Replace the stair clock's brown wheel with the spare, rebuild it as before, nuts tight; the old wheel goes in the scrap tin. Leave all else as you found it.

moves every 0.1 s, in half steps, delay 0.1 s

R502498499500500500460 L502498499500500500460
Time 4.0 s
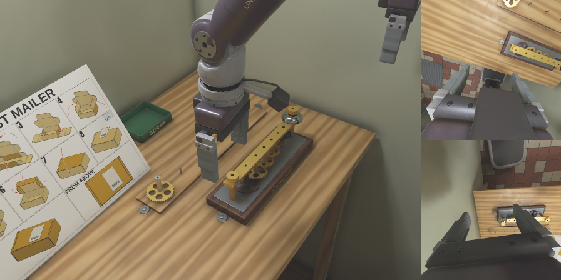C542 R586608436499600501449500414094e615493410 L498624374499600500551500586094e539518346

R491500487500512500460 L507498486500514500460
R476504471500530500470 L518498466500538500460
R456508452500552500500 L531498441500566500483
R438510436500572500500 L541498420500590500500
R427512423500582500500 L546496410502604499500
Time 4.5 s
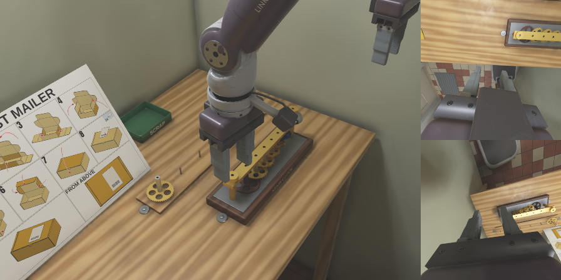C542 R579609429500600501427500431044e612493408 L503624366499600500578501563045e540515343

R426514422500584500500 L549496407500608500500
R426514422501586502500 L549496407500608500500
R427514423501586502500 L549496407499606498500
R427514423499586503500 L549496407497608499500
R426514424499586503500 L549498407498608501500
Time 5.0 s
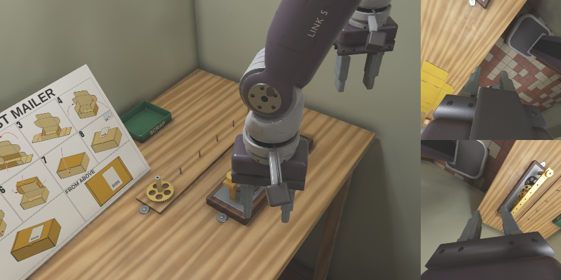C542 R558613409501600502400501503044e598498400 L515624341500600501595500470045e544505329

R426514424499586503500 L549498407500608500500
R425514423499584503500 L549498407497608499500
R426514422499586503500 L544496418497596499500
R426512424499584503500 L536496438500574500500
R435512435499574503500 L524498460500548500500
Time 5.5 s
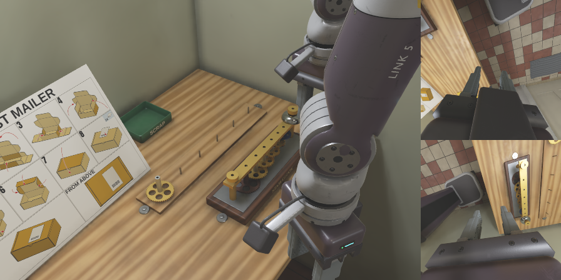C542 R538617389501600501431500573044e585507390 L526623318500600501533501405045e548500316

R448510448499560503500
R470506469499538503500 L503498498497504499500
R488502489499518503500
R499498498
R503496501498500501500
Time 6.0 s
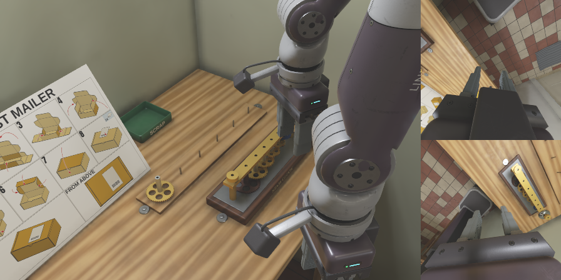C542 R528619380500600501464500593044e578515383 L528623315500600500518500402045e549499313

hold
hold
hold
L504498502
R506498501
L506496501
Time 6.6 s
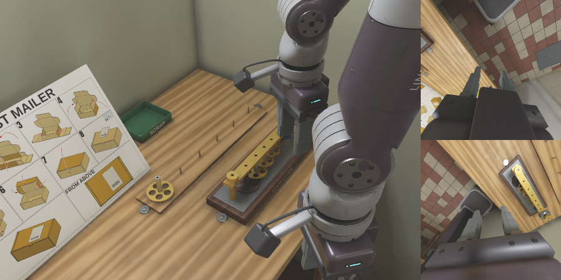C542 R527619380500600500463500593044e578514384 L528623315500600500518500402045e549499313

R504498502
hold
hold
R503498501 B500500499
B503501493
B507503481
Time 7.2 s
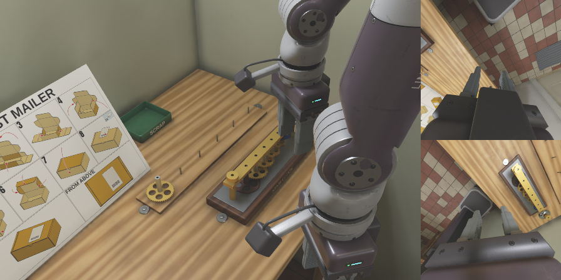C542 R528619380500600500464500593044e578514384 L528623315500600500517500402045e548499313

B512504467
B517505455
B521507445
B524508437
B526508430
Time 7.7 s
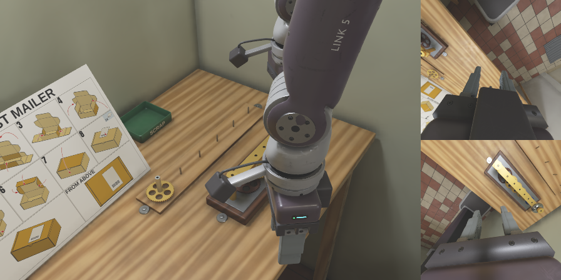C542 R527619400500600500481500598044e577514395 L515623336500600500500500400045e535499330

B528509425
B528509423
B529509423
B528508425
L503498501 B526508431
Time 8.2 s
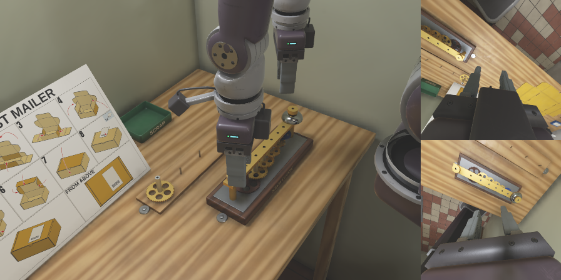C542 R532619431500600500509500600044e579514412 L503623372500600500472500404045e521499361

B523507437
B520506446
B516505458
B511504469
B506503482
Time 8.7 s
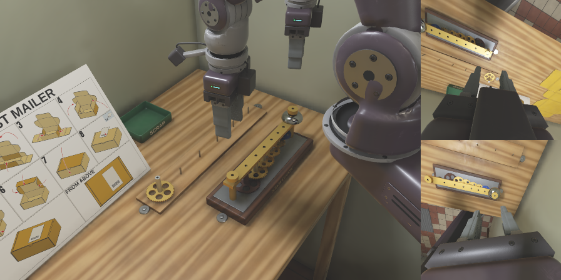C542 R540619449500600500526500596044e583514421 L501623397500600500456500410045e517499381

hold
hold
hold
hold
hold
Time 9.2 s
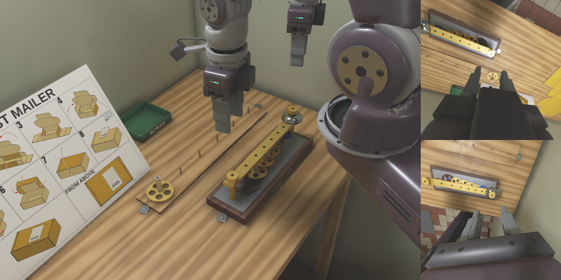C542 R541619450500600500528500596044e583514423 L501623399500600500454500411045e517499384

hold
hold
hold
R503498498 L503498498
R503504498 L503504498
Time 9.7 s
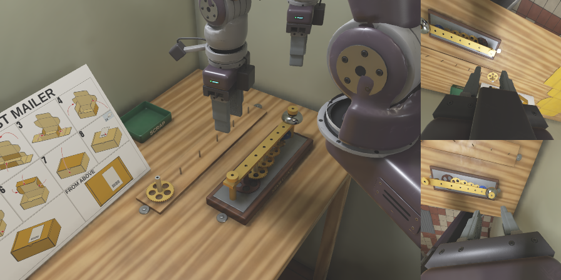C542 R541619450500600500528500596044e583514423 L501623399500600500454500411045e516499384

R503516501e498520501 L503516501e498518501
R503532501e500536500 L503532501e502534499
R503544501e500546500 L502544499e500546500
R502552499e497550502 L502552499e494552506
R503550498e497548502 L503550498e494550506
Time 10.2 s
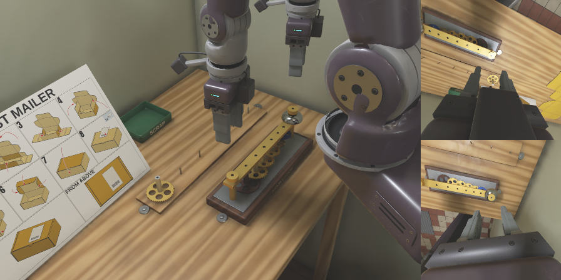C542 R541629451500600500528500596044e583524423 L501633399500600500454500411045e516509385

R503544498e498544501 L503542498e498544501
R503538498e500542500 L503538498e502540499
R503538498e500542500 L503538501e500542500
R502536499e500542500 L503536501e502540499
R503538501e500542500 L502538499e500542500
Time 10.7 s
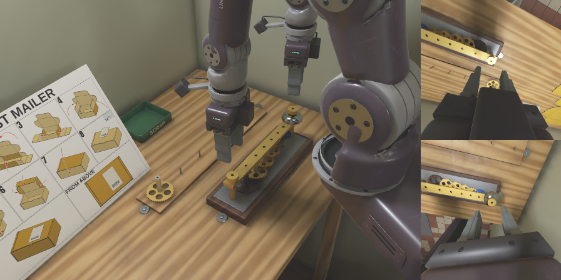C542 R541639450500600500528500596044e583533423 L501643399500600500454500411045e515518386

R503540501e500542500 L502540499e500542500
R503536498e502540499 L502536499e503540498
R503526498e503534498 L503524498e509530492
L503510498
hold
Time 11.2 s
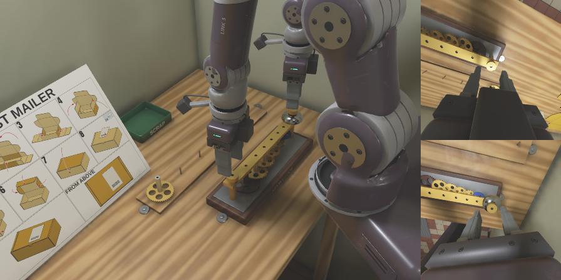C542 R541648450500600500528500596044e583544423 L501652399500600500454500411045e517529384

hold
hold
hold
R503512501501500502500 L505512497
R502526503501502504492 L507528496501500502492
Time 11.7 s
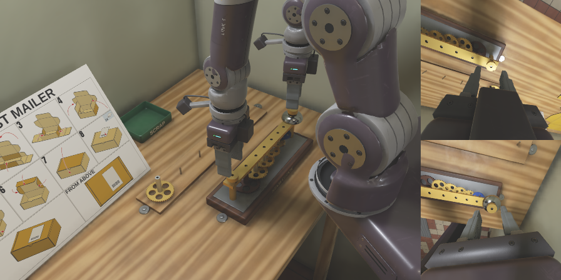C542 R541649451500600500528500596044e583544423 L501653399500600500454500411045e516529385

R502536503 L505538497
R504536502 L506538498
R504526499 L503526498
R502510499 L503510498501502502500
hold
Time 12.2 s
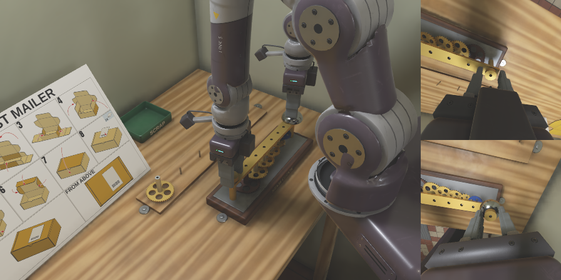C542 R541657451499600500529500596036e581548425 L502661398500600500454500411037e511535390

L503498498
hold
hold
R502498499500452500477 L500498500500450500477e505500497
R503498498500402500500 L502498499500402500500
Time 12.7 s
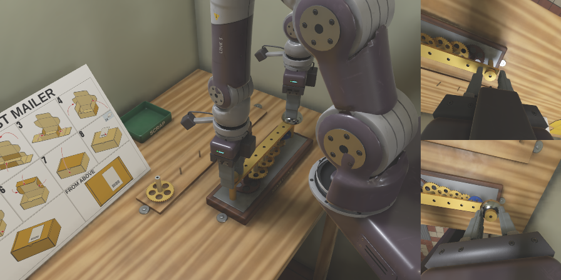C542 R541657451499600500526500597036e581548425 L502661398499600500457500410037e511535390

R503498498501382502500 L504498499500382500500
R504498499501382502500 L503498498500382500500
R503498501503382501500 L503498498500382500500
R503498501503382501500 L503498498500382500500
R503498501500382500500 L503498501500382500500
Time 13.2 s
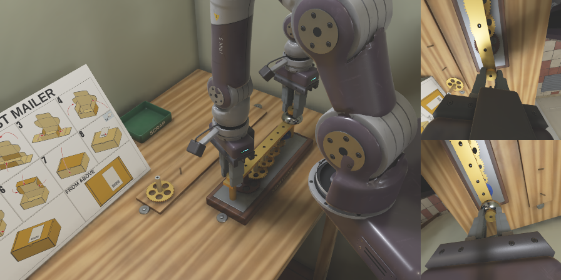C542 R541657451499600500420499560024e581549424 L502661398499600501567501426023e511535390

R503498501500382500500 L503498501500382500500
R503498501501382502500 L503498501498382501500
R503498501501382502500 L503496501498382501500
R501498502501382502500 L503496501498380501500
R501498502501382502500 L500496500500382500500
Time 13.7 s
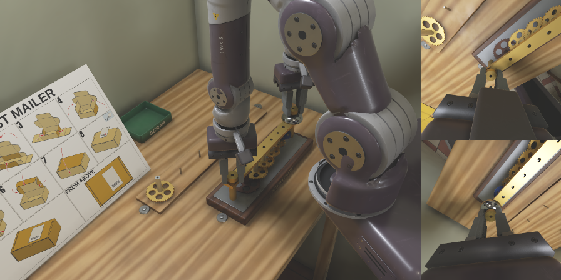C542 R541657451499600500410499457023e581549425 L502661398499600501597501526023e509535392

R501498502501382502500 L500496500500382500500
R500498500501382502500 L500496500500382500500
R500496500501382502500 L500496500500382500500e502498499
R500496500501382502500 L500496500500382500500e500498500
R500496500501382502500 L500496500501384502500e501498502
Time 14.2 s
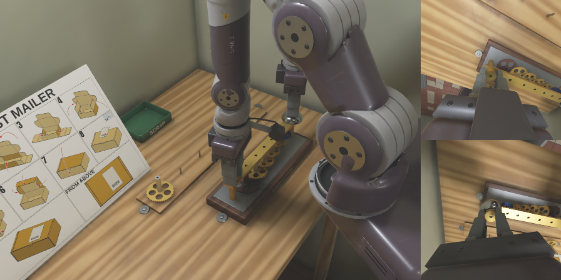C542 R541657451499600500497500400023e581549424 L502661398499600499521501598023e509535393

R500496500501382502500 L500496500501384502500e500498500
R500496500501382502500 L499496498501382502500e500498500
R502496499501382502500 L499496498501382502500e500498500
R502496499501380502500 L501496497501382502500e502498499
R502496499501382502500 L501496497501382502500e502498499
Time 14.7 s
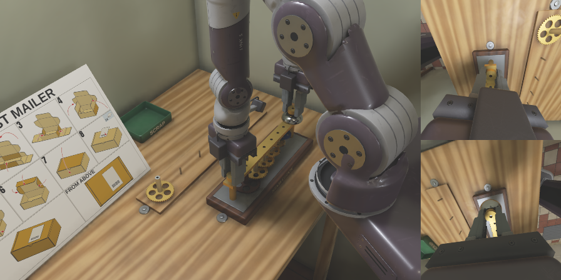C542 R541657451500600500588500452023e581549424 L502661398499600499423500563023e509535393

R502496499499382503500 L501496497501382502500e500498500
R502496499499382503500 L501496497501382502500e500498500
R502496499501382502500 L501496497501382502500e503498501
R502496499501390502500 L501496497501390502500e503498501
R502496499501430502500 L502496496501432502500e574522431
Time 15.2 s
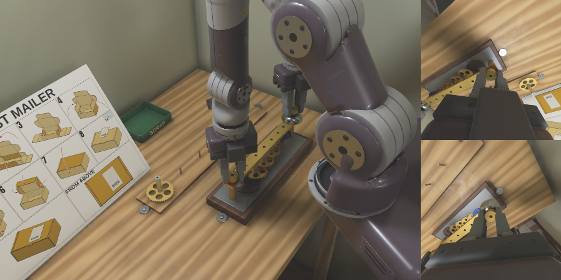C542 R541657451500600500589500546023e581549424 L502661398500600499404500471023e509535392

L502496496499476503500e574522431
R502496499499496503500e498496504 Le574522431
Re494492506 Le563518439
Le547514452
Le529510464
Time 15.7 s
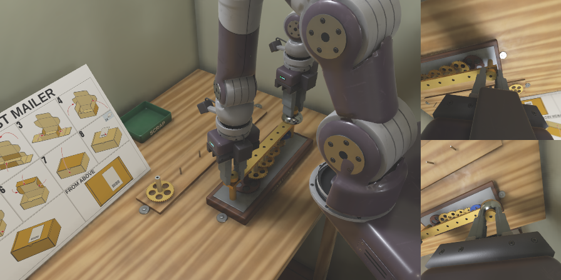C542 R541657451498600500577501563023e581548425 L502661398497600498413497452024e516536387

Le513508477
Le510506479
hold
hold
Re498500501 L502498499499500503500e510504493
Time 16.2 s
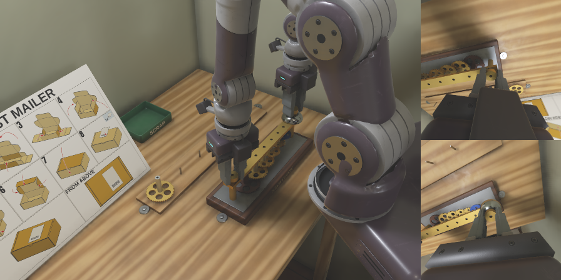C542 R541657451499600500577501563023e581548425 L503661398499600499412498452024e514536388

Le517506486
hold
L502498499500502500500
L502498499500500500500
hold
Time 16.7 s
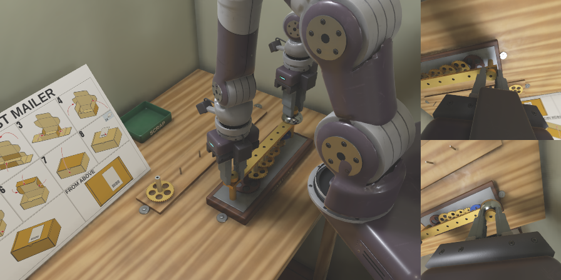C542 R541657451499600500577501563023e581548425 L503661398498600499413497451023e515536388

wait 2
R502498499500502500510 L502498499500502500510
R502498499500508500500e498504501 L501496502499510498500e481494515
R503498498500514500500 L503498498499518496500
R504498499500516500500 L503502498499520496500
R503498501500518500500 L503500498499518498500
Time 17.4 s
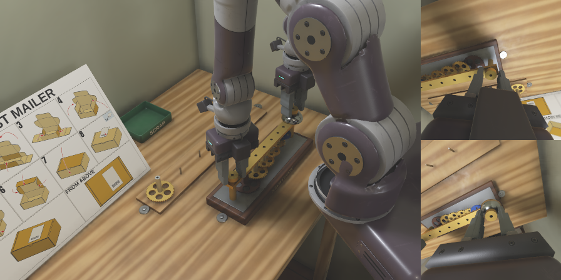C542 R541657451499600500582501558033e581548425 L503661398499600499409499458033e511535391

R503498498500518500500 L503498498500518500500
R503498498500518500500 L505498497500518500500
R502498499500516500500 L503498498500516500500
R502498499500516500500 L502498499500516500500
R502498499500518500500 L502498499500518500500
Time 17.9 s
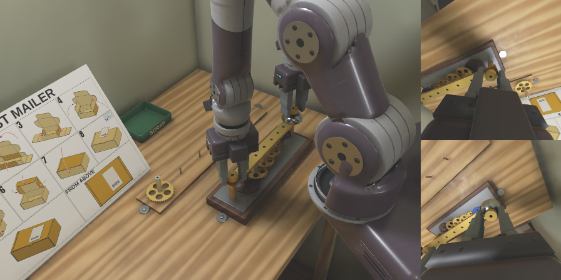C542 R541656451499600500589501545033e581548425 L503661397500600498404499472033e511535391

R503498501500518500500 L502498499500518500500
R504498499500518500500 L503498501500518500500
R503498498500516500500 L504498499500516500500
R502498499500516500500 L503498498500516500500
R502498499500526500500 L502496499500526500500
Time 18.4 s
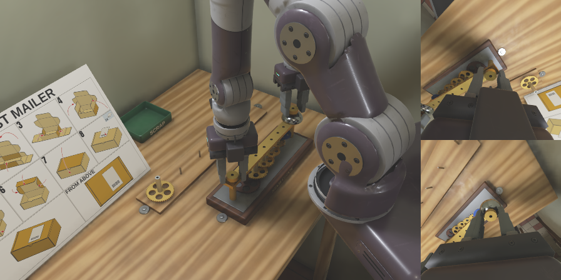C542 R541656451499600500596501529033e581548425 L503661397500600498401500489033e511535391

R502498499500564500500 L502498499500564500500
R502498499500602500500 L503498498500602500500
R503498501500618500500 L503498498499618498500
R504498499500620500500 L502498499499620498500
R503500498500622500500 L502500499499620498500e499502498
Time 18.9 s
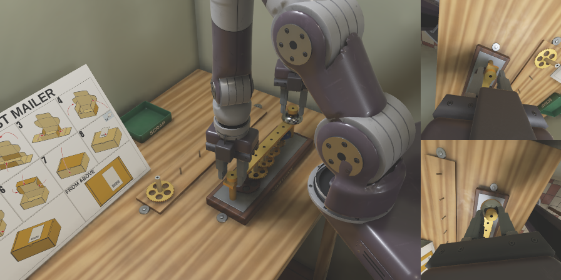C542 R541656451499600500588501453033e581548425 L503661397499600498422500563033e510535392

R502500499500620500500 L502498499500618500500
R503498498500622500500 L505498497497628499500
R502496499498622501500 L504496499497626499500
R503500498498622501500 L504500499499622498500
R503498501499620498500 L502500499499620498500
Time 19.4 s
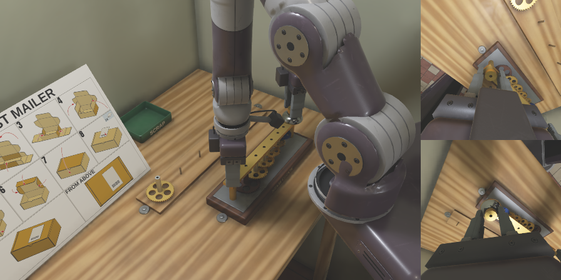C542 R541656451498600501507501400033e581548425 L503661397499600498512502599033e511535391

R502498499499620498500 L502498499499618498500
R502498499498620501500 L502498499497618499500e502500499
R502500499500622500500 L504500499498620501500
R504500499500620500500 L508502497498616501500
R502496499500620500500 L506498498500580500500
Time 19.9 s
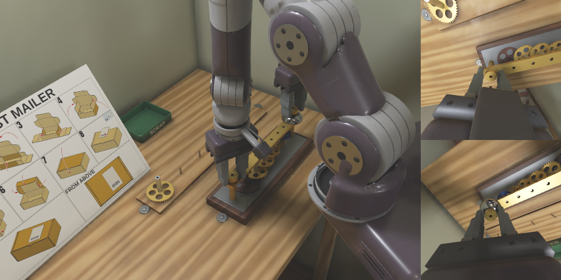C542 R541657451499600500408499460033e581548425 L503661397499600499597501522033e510535392

R503498498498610501500 L502500499500532500500
R502498499500566500500 L502500499
R503498501500524500500
hold
R503498498
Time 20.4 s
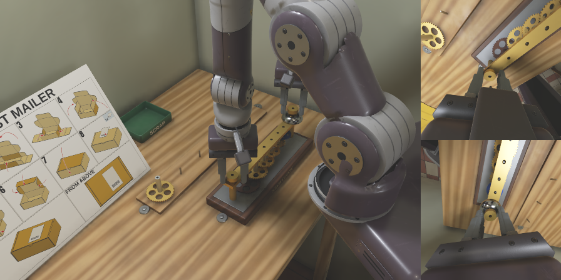C542 R541657451499600500403499522033e581548425 L503661397499600499600501498033e510535392

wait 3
R503498498
hold
hold
R502498499500508500500
R502498499500550500500 L499496503504500499500
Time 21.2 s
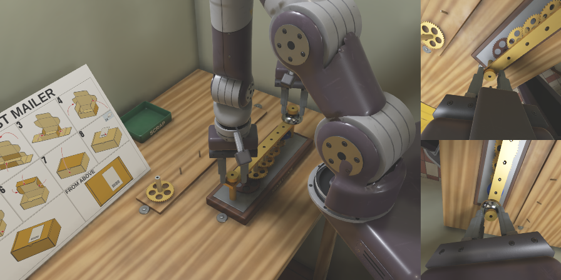C542 R541656451499600500402499522033e581548425 L503661397499600499600501498033e510535392

R502498499500594500500 L498496504508502497500
R502498499500616500500 L499496503508512497500
R502498499500622500500 L502496499505528497500
R502498499498618501500 L503498498503560498500
R502498499499612503500 L505498497499588498500
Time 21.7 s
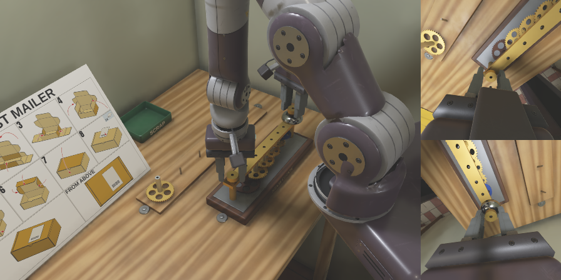C542 R541656451499600500458499591033e581548425 L502661398502600504599499483033e508535389

R503498501500574500500e500498500 L505498497497602499500e499502503
R502500499500528500500 L502498499498604501500
L503496493497620502500
L501490494497626502500e513496501
L501498494498616501500
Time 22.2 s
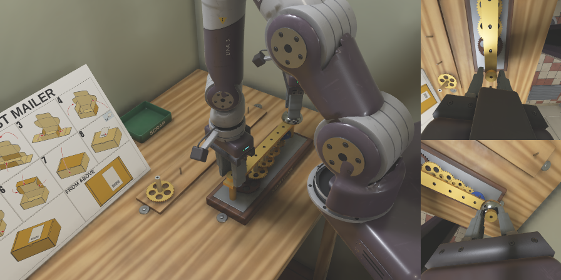C542 R541656451498600500500500600033e581548425 L502661399504600501554499416033e509535390

R503498501 L502500496498606501500
L502498499498574501500
hold
L502498499500506500500
hold
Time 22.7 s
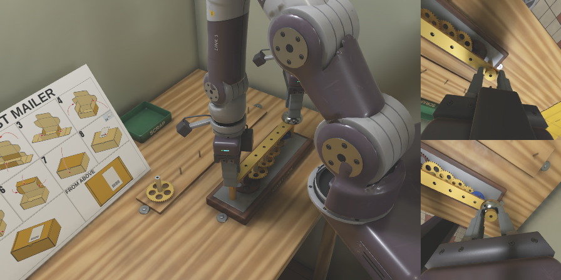C542 R541656451498600500500500600033e582548424 L502661398503600497481497402033e510535391

hold
hold
R502496499 L503496498
Re505504497 Le511502491
Re508510494 Le518506483
Re512516492 L503498501e523508480
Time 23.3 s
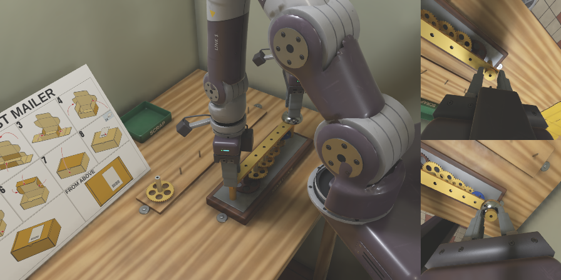C542 R541656451498600500500500600033e582549424 L502661398503600497481497402033e511535390

Re512514492 Le523508480
Re508514494 Le519510482
R503500501e507512496 L502500499e513508487
hold
L502498499
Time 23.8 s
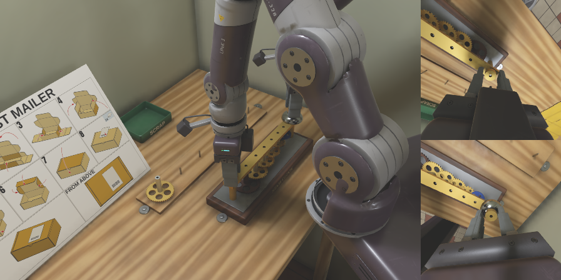C542 R541656451498600500500500600033e585552422 L502661398503600497481497402033e516538385

hold
hold
hold
L503498501505498504500
R502500499502492499480 L503500501508490509480
R503500498502452499500 L502498499506450508500
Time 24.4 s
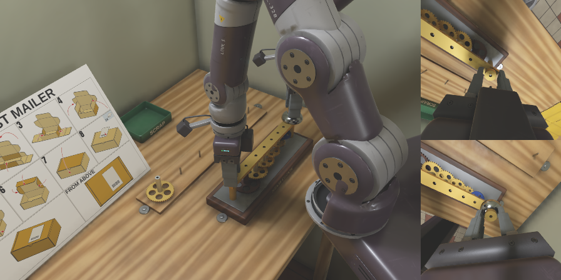C542 R541656451498600500499500600033e585552422 L502661398501600499482499402033e517537384

R502498499502406499500e500500500 L502498499502406503500e514504488
R502498499500384500500 L502498499502382499500
R502498499501380502500 L502496499502378499500
R503498501501378502500 L502496499500378500500
R503498501500378500500 L502496499500378500500
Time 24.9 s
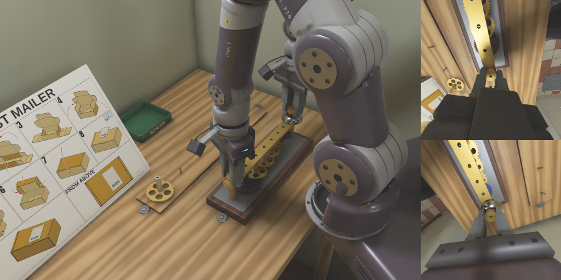C542 R541656451499600501421499561024e584552422 L502661398499600500567501426023e518538383

R503498501500378500500 L502496499500378500500
R503498501501380502500 L502496499500380500500
R501498502501378502500 L502496499501380502500
R500498500503378501500 L502496499501378502500
R500498500502378499500 L502496499503378501500
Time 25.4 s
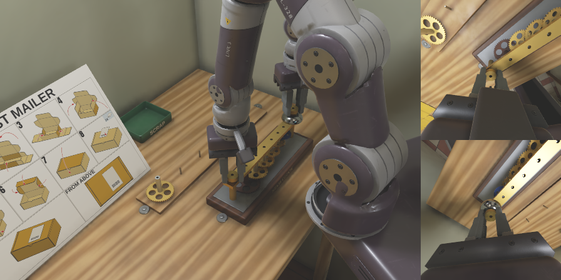C542 R541656451499600500411499455024e585552422 L502661398499600500596501528023e519538383

R502498499500380500500 L502496499503380501500
R502498499501380502500 L502496499500380500500
R502498499501378502500 L502496499502378499500
R502498499501378502500 L502496499502378499500
R502498499503378501500 L502496499501378502500
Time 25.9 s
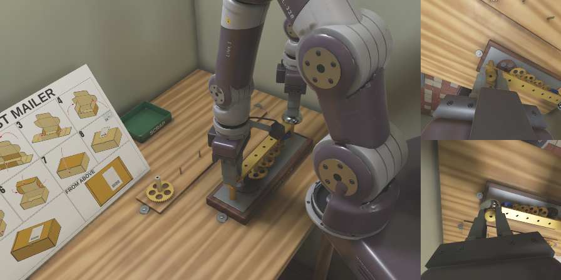C542 R541656451499600500490500400023e585552422 L502661398499600500528500596023e519538382

R502498499503380501500 L502496499501378502500
R502498499503378501500 L502496499503378501500
R502498499501378502500 L502496499503380501500
R502498499501378502500 L502496499501378502500
R502498499501380502500 L502496499501380502500
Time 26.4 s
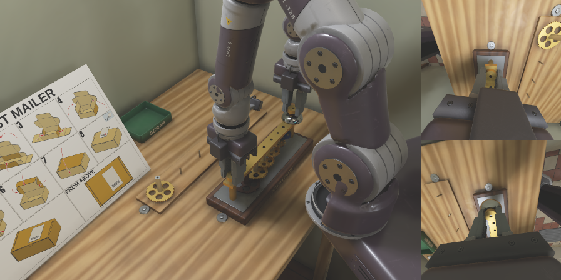C542 R541656451499600500591501459023e585552422 L502661398499600500418499557023e519538382

R502498499501378502500 L502496499501378502500
R502498499501380502500 L502496499501380502500
R502498499501386502500 L502496499501386502500
R502498499501428502500 L502496499501428502500
R502498499501474502500 L502496499501474502500
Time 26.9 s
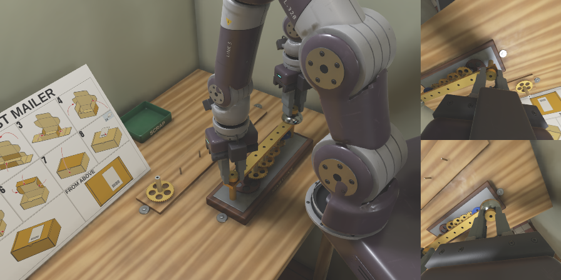C542 R541656451499600501581500559023e585552422 L502661398499600500410500456023e519538382

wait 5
L503494498
hold
hold
L502498499
hold
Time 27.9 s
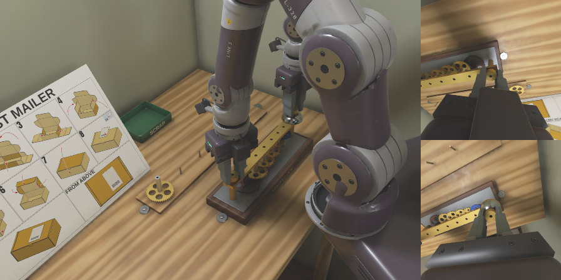C542 R541656451499600501578500563023e585552422 L502661398499600500412499452023e519538382

hold
hold
R502498499500550500510 L503496498500550500510
R502498499500600500500 L503494498500600500500
R502498499500620500500 L501494497500620500500
R502498499500620500500 L502498499498620501500
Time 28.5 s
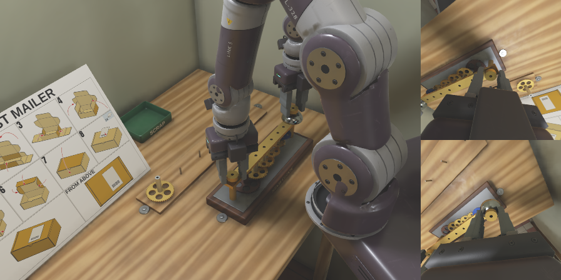C542 R541656451499600501595501532033e585552422 L502661398499600500401499486033e520538382

R502498499498622501500 L502498499499622503500
R502498499498622501500 L503498501500622500500
R504498499500622500500 L503498498500620500500
R503498498500620500500 L502498499500620500500
R503498498500620500500 L502498499500622500500
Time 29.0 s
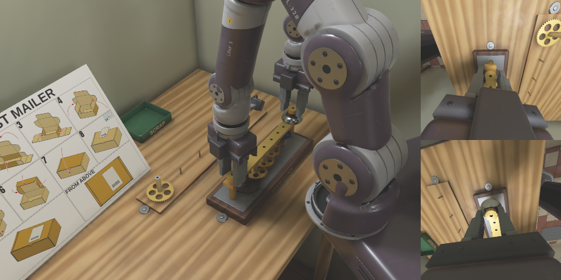C542 R541656451499600501561501421033e585552422 L502661398499600501454499589033e520538381

R502498499500620500500 L503498498498620501500
R502498499500620500500 L503498498498620501500
R502498499498622501500 L502498499498622501500
R503498501498622501500 L502498499498622501500
R503498501500622500500 L503498501498620501500
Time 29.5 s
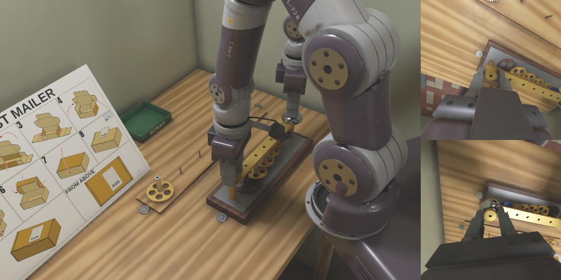C542 R541656451499600501455500410033e585553422 L502660398499600501560500580033e520538381

R502498499500622500500 L504498499499622498500
R503498498498620501500 L503498498499622498500
R503498498498622501500 L502498499498622501500
R502498499500620500500 L502498499499620503500
R502498499500620500500 L502498499500620500500
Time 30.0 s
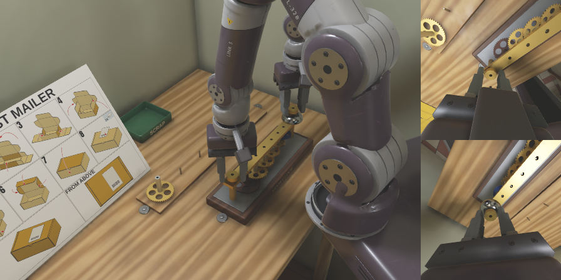C542 R541656451499600500400499491033e585553422 L502660398499600500600501491033e520538381

R503498498500620500500 L502498499500620500500
R503498501500620500500 L502498499500620500500
R503498501500622500500 L502498499498622501500
R502500499499622503500 L502498499498622501500
R502498499501606502480 L503498501500606500480
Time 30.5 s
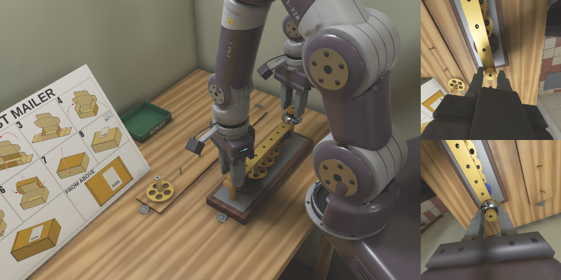C542 R541656451499600500458499591033e585553422 L502661398499600500525500403033e520538381

R503498498500522500500 L503498501501522502500
R502498499500432500500 L502498499501432502500
R502498499500386500500 L503498498502386499500
R502498499500378500500 L503498498502378499500
R502498499500380500500 L502498499500378500500
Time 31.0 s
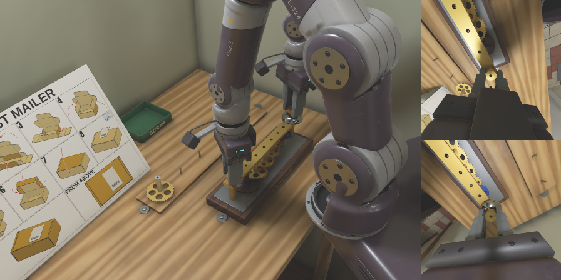C542 R541656451499600500436499577025e585553422 L502660398499600500549501413025e520538381

R502498499501378502500 L502498499500378500500
R502498499501378502500 L502498499501380502500
R502498499501378502500 L502498499501378502500
R500498500501378502500 L502498499501378502500
R500498500501380502500 L502498499501380502500
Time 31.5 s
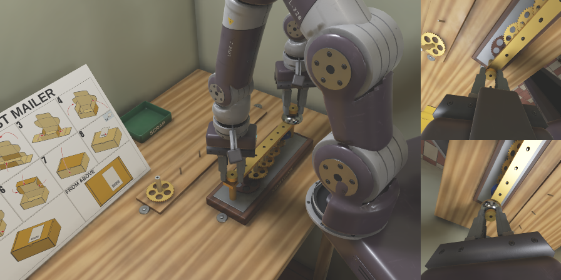C542 R541656451499600500401499487025e585553422 L502660398499600500600501495025e520538381

R500498500501378502500 L502498499503378501500
R500496500501380502500 L502498499502380499500
R500496500501380502500 L502498499502380499500
R500496500501380502500 L502498499502380499500
R500496500501378502500 L502498499502378499500
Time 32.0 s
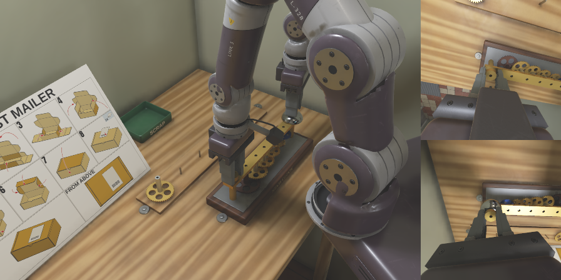C542 R542656451499600500480500402025e585553422 L502660398499600500538500593025e520538381

R499496498501378502500 L502498499503378501500
R499496498501378502500 L502498499501378502500
R499496498501378502500 L501498497500378500500
R499496498501380502500 L501498497503380501500
R501496497501378502500 L501498497501378502500
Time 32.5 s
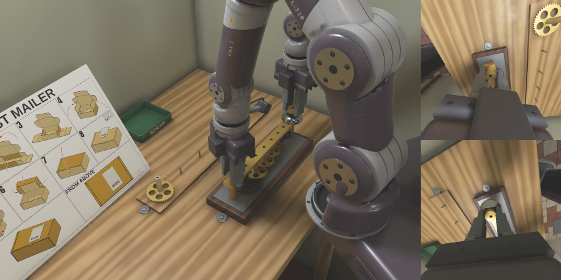C542 R541656451499600500580501440025e585553422 L502660398499600500432500574025e521538380

R501496497501380502500e497494502 L501498497501380502500e502500499
R501496497501378502500 L501498497501378502500
R501496497501378502500 L501498497500378500500
R501496497501388502500 L501498497500388500500
R501496497501428502500 L501498497501428502500
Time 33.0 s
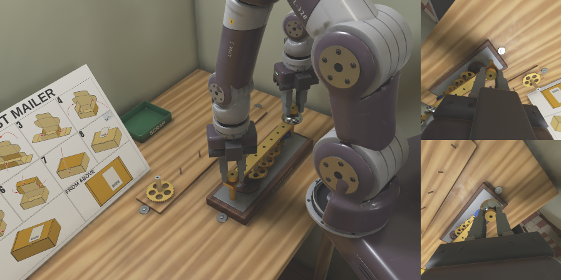C542 R541656451499600501589500545025e585553422 L502660398499600500404499472025e521538380

hold
R501496497500496500500
L503498498500500500500
hold
hold
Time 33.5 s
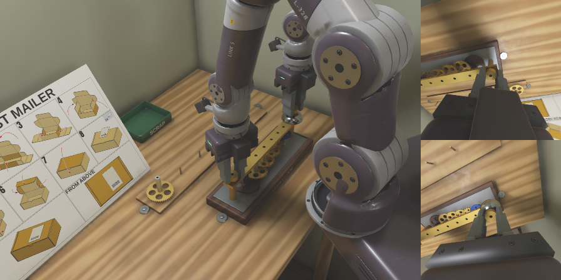C542 R541656451499600501578500563025e585553422 L502660398499600500412499452025e521538380

R502498499500500500500
hold
hold
hold
R502498499500500500500
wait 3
R502498499500510500510 L502498496500508500510
R502498499498552501508 L502498496500550500508
R503498498498596501500 L503498498500596500500
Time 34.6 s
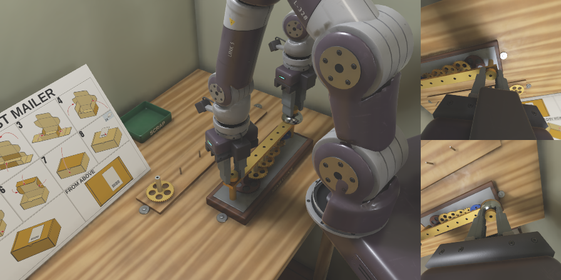C542 R541656451499600501582500558035e585553422 L502660398499600500409499458035e521538380

R503498498500616500500 L503498501500618500500
R503498498500620500500 L503498501498622501500
R502498499500620500500 L502498499498620501500
R502498499500620500500 L502498499500620500500
R502498499500622500500 L502498499500620500500
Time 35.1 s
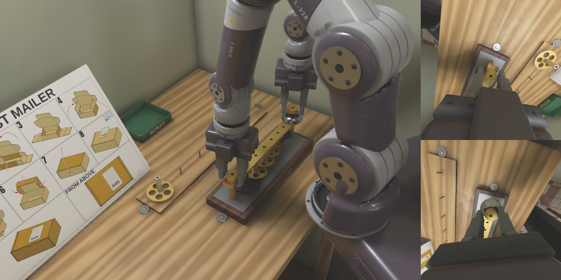C542 R541656451499600501590501456033e585553422 L502660398499600500420499560033e521538380

R502498499500622500500 L502498499500620500500
R503498498498622501500 L502498499500622500500
R504498499498622501500 L502498499498622501500
R503498501500622500500 L502498499498622501500
R502498499500620500500 L503498501500622500500
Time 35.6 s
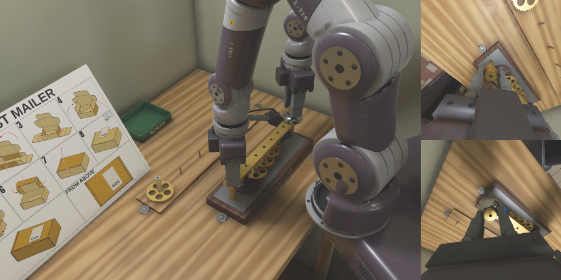C542 R541656451499600501498501400033e585553422 L502660398499600500520500598033e521538380

R503500498498620501500 L502498499500622500500
R503498498498622501500 L503498498498620501500
R502498499500620500500 L503498498498620501500
R502498499500622500500 L502498499498622501500
R502498499498622501500 L502498499500622500500
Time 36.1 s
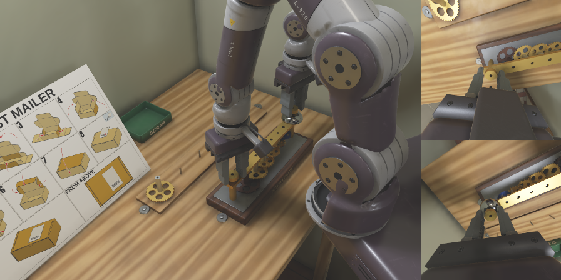C542 R541656451499600501415500448033e585553422 L502660398499600500593501536033e521538380

R503498501498620501500 L503498501500620500500
R503498501500620500500 L502498499498620501500
R502498499500622500500 L502498499498622501500
R502498499500620500500 L503498498500620500500
R503498498500622500500 L502498499500622500500
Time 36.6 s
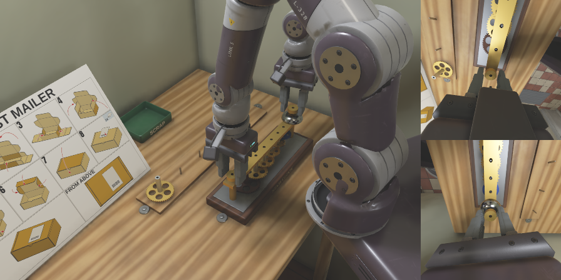C542 R541656451499600501423499564033e585553422 L502660398499600500564501423033e521538380

R503498498501620502500 L502498499498620501500
R502498499501604502480 L503498501498604501480
R502498499500522500500 L503496501501522502500
R503498501500432500500 L502496499503432501500
R502498499500386500500 L503496498502386499500
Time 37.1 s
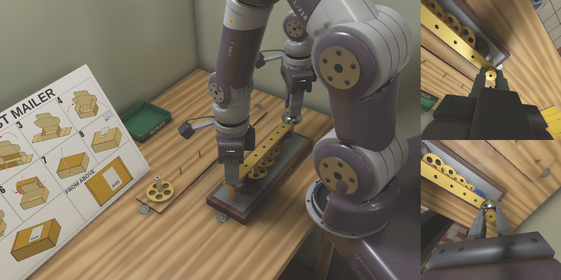C542 R541656451499600501476499597025e585553422 L502660398499600500506500400025e521538380

R503498501500378500500 L503496498502376499500
R503498501500378500500 L503496498500378500500
R503498501501376502500 L503496498500378500500
R503498501501378502500 L502496499500380500500
R503498501500378500500 L502496499500378500500
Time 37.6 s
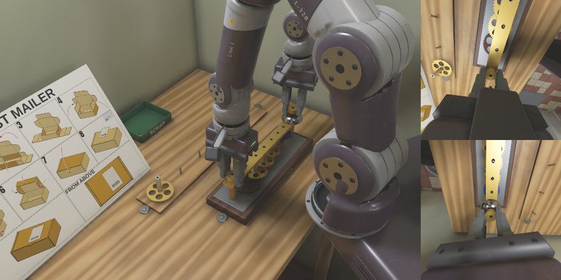C542 R541656451499600501402499520025e585553422 L502660398499600500593501462025e521538380

R501498502500378500500 L502496499502378499500e497498502
R500498500501380502500 L502496499503380501500
R500498500501378502500 L502496499500378500500
R500498500501378502500 L502496499500378500500
R500498500501380502500 L502496499500380500500
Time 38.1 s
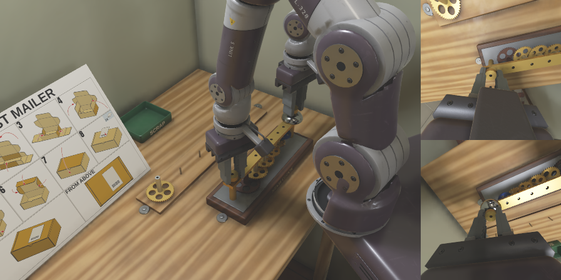C542 R542656451499600500431499428025e585553422 L502660398499600500581501559024e521538380

R500498500501380502500 L502496499503380501500
R500498500501378502500 L502496499503378501500
R499498498501378502500 L502496499500378500500
R499498498501378502500 L501496497500378500500
R499498498501380502500 L501498497503380501500
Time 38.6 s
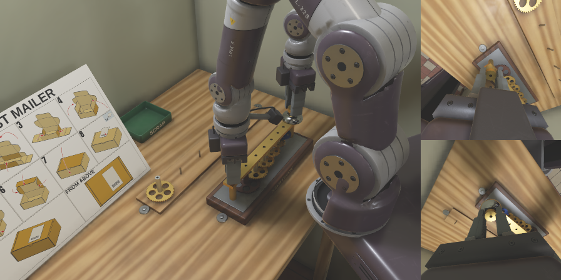C542 R542656451499600500546501411025e585553422 L502660398499600500471500596024e521538380

R499498498501380502500 L501496497503380501500
R501498497501378502500 L501496497501380502500
R501498497501378502500 L501496497500380500500
R501498497501378502500 L501496497501378502500
R501498497501378502500 L501496497501378502500
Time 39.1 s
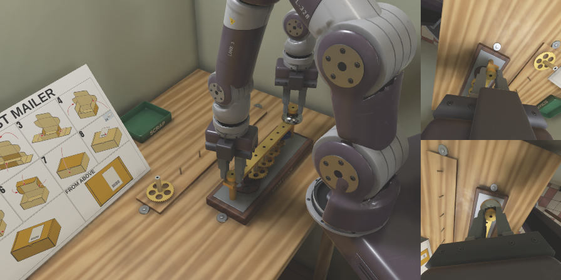C542 R541656451499600500600501503025e585553422 L502660398499600500401499516023e521538380

R501498497501388502500 L502496496500388500500
R501498497501428502500 L502496496500428500500
L502498496501474502500
hold
L502498496500500500500
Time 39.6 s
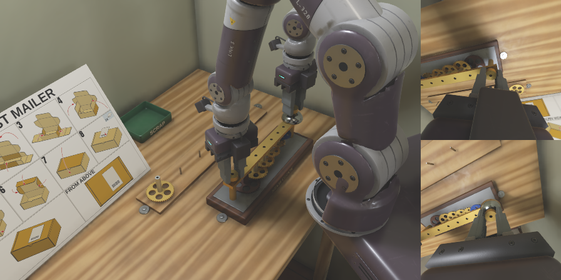C542 R541656451499600501578500563025e585553422 L502660398499600501412499452023e521538380

hold
hold
R502498496498550501510 L502498496500552500510
R502498496498600501509 L502498496498602501500
R502498499500620500500 L502496499498622501500
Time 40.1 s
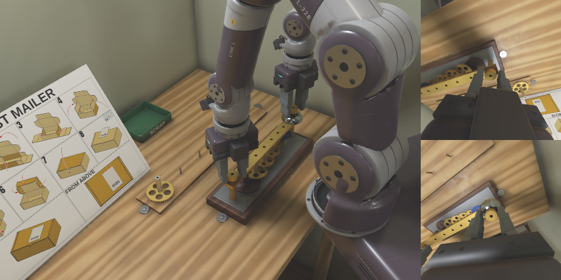C542 R541656451499600500595501532035e585553422 L502660398499600501401499486033e521538380

R503498501500620500500 L503498501498620501500
R503498501500620500500 L503498501500620500500
R503498501500622500500 L503498501500622500500
R502498499500622500500 L502498499498622501500
R502498499500622500500 L503498498498622501500
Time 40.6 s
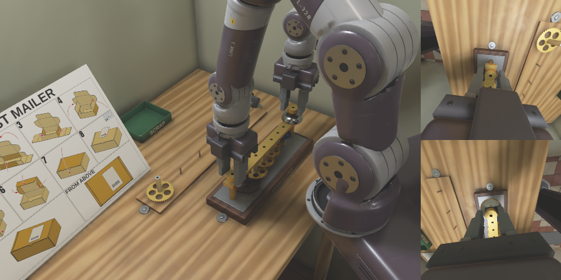C542 R541655451499600501570501428034e585553422 L502660398499600501444499583033e522538380

R502498499500622500500 L503498498499622498500
R503500498498620501500 L502498499499620498500
R503500498498620501500 L502498499498620501500
R503498501500620500500 L502498499498620501500
R503496501500620500500 L502498499500620500500
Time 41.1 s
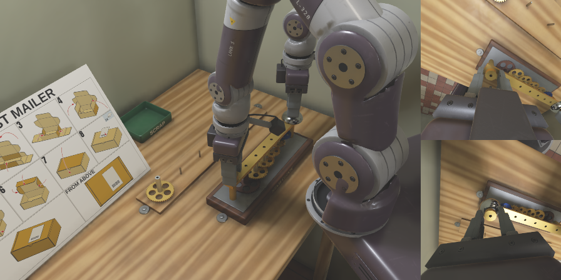C542 R541656451499600500476500403034e585553422 L502660398499600500541500591033e521538380

R502498499500622500500 L502498499500620500500
R502498499500622500500 L503498498500622500500
R502498499500620500500 L504498499498622501500
R503498498498620501500 L503498501498620501500
R503500498498622501500 L502498499500622500500
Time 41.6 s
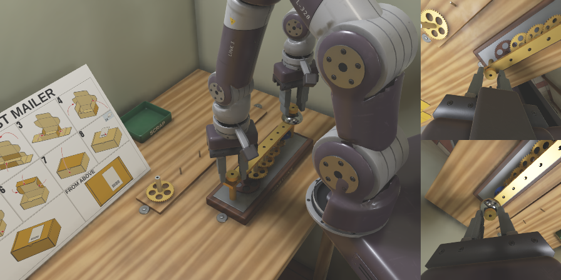C542 R541655451499600500401499490034e585553422 L502660398499600500600501492033e521538380

R503498501500622500500 L502498499500622500500
R502498499500622500500 L502498499500622500500
R502498499501622502500 L502498499498622501500
R503498498500622500500 L502498499499622503500
R503498498500620500500 L503498498500620500500
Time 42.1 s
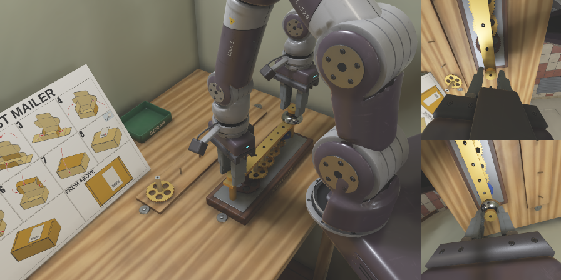C542 R541655451499600500449499586034e586553421 L502660398499600500535501406033e521538380

R502498499500604500479 L503498498500604500480
R502498499500520500500 L502498499500520500500
R503498501501432502500 L503498498500432500500
R504498499501388502500 L503498498500388500500
R503498501500378500500 L503498498500378500500
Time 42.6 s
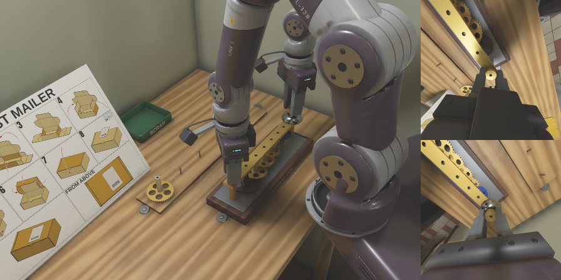C542 R541655451499600501456499590023e586553421 L502660398499600500527501404025e521538380

R503498501500378500500 L503498498500378500500
R503498501501378502500 L503498498500378500500
R503498501503378501500 L502498499503378501500
R501498502503376501500 L502498499503378501500
R501498502501378502500 L502498499500380500500
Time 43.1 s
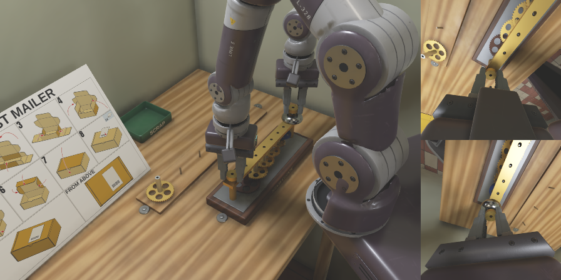C542 R541655451499600500400499498023e586553421 L502660398499600501599501484025e521538380

R501498502501380502500 L502498499500380500500
R500498500501378502500 L502498499500378500500
R500498500501378502500 L502498499500378500500
R500498500501378502500 L502498499500378500500
R500498500501378502500 L502498499503378501500
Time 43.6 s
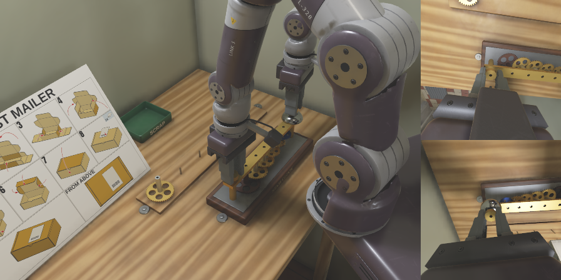C542 R542655451499600500459500409023e586553421 L502660398499600500557501582025e522538380

R499498498501380502500 L502498499503380501500
R499498498501378502500 L502498499502378499500
R499498498501378502500 L501498497502378499500
R499498498501380502500 L501498497501378502500
R501498497501380502500 L501498497501380502500
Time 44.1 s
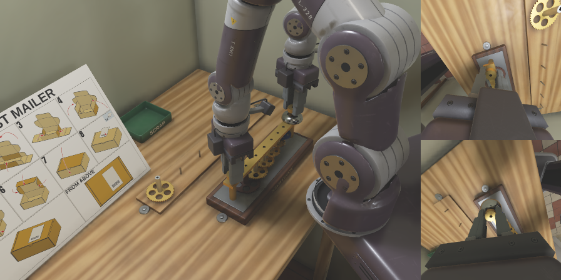C542 R541655451499600500572501431023e586553421 L502660398499600500441499581025e522538379

R501498497501380502500 L501498497503380501500
R501498497500380500500 L501498497503380501500
R501498497500378500500 L502498499500378500500
R501496497500378500500 L502496499500378500500
R501494497500388500500 L503494498500388500500
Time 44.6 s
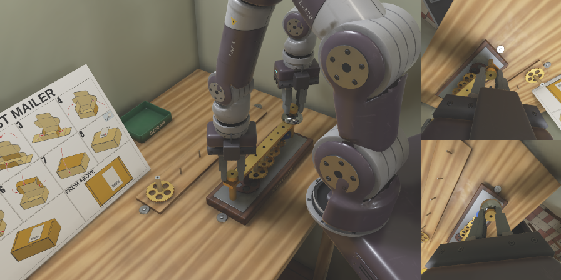C542 R541655451499600501593500536023e586553421 L502660398499600500402499482025e522538379

R502494496501430502500 L502494496500430500500
L503496498500474500500
R503498498500496500500 L502498499
L502498499500500500500
hold
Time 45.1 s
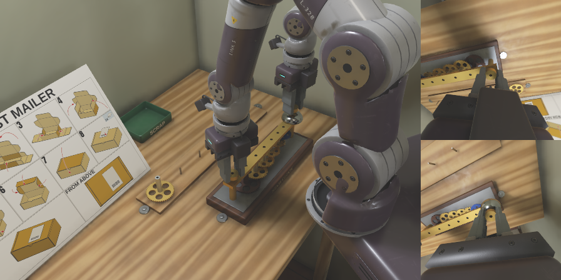C542 R541655451499600501578500563023e586553421 L502659398499600500412499452025e522538379

hold
R503488498e498486504 L503488498e497490502
R503472498e498470504 L503472498e497472502
R502458499e498460504 L502458499e497460502
R502458499e499460503 L502458499e497460502
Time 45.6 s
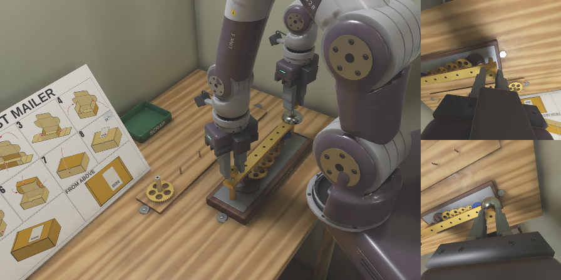C542 R541650451499600501578500563023e586548421 L502654398499600500412499452025e522533379

R502464499e501468502 L502464499e499468503
R502482499e500484500 L502482499e501484502
Re501496502 Le500496500
hold
R503496501
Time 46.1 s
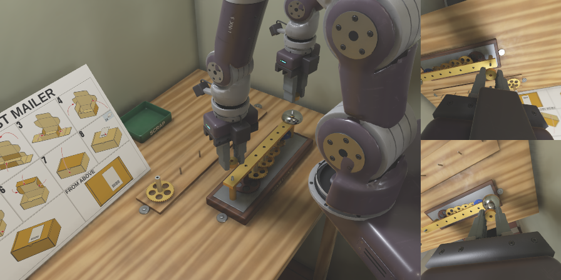C542 R541645451499600501578500563023e586543421 L502650398499600500412499452025e522528379

L504496499
L502496499
R519500497498502501500 L484500494
R543502496498506501500 L460504491
R568504493500512500500 L432506485
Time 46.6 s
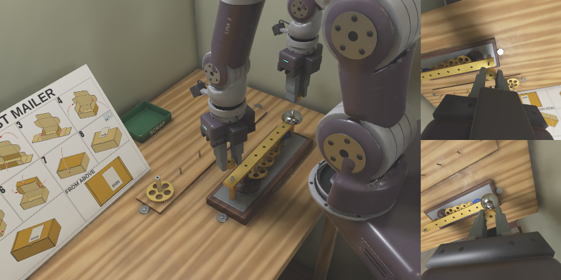C542 R545646451498600500579501561023e588542421 L498650397500600500412500452025e519529379

R588506492500516500500 L412510479
R597516491499518498500 L413530478
R595528492499518498500 L428554483
R568552493499512498500 L456578491
R536580496 L483596497
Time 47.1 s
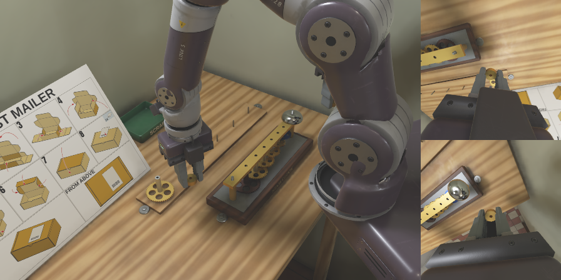C542 R566651449498600500587502550023e597537422 L479659394500600500412500452025e506537379

R513594498 L499596498
R506598498e456566539 L503586498e477542513
R503588498e476536521 L503560498e469552518
R503576498e469560525 L503538498e481522511
R502556499 L504518499e488520508
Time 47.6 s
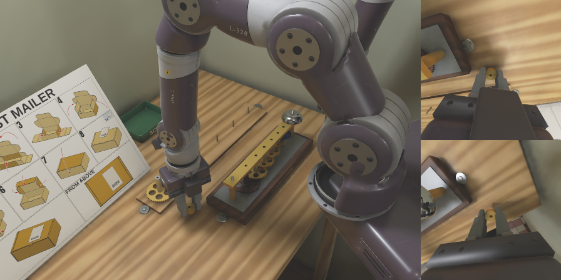C542 R568677448499600500587501549023e587555432 L478681393499600500412500452025e492556386

R503536498 L503506501e498510504
R503516498 Le499504503
hold
hold
hold
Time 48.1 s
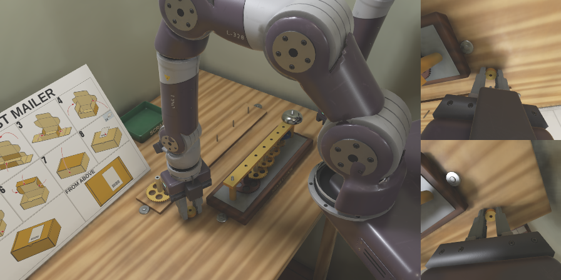C542 R568682448499600500587501549023e586559433 L478683394499600500412499452025e492557386

R502498499500502500500
R502498499500502500513 L502498499500500500511
hold
hold
hold
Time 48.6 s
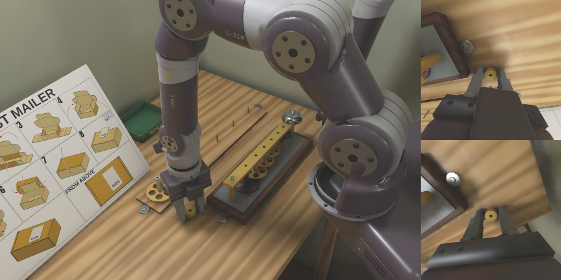C542 R568682448499600500588501548036e585559433 L478683394499600500412500452036e492557386

L502496499
R503480501 L502476499
R503454501500500500536 L503452501501502502504
R502428499 L503440501501530502500
R502410499 L503438498498564501500
R498398501 L503438498497590499500
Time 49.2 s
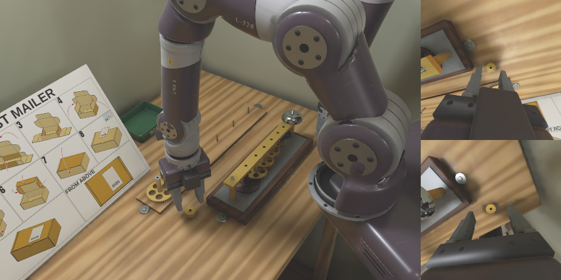C542 R568671448499600500588501548072e588552431 L478673394498600501406499466040e496550384

R493396500500502500500 L503438501499606498500
R472418502500532500500 L504442502499612498500
R450452504499570498500 L507446503500612500500
R430478506497596499500 L514454507500610500500
R416492508497606499500 L523460513498612501500
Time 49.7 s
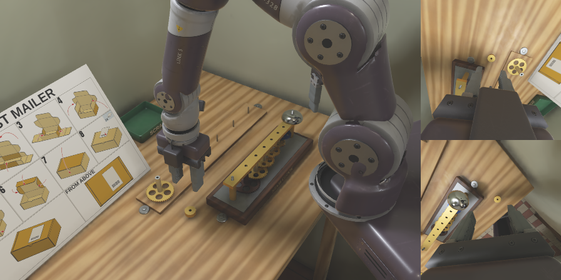C542 R558651449499600500600501506072e593539422 L479657394499600501426498568040e506537379

R418502507500608500500 L531470518497612499500
R424510505500606500500 L536480522499612498500
R448536501498572501500 L543488524499612498500
R474562501499530503500 L549494527500612500500
R494562499501506502500 L553500529500612500500
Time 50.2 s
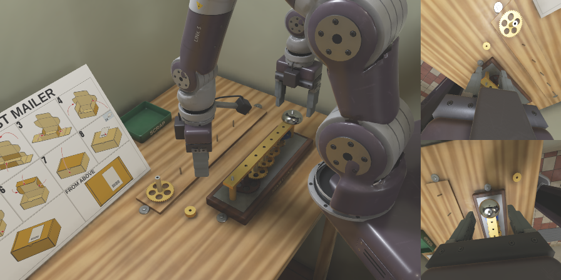C542 R542658451499600499579500439072e582550425 L489652400498600500521500598040e514532381

R502542499 L555502533499612498500
R503520501 L555502533499612498500
L557502532500612500500
Re502500499 L554502531500610500500e523498528
L554502531500610500500
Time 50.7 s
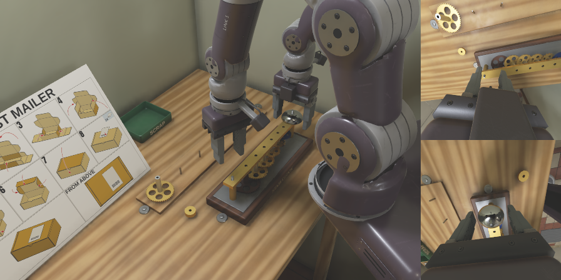C542 R541664451499600500579501439072e580554426 L503653409498600500595502532040e521532387

R502498499 L555502533499612498500
L555504533499610498500
L546502529500594500500
L536500522500574500500
L522500512502544499500
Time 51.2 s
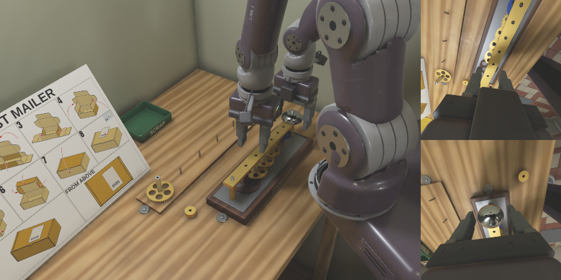C542 R541664451499600500579501439072e580554426 L515654416498600500586502449040e528532392

L509500503502516499500
hold
hold
hold
hold
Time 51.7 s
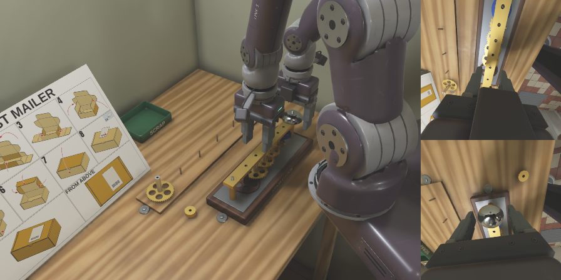C542 R541664451499600500579501439072e580554426 L517654417499600500579501439040e529532393

hold
L503500501
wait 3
R502498499500500500460
R502498499500500500460
R502498499500500500460
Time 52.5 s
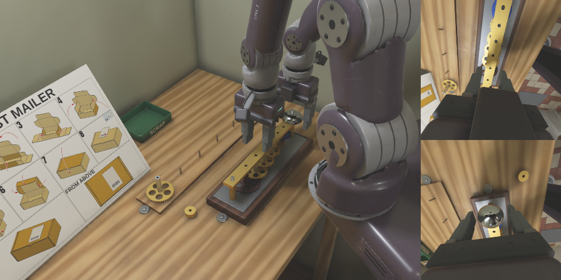C542 R541664451499600500579501439053e580554426 L517654417499600500579501439040e529533393

R502498499500500500490
R502490499500500500490
R502470499501500502490
R504448499
R508434497500500500500
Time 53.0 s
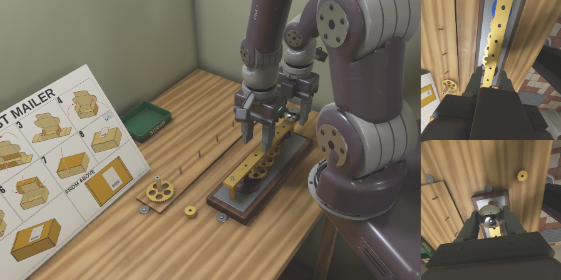C542 R541660451498600500579502439053e581553425 L517654417499600500579501439040e529533393

R523440492 L508500504500500500496
R558464483 L520506523
R590486473 L529520536499500498500
R606496468 L525542531
R600498470 L517548518
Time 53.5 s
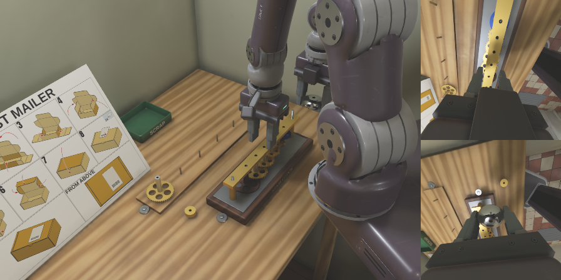C542 R558650446498600501579502439053e593538420 L521659423499600499579500439036e530537400

R580498473 L507532507
R558498478 L503512501
R528498488
hold
hold
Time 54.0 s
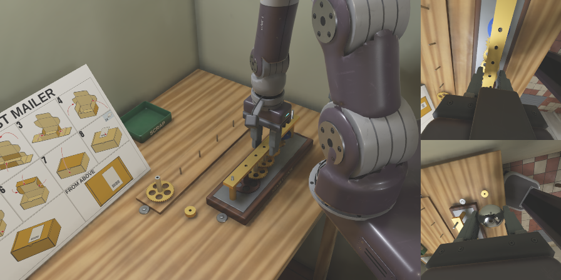C542 R570650441498600500579501439053e599534418 L522664424500600500579500439036e530541403

hold
hold
L502498499501500502464
hold
L502500499500500500500
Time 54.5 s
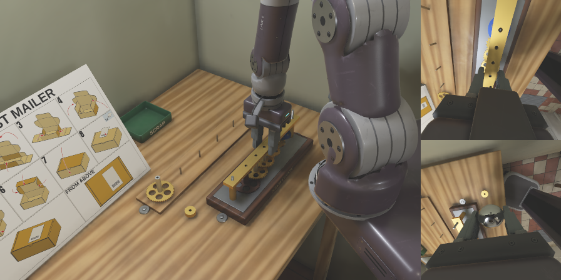C542 R570650441499600500579501439053e599534418 L522664424499600500579501439026e530541403

hold
L501492497
L501474497
L502454499
R503498498 L503440498
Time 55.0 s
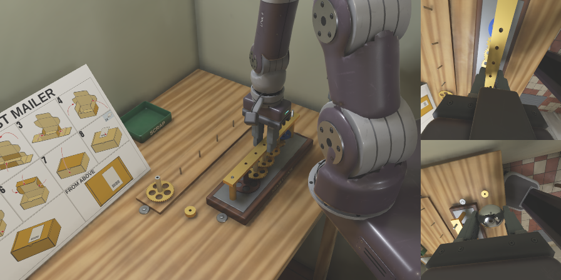C542 R570650442499600500579501439053e599534418 L522659424499600500579501439026e531537400

L498442504
L479452516
L457468533
L434490549
L429518552
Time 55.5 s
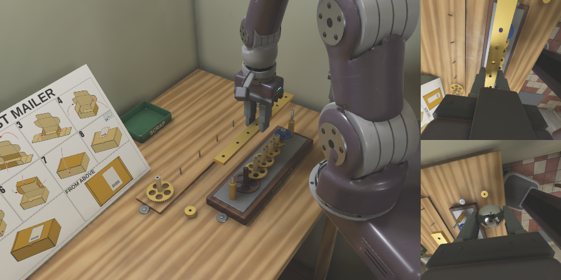C542 R570650442498600500579501439053e599534418 L515649429499600500579500439026e531532396

L446552541
L468580524
L488596508
L500600500
L502592496
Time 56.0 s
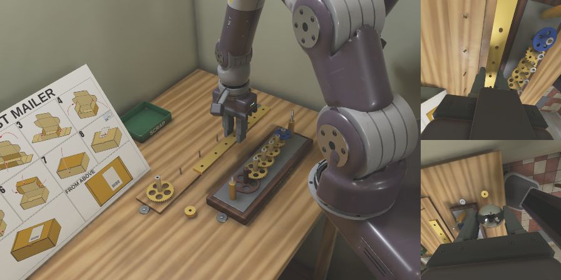C542 R570651442499600500579501439053e599534418 L505671437500600499579500439026e519552410

L503574498
L503550498
L503524498
L503508498
hold
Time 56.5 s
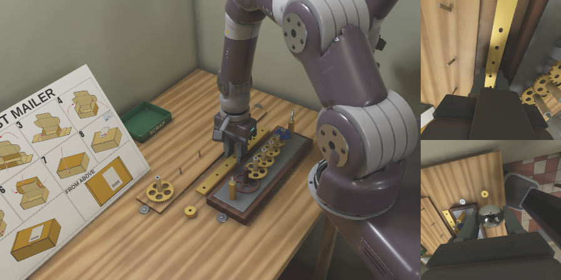C542 R570651442499600500579501439053e599534418 L505684437499600500579501439026e517561415

hold
hold
L501498497500500500510
L501498497500500500506
hold
hold
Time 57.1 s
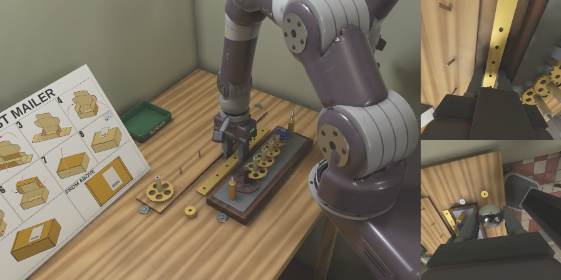C542 R570651442499600500579501439053e599534418 L505684437500600500579500439032e517562415

L502492499
L502472499
L503446498
L504420499
L511406502
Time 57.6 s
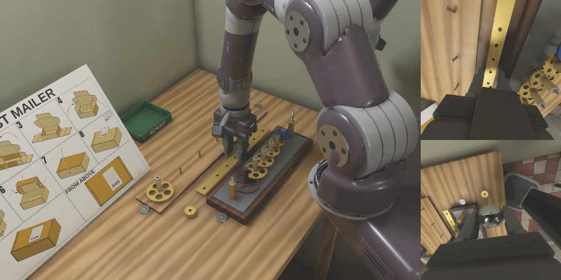C542 R570651442499600500579501439053e599534418 L505676437499600500579501439032e519553411

L531410503
L555428507
L580458512
L597482515
L602494516
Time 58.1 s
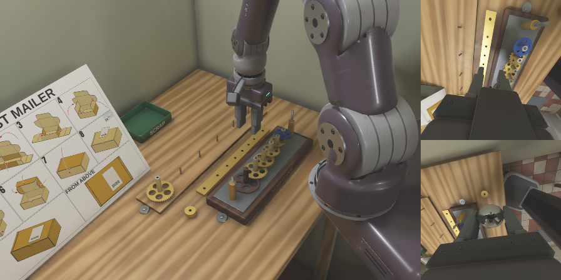C542 R570651441499600500579501439053e599534418 L515659439499600500579501439032e529542406

L591506514
L565528507
L537542502
L516538499
L504524499
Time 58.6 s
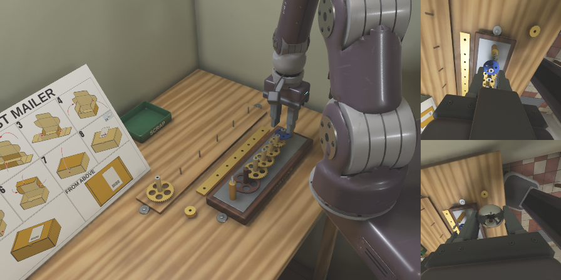C542 R570651442498600500579501439053e599534418 L535665441499600500579501439032e540546411

L502510499
hold
hold
hold
L497498499
L494498499500500500468
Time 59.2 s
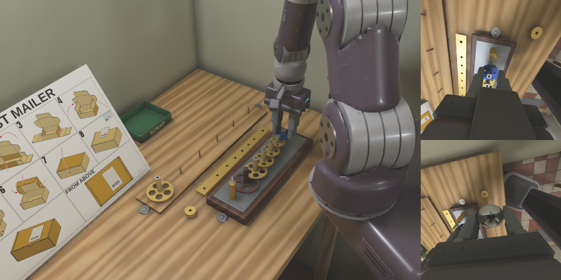C542 R570651442499600500579501439053e599534418 L535667441500600500579500439032e540547412

hold
hold
hold
L502492499
L502472499
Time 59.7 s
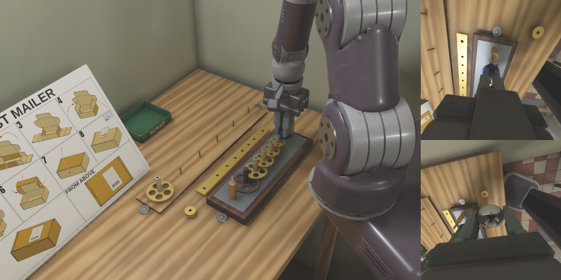C542 R570651442499600500579501439053e599534418 L535666441500600500579500439011e539546412

L502446499
L502416499
L499398503
L489412527
L476440554
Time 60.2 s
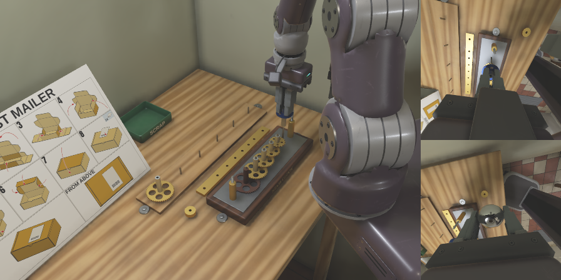C542 R570650441499600500579501439053e599534418 L534648442499600501579501439011e541536403

L466482578
L459518590
L459542590
L459552587
L462558583
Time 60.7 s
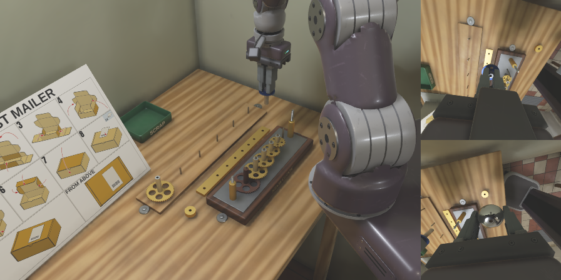C542 R570651442499600500579501439053e599534418 L525650464500600499579499439011e536544413

L464556579
L471548568
L477536552
L487520528
hold
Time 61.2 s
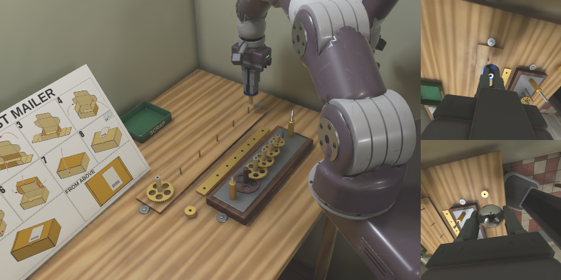C542 R570651442499600500579501439053e599534418 L517662482499600499579500439011e531566426

L500498500
hold
hold
L497502499
L496506501
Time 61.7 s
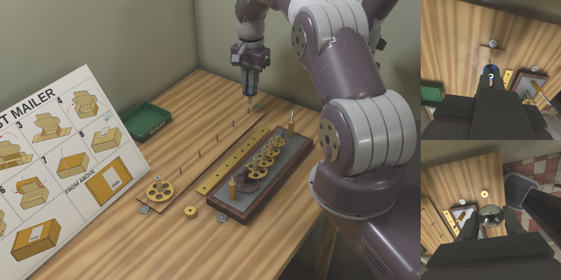C542 R570651442499600500579501439053e599534418 L516663483499600500579501439011e531568426

L496508501
L499512498
L501516497
L502520499
L502526499
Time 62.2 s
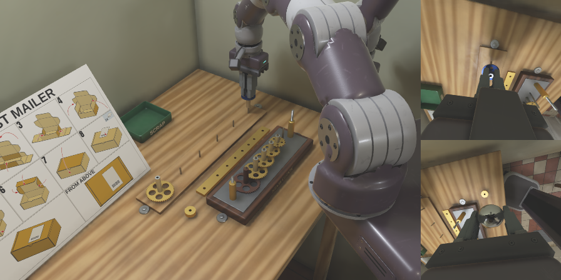C542 R570651442499600500579501439053e599534418 L515667483499600500579501439011e530571427

L501528497
L501518497
hold
hold
hold
hold
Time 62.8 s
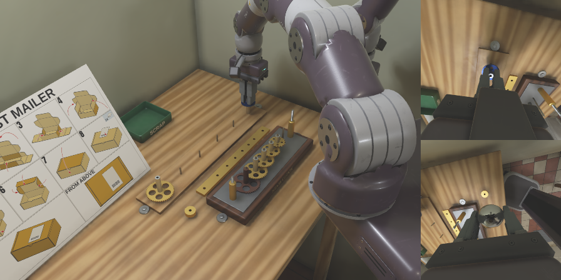C542 R570651442499600500579501439053e599534418 L515671483499600500579501439011e530574428

L502498499500502500521
hold
hold
hold
L501494497
L501472497
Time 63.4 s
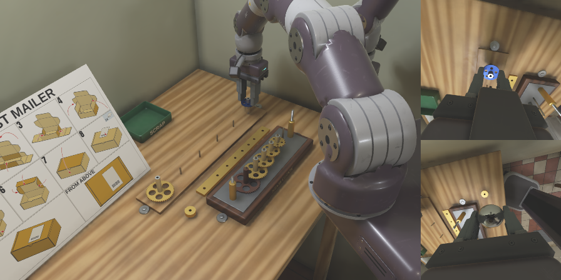C542 R570651442499600500579501439053e599534418 L516671483499600500579501438032e530574428

L503450491
L514440464
L525446433
L532466407
L534486396
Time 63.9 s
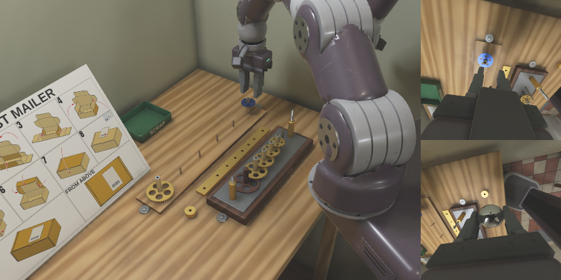C542 R570651442499600500579501439053e599534418 L519659474499600501579501438032e532556420

L536496392
L536498392
L536496392
L537502396
Re502500499 L529526418e508488490
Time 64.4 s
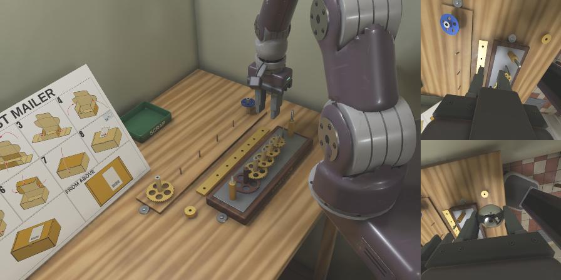C542 R570651442499600500579501439053e599534418 L528658446499600501579501438032e537542407

L518548447
L509550474
L503534491
L502516496500498500500
hold
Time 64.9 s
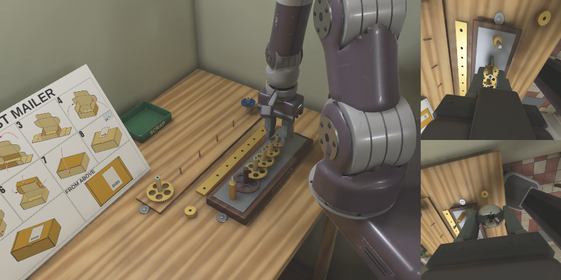C542 R570651442499600500579501439053e599534418 L531668436500600500578500438032e536546411

L501498497
hold
hold
hold
L502498499500500500468
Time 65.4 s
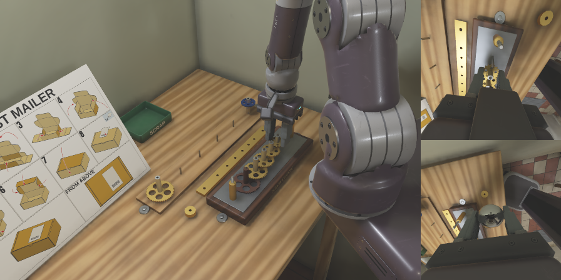C542 R570651442499600500579501439053e599534418 L531668436500600500579500439032e536546411

hold
hold
hold
L502486499
L501462497
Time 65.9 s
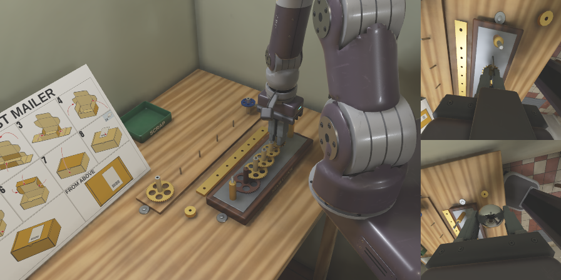C542 R570651442499600500579501439053e599534418 L531668436500600500579500439011e536546411

L502434499
L502408499
L493404507
L477420527
L458456549
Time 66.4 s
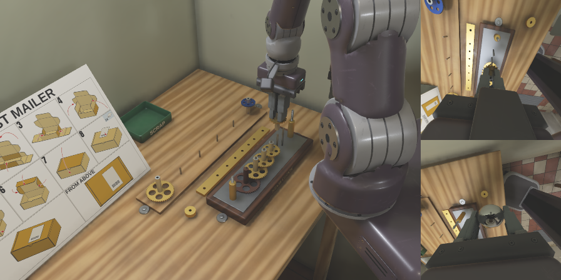C542 R570650441498600500579501439053e599534418 L529647438500600500579501439011e537533400

L444496568
L438530573
L439548572
L443556567
L443558567
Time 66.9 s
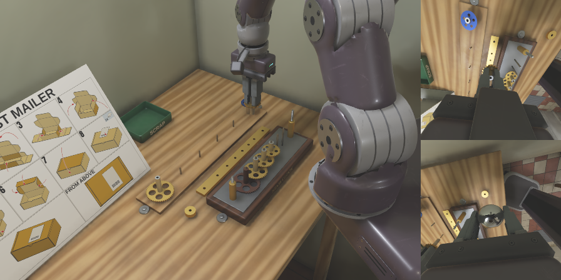C542 R570651442499600500579501439053e599534418 L513654457500600499579499439011e528546413

L448552559
L459542547
L475528531
L492512513503502501500
hold
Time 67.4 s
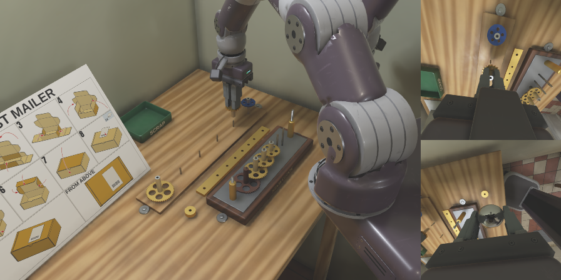C542 R570651442499600500579501439053e599534418 L504664468500600500579500438011e523560420

hold
hold
L502508499
L501518497
L501522497
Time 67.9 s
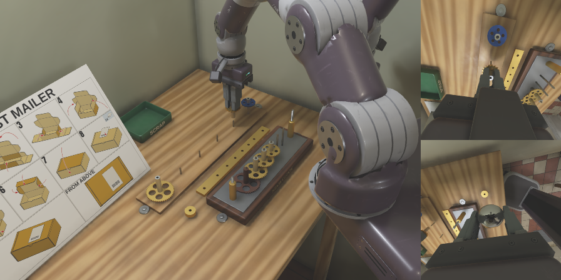C542 R570651442499600500579501439053e599534418 L504665468500600500579500438011e523560420

L502522499
L502526499
L502530499
L502518499
hold
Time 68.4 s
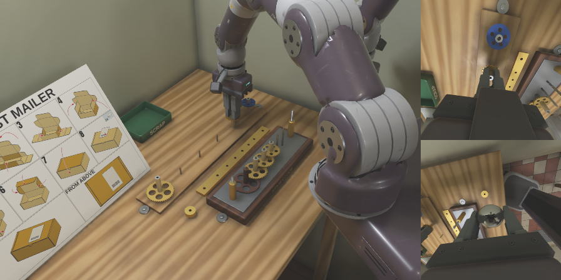C542 R570651442499600500579501439053e599534418 L504673468500600500579500438011e522566422

hold
hold
hold
L501498497500498500521
hold
L502498499
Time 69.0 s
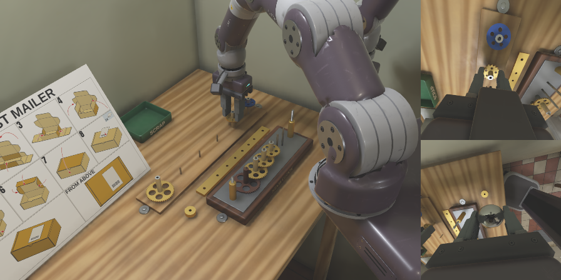C542 R570651442499600500579501439053e599534418 L504673468500600500579500439032e522566422

hold
L502486499
L502462499
L508442487
L522430464
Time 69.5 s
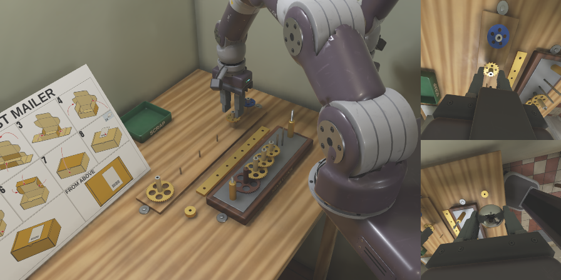C542 R570651442499600500579501439053e599534418 L505666467500600500579500439032e523561420

L535442441
L548468420
L554490409
L558498406
L558500406
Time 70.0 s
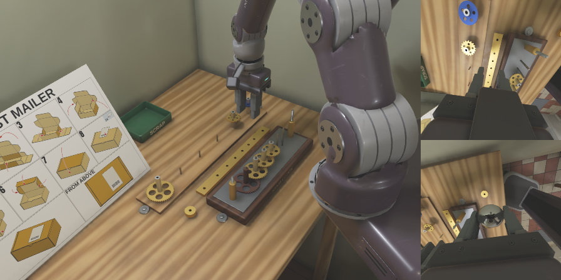C542 R570651442499600500579501439053e599534418 L516658447499600501579501439032e529544409

L557500405
L546516421498500501500
L529546450
L515556476
L506544491
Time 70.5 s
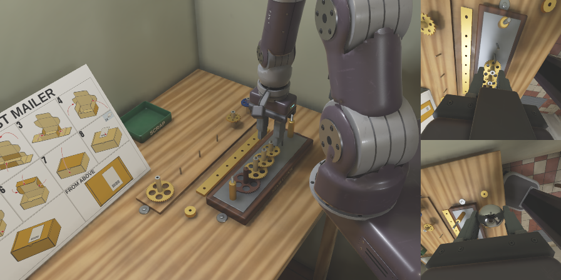C542 R570650441498600500579501439053e599534418 L526665430499600501579501439032e533541406

L502524496
hold
hold
L502498499
hold
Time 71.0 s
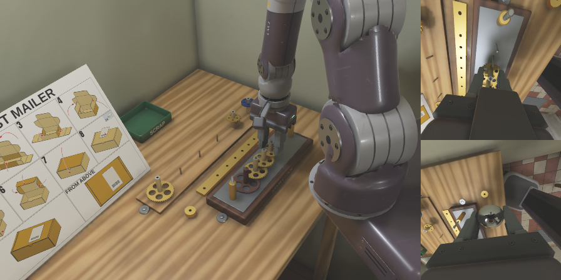C542 R570650441499600500579501439053e599534418 L526670430499600500579501439032e533546409

L500498500500500500468
hold
hold
hold
L502486499
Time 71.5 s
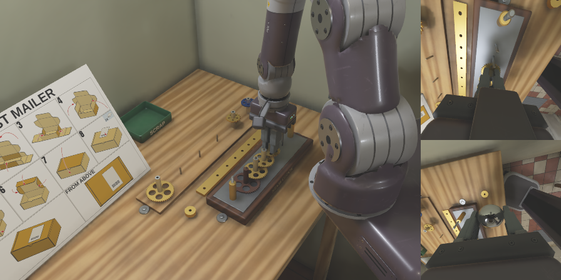C542 R570651442499600500579501439053e599534418 L526670430499600500579501439011e533546409

L502462499
L502436499
L502410499
L492406506
L472416519
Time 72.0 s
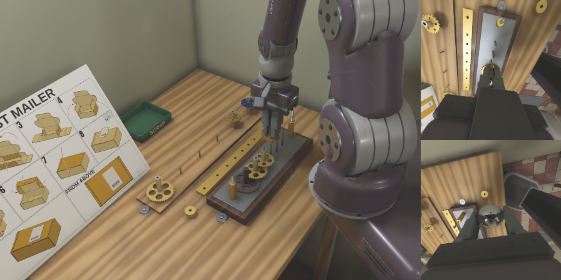C542 R570650441499600500579501439053e599534418 L525652431499600501579501439011e535534398

L448450534
L430494547
L422530552500500500500
L423548551
L426556547
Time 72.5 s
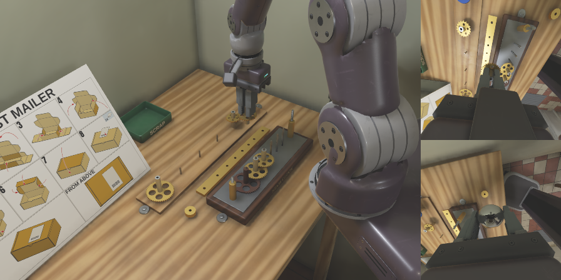C542 R570651442499600500579501439053e599534418 L510651442500600499579499439011e528537401

L429558545
L437552539
L450542533
L468528521
L487512509
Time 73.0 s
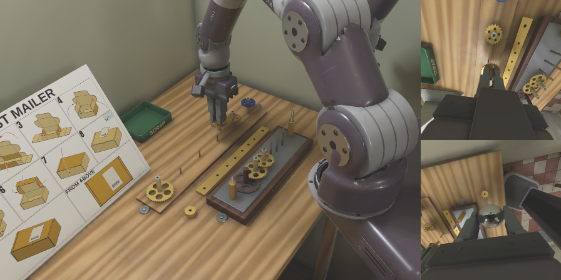C542 R570651442499600500579501439053e599534418 L493665453500600500579500439011e516555413

hold
hold
hold
L503508498
L503518498
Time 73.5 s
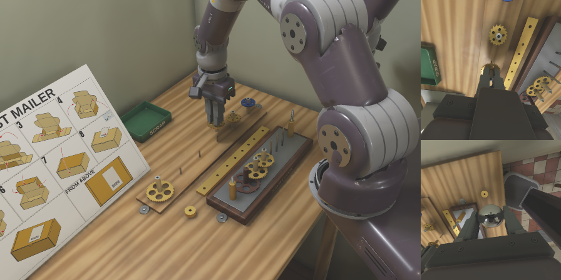C542 R570651441499600500579501439053e599534418 L493666453499600500579501439011e515556413

L503522498
L503522498
L502526499
L502528499
L502520499
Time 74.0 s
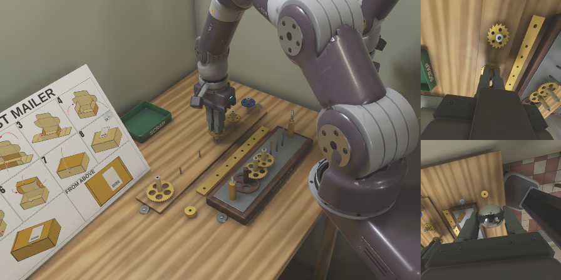C542 R570651442499600500579501439053e599534418 L493673453499600500579500439011e514561415

hold
hold
L502498499500500500521
hold
hold
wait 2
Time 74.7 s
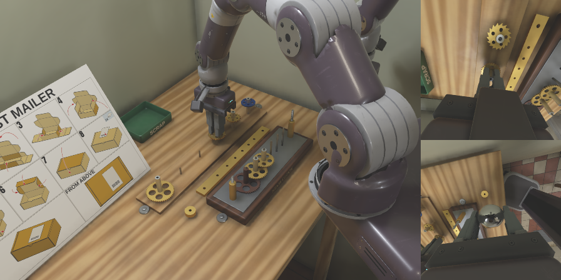C542 R570651442499600500579501439053e599534418 L493674453500600500579500439032e514562416

hold
L503494498
L503474498
L505452497
L516432484
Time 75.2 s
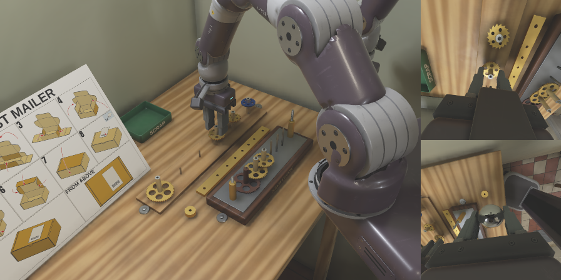C542 R570651442499600500579501439053e599534418 L493669453499600500579501439032e515558414

L531426470
L551448450
L568476433
L574492424
L576498423
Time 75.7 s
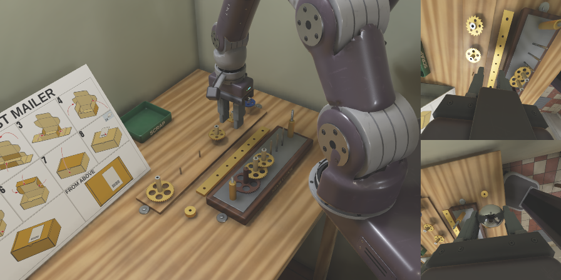C542 R570651441499600500579501439053e599534418 L507658439499600501579501439032e524543405

L574500424
L572506428
L551532450
L527556472
L509552489
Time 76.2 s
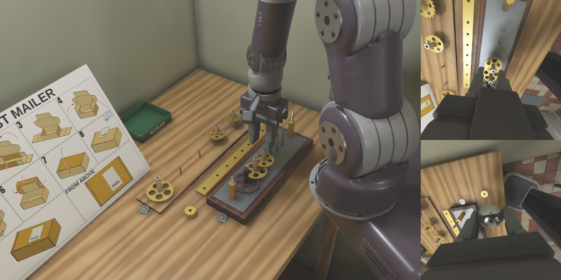C542 R570650441498600500579501439053e599534418 L521665424499600500579501439032e529542403

L502532496
L501514497
hold
hold
hold
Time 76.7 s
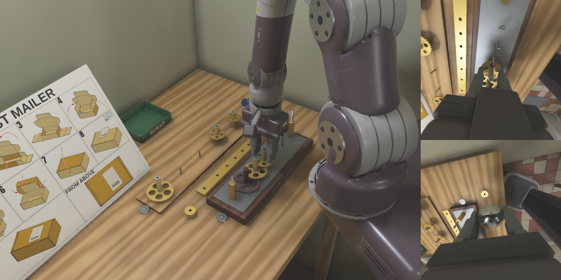C542 R570650441499600500579501439053e599534418 L521670424500600500579500439032e528545406

L502498499500500500468
hold
hold
hold
L502494499
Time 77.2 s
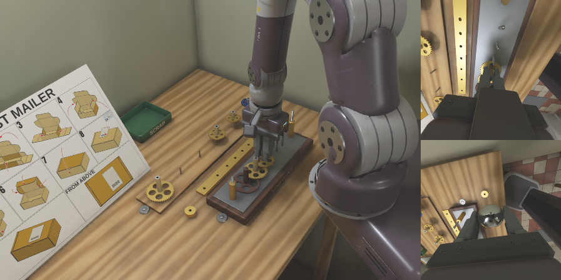C542 R570651442499600500579501439053e599534418 L521670424500600500579500439011e528545406

L502474499
L502448499
L502420499
L498404501
L478412507
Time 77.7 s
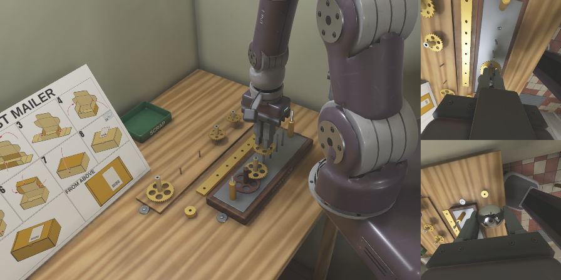C542 R570651442499600500579501439053e599534418 L521654424500600501579501439011e532534396

L451434516
L426476525
L412516530
L410542531
L412552530
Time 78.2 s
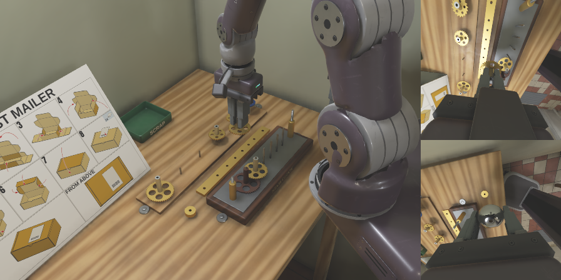C542 R570651442498600500579501439053e599534418 L505649430501600500579499439011e525533395

L415556528
L418554525
L431548522
L451536516
L475518509
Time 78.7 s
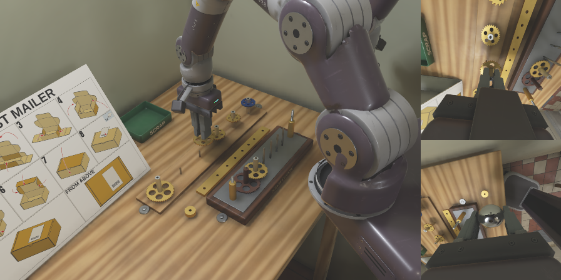C542 R570651442499600500579501439053e599534418 L483664438500600499579499439011e509551405

L492504503
hold
hold
L504508499
L504518499
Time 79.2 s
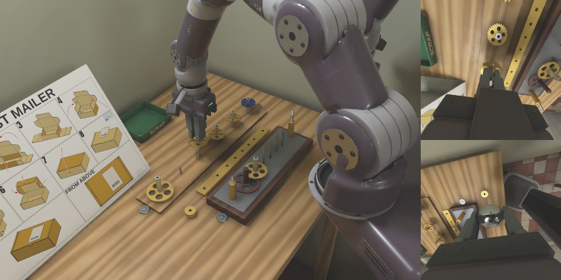C542 R570650441499600500579501439053e599534418 L482666438500600500579500439011e508553405

L502522499
L502522499
L502526499
L503528498
L503518498
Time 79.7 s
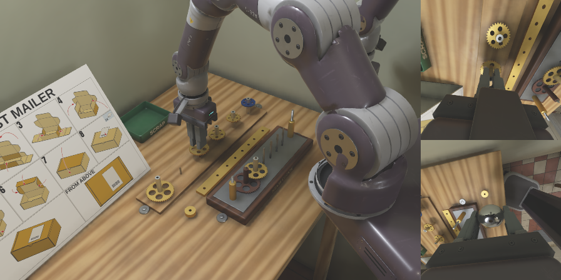C542 R570651442499600500579501439053e599534418 L482673438500600500579500439011e506558408

hold
L502498499
hold
L502498499500502500521
hold
hold
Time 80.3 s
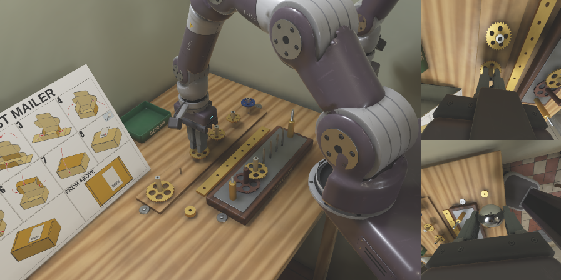C542 R570651442499600500579501439053e599534418 L482674438500600500579500438032e506559408

hold
L502494499
L502474499
L505452497
L519432489
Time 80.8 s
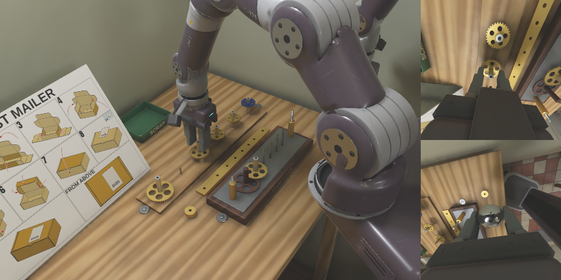C542 R570651442499600500579501439053e599534418 L482669438500600500579500438032e507555406

L539426479
L562448463
L582478450
L590494445
L590496445
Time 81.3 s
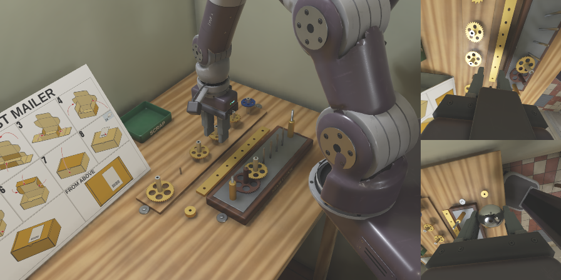C542 R570651441499600500579501439053e599534418 L498659428499600500579501438032e518541399

L590500445
L587508447
L562532463
L533554481500500500500
L512550492
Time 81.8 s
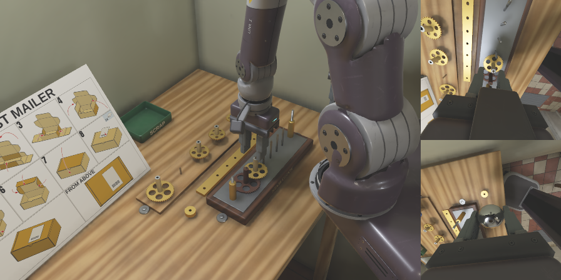C542 R570650441498600500579501439053e599534418 L515663417499600500579501438032e525538397

L503532498
L502514499
hold
hold
hold
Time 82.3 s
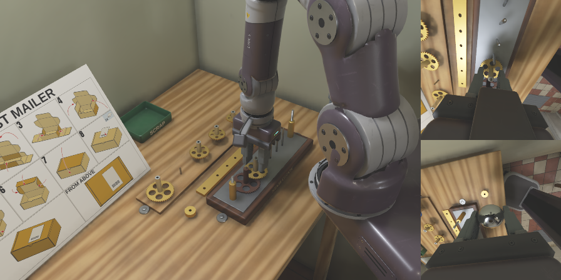C542 R570650441499600500579501439053e599534418 L516670417499600500579501438032e524545402

L502498499500500500468
hold
hold
hold
L502494499
L502472499
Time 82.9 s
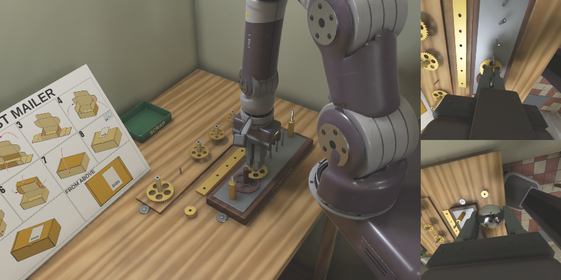C542 R570651442499600500579501439053e599534418 L516670417499600500579501438011e524545402

L502444499
L502414499
L497398499
L471412503
L438440508
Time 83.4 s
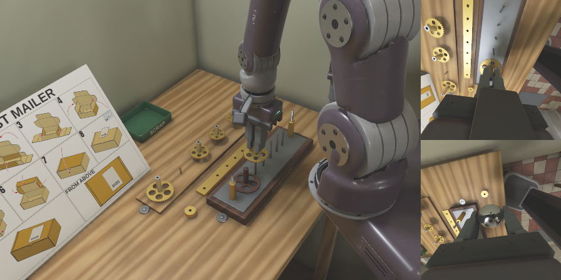C542 R570651441499600500579501439053e599534418 L516653417499600501579501438011e529532392

L411482511
L400518512
L397542511
L401552510501498502500
L405556508
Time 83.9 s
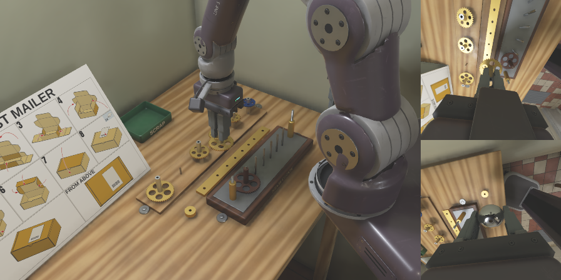C542 R570651442498600500579501439053e599534418 L493651420500600500579500438011e517535391

L407554509
L423546508
L443536504
L468518502
L490504499
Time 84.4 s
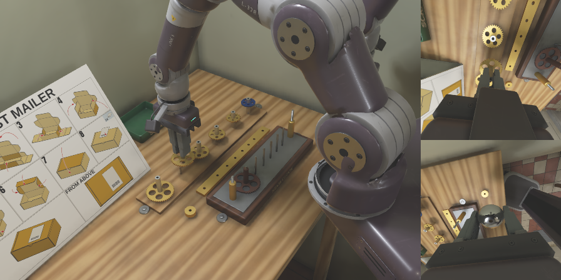C542 R570651442499600500579501439053e599534418 L471665423500600500579500439011e501551396

hold
hold
L504508499
R502498499 L504520499
L503524498
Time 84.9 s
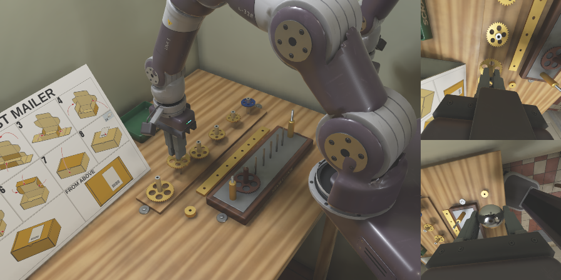C542 R570650441499600500579501439053e599534418 L470666423499600500579501439011e500551397

L502522499
L503524498
L502526499
L502518499
hold
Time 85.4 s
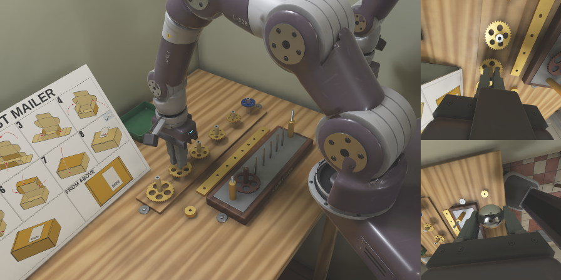C542 R570650441499600500579501439053e599534418 L470674423500600500579500439011e498557399

hold
L504498499500500500521
hold
L502498499
hold
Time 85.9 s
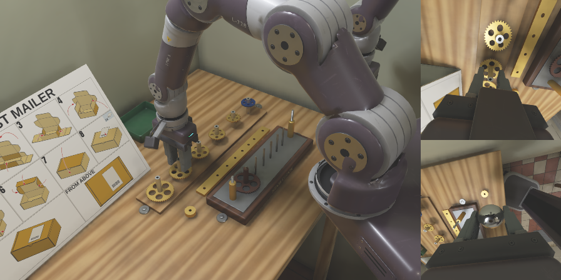C542 R570650441499600500579501439053e599534418 L471674423500600500579500439032e498558399

L502494499
L502474499
L506450498
L523430492
L545426485
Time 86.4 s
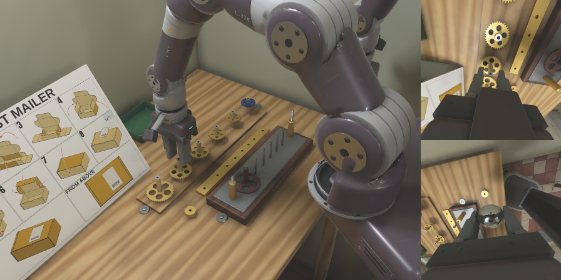C542 R570651441499600500579501439053e599534418 L471667423499600501579501439032e500554397

L572448474
L592478468
L600494467
L604498465
L603500463
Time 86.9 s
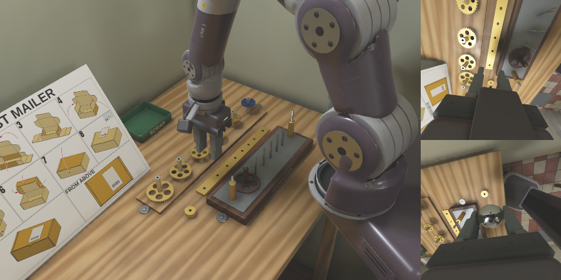C542 R570650441499600500579501439053e599534418 L495659414499600501579501439032e515538392

L597506465
L572530474
L539554486
L514552493
L505534497
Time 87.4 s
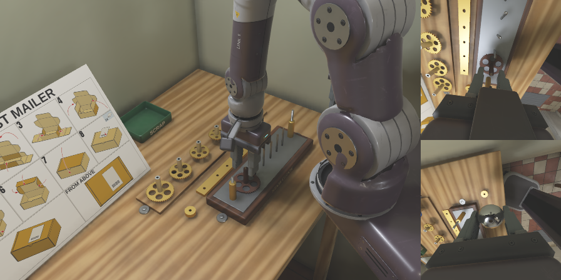C542 R570650441498600500579501439053e599534418 L510666409500600500579501439032e520540395

L503514498
hold
L502498499
hold
L500498500498500501468
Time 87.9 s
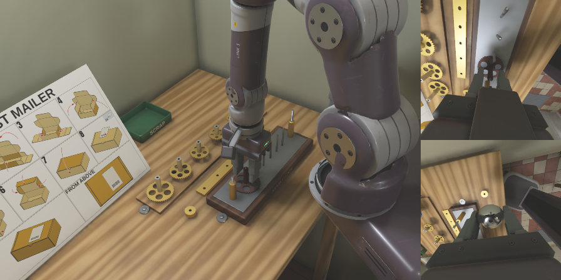C542 R570650441499600500579501439053e599534418 L510669409500600501579500439032e518544397

L502498499
hold
hold
L502494499
L502474499
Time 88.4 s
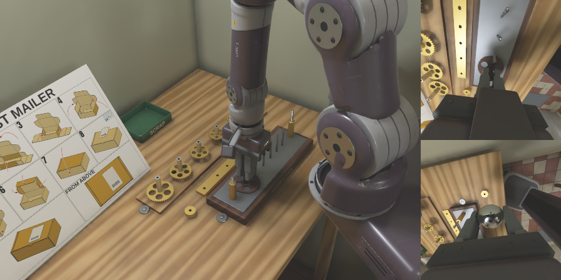C542 R570650441499600500579501439053e599534418 L510669409499600500579500439011e518544397

L502448499
L502422499
L500404500500498500500
L481408508502482499500
L456428517503462498500
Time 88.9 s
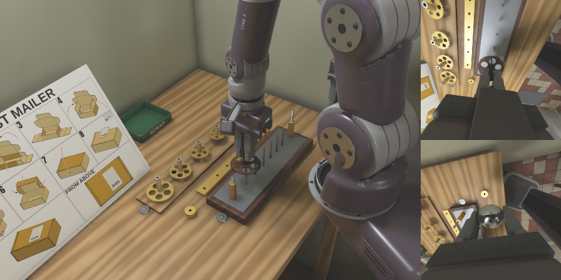C542 R570650441499600500579501439053e599534418 L508650409499600501582501443011e526529385

L431462534503442498500
L416490551503426498500
L420506568504418499500
L429512578506418501500
L437514585507420503500
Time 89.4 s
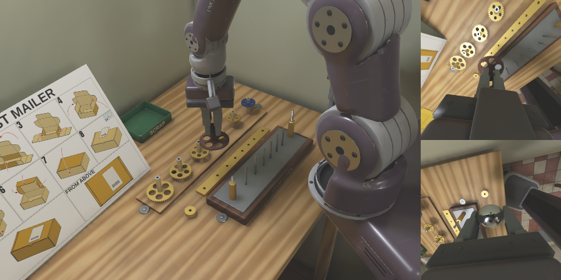C542 R570651442499600500579501439053e599534418 L489647424500600504600500505011e517534390

L439516586507424503500
L439518581507432503500
L435522579508442504500
L431526580510458508500
L428530576515474512500
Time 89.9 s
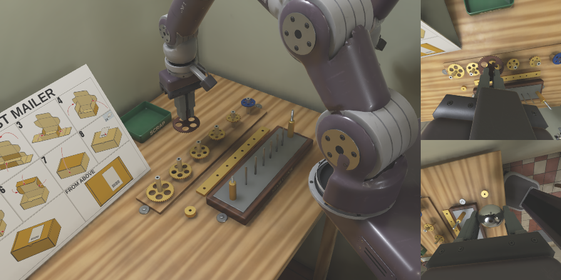C542 R570650441499600500579501439053e599534418 L471653446494600508581500558011e508548403

L427530575516484513500
L426530573514486514500
L425532571513486513500
L427530568513486513500
L438524555511488512500
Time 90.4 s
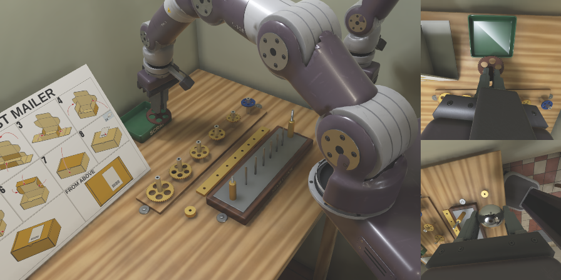C542 R570650442499600500579501439053e599534418 L452661466483597518572500570011e500569411

L454518540508492509500
L477508523
hold
hold
L503496498501500502500
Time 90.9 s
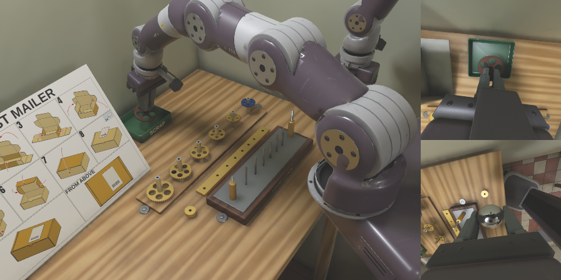C542 R570650441499600500579501439053e599534418 L445664472479596520569500572011e498577413

hold
hold
L502512496
L501526494499500498500
L502534496
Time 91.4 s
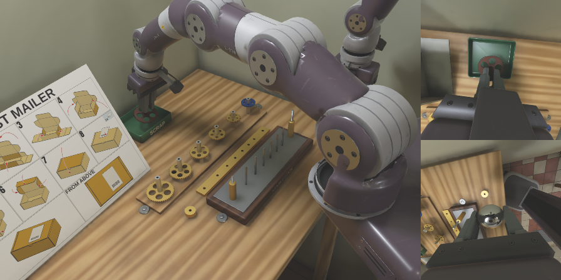C542 R570650441499600500579501439053e599534418 L445666472479596520569500572011e498578413

L503534498
L503526498
L503514498
L503504498
L502500499
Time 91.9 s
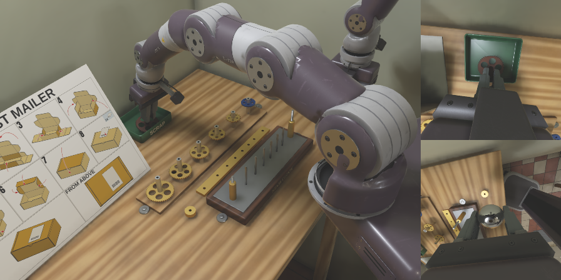C542 R570650441499600500579501439053e599534418 L445674471479596520569500572011e497584414

hold
hold
hold
hold
L503494498
hold
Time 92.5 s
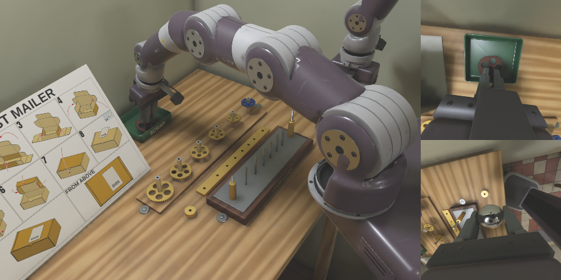C542 R570650441499600500579501439053e599534418 L445674471479596520569500572011e497585414

L504496499
hold
hold
hold
L503496498500500500521
hold
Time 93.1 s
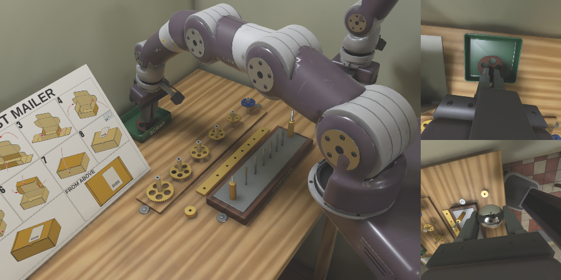C542 R570650441499600500579501439053e599534418 L445674472479596520569500572023e497584414

hold
hold
L504484495
L511460491
L528442477497504499500
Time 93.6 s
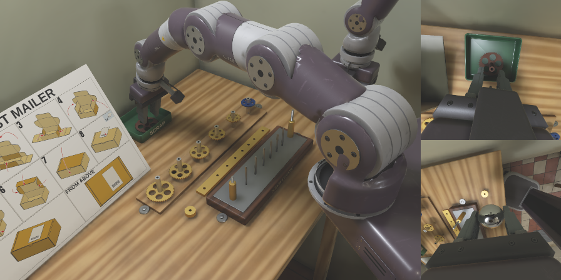C542 R570651442499600500579501439053e599534418 L446670471479596520569500572032e497580413

L551436457495512496500
L570446439490520492500
L582464429488528489500
L585480419484532487500
L582488410482534488500
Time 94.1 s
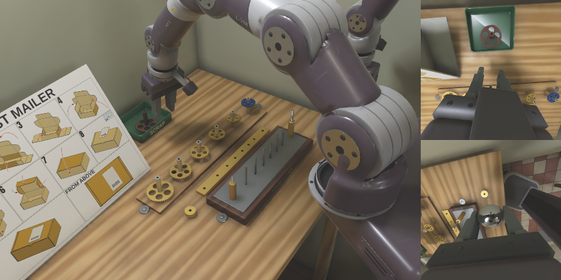C542 R570650441499600500579501439053e599534418 L463659455489598515582501557032e504557406

L562492401482548491500
L537498394483570492500
L508504389487586494500
L481510388489596498500
L461516391490600499500
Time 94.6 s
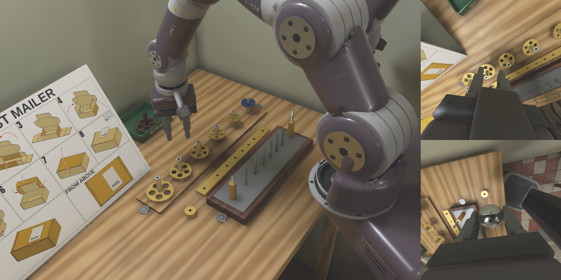C542 R570650441499600500579501439053e599534418 L469660427499600505600501495032e502548395

L451516398491598501500
L458530415492580503500
L471552442495552503500
L486560468497526502500
L497546488498510501500
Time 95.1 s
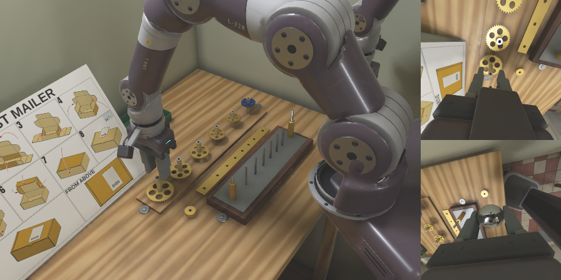C542 R570650441499600500579501439053e599534418 L460669409500600501580501441032e494553388

L501526497
L502508499
hold
hold
hold
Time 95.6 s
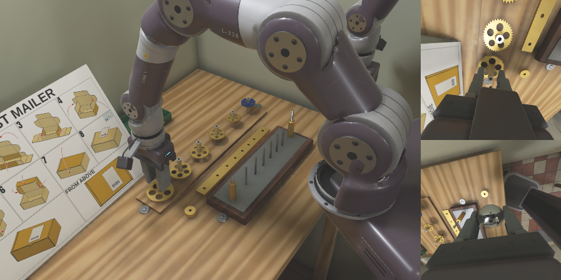C542 R570650441499600500579501439053e599534418 L459674408500600500579501439032e491558389

L502498499500500500468
hold
hold
hold
L502486499
L502464499
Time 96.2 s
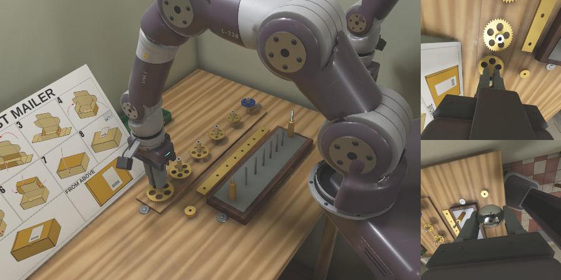C542 R570650441499600500579501439053e599534418 L459673408500600500579500439011e491557389

L508438502
L518416502
L542420506
L573444512
L593466517
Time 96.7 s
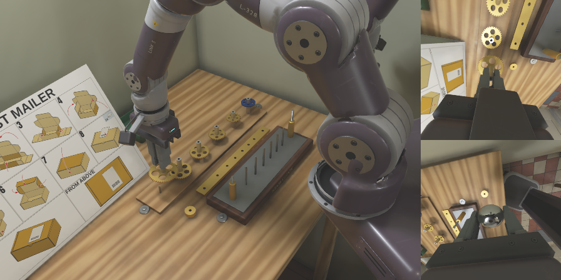C542 R570650441499600500579501439053e599534418 L467656410499600500579501439011e502543386

L600474517
L603476513
L604480508
L604484501
L604488491
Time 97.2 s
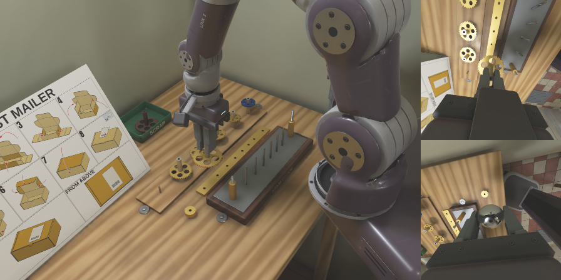C542 R570650441499600500579501439053e599534418 L494651412499600500579501439011e518533386

L595494485e545478496
Re498498501 L574498482e532484501
L548500485
hold
hold
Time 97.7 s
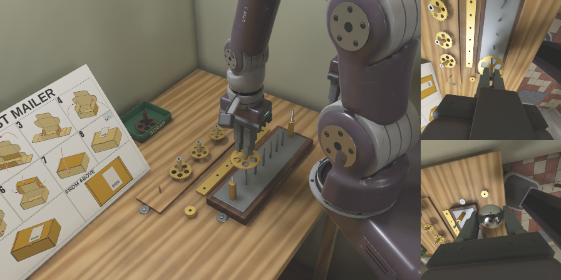C542 R570650442499600500579501439053e599534418 L510651409499600500579501439011e526530385

L502498499
hold
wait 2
L503500498
hold
L502498499
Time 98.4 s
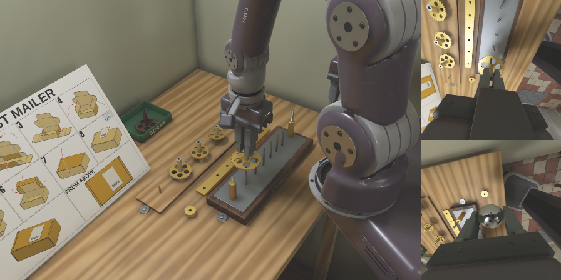C542 R570650442499600500579501439053e599534418 L510651409500600500579500439011e526530386

hold
hold
Re507506496 L501512497e500514500
L501524497498500501500
L501526497
L502522499
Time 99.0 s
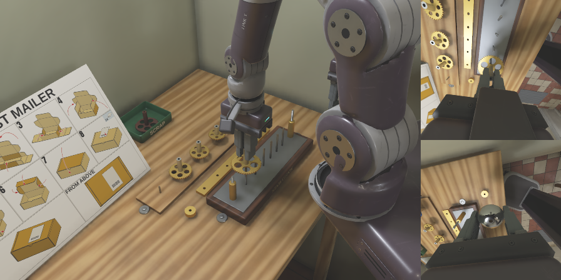C542 R570650442498600500579501439053e600535417 L510655409499600500579500439011e525533387

L502522499
L502524496
L502528496
L502532499
L502542499
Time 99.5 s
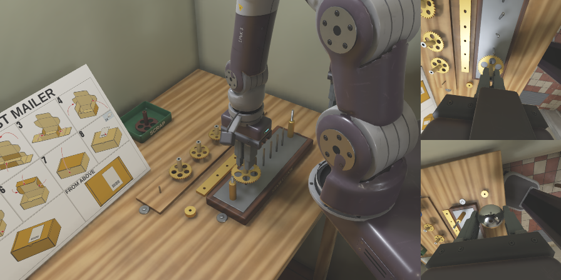C542 R570650441499600500579501439053e600535417 L510663408500600500579500439011e521539392

L502544499
L502528499
L502508499
hold
hold
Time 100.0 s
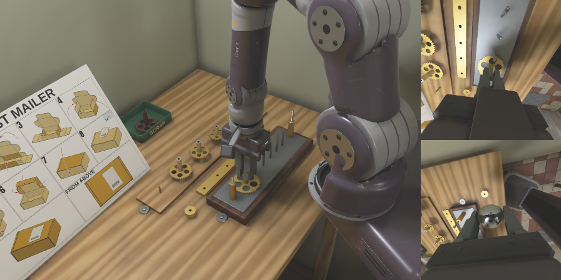C542 R570650441499600500579501439053e600535417 L510669409499600500579500439011e519544396

hold
hold
L502500499500500500521
hold
hold
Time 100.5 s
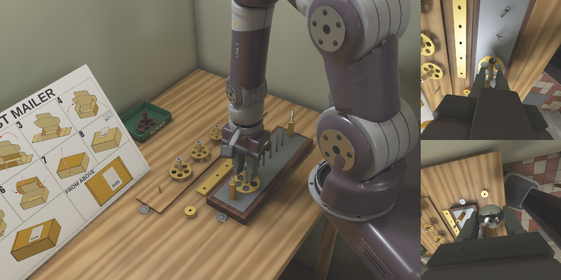C542 R570650441499600500579501439053e600535417 L510670409500600500579500439032e519544396

hold
L502486499
L502464499
L488450503
L464450512
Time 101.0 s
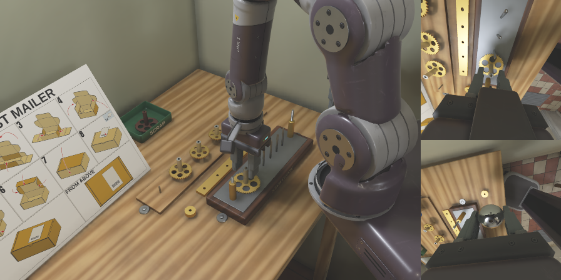C542 R570650441499600500579501439053e600535417 L509663409499600500579500438032e521539393

L438468522
L418492528500500500500
L407510530
L406514532
L404514533
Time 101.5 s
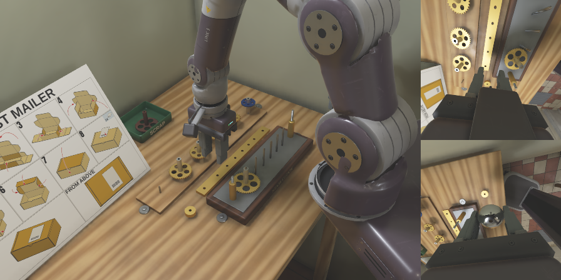C542 R570651442499600500579501439053e600535418 L487661417500600500579500439032e510543393

L407514533
L424528527
L455548515
L480554506
L496540501
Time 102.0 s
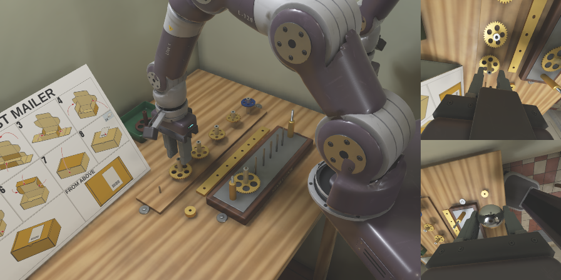C542 R570650441499600500579501439053e600535417 L470671423500600499579499439032e499556398

L502522499
L504508499
hold
hold
hold
L502498499500500500468
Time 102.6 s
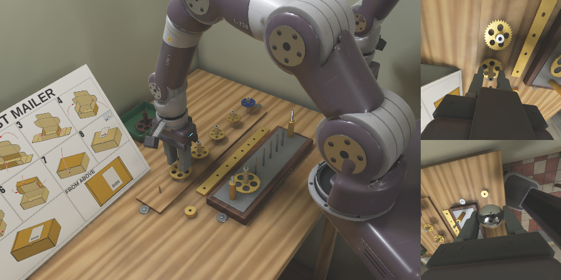C542 R570650441499600500579501439053e600535417 L470674423499600500579500439032e499558399

hold
hold
hold
L502484499
L502458499
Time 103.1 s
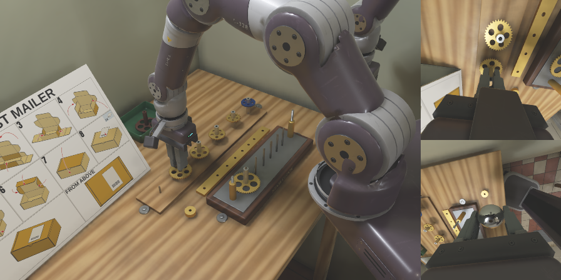C542 R570650441499600500579501439053e600535417 L470674423500600499579500439011e499558399

L512432499
L528416496
L555420492
L584444490
L604466486
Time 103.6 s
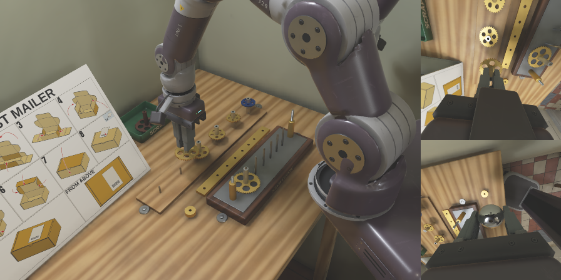C542 R570650441499600500579501439053e600535417 L481656422499600500579501439011e510542393

L610474485
L613480485
L614486484
L604492486
L584498490
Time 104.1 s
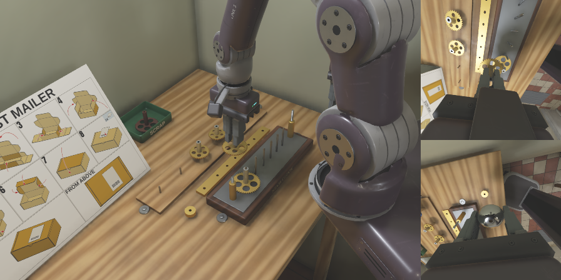C542 R570650441499600500579501439053e600535417 L509652418498600500579501439011e527533390

L557500491
L526500495
L508498497
hold
hold
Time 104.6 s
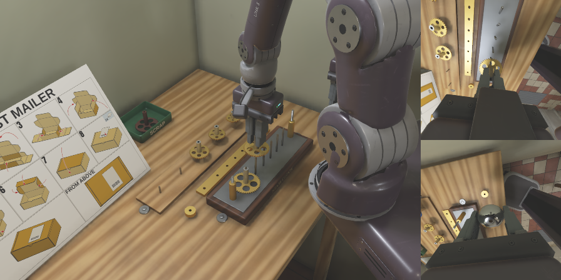C542 R570650442499600500579501439053e600535418 L516652417500600500579500439011e530532389

L502508499
L501518497
L501522497
L502522499
L502524499
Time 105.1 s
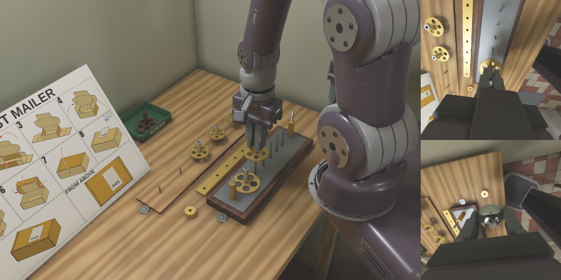C542 R570650442499600500579501439053e600535418 L516656417500600500579500439011e528535392

L502526499
L501528497
L502532499
L502542499
L503544498
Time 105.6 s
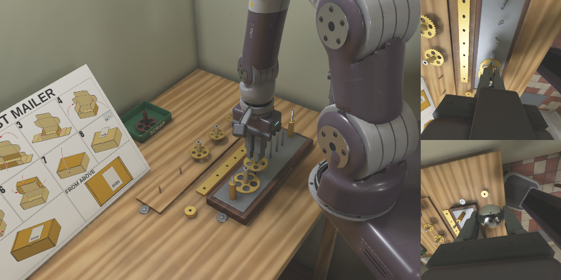C542 R570650441499600500579501439053e600535417 L516666417500600500579500439011e525542399

L501528497
hold
hold
L502498499501500502521
hold
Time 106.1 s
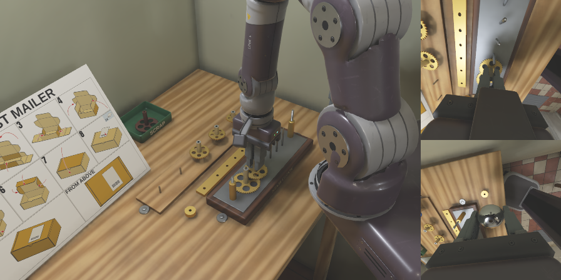C542 R570650442499600500579501439053e600535417 L516670416499600500579500439031e524545401

L502498499
hold
L502496499
L502476499
L498456501
L481448511
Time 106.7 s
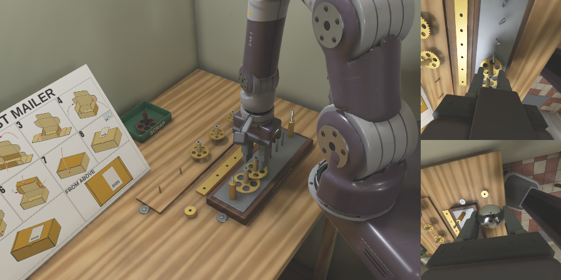C542 R570651442499600500579501439053e600535417 L516666417499600501579501438032e525544399

L459454525
L437478539
L423502547
L416512551
L415514552500500500500
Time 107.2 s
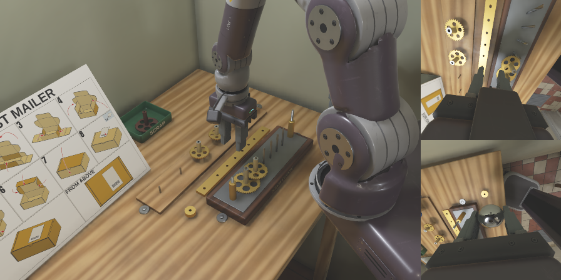C542 R570651442499600500579501439053e600535417 L499661427500600500579500439032e518543399

L416516551
L423520547
L446538531
L472554516
L492548506
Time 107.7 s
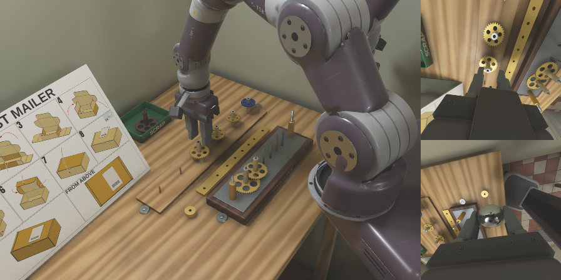C542 R570650441499600500579501439053e600535417 L482670438500600499579499439032e508556406

L500532500
L502514499
hold
hold
L503498498500500500468
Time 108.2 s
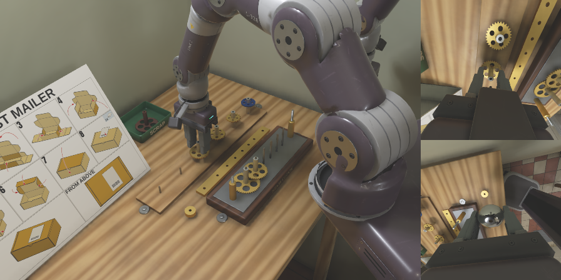C542 R570650441499600500579501439053e600535417 L482674438500600500579500439032e507560407

hold
hold
hold
L502494499
L502474499
L504450499
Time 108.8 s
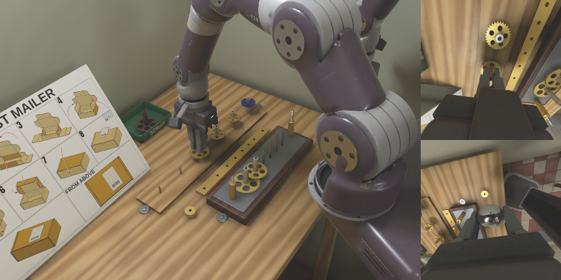C542 R570651442499600500579501439053e600535417 L482672438500600500579500439011e507558406

L514426496
L529414490
L557430481
L584456471
L598470466
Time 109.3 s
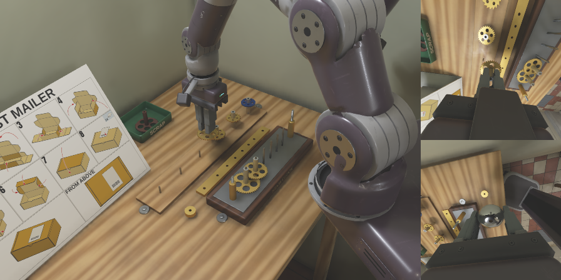C542 R570650441499600500579501439053e600535417 L493655434499600500579501439011e517543399

L599474465
L599482465
L598490466
L584496471
L562498478
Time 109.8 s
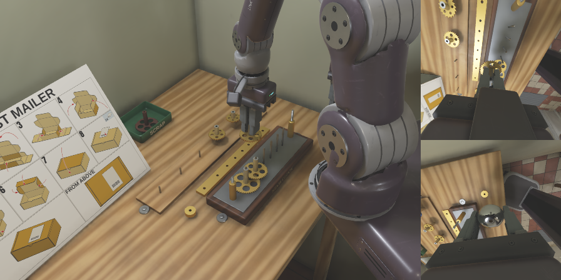C542 R570650441499600500579501439053e600535417 L517652425499600500579501439011e531534393

L534500487
L513500494500500500500
hold
hold
L500508500
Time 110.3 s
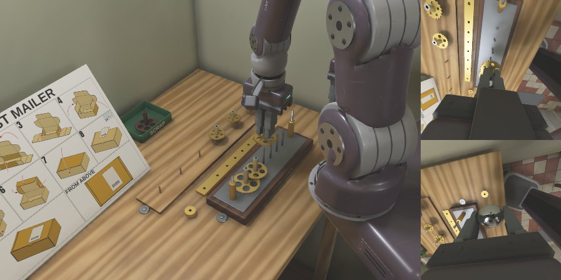C542 R570650442499600500579501439053e600535418 L521652423499600500579501439011e533533393

L500518500
L500522500
L500522500
L501524497
L502524499
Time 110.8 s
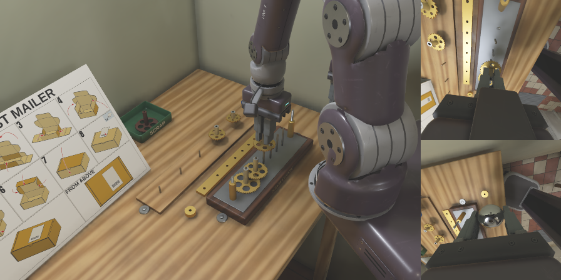C542 R570650442499600500579501439053e600535417 L521658424499600500579500439011e532537397

L502528499
L502532499
L501540497
L502544499
L502530499
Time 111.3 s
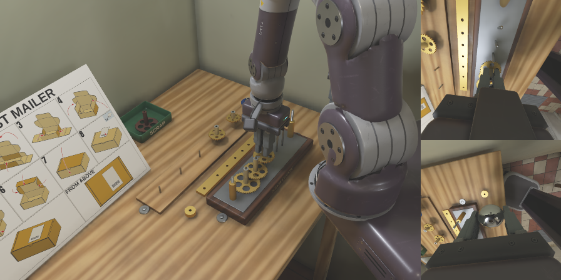C542 R570650442499600500579501439053e600535417 L521668424499600500579500439011e529545403

hold
hold
L502500499500500500521
hold
hold
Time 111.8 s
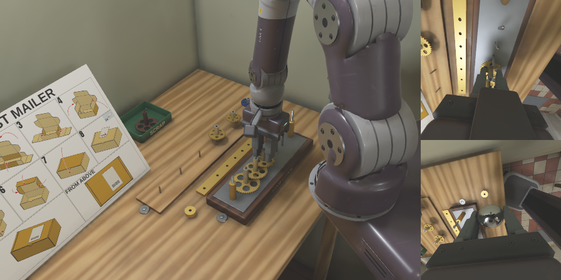C542 R570650441499600500579501439053e600535417 L521670424499600500579500439032e529546404

hold
L501494497
L501476497
L498456501
L483450518
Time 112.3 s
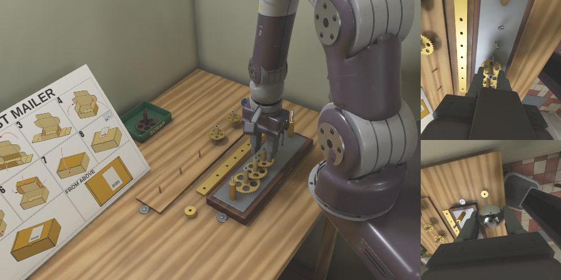C542 R570650442499600500579501439053e600535417 L521665424499600500579501439032e530542401

L467456537
L447478554
L435502565
L431512570
L431514570
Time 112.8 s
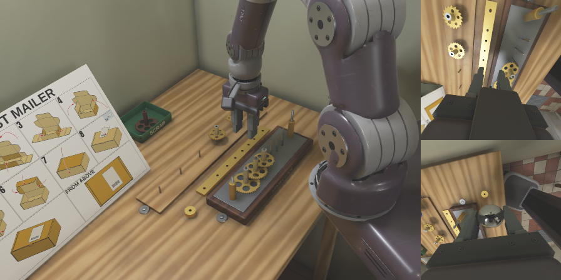C542 R570651442499600500579501439053e600535417 L507661439500600499579500439032e523545405

L432516567
L437520564
L456538546
L478554522
L493548507
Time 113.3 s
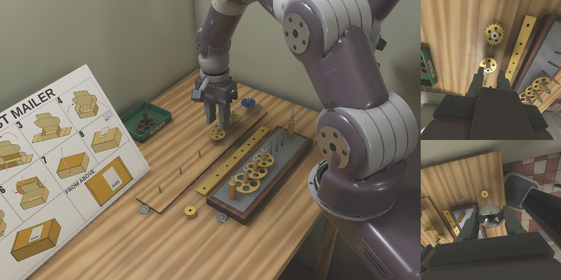C542 R570651442499600500579501439053e600535417 L493670453500600499579499439032e515560414

L501530502
L503514498
hold
hold
L502498499
L502498499500500500468
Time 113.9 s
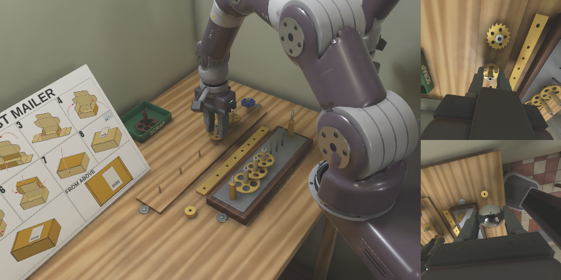C542 R570650441499600500579501439053e600535417 L493674453499600500579501439032e515563415

hold
hold
hold
L502494499
L502476499
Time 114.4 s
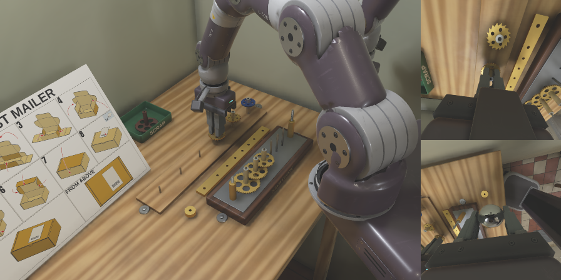C542 R570650442499600500579501439053e600535417 L493674453499600500579500439011e515563415

L503452498
L510426493
L522414486
L546430472
L571454455
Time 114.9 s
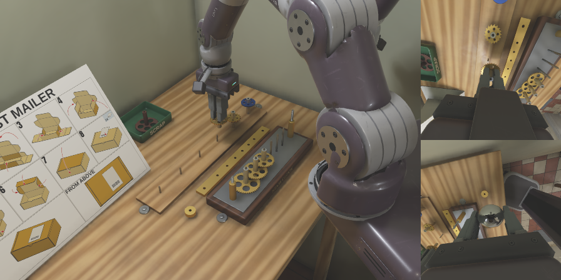C542 R570650441499600500579501439053e600535417 L496659451499600501579501439011e518552410

L583470445
L585474443
L587482442
L584488442
L570494451
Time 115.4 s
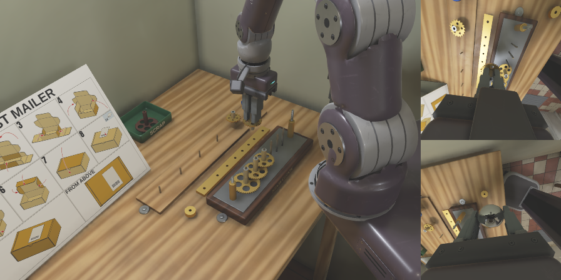C542 R570650441499600500579501439053e600535417 L519652435499600500579501439011e533537398

L553498465
L528500481
L512500492
hold
hold
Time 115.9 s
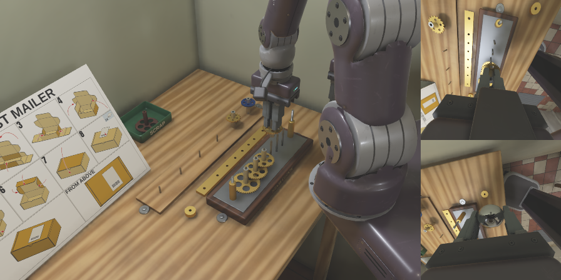C542 R570651442499600500579501439053e600535418 L526652430499600500579500439011e536535396

L499508498
L499518498
L499522498
L501522497
L502524499
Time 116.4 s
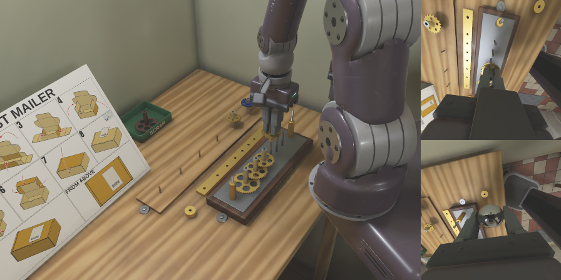C542 R570650442499600500579501439053e600535417 L526656430500600500579500439011e535537398

L502526499
L502528499
L501532497
L501542497
L502546499
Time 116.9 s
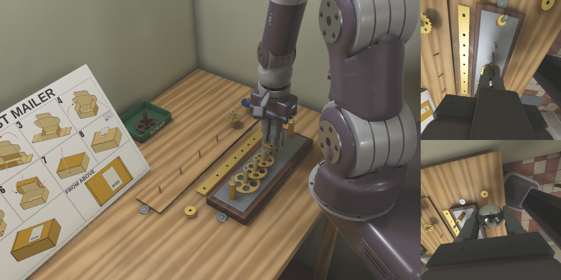C542 R570650442499600500579501439053e600535417 L526666430500600500579500439011e534544404

L502530499
hold
L501498497
hold
L502500499500500500521
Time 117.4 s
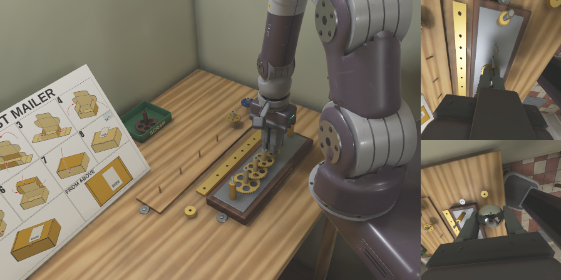C542 R570650441499600500579501439053e600535417 L526670430500600500579500439011e533547407

hold
hold
hold
L501494497
L501474497
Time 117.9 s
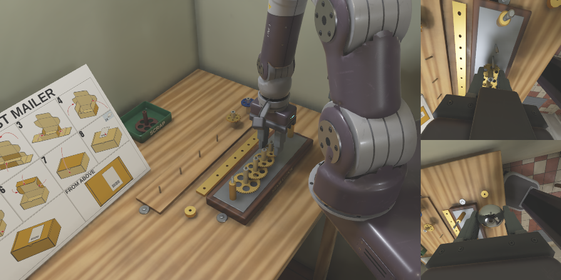C542 R570650442499600500579501439053e600535417 L526670430500600500579500439032e533547407

L498454504
L487448523
L475456545
L462478569
L452502583
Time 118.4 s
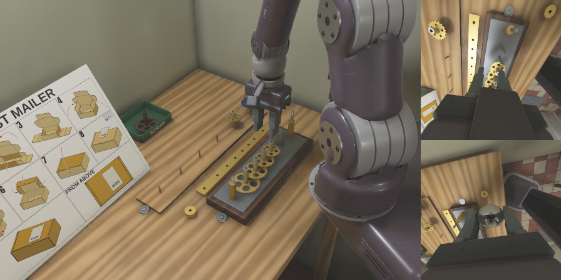C542 R570650441498600500579501439053e600535417 L521659439500600500579500439032e532543405

L448514588
L449514586
L450512584
L451516581
L463534560
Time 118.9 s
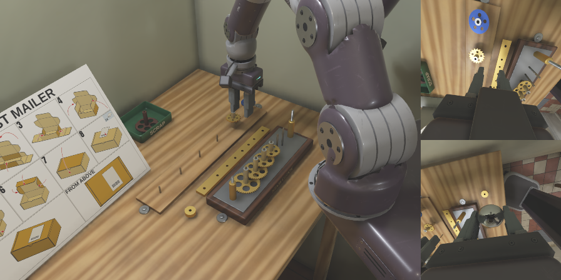C542 R570650442499600500579501439053e600535417 L509663461500600499579500439032e526554415

L478550536
L491546516
L498530504
L502514499
hold
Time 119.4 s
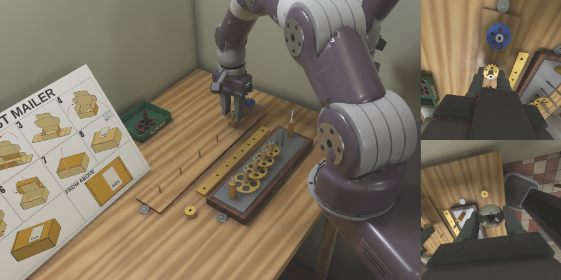C542 R570650442499600500579501439053e600535417 L504673468500600499579500439032e523567421

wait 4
L501498497
hold
hold
hold
L502498499500502500468
hold
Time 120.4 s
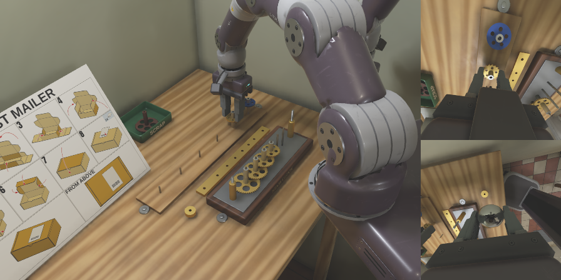C542 R570650442499600500579501439053e600535417 L504673468499600500579500438031e522567421

L502498499500500500500
hold
L502486499
L502464499
L504438495
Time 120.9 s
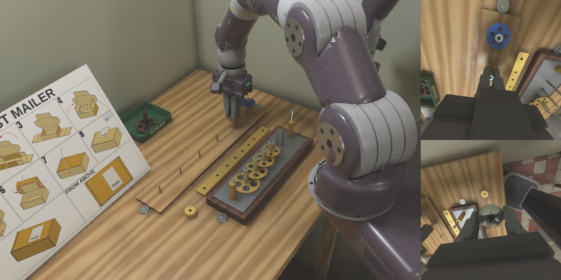C542 R570651442499600500579501439053e600535417 L504670468499600500579500438011e523565421

L512416485
L528420467
L549442443
L562464427
L568474421
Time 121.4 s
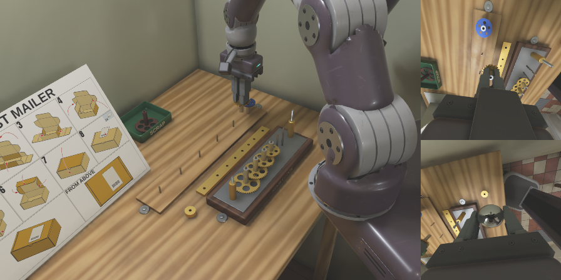C542 R570650441499600500579501439053e600535417 L513653457499600501579501438011e529547410

L568480419
L570486417
L562492427
L549498441
L533500459
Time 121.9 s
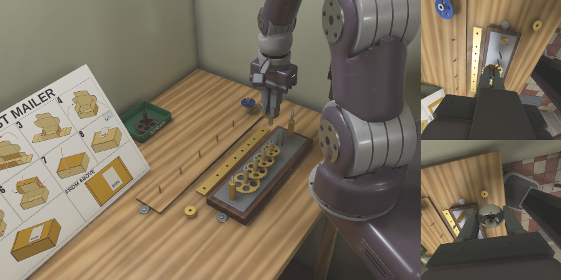C542 R570650441499600500579501439053e600535417 L528650439499600501579501438011e537537401

hold
L506500494
hold
hold
hold
L502506499
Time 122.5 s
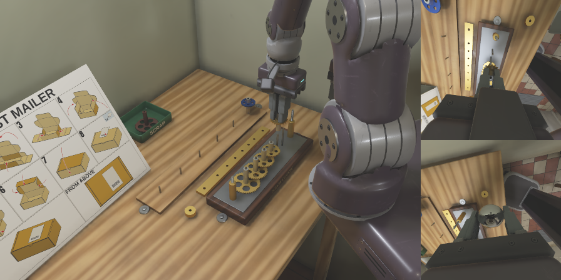C542 R570650442499600500579501439053e600535417 L530651436500600500579500438011e539536398

L500516500
L500522500
L501522497
L501522497
L501526497
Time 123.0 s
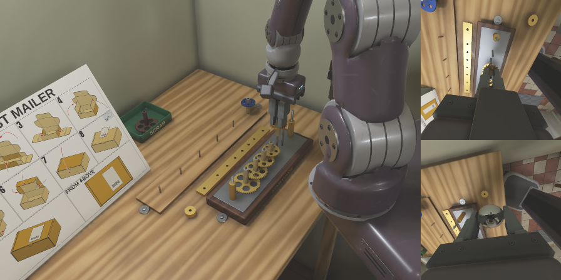C542 R570650442499600500579501439053e600535417 L530656436500600500579500438011e538539402

L502530499
L502532499
L502540499
L501544497
L501530497
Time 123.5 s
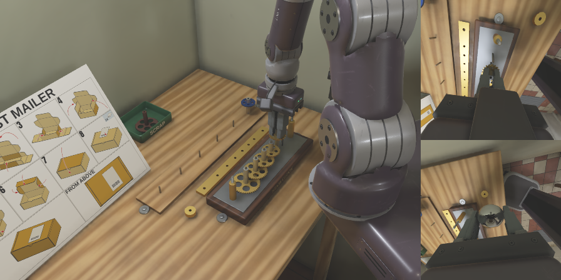C542 R570650442499600500579501439053e600535417 L530666436500600500579500438011e537547408

hold
hold
hold
L502498499500500500521
hold
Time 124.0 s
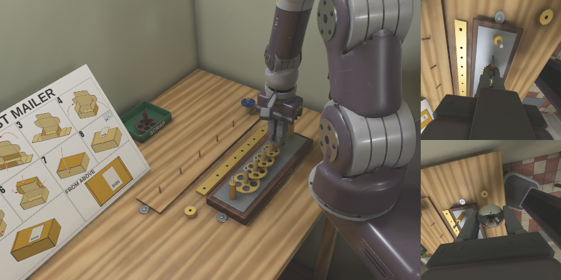C542 R570650441499600500579501439053e600535417 L530668436500600500579500438011e537548408

hold
hold
L501486497
L501462497
L495450518
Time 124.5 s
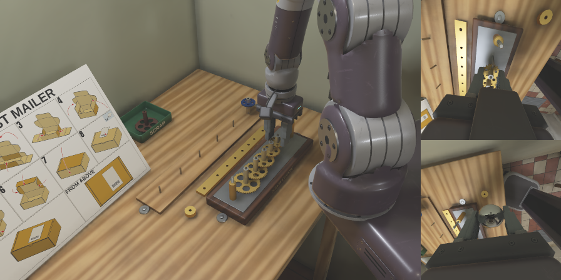C542 R570651442499600500579501439053e600535417 L530666436500600500579500438032e537545406

L484458549
L476478576
L469498595
L468508600
L468512600
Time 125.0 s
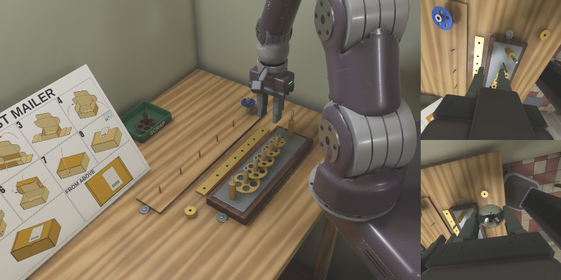C542 R570650442499600500579501439053e600535417 L525660454500600499579500438032e534550413

L467512599
L467512599
L471520587
L478534568
L486540543
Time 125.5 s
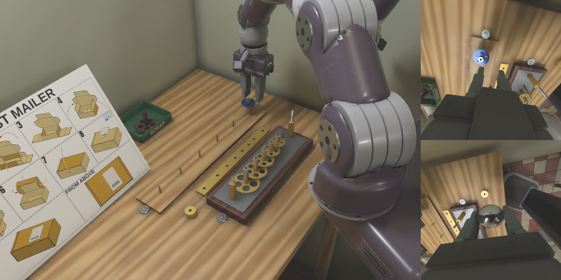C542 R570650442498600500579501439053e600535417 L517665479500600499579499438032e530569426

L495534518
L499522503
L502508499
hold
hold
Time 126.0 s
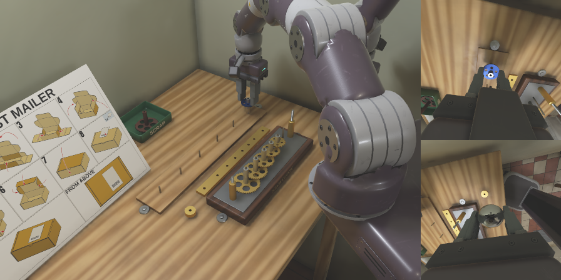C542 R570650441499600500579501439053e600535417 L515671483499600499579500438032e530575427

L502500499500500500468
hold
hold
hold
L501484497
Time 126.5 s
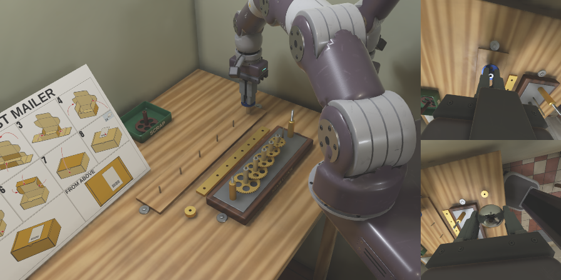C542 R570650442499600500579501439053e600535417 L515671483499600500579500438011e530575427

L501460497
L506434491
L513416477
L524420453
L537444425
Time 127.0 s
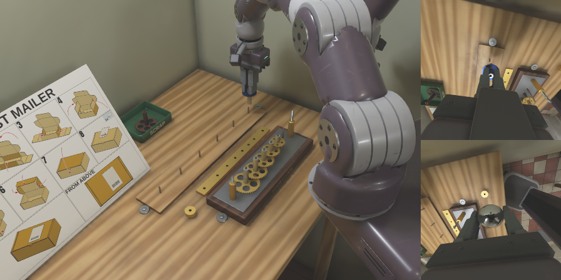C542 R570651442499600500579501439053e600535417 L517657480499600500579501438011e532560422

L544466408
L547474401
L548480399
L549486397
L546492407
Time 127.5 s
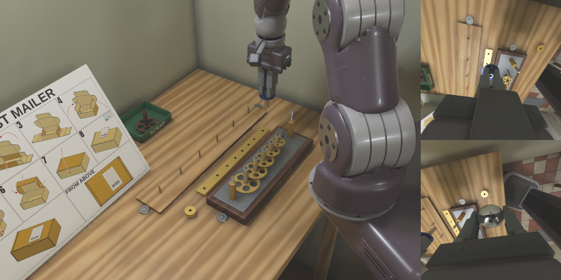C542 R570650442499600500579501439053e600535417 L528649455499600501579501438011e538541406

L537498425
L524500450
L511500476
L503498493500498500500
hold
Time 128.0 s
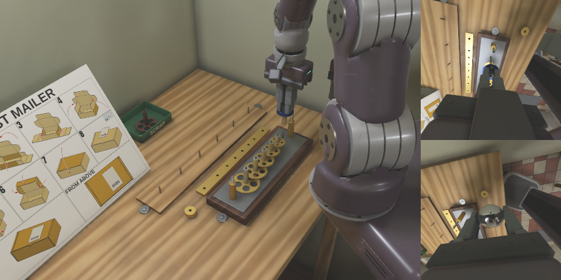C542 R570650442499600500579501439053e600535418 L535649441500600500579500438011e541537400

hold
L502508499
L502518499
L499522498
L499522498
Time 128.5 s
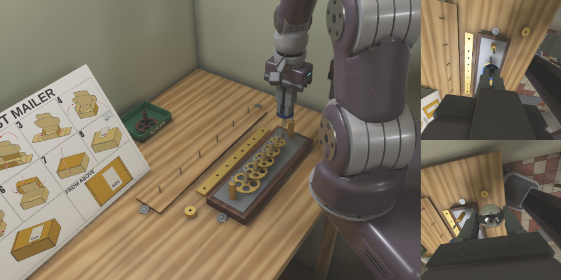C542 R570650441499600500579501439053e600535417 L535652442500600500579500439011e541539402

L501522497
L502524499
L502528499
L502534499
L501542497
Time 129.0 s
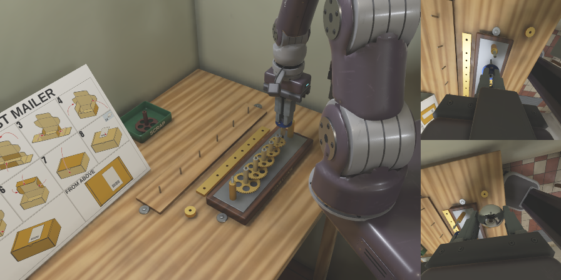C542 R570650442499600500579501439053e600535417 L535659442500600500579500439011e540544406

L501544497
L501528497
L502510499
hold
hold
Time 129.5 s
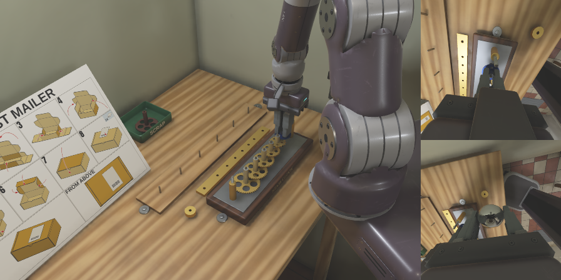C542 R570650442499600500579501439053e600535417 L535667442500600500579500439011e540548410

L501498497500500500521
hold
hold
hold
L502494499
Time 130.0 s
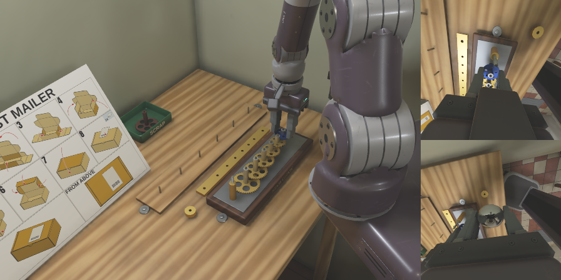C542 R570650442499600500579501439053e600535417 L535667441500600500579500439032e540548409

L500474500
L492454498
L456458491
L420474484
L397490482
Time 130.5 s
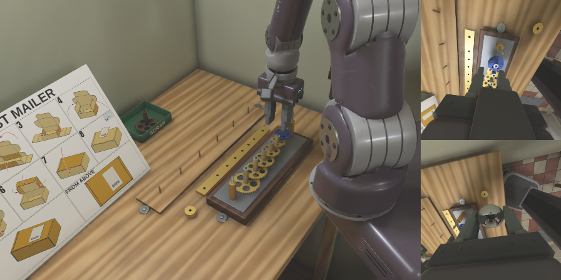C542 R571650441498600500579501439053e600535417 L528659441500600500579501439032e538543406

L394506482
L410536483
L431564486
L463570491
L488562496
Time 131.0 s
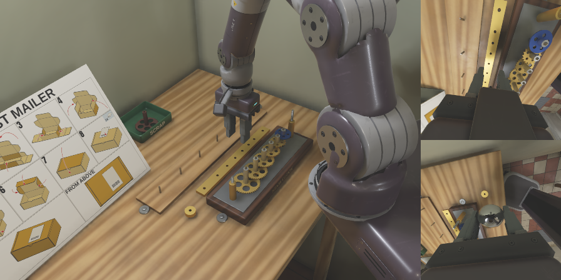C542 R570650442499600500579501439053e600535417 L505670437500600500579499439032e521552407

L501536497
hold
hold
L502498499
L500502500
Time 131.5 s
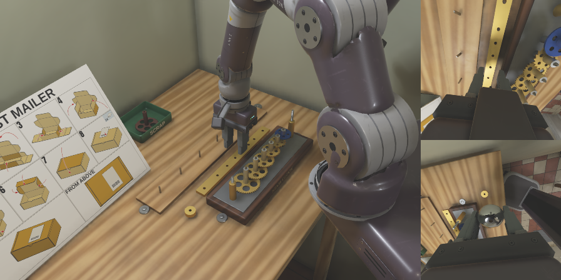C542 R570650441499600500579501439053e600535417 L505674437500600500579500439032e520555409

L498512501
L498522501
L500528500
L502530499
L502528499
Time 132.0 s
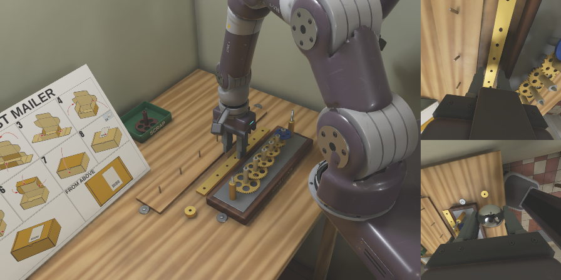C542 R570650442499600500579501439053e600535417 L504680437500600500579500439032e519559411

L502524499
L501514497
hold
hold
hold
L502498499500500500468
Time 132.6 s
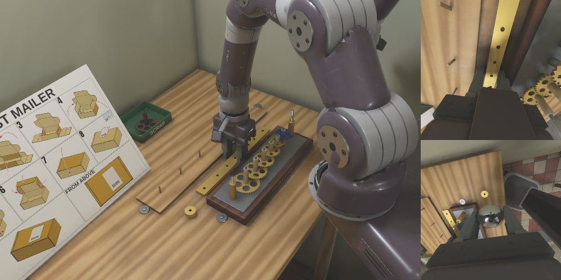C542 R570650441499600500579501439053e600535417 L504684437500600500579500439032e518563412

hold
hold
hold
L502486499
L502468499
L503442501
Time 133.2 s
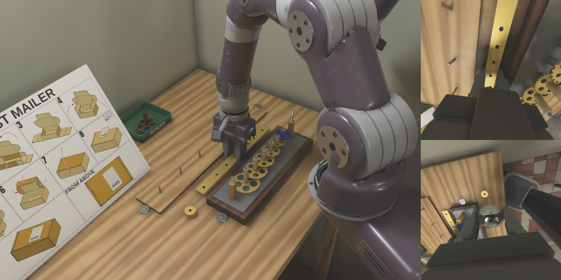C542 R570651442499600500579501439053e600535417 L504683437500600500579500439026e518563412

L503414501
L502400499
L502398499
L515410490
L536430474
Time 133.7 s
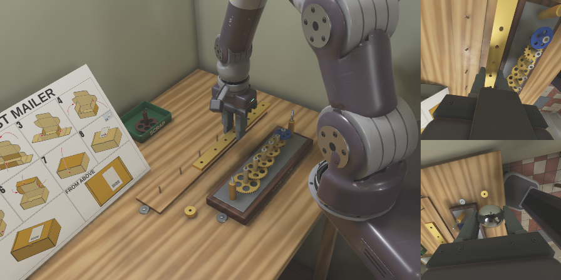C542 R570650441499600500579501439053e600535417 L505659436499600500579500439026e524544402

L547454466
L547480466
L534494475
L516498487
hold
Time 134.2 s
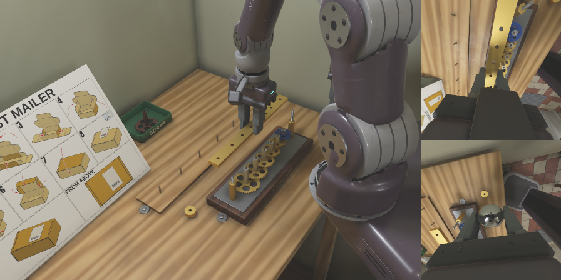C542 R570650441499600500579501439053e600535417 L514653430499600500579500439026e529537396

hold
L502496499
L510496493
L524498482
L533502473
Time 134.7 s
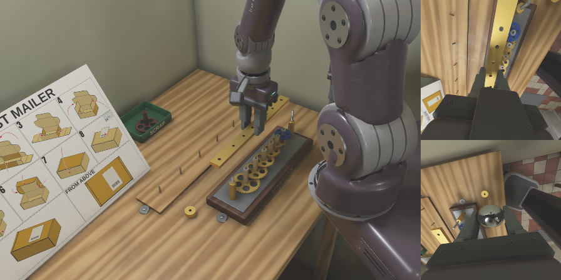C542 R570650442499600500579501439053e600535417 L516654428500600500579500439026e530536395

L534504472
L527502480
L515498490
hold
hold
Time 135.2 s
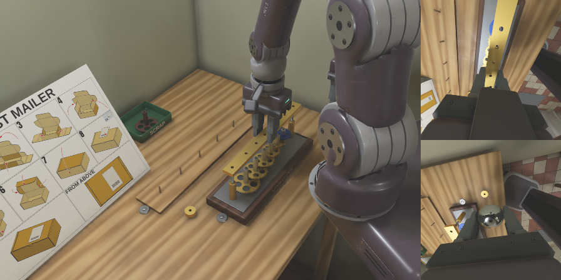C542 R570650442499600500579501439053e600535417 L521655424500600500579500439026e533536394

L501498497
L501502497
L502506499
L502506499
L502506499
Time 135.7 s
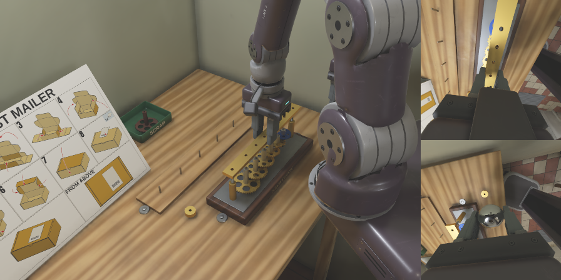C542 R570650442499600500579501439053e600535417 L521657424500600500579500439026e532537395

L502508499
L502508499
L502506499
L502506499
L502508499
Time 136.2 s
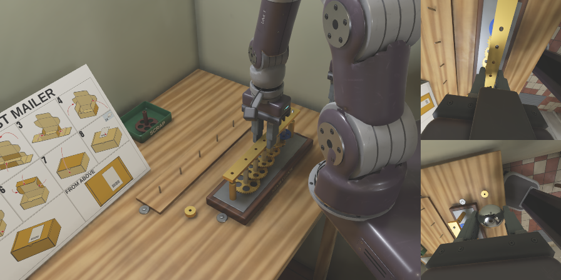C542 R570650442499600500579501439053e600535417 L521660424500600500579500439026e532539397

L501508497
L501508497
L502506499
Re502500499 L502506499e497504514
L502506499
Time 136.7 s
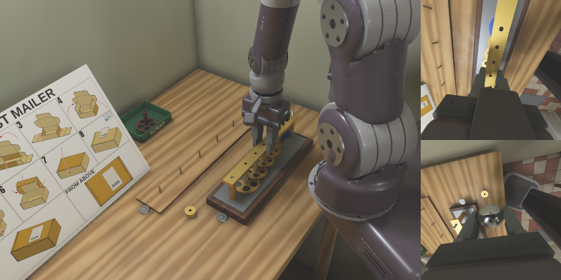C542 R570650441499600500579501439053e600535417 L521663424500600500579500439026e531541400

L502508499
hold
L502496499
hold
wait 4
L501496497500500500514
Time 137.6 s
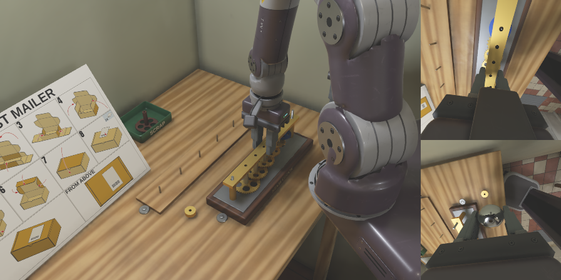C542 R570650442499600500579501439053e600535417 L521664424500600500579500439026e530542401

L501498497
hold
hold
hold
L502482499
L501458497
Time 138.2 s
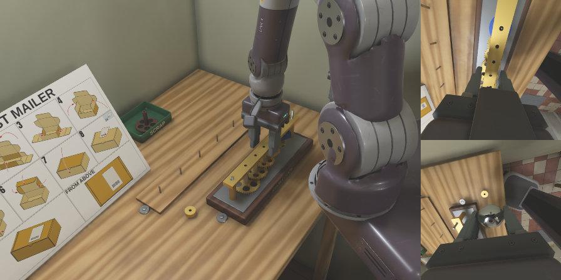C542 R570651442499600500579501439053e600535417 L521664424500600500579500439040e531541400

L491450489501476502500
L472460476501440502500
L456476467500410500500
L448490462500396500500
L446498459500390500500
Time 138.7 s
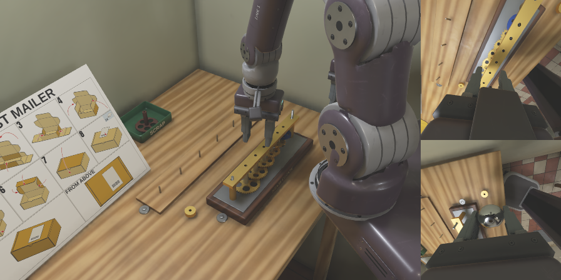C542 R570650441498600500579501439053e600535417 L516655420499600501596501473040e529535392

L445500457498388501500
L445498457498388501500
L446498459499388503500
L446498459501388502500
L446500459500388500500
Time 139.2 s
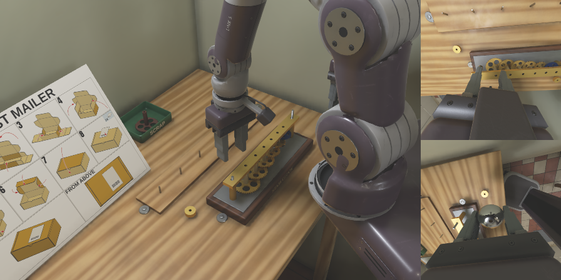C542 R570650441499600500579501439053e600535417 L499654409499600500566500576040e519534385

L445500457500388500500
L445500457498388501500
L449502459499388503500
L451506463499388503500
L459514467498388501500
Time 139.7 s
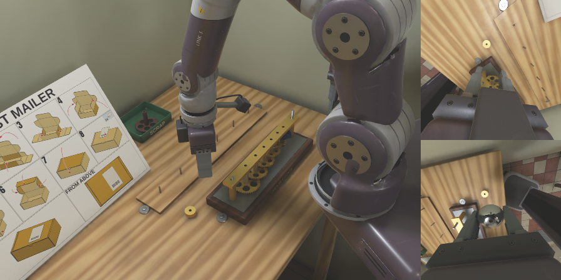C542 R570650441499600500579501439053e600535417 L486655399499600500479500598040e512535380

L468524473500388500500
R490500499 L481540482501388502500
R468504499 L488552489499388503500
R451508502 L494558494498390501500
R440508504 L499564498501390502500
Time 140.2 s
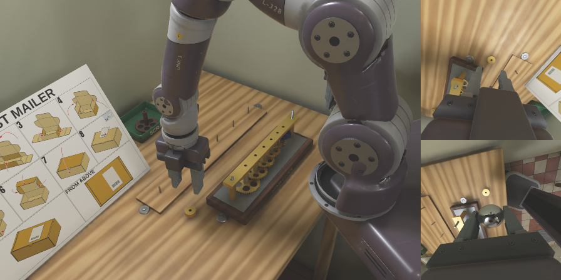C542 R566651442499600500579501439053e596537418 L478665393500600500402500521040e501545381

R442508503 L502558499501402502500
R448506501 L503546498501420502500
R464502500 L503526498499450503500
R486500497 L504510499499480503500
L504500499500496500500
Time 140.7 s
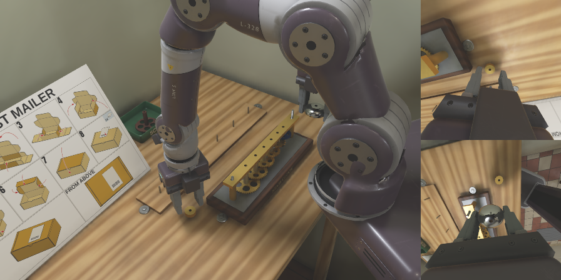C542 R553653443499600500579501439053e589542419 L477677393499600500411499454040e497553383

R504498499
hold
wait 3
R503498501
hold
hold
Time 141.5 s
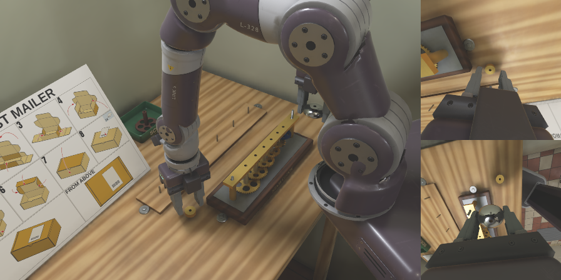C542 R552653443499600500579501439053e589542419 L477677393499600500412499453040e496553383

R501498502
R491498508
R478498517
R462500530
R452504537
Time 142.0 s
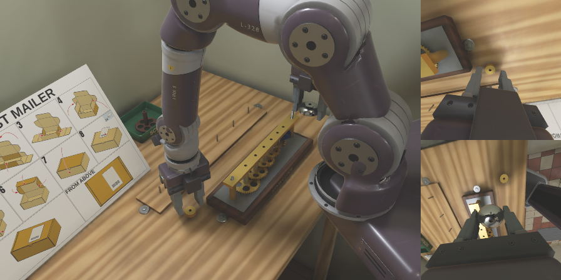C542 R549653446499600500579501439053e588543420 L477677393499600500412499453040e496553383

R461512528
R479518516
R494512506
hold
R502498499
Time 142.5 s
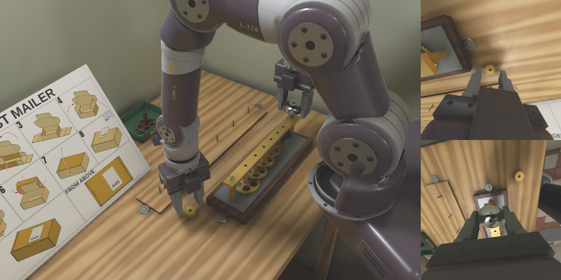C542 R542657452499600500579501439053e583550424 L477677393499600500412499453040e496553383

hold
hold
R503502498
R503508498
R503510498
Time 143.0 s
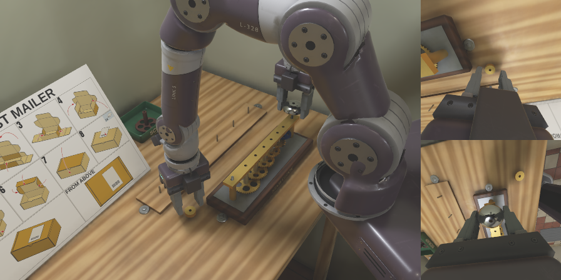C542 R542658451499600500579501439053e583551424 L477677393499600500412499453040e496553383

R502510499
R502510499
R502508499
R502508499
R503510498
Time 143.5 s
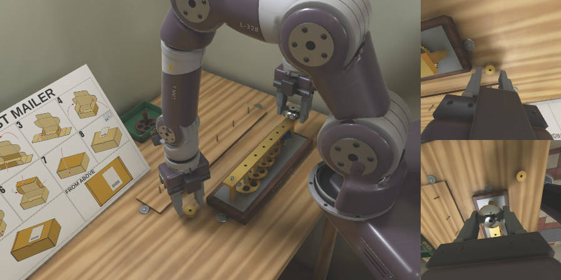C542 R541661451499600500579501439053e582553425 L477677393499600500412499453040e496553383

R504510499
R503508501
R502508499
R502510499
hold
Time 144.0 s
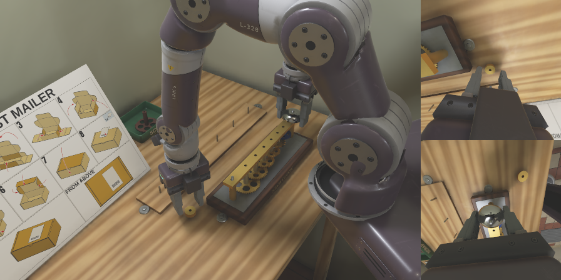C542 R541664451499600500579501439053e581555425 L477677393499600500412499453040e496553383

hold
hold
R503498498500500500513
hold
hold
hold
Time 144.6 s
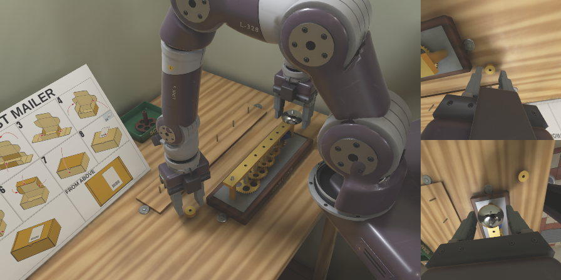C542 R541664451499600500579501439066e581555425 L477677393499600500412499453040e496553383

R503496501
R503478501
R504454499500498500500
R517440496500482500500
R536438496500460500500
R559458495500430500500
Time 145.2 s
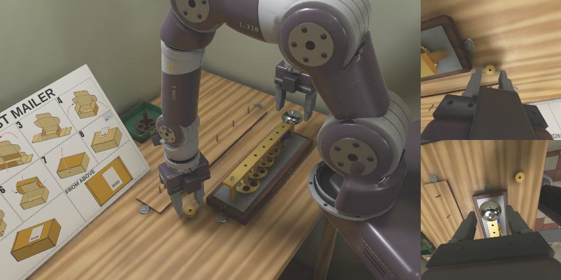C542 R544655451499600500584501446066e586546423 L477677393499600500412499453040e496553383

R577484492500406500500
R585498491500396500500
R584504492502396499474
R571526491502412499500
R553554493500438500500
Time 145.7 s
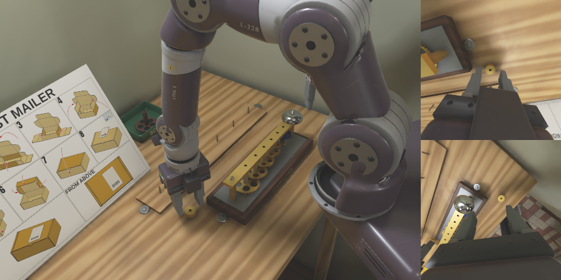C542 R561651449498600500598502521064e595539422 L477677393499600500412499453040e496553383

R531580496500468500500
R512594499
R504584499500498500500
R502564499
R503536498
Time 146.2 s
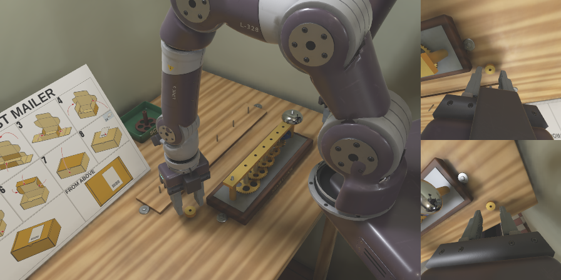C542 R569673448499600500587501549040e590554430 L477677394499600500412499453040e496553383

hold
hold
hold
R499510498 L503508501
R499520498 L503520501
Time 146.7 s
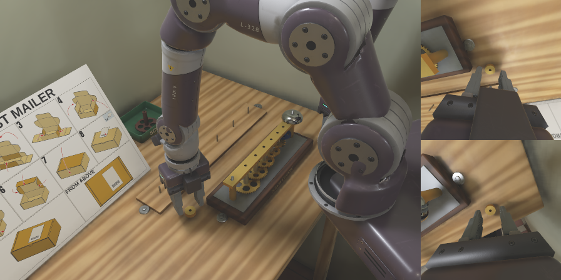C542 R568677448499600500587501549040e589556430 L477677393499600500412499453040e496554384

R501526497 L503524501
R502524496 L503522501
R502516499 L503516498
R502508499 L502508499
hold
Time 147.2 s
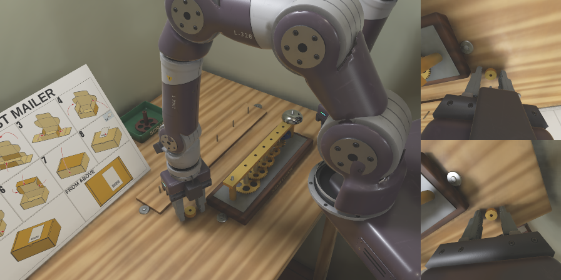C542 R568682448499600500587501549040e587560432 L478683394499600500412499453040e494558385

hold
hold
R503498501500500500460 L502498499501500502460
hold
hold
hold
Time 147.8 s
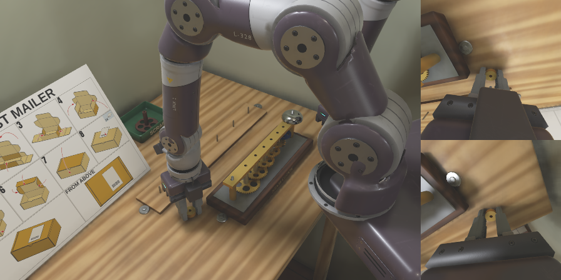C542 R568683448499600500587501549023e587560432 L478683394499600500412499453025e494559385

R503486498 L502486499
R502462499 L502466499
R502432499501498502500 L503440501
R502408499500494500500 L504418499
R502394499500492500500 L506404498
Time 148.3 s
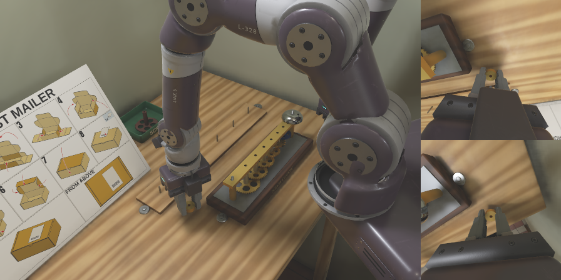C542 R568673448498600501587501550023e591550428 L477675394498600500412499453025e499549382

R500388500499490498500 L504398499
R484400501499490498500 L521410503
R453422505499488498500 L548430511499500498500
R422452509500488500500 L573456516
R403482509500490500500 L588482521
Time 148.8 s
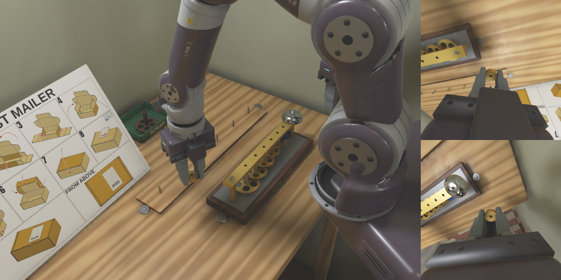C542 R561648449499600501582501558023e595538420 L484653395498600500412498453025e514533377

R405498508500492500500 L587498519
R421504507501492502500 L571502513
R450502504 L548502507
R478500500499498503500 L523500502
hold
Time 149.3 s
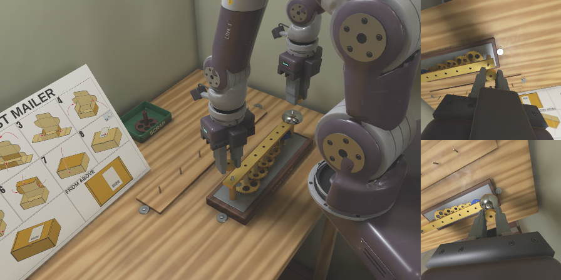C542 R542647451499600501578500563023e586545422 L501652398499600500412499453025e522531379

hold
hold
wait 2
L503498501
hold
L503498501
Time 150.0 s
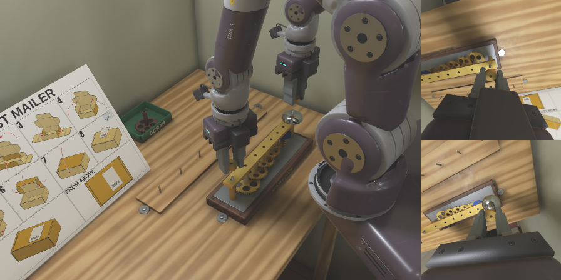C542 R541648451499600500578501563023e586545422 L501653398499600500412499453025e522531379

hold
hold
R503508501 L504508499
R503520501 L506520498
R503524501 L504526499
R503524498 L502524499
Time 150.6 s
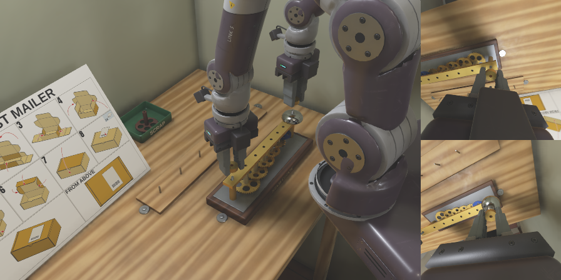C542 R541650451499600500578501563023e584547423 L502656398499600500412499453025e520534381

R503518498 L503518498
R503514498 L503512498
R503510498 L503508498
R503508501 L502506499
L502504499
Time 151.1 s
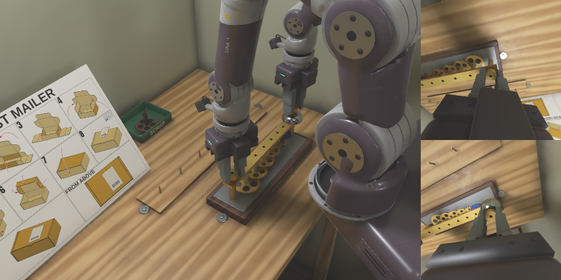C542 R541655451499600500578501563023e583549423 L502660398499600500412499453025e518536383

hold
hold
R502498499 L502498499
hold
hold
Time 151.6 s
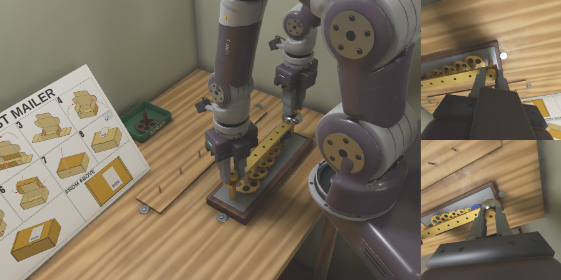C542 R541655451499600500578501563023e583550423 L502660398499600500412499453025e518537384

hold
R504500499500548500500 L502498499500548500500
R504500499500598500500 L502500499500596500500
R504500499500618500500 L502500499498616501500
R504500499500618500500 L502500499498620501500
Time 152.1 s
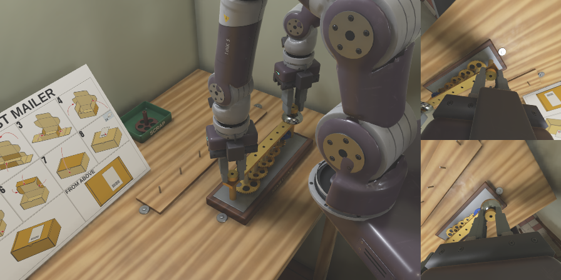C542 R541655451499600500599501511023e583550423 L502660398499600500400499506025e518537384

R504500499500618500500 L502500499500620500500
R504500499500618500500 L502500499500618500500
R504500499498616501500 L501500497498618501500
R504500499498618501500 L501500497498618501500
R504500499500620500500 L501500497497618499500
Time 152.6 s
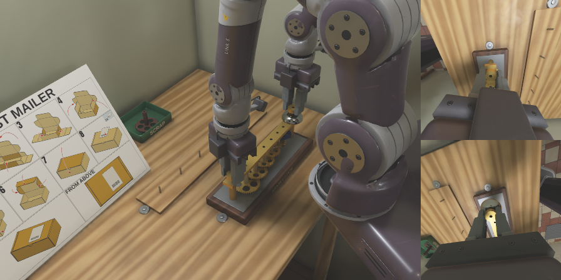C542 R542655451498600501556501417023e583550423 L502660398499600500460499592025e517536385

R504500499499618498500 L501500497497620499500
R503500498497618499500 L501500497498620501500
R503500498498618501500 L501500497498618501500
R503500498498618501500 L499500498497618499500
R503500498498618501500 L499500498497618499500
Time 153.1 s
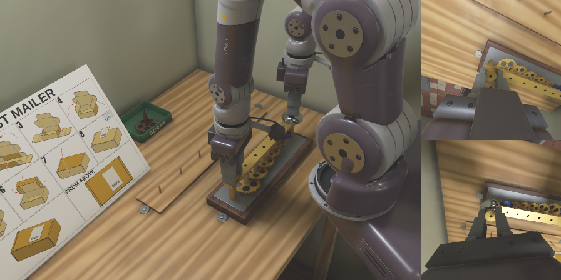C542 R542655451498600501452500412023e583549423 L502660398499600500563500578025e516536386

R503500498497620499500 L499500498498620501500
R503500498498620501500 L499500498498620501500
R502500499498618501500 L500500500498618501500
R502500499498618501500 L500500500500620500500
R503500501498618501500 L500500500500618500500
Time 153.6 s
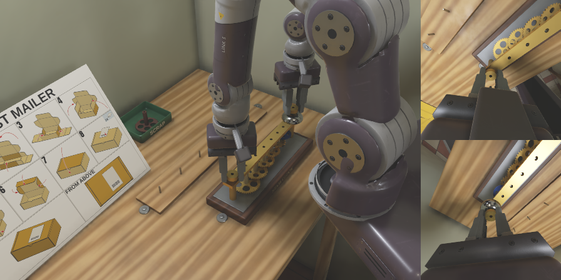C542 R541655451499600501400499492023e583550423 L502660398500600500600500490025e515536387

R503500501498618501500 L500500500501618502500
R503502501498618501500 L500500500500620500500
R503502501498618501500 L500502500498620501500
R503502501498618501500 L500502500498620501500
R503502501500618500500 L500502500500618500500
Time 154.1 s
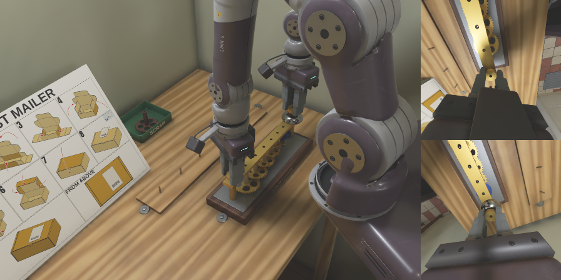C542 R541656451499600500456499590023e583550423 L502660398499600500526500403025e513535388

R503502501500618500500 L502502499500618500500
R503502501500612500500 L502502499500612500500
R504502499500570500500 L502502499500570500500
hold
L502502499499504498500
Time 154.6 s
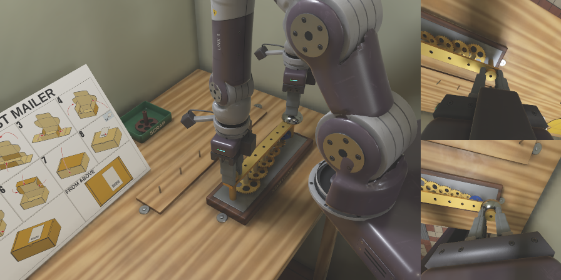C542 R541656451499600501529500596023e583550423 L502660399499600500454500411025e511535390

hold
hold
R502498499500500500500 L502498499500500500500
hold
hold
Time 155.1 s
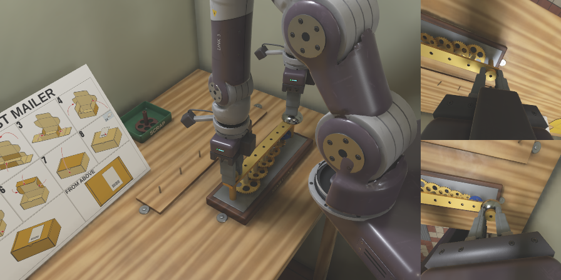C542 R541656451499600501530500595023e583550423 L502660399499600500453500412025e511534390

hold
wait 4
R502498499500492500510 L502498499500492500510
R503500498500450500500 L502500499500450500508
R504502499500404500500 L502500499500404500500
R504500499500384500500 L503500501501382502500
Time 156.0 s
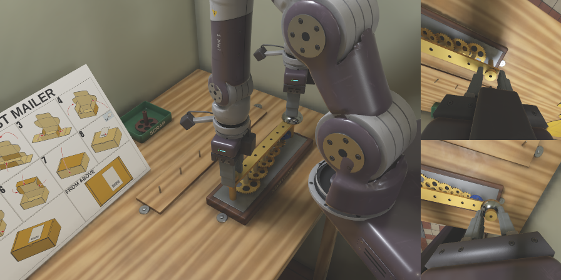C542 R541656451499600501505499600033e583550423 L502661398500600500476500403033e511535390

R504498499500380500500 L503498501499380503500
R503498498500378500500 L503498498498380501500
R502498499500378500500 L503498498498378501500
R502498499501380502500 L502498499499378503500
R503498501501380502500 L502498499501380502500
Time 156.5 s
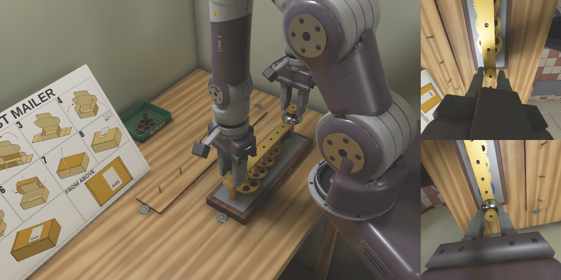C542 R541656451499600501412499548033e583550423 L502661398500600500577500436033e511535390

R504498499500378500500 L503498498501378502500
R503498498500378500500 L503498501500378500500
R502500499500380500500 L503498501498380501500
R502500499502378499500 L502498499498378501500
R502498499502378499500 L503498498498378501500
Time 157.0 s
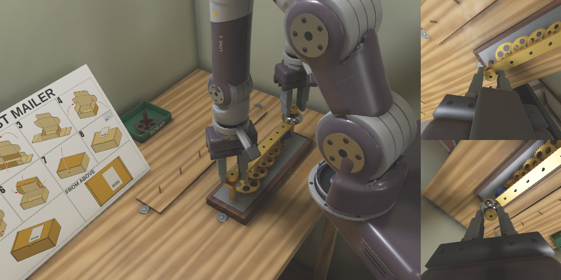C542 R541656451499600500418499442033e583550423 L502661398500600500591500542033e511535390

R502498499501378502500 L502498499501378502500
R503498501501378502500 L502498499501378502500
R504498499500378500500 L503498498500380500500
R503498498502378499500 L504498499498380501500
R502498499500380500500 L503498501499378503500
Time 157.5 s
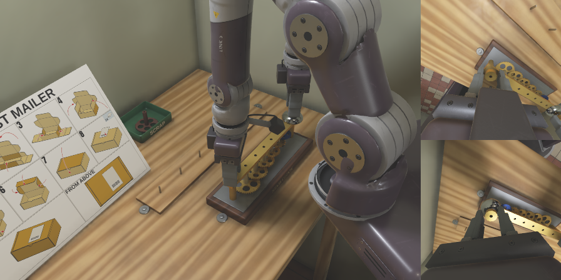C542 R541656451499600500518500402033e583550423 L502661398500600500501500600033e511535390

R502498499500380500500 L502498499499378503500
R503498501501378502500 L502498499499378503500
R502498499501378502500 L502498499498380501500
R502498499501378502500 L503498501498380501500
R502498499503380501500 L503498501498380501500
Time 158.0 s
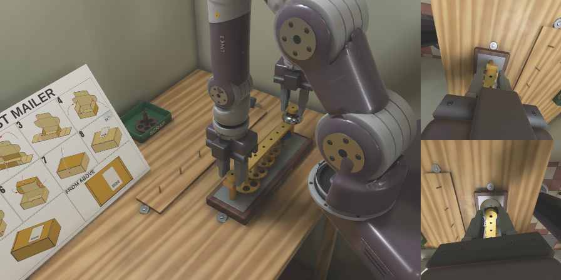C542 R541656451499600500596501474033e583550423 L502661398500600501410500544033e509534391

R504498499503396501480 L502498499498398501480
R503498498500478500500 L502498499498480501500
R502498499498568501500 L502498499498568501500
R502498499498614501500 L502498499498614501500
R502498499500622500500 L502498499498622501500
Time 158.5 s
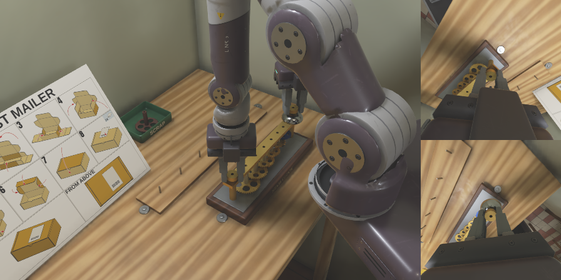C542 R541656451499600501600501503025e583550423 L502661398499600500401499515024e509534392

R502500499500622500500 L502498499498622501500
R502500499498620501500 L502498499498622501500
R502500499498620501500 L502498499498620501500
R502500499498622501500 L503498501498620501500
R502500499497622499500 L502498499498620501500
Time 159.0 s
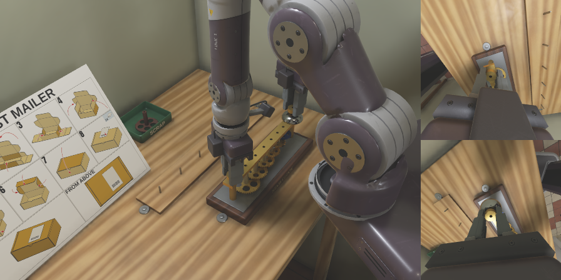C542 R541656451498600501546501411025e583550423 L502661399500600500472500596023e509534392

R502500499497622499500 L502498499500622500500
R502500499498622501500 L502498499500620500500e506500498
R502500499500622500500 L502498499497620499500
R502500499498620501500 L502498499497620499500e504502499
R502500499498620501500 L502498499497620499500
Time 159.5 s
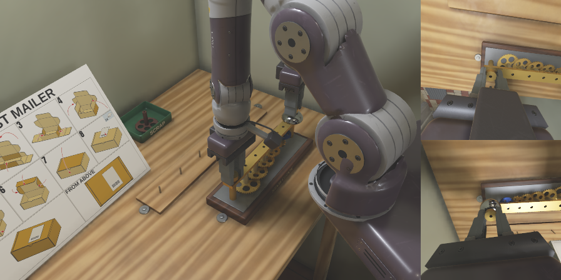C542 R541656451499600501439500420025e583550423 L502661399499600501575500567023e510534392

R503500501500622500500 L502498499497624499500
R503500501500622500500 L502498499497624499500
R503500501498622501500 L502498499497620499500e499500503
R503500501498622501500 L502498499497620499500e501502502
R503500501500622500500 L502500499497620499500
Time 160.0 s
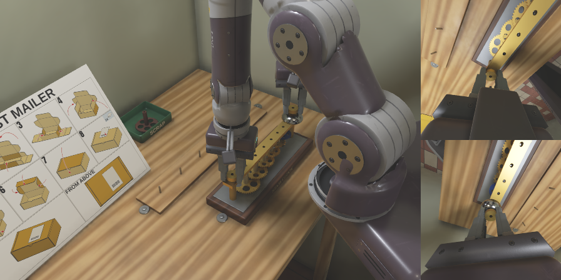C542 R541656451499600500402499520025e583550423 L502661399499600501592501462023e510535392

R503500501500620500500 L502500499497620499500
R503500501500620500500 L502500499497620499500
R503500501500622500500 L502500499497620499500e499500503
R503500501500620500500 L502500499497620499500e499500503
R503500501499612498500 L502500499497612499500e499500503
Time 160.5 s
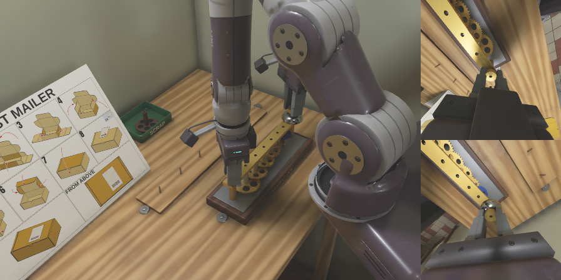C542 R541656451498600501487499599025e583550423 L502661399499600501495500400023e510535392

R504500499499572498500 L502500499497572499500
R504500499500528500500
Le500500500
hold
hold
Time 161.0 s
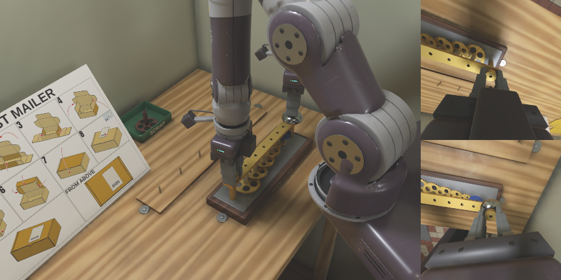C542 R541656451499600501530500595025e583551423 L502661399499600500453500412023e510535392

hold
L502498499500500500500
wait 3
L502498499500500500500
hold
hold
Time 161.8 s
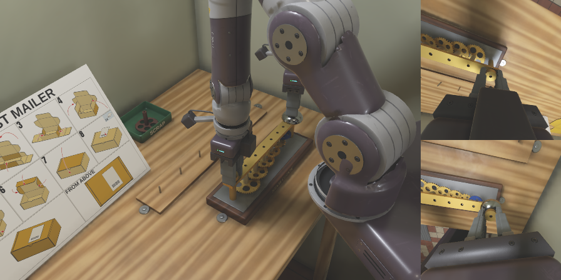C542 R541656451499600501530500595025e583550423 L502661399499600501452500412023e510535392

hold
R504500499500490500510 L502498499500490500510
R504500499500448500508 L502498499500448500500
R502498499500404500500 L502498499500404500500
R502498499500384500500 L503498501500384500500
R502498499501378502500 L503498501500378500500
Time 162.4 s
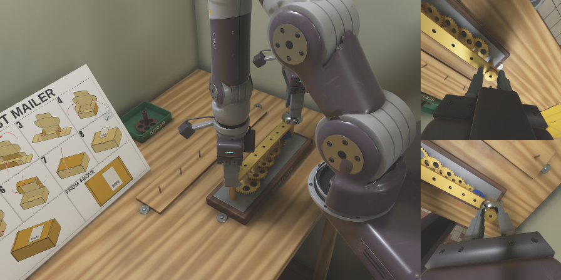C542 R541656451499600500483499599033e583551423 L502661399499600500498500400033e510535392

R502498499501378502500 L502498499500380500500
R502498499500378500500 L503500498501380502500
R502498499500380500500 L503500498501380502500
R502498499500380500500 L502498499498380501500
R503498498500378500500 L503496501498380501500
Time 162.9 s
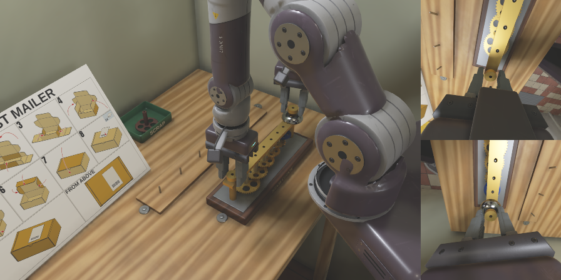C542 R541656451499600500404499528033e583551423 L502661398499600501590501456033e510535391

R502498499500378500500 L503498501498380501500
R503498501501378502500 L502498499498380501500
R503498501501378502500 L502498499498380501500e505500497
R503498498502380499500 L502496499498382501500
R503498498502380499500 L503498501497380499500
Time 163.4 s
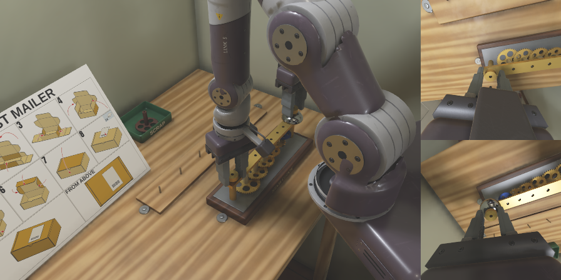C542 R541656451499600500443500418033e584551423 L502661398499600501572500570033e510535391

R502498499500380500500 L502498499497378499500
R503498501500380500500e499500503 L502498499498380501500e544512461
R503500501501378502500 L501496502500380500500e522504478
R505500497501378502500 L507496496499370498500
R502494499501378502500 L502494496497354499500
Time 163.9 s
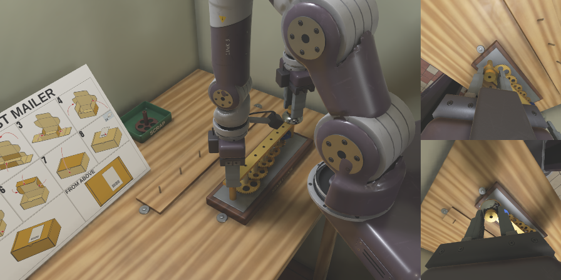C542 R541656451498600500549501413033e583550423 L502661399500600501479499598033e511535390

R502502499502380499500 L501500497498354501500
R500500500502380499500 L502498499498370501500
R502498499500380500500 L502498499498378501500
R503498498501380502500 L504498499498380501500
R504498499501394502480 L504498499498394501480
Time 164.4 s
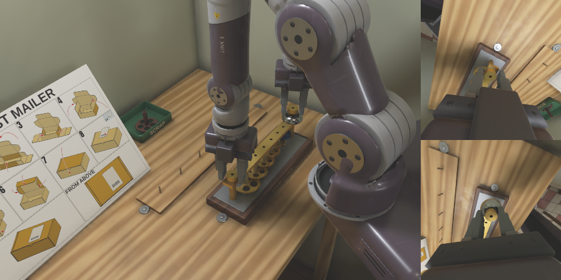C542 R541656451499600500600501506033e583550423 L502661398500600501401500512033e510535391

R504498499500478500500 L502498499498478501500
R502498499500568500500 L502498499498570501500
R502498499500614500500 L503500498498614501500
R503498501500622500500 L503500498498624501500
R503498501500622500500 L503500498498624501500
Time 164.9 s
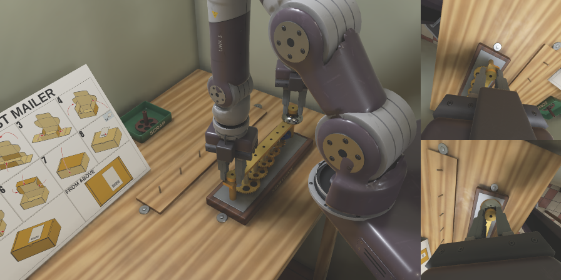C542 R541656451499600501592501460025e583550423 L502661399500600500418500557024e509535392

R503498501500622500500 L502500499498622501500
R503498501498622501500 L502500499500622500500
R503498501498622501500 L502500499500622500500
R503498501500622500500 L502500499499620498500
R502498499499620498500 L502500499497620499500e506502498
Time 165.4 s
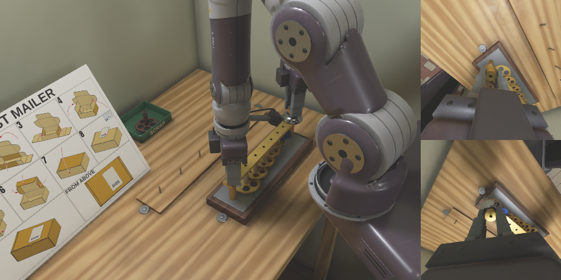C542 R541656451498600501514501401025e583550423 L503661399500600501505499600024e510535392

R502498499497622499500 L502500499497622499500
R502498499498622501500 L502500499499628498500
R502498499498622501500 L503500501499626498500
R502498499498620501500 L503500501499622498500e499502503
R502498499498622501500 L503500501499622498500
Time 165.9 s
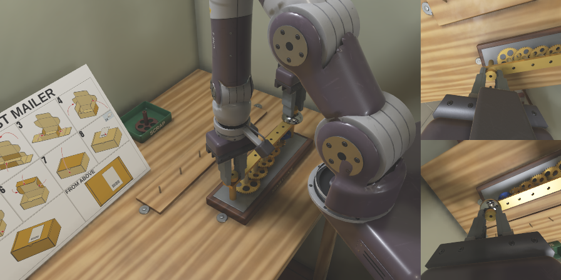C542 R541656451499600501417500445025e583551423 L502661398499600500592501540024e510535391

R502498499498622501500 L503500501499628498500
R502498499498620501500 L503500501500624500500e501502502
R502498499498622501500 L503500501499622498500
R502498499500622500500 L503500501499622498500
R502498499500622500500 L503500501499622498500e499502503
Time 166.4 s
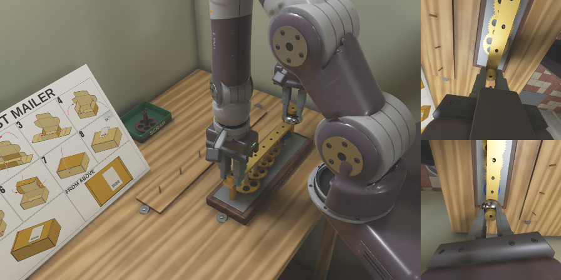C542 R541656451499600500420499561025e583551423 L502661399499600500567501426023e510535391

R502498499500620500500 L503500501499622498500
R502498499500622500500 L503500501499626498500
R502498499500622500500 L503500501499624498500
R502498499500612500500 L502500499499614498500e499502503
R502498499500570500500 L502500499499572498500
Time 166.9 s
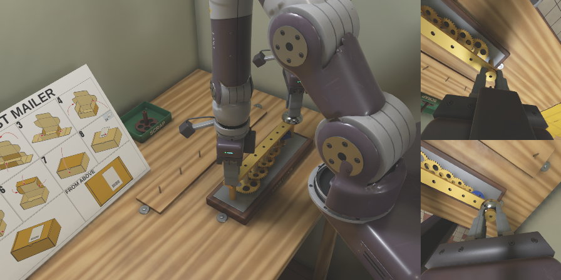C542 R541656451499600501518500598025e583551423 L502661399499600501465500406023e510535391

R503498501500526500500
L502500499500506500500
hold
R503498501500492500510 L503500501500492500510
R503498501500450500508 L503500501500450500500
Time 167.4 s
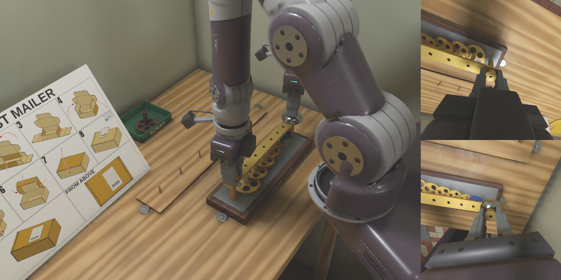C542 R541656451499600501528500596035e583551423 L502661399499600500455500411028e510535391

R502498499500404500500 L504500499500404500500
R503498498500382500500 L503498498500382500500
R503498498500380500500 L503498498500380500500
R503500498500378500500 L503498498500380500500
R502500499501380502500 L502498499498380501500
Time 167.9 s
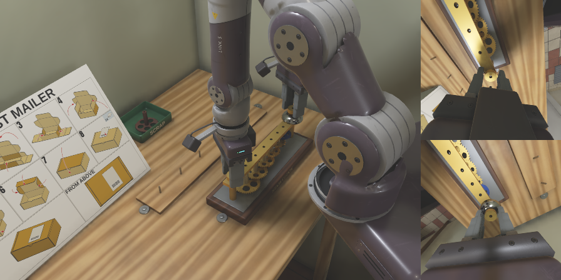C542 R541656451499600500442499581033e583551423 L502661398500600500542500409033e510535391

R502498499501380502500 L502498499498380501500
R503498501500380500500 L503498501498380501500
R504498499500378500500 L503498501498380501500
R502498499500378500500 L503498498498380501500
R502498499500380500500 L502498499498380501500
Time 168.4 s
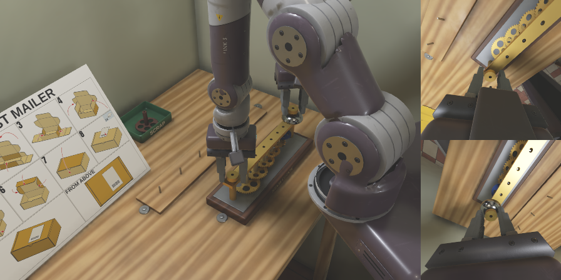C542 R541656451499600500401499483033e584551423 L502661398500600501600500499033e510535391

R502498499503378501500 L502498499498380501500e502500496
R504498499503380501500 L502498499497382499500
R503498498500378500500 L503496501497378499500
R502498499500378500500 L503496501498378501500
R502498499500380500500e498502501 L502496499498380501500e542510465
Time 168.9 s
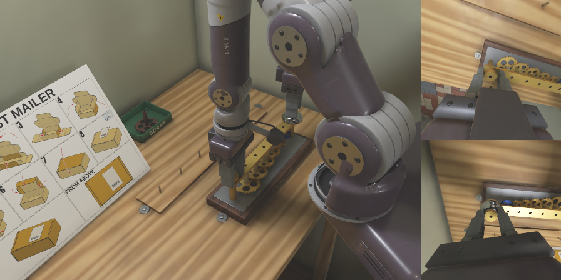C542 R541656451499600500484500401033e583550423 L502661398499600500534500594033e509535392

R503500501500380500500 L500498500500380500500e520504479
R505500497503378501500 L505500497499374498500
R502494499501378502500 L502494496497358499500
R502500499500378500500 L502498499497358499500
R501498502501380502500 L502500499498372501500
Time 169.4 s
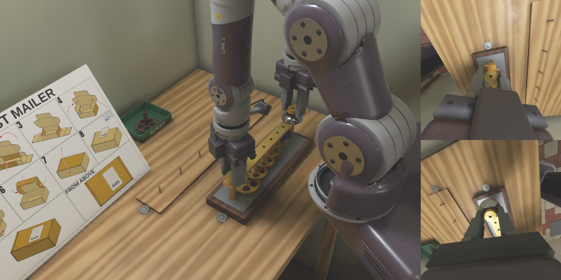C542 R541656451499600500575501434033e584551423 L502661398500600501439499580033e511535390

R503498501501380502500 L502500499498378501500
R503498498503380501500 L503498498498378501500
R503498498503394501480 L504496499498396501480
R502498499500478500500 L502498499498478501500
R503498501498568501500 L502500499498568501500
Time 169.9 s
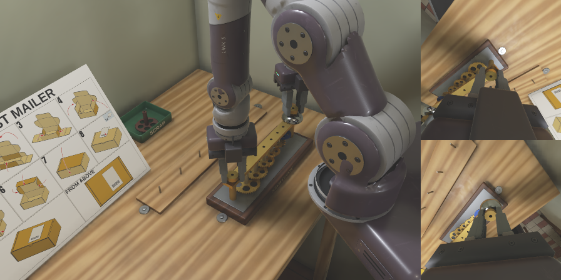C542 R541656451499600501596501527024e584551423 L502661399500600501400500492025e510535391

R503498501500612500500 L503500498498612501500
R503498501500622500500 L503500498498622501500
R503498501500624500500 L503500498500624500500
R503498501500624500500 L502500499500624500500
R503498501498622501500 L502500499500624500500
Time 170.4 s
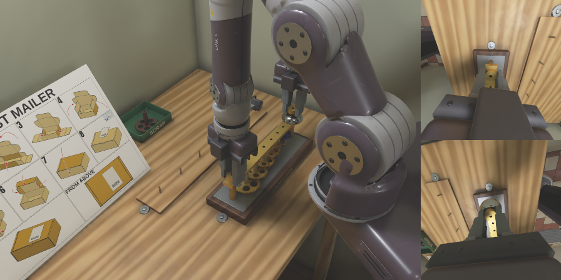C542 R541656451499600501573502432023e583551423 L502661399499600500440499580025e510535392

R503498501498624501500 L502500499499624498500
R503498501498622501500 L502500499499622498500e504502499
R504498499497622499500 L502500499499624498500
R504498499497622499500 L502500499499634498500
R504498499497622499500 L501500502499630498500
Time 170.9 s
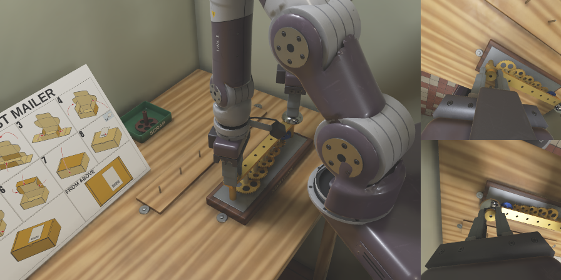C542 R541656451499600501459500409023e584551423 L502661398499600501557500582025e511535391

R503498498498620501500 L501500502497624499500
R503500498498622501500 L501500502499624498500
R503500498498622501500 L503500501499622498500e499502503
R503500498498622501500 L503500501499622498500
R502500499498620501500 L504500502499626498500
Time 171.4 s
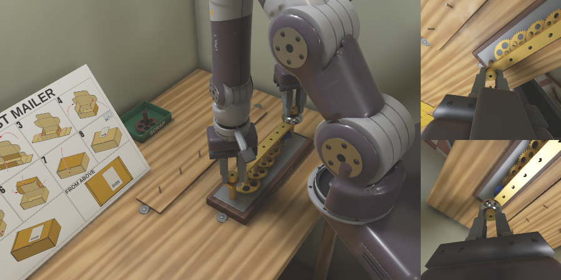C542 R541657451499600501401499487023e584551423 L502661398499600500600501498025e511535391

R502500499498622501500 L504500502502626499500
R502500499498622501500 L504500502502624499500e499502503
R502500499498622501500 L504500502501624497500
R502500499499622503500 L506500501499626498500
R502500499499620503500 L506500501500624500500
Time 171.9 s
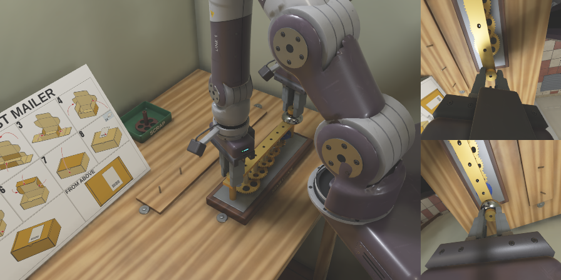C542 R541657451500600501455499589023e584552423 L502661398499600500529500404025e511535391

R502500499499620503500 L504500499502624499500e499502503
R502500499498612501500 L504500499501614497500
R502500499498572501500 L504500499500574500500
R502500499500528500500 L504500499500530500500
Le514506486
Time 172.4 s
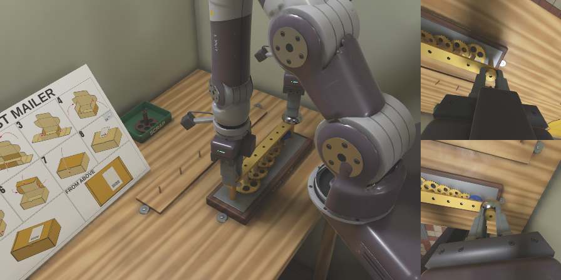C542 R541657451499600501529500596023e584551423 L502661399499600500454500411024e510535391

Le514506486
hold
hold
L502498499
hold
hold
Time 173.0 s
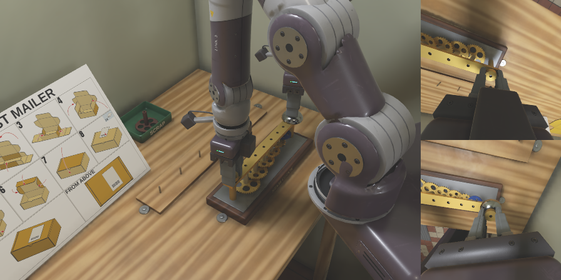C542 R541657451499600501530500595023e584551423 L502661399499600500453500412024e510535391

hold
L502498499500500500500
hold
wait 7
R502500499501450502510 L504498499500448500510
R502500499501400502500 L504500499500398500509
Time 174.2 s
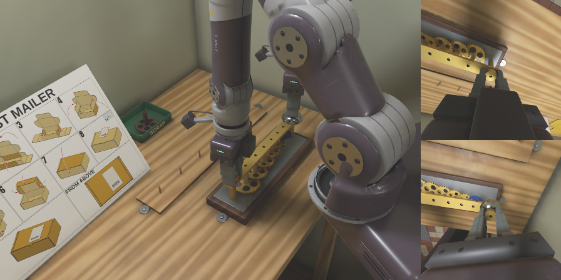C542 R541657451499600501530500595023e584551423 L502661399499600500453500412024e510535391

R502498499500378500500 L504500499500380500500
R503498501500378500500 L503498501500380500500
R503498501500378500500 L503498501500380500500
R503498498500378500500 L502498499500378500500
R502498499500380500500 L502498499499380503500
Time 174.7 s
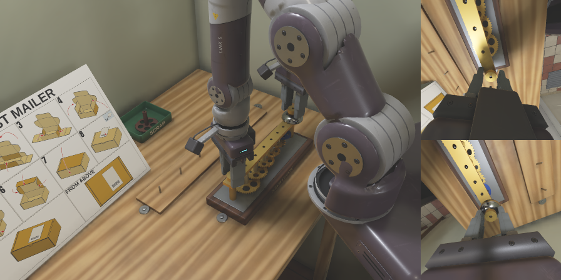C542 R541657451499600501425499566033e584551423 L502662399500600500561500421033e510535391

R502498499500378500500 L502498499498380501500
R503498501500378500500 L503498498498380501500
R502498499501378502500 L502498499498380501500
R503498498501378502500 L503498501498378501500e505500497
R503498498500380500500 L503498501497380499500
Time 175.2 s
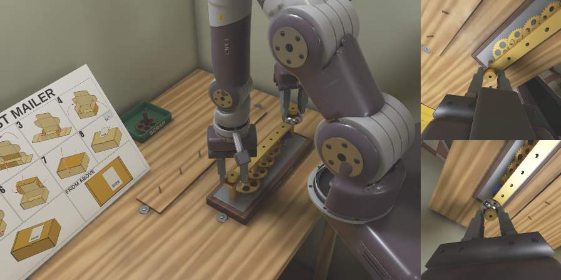C542 R541657451499600501404499472033e584551423 L502662398499600501599501510033e510535391

R503498501500378500500 L502496499497372499500
R503498501500380500500 L502496499498374501500
R502500499502380499500 L502498499499378503500
R502500499503378501500 L502498499498378501500
R503498498501378502500 L502498499498378501500
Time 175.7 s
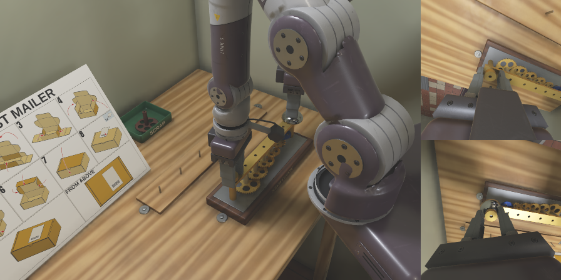C542 R541657451499600500484500401033e584552423 L502662399500600501534499594033e510535391

R503498498500378500500 L503498501498378501500
R502498499502380499500 L503498501498380501500
R503498501501380502500 L502496499498380501500
R503498501501378502500 L502496499498378501500
R503498498500378500500 L502498499498378501500
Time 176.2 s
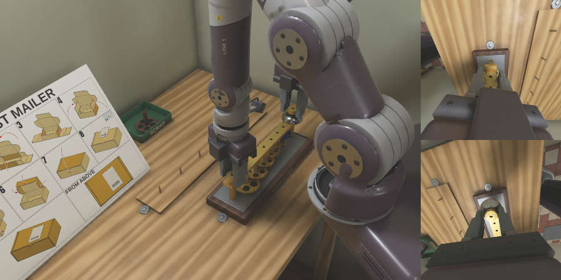C542 R541657451498600500588501452033e584552423 L502662398500600501422499563033e510535390

R503498498502378499500 L502498499498378501500
R502498499501396502480 L502498499498396501480
R502498499501478502500 L503498501498480501500
R502500499500570500500 L504498499496570501500
R502500499500614500500 L504498499496614501500
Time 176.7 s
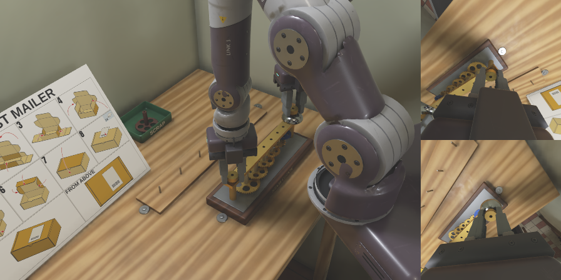C542 R541657451499600501599501513025e584552423 L502662398500600501400500504025e510535391

R502500499498622501500 L504498499498624501500
R502500499498622501500 L504498499500626500500
R502500499500622500500 L503498501500626500500
R502500499500620500500 L503498501500624500500
R502500499498622501500 L503498501500624500500
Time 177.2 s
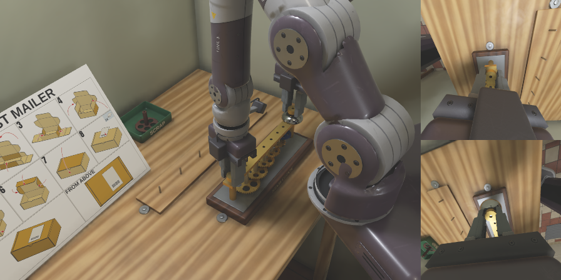C542 R541657451499600501556501417025e584552423 L502662399499600500459500591025e511536391

R502500499498622501500 L503498501499626498500
R502500499498622501500 L503498501499626498500
R502500499498622501500 L503498501499626498500e501500502
R502500499498622501500 L503498501499626498500
R502500499498622501500 L503498501499628498500
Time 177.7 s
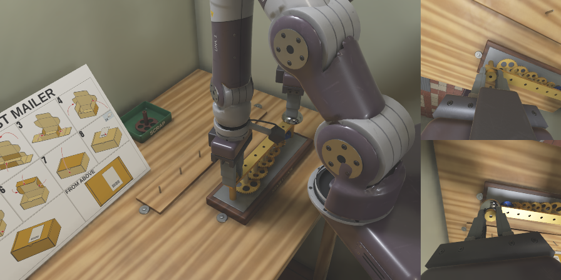C542 R541657451499600501449500414025e584552423 L502662398499600500564500577025e511536391

R502500499498622501500 L503498501499626498500
R502500499498622501500 L503498501499622498500
R502500499498620501500 L503498501499622498500
R502500499499620503500 L503498501499622498500e501500502
R502500499499622503500 L503498501499622498500
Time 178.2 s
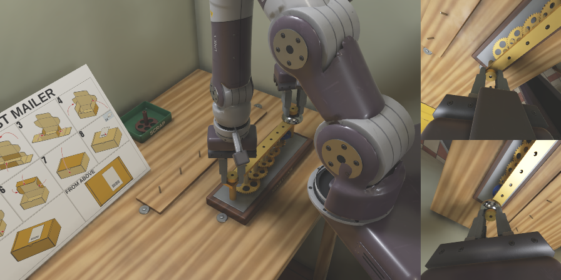C542 R541657451500600501400500508025e584552423 L502662398499600501597501475025e511536391

R502500499499622503500 L503498501499632498500
R503500501499622503500 L504498499500628500500
R503500501500622500500 L503498501500622500500
R502498499500474500500 L502498499500476500500
hold
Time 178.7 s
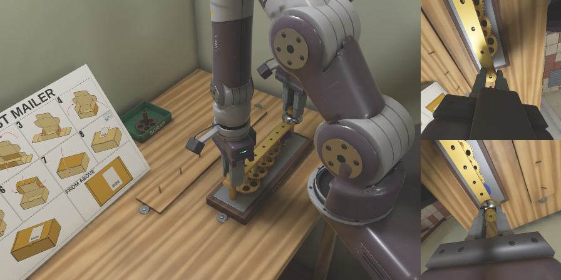C542 R541657451499600500454499589024e584552423 L503662399499600500530500405025e511536391

hold
hold
hold
R501498497500542500500
R501498497500584500500
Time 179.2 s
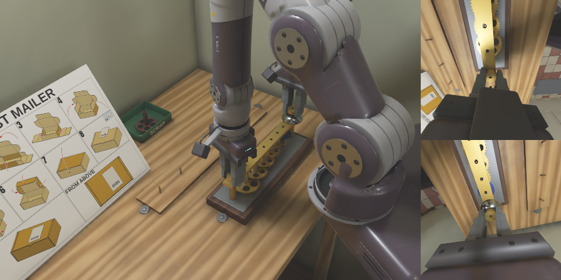C542 R541657451499600500435499576023e584552423 L502662399499600500559500419023e511536391

R501498497500600500500
R501498497498598501500
R502498499499576503500
R502498499500480500500
hold
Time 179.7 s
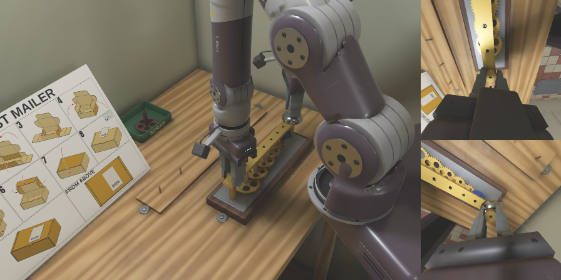C542 R541657451498600500492500600024e584552423 L502662399499600500559500419023e511536391

hold
R502498499500498500500
hold
L502498499
hold
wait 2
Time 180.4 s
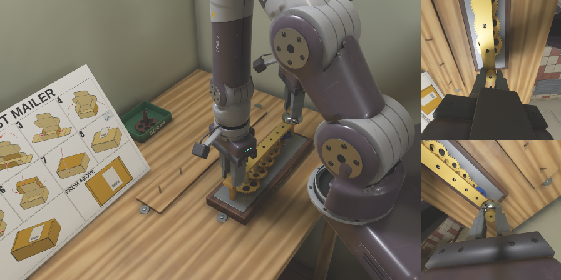C542 R541657451499600500474500597023e584552423 L502662399499600500559500419023e511536391

R502498499500500500517 L502498499500500500517
hold
hold
hold
R504496499 L502496499
R504484499 L503480501
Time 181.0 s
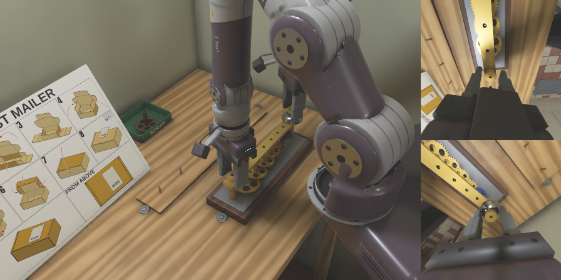C542 R541657451499600500474500597040e584552423 L502662399499600500559500419040e511536391

R503466498501500502520 L504458499500500500520
R507442500 L503434493
R511426502 L501416487
R519418507 L497406481
R524420511 L495408474e569458420
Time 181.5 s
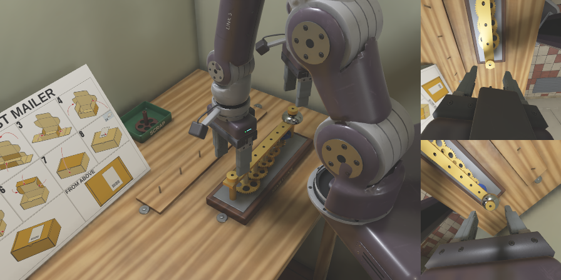C542 R543641452499600501474499597060e590543420 L502644396499600500559501419060e523523377

R521434510 L494424477
R517454508 L496444483
R511476505 L499468491499500498500e522492478
R504492502 L499488496e507498493
L499498498500500500500e500500500
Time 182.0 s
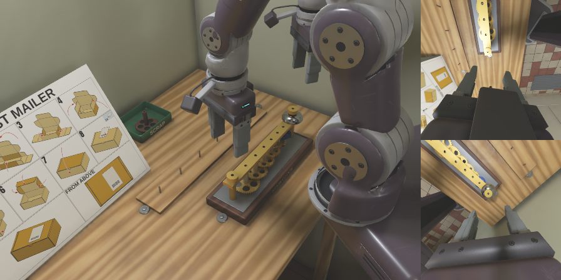C542 R547631454499600501474499597060e595538418 L501632393499600500559500419060e533519366

Le498500501
hold
hold
R503498498
hold
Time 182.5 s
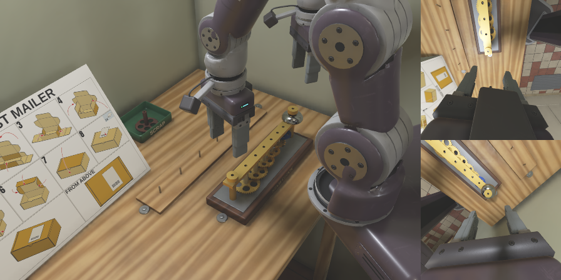C542 R547631454499600500474499597060e595538418 L500632393499600500559500419060e533519366

hold
hold
hold
hold
hold
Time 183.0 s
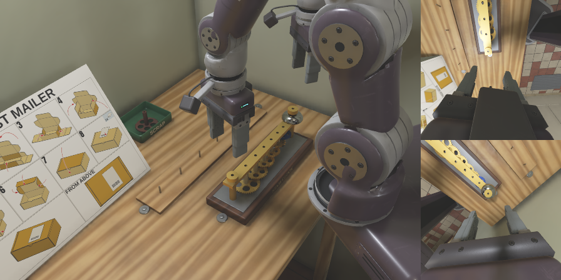C542 R547631454499600500474499597060e595538418 L500632393499600500559500419060e533519366

done
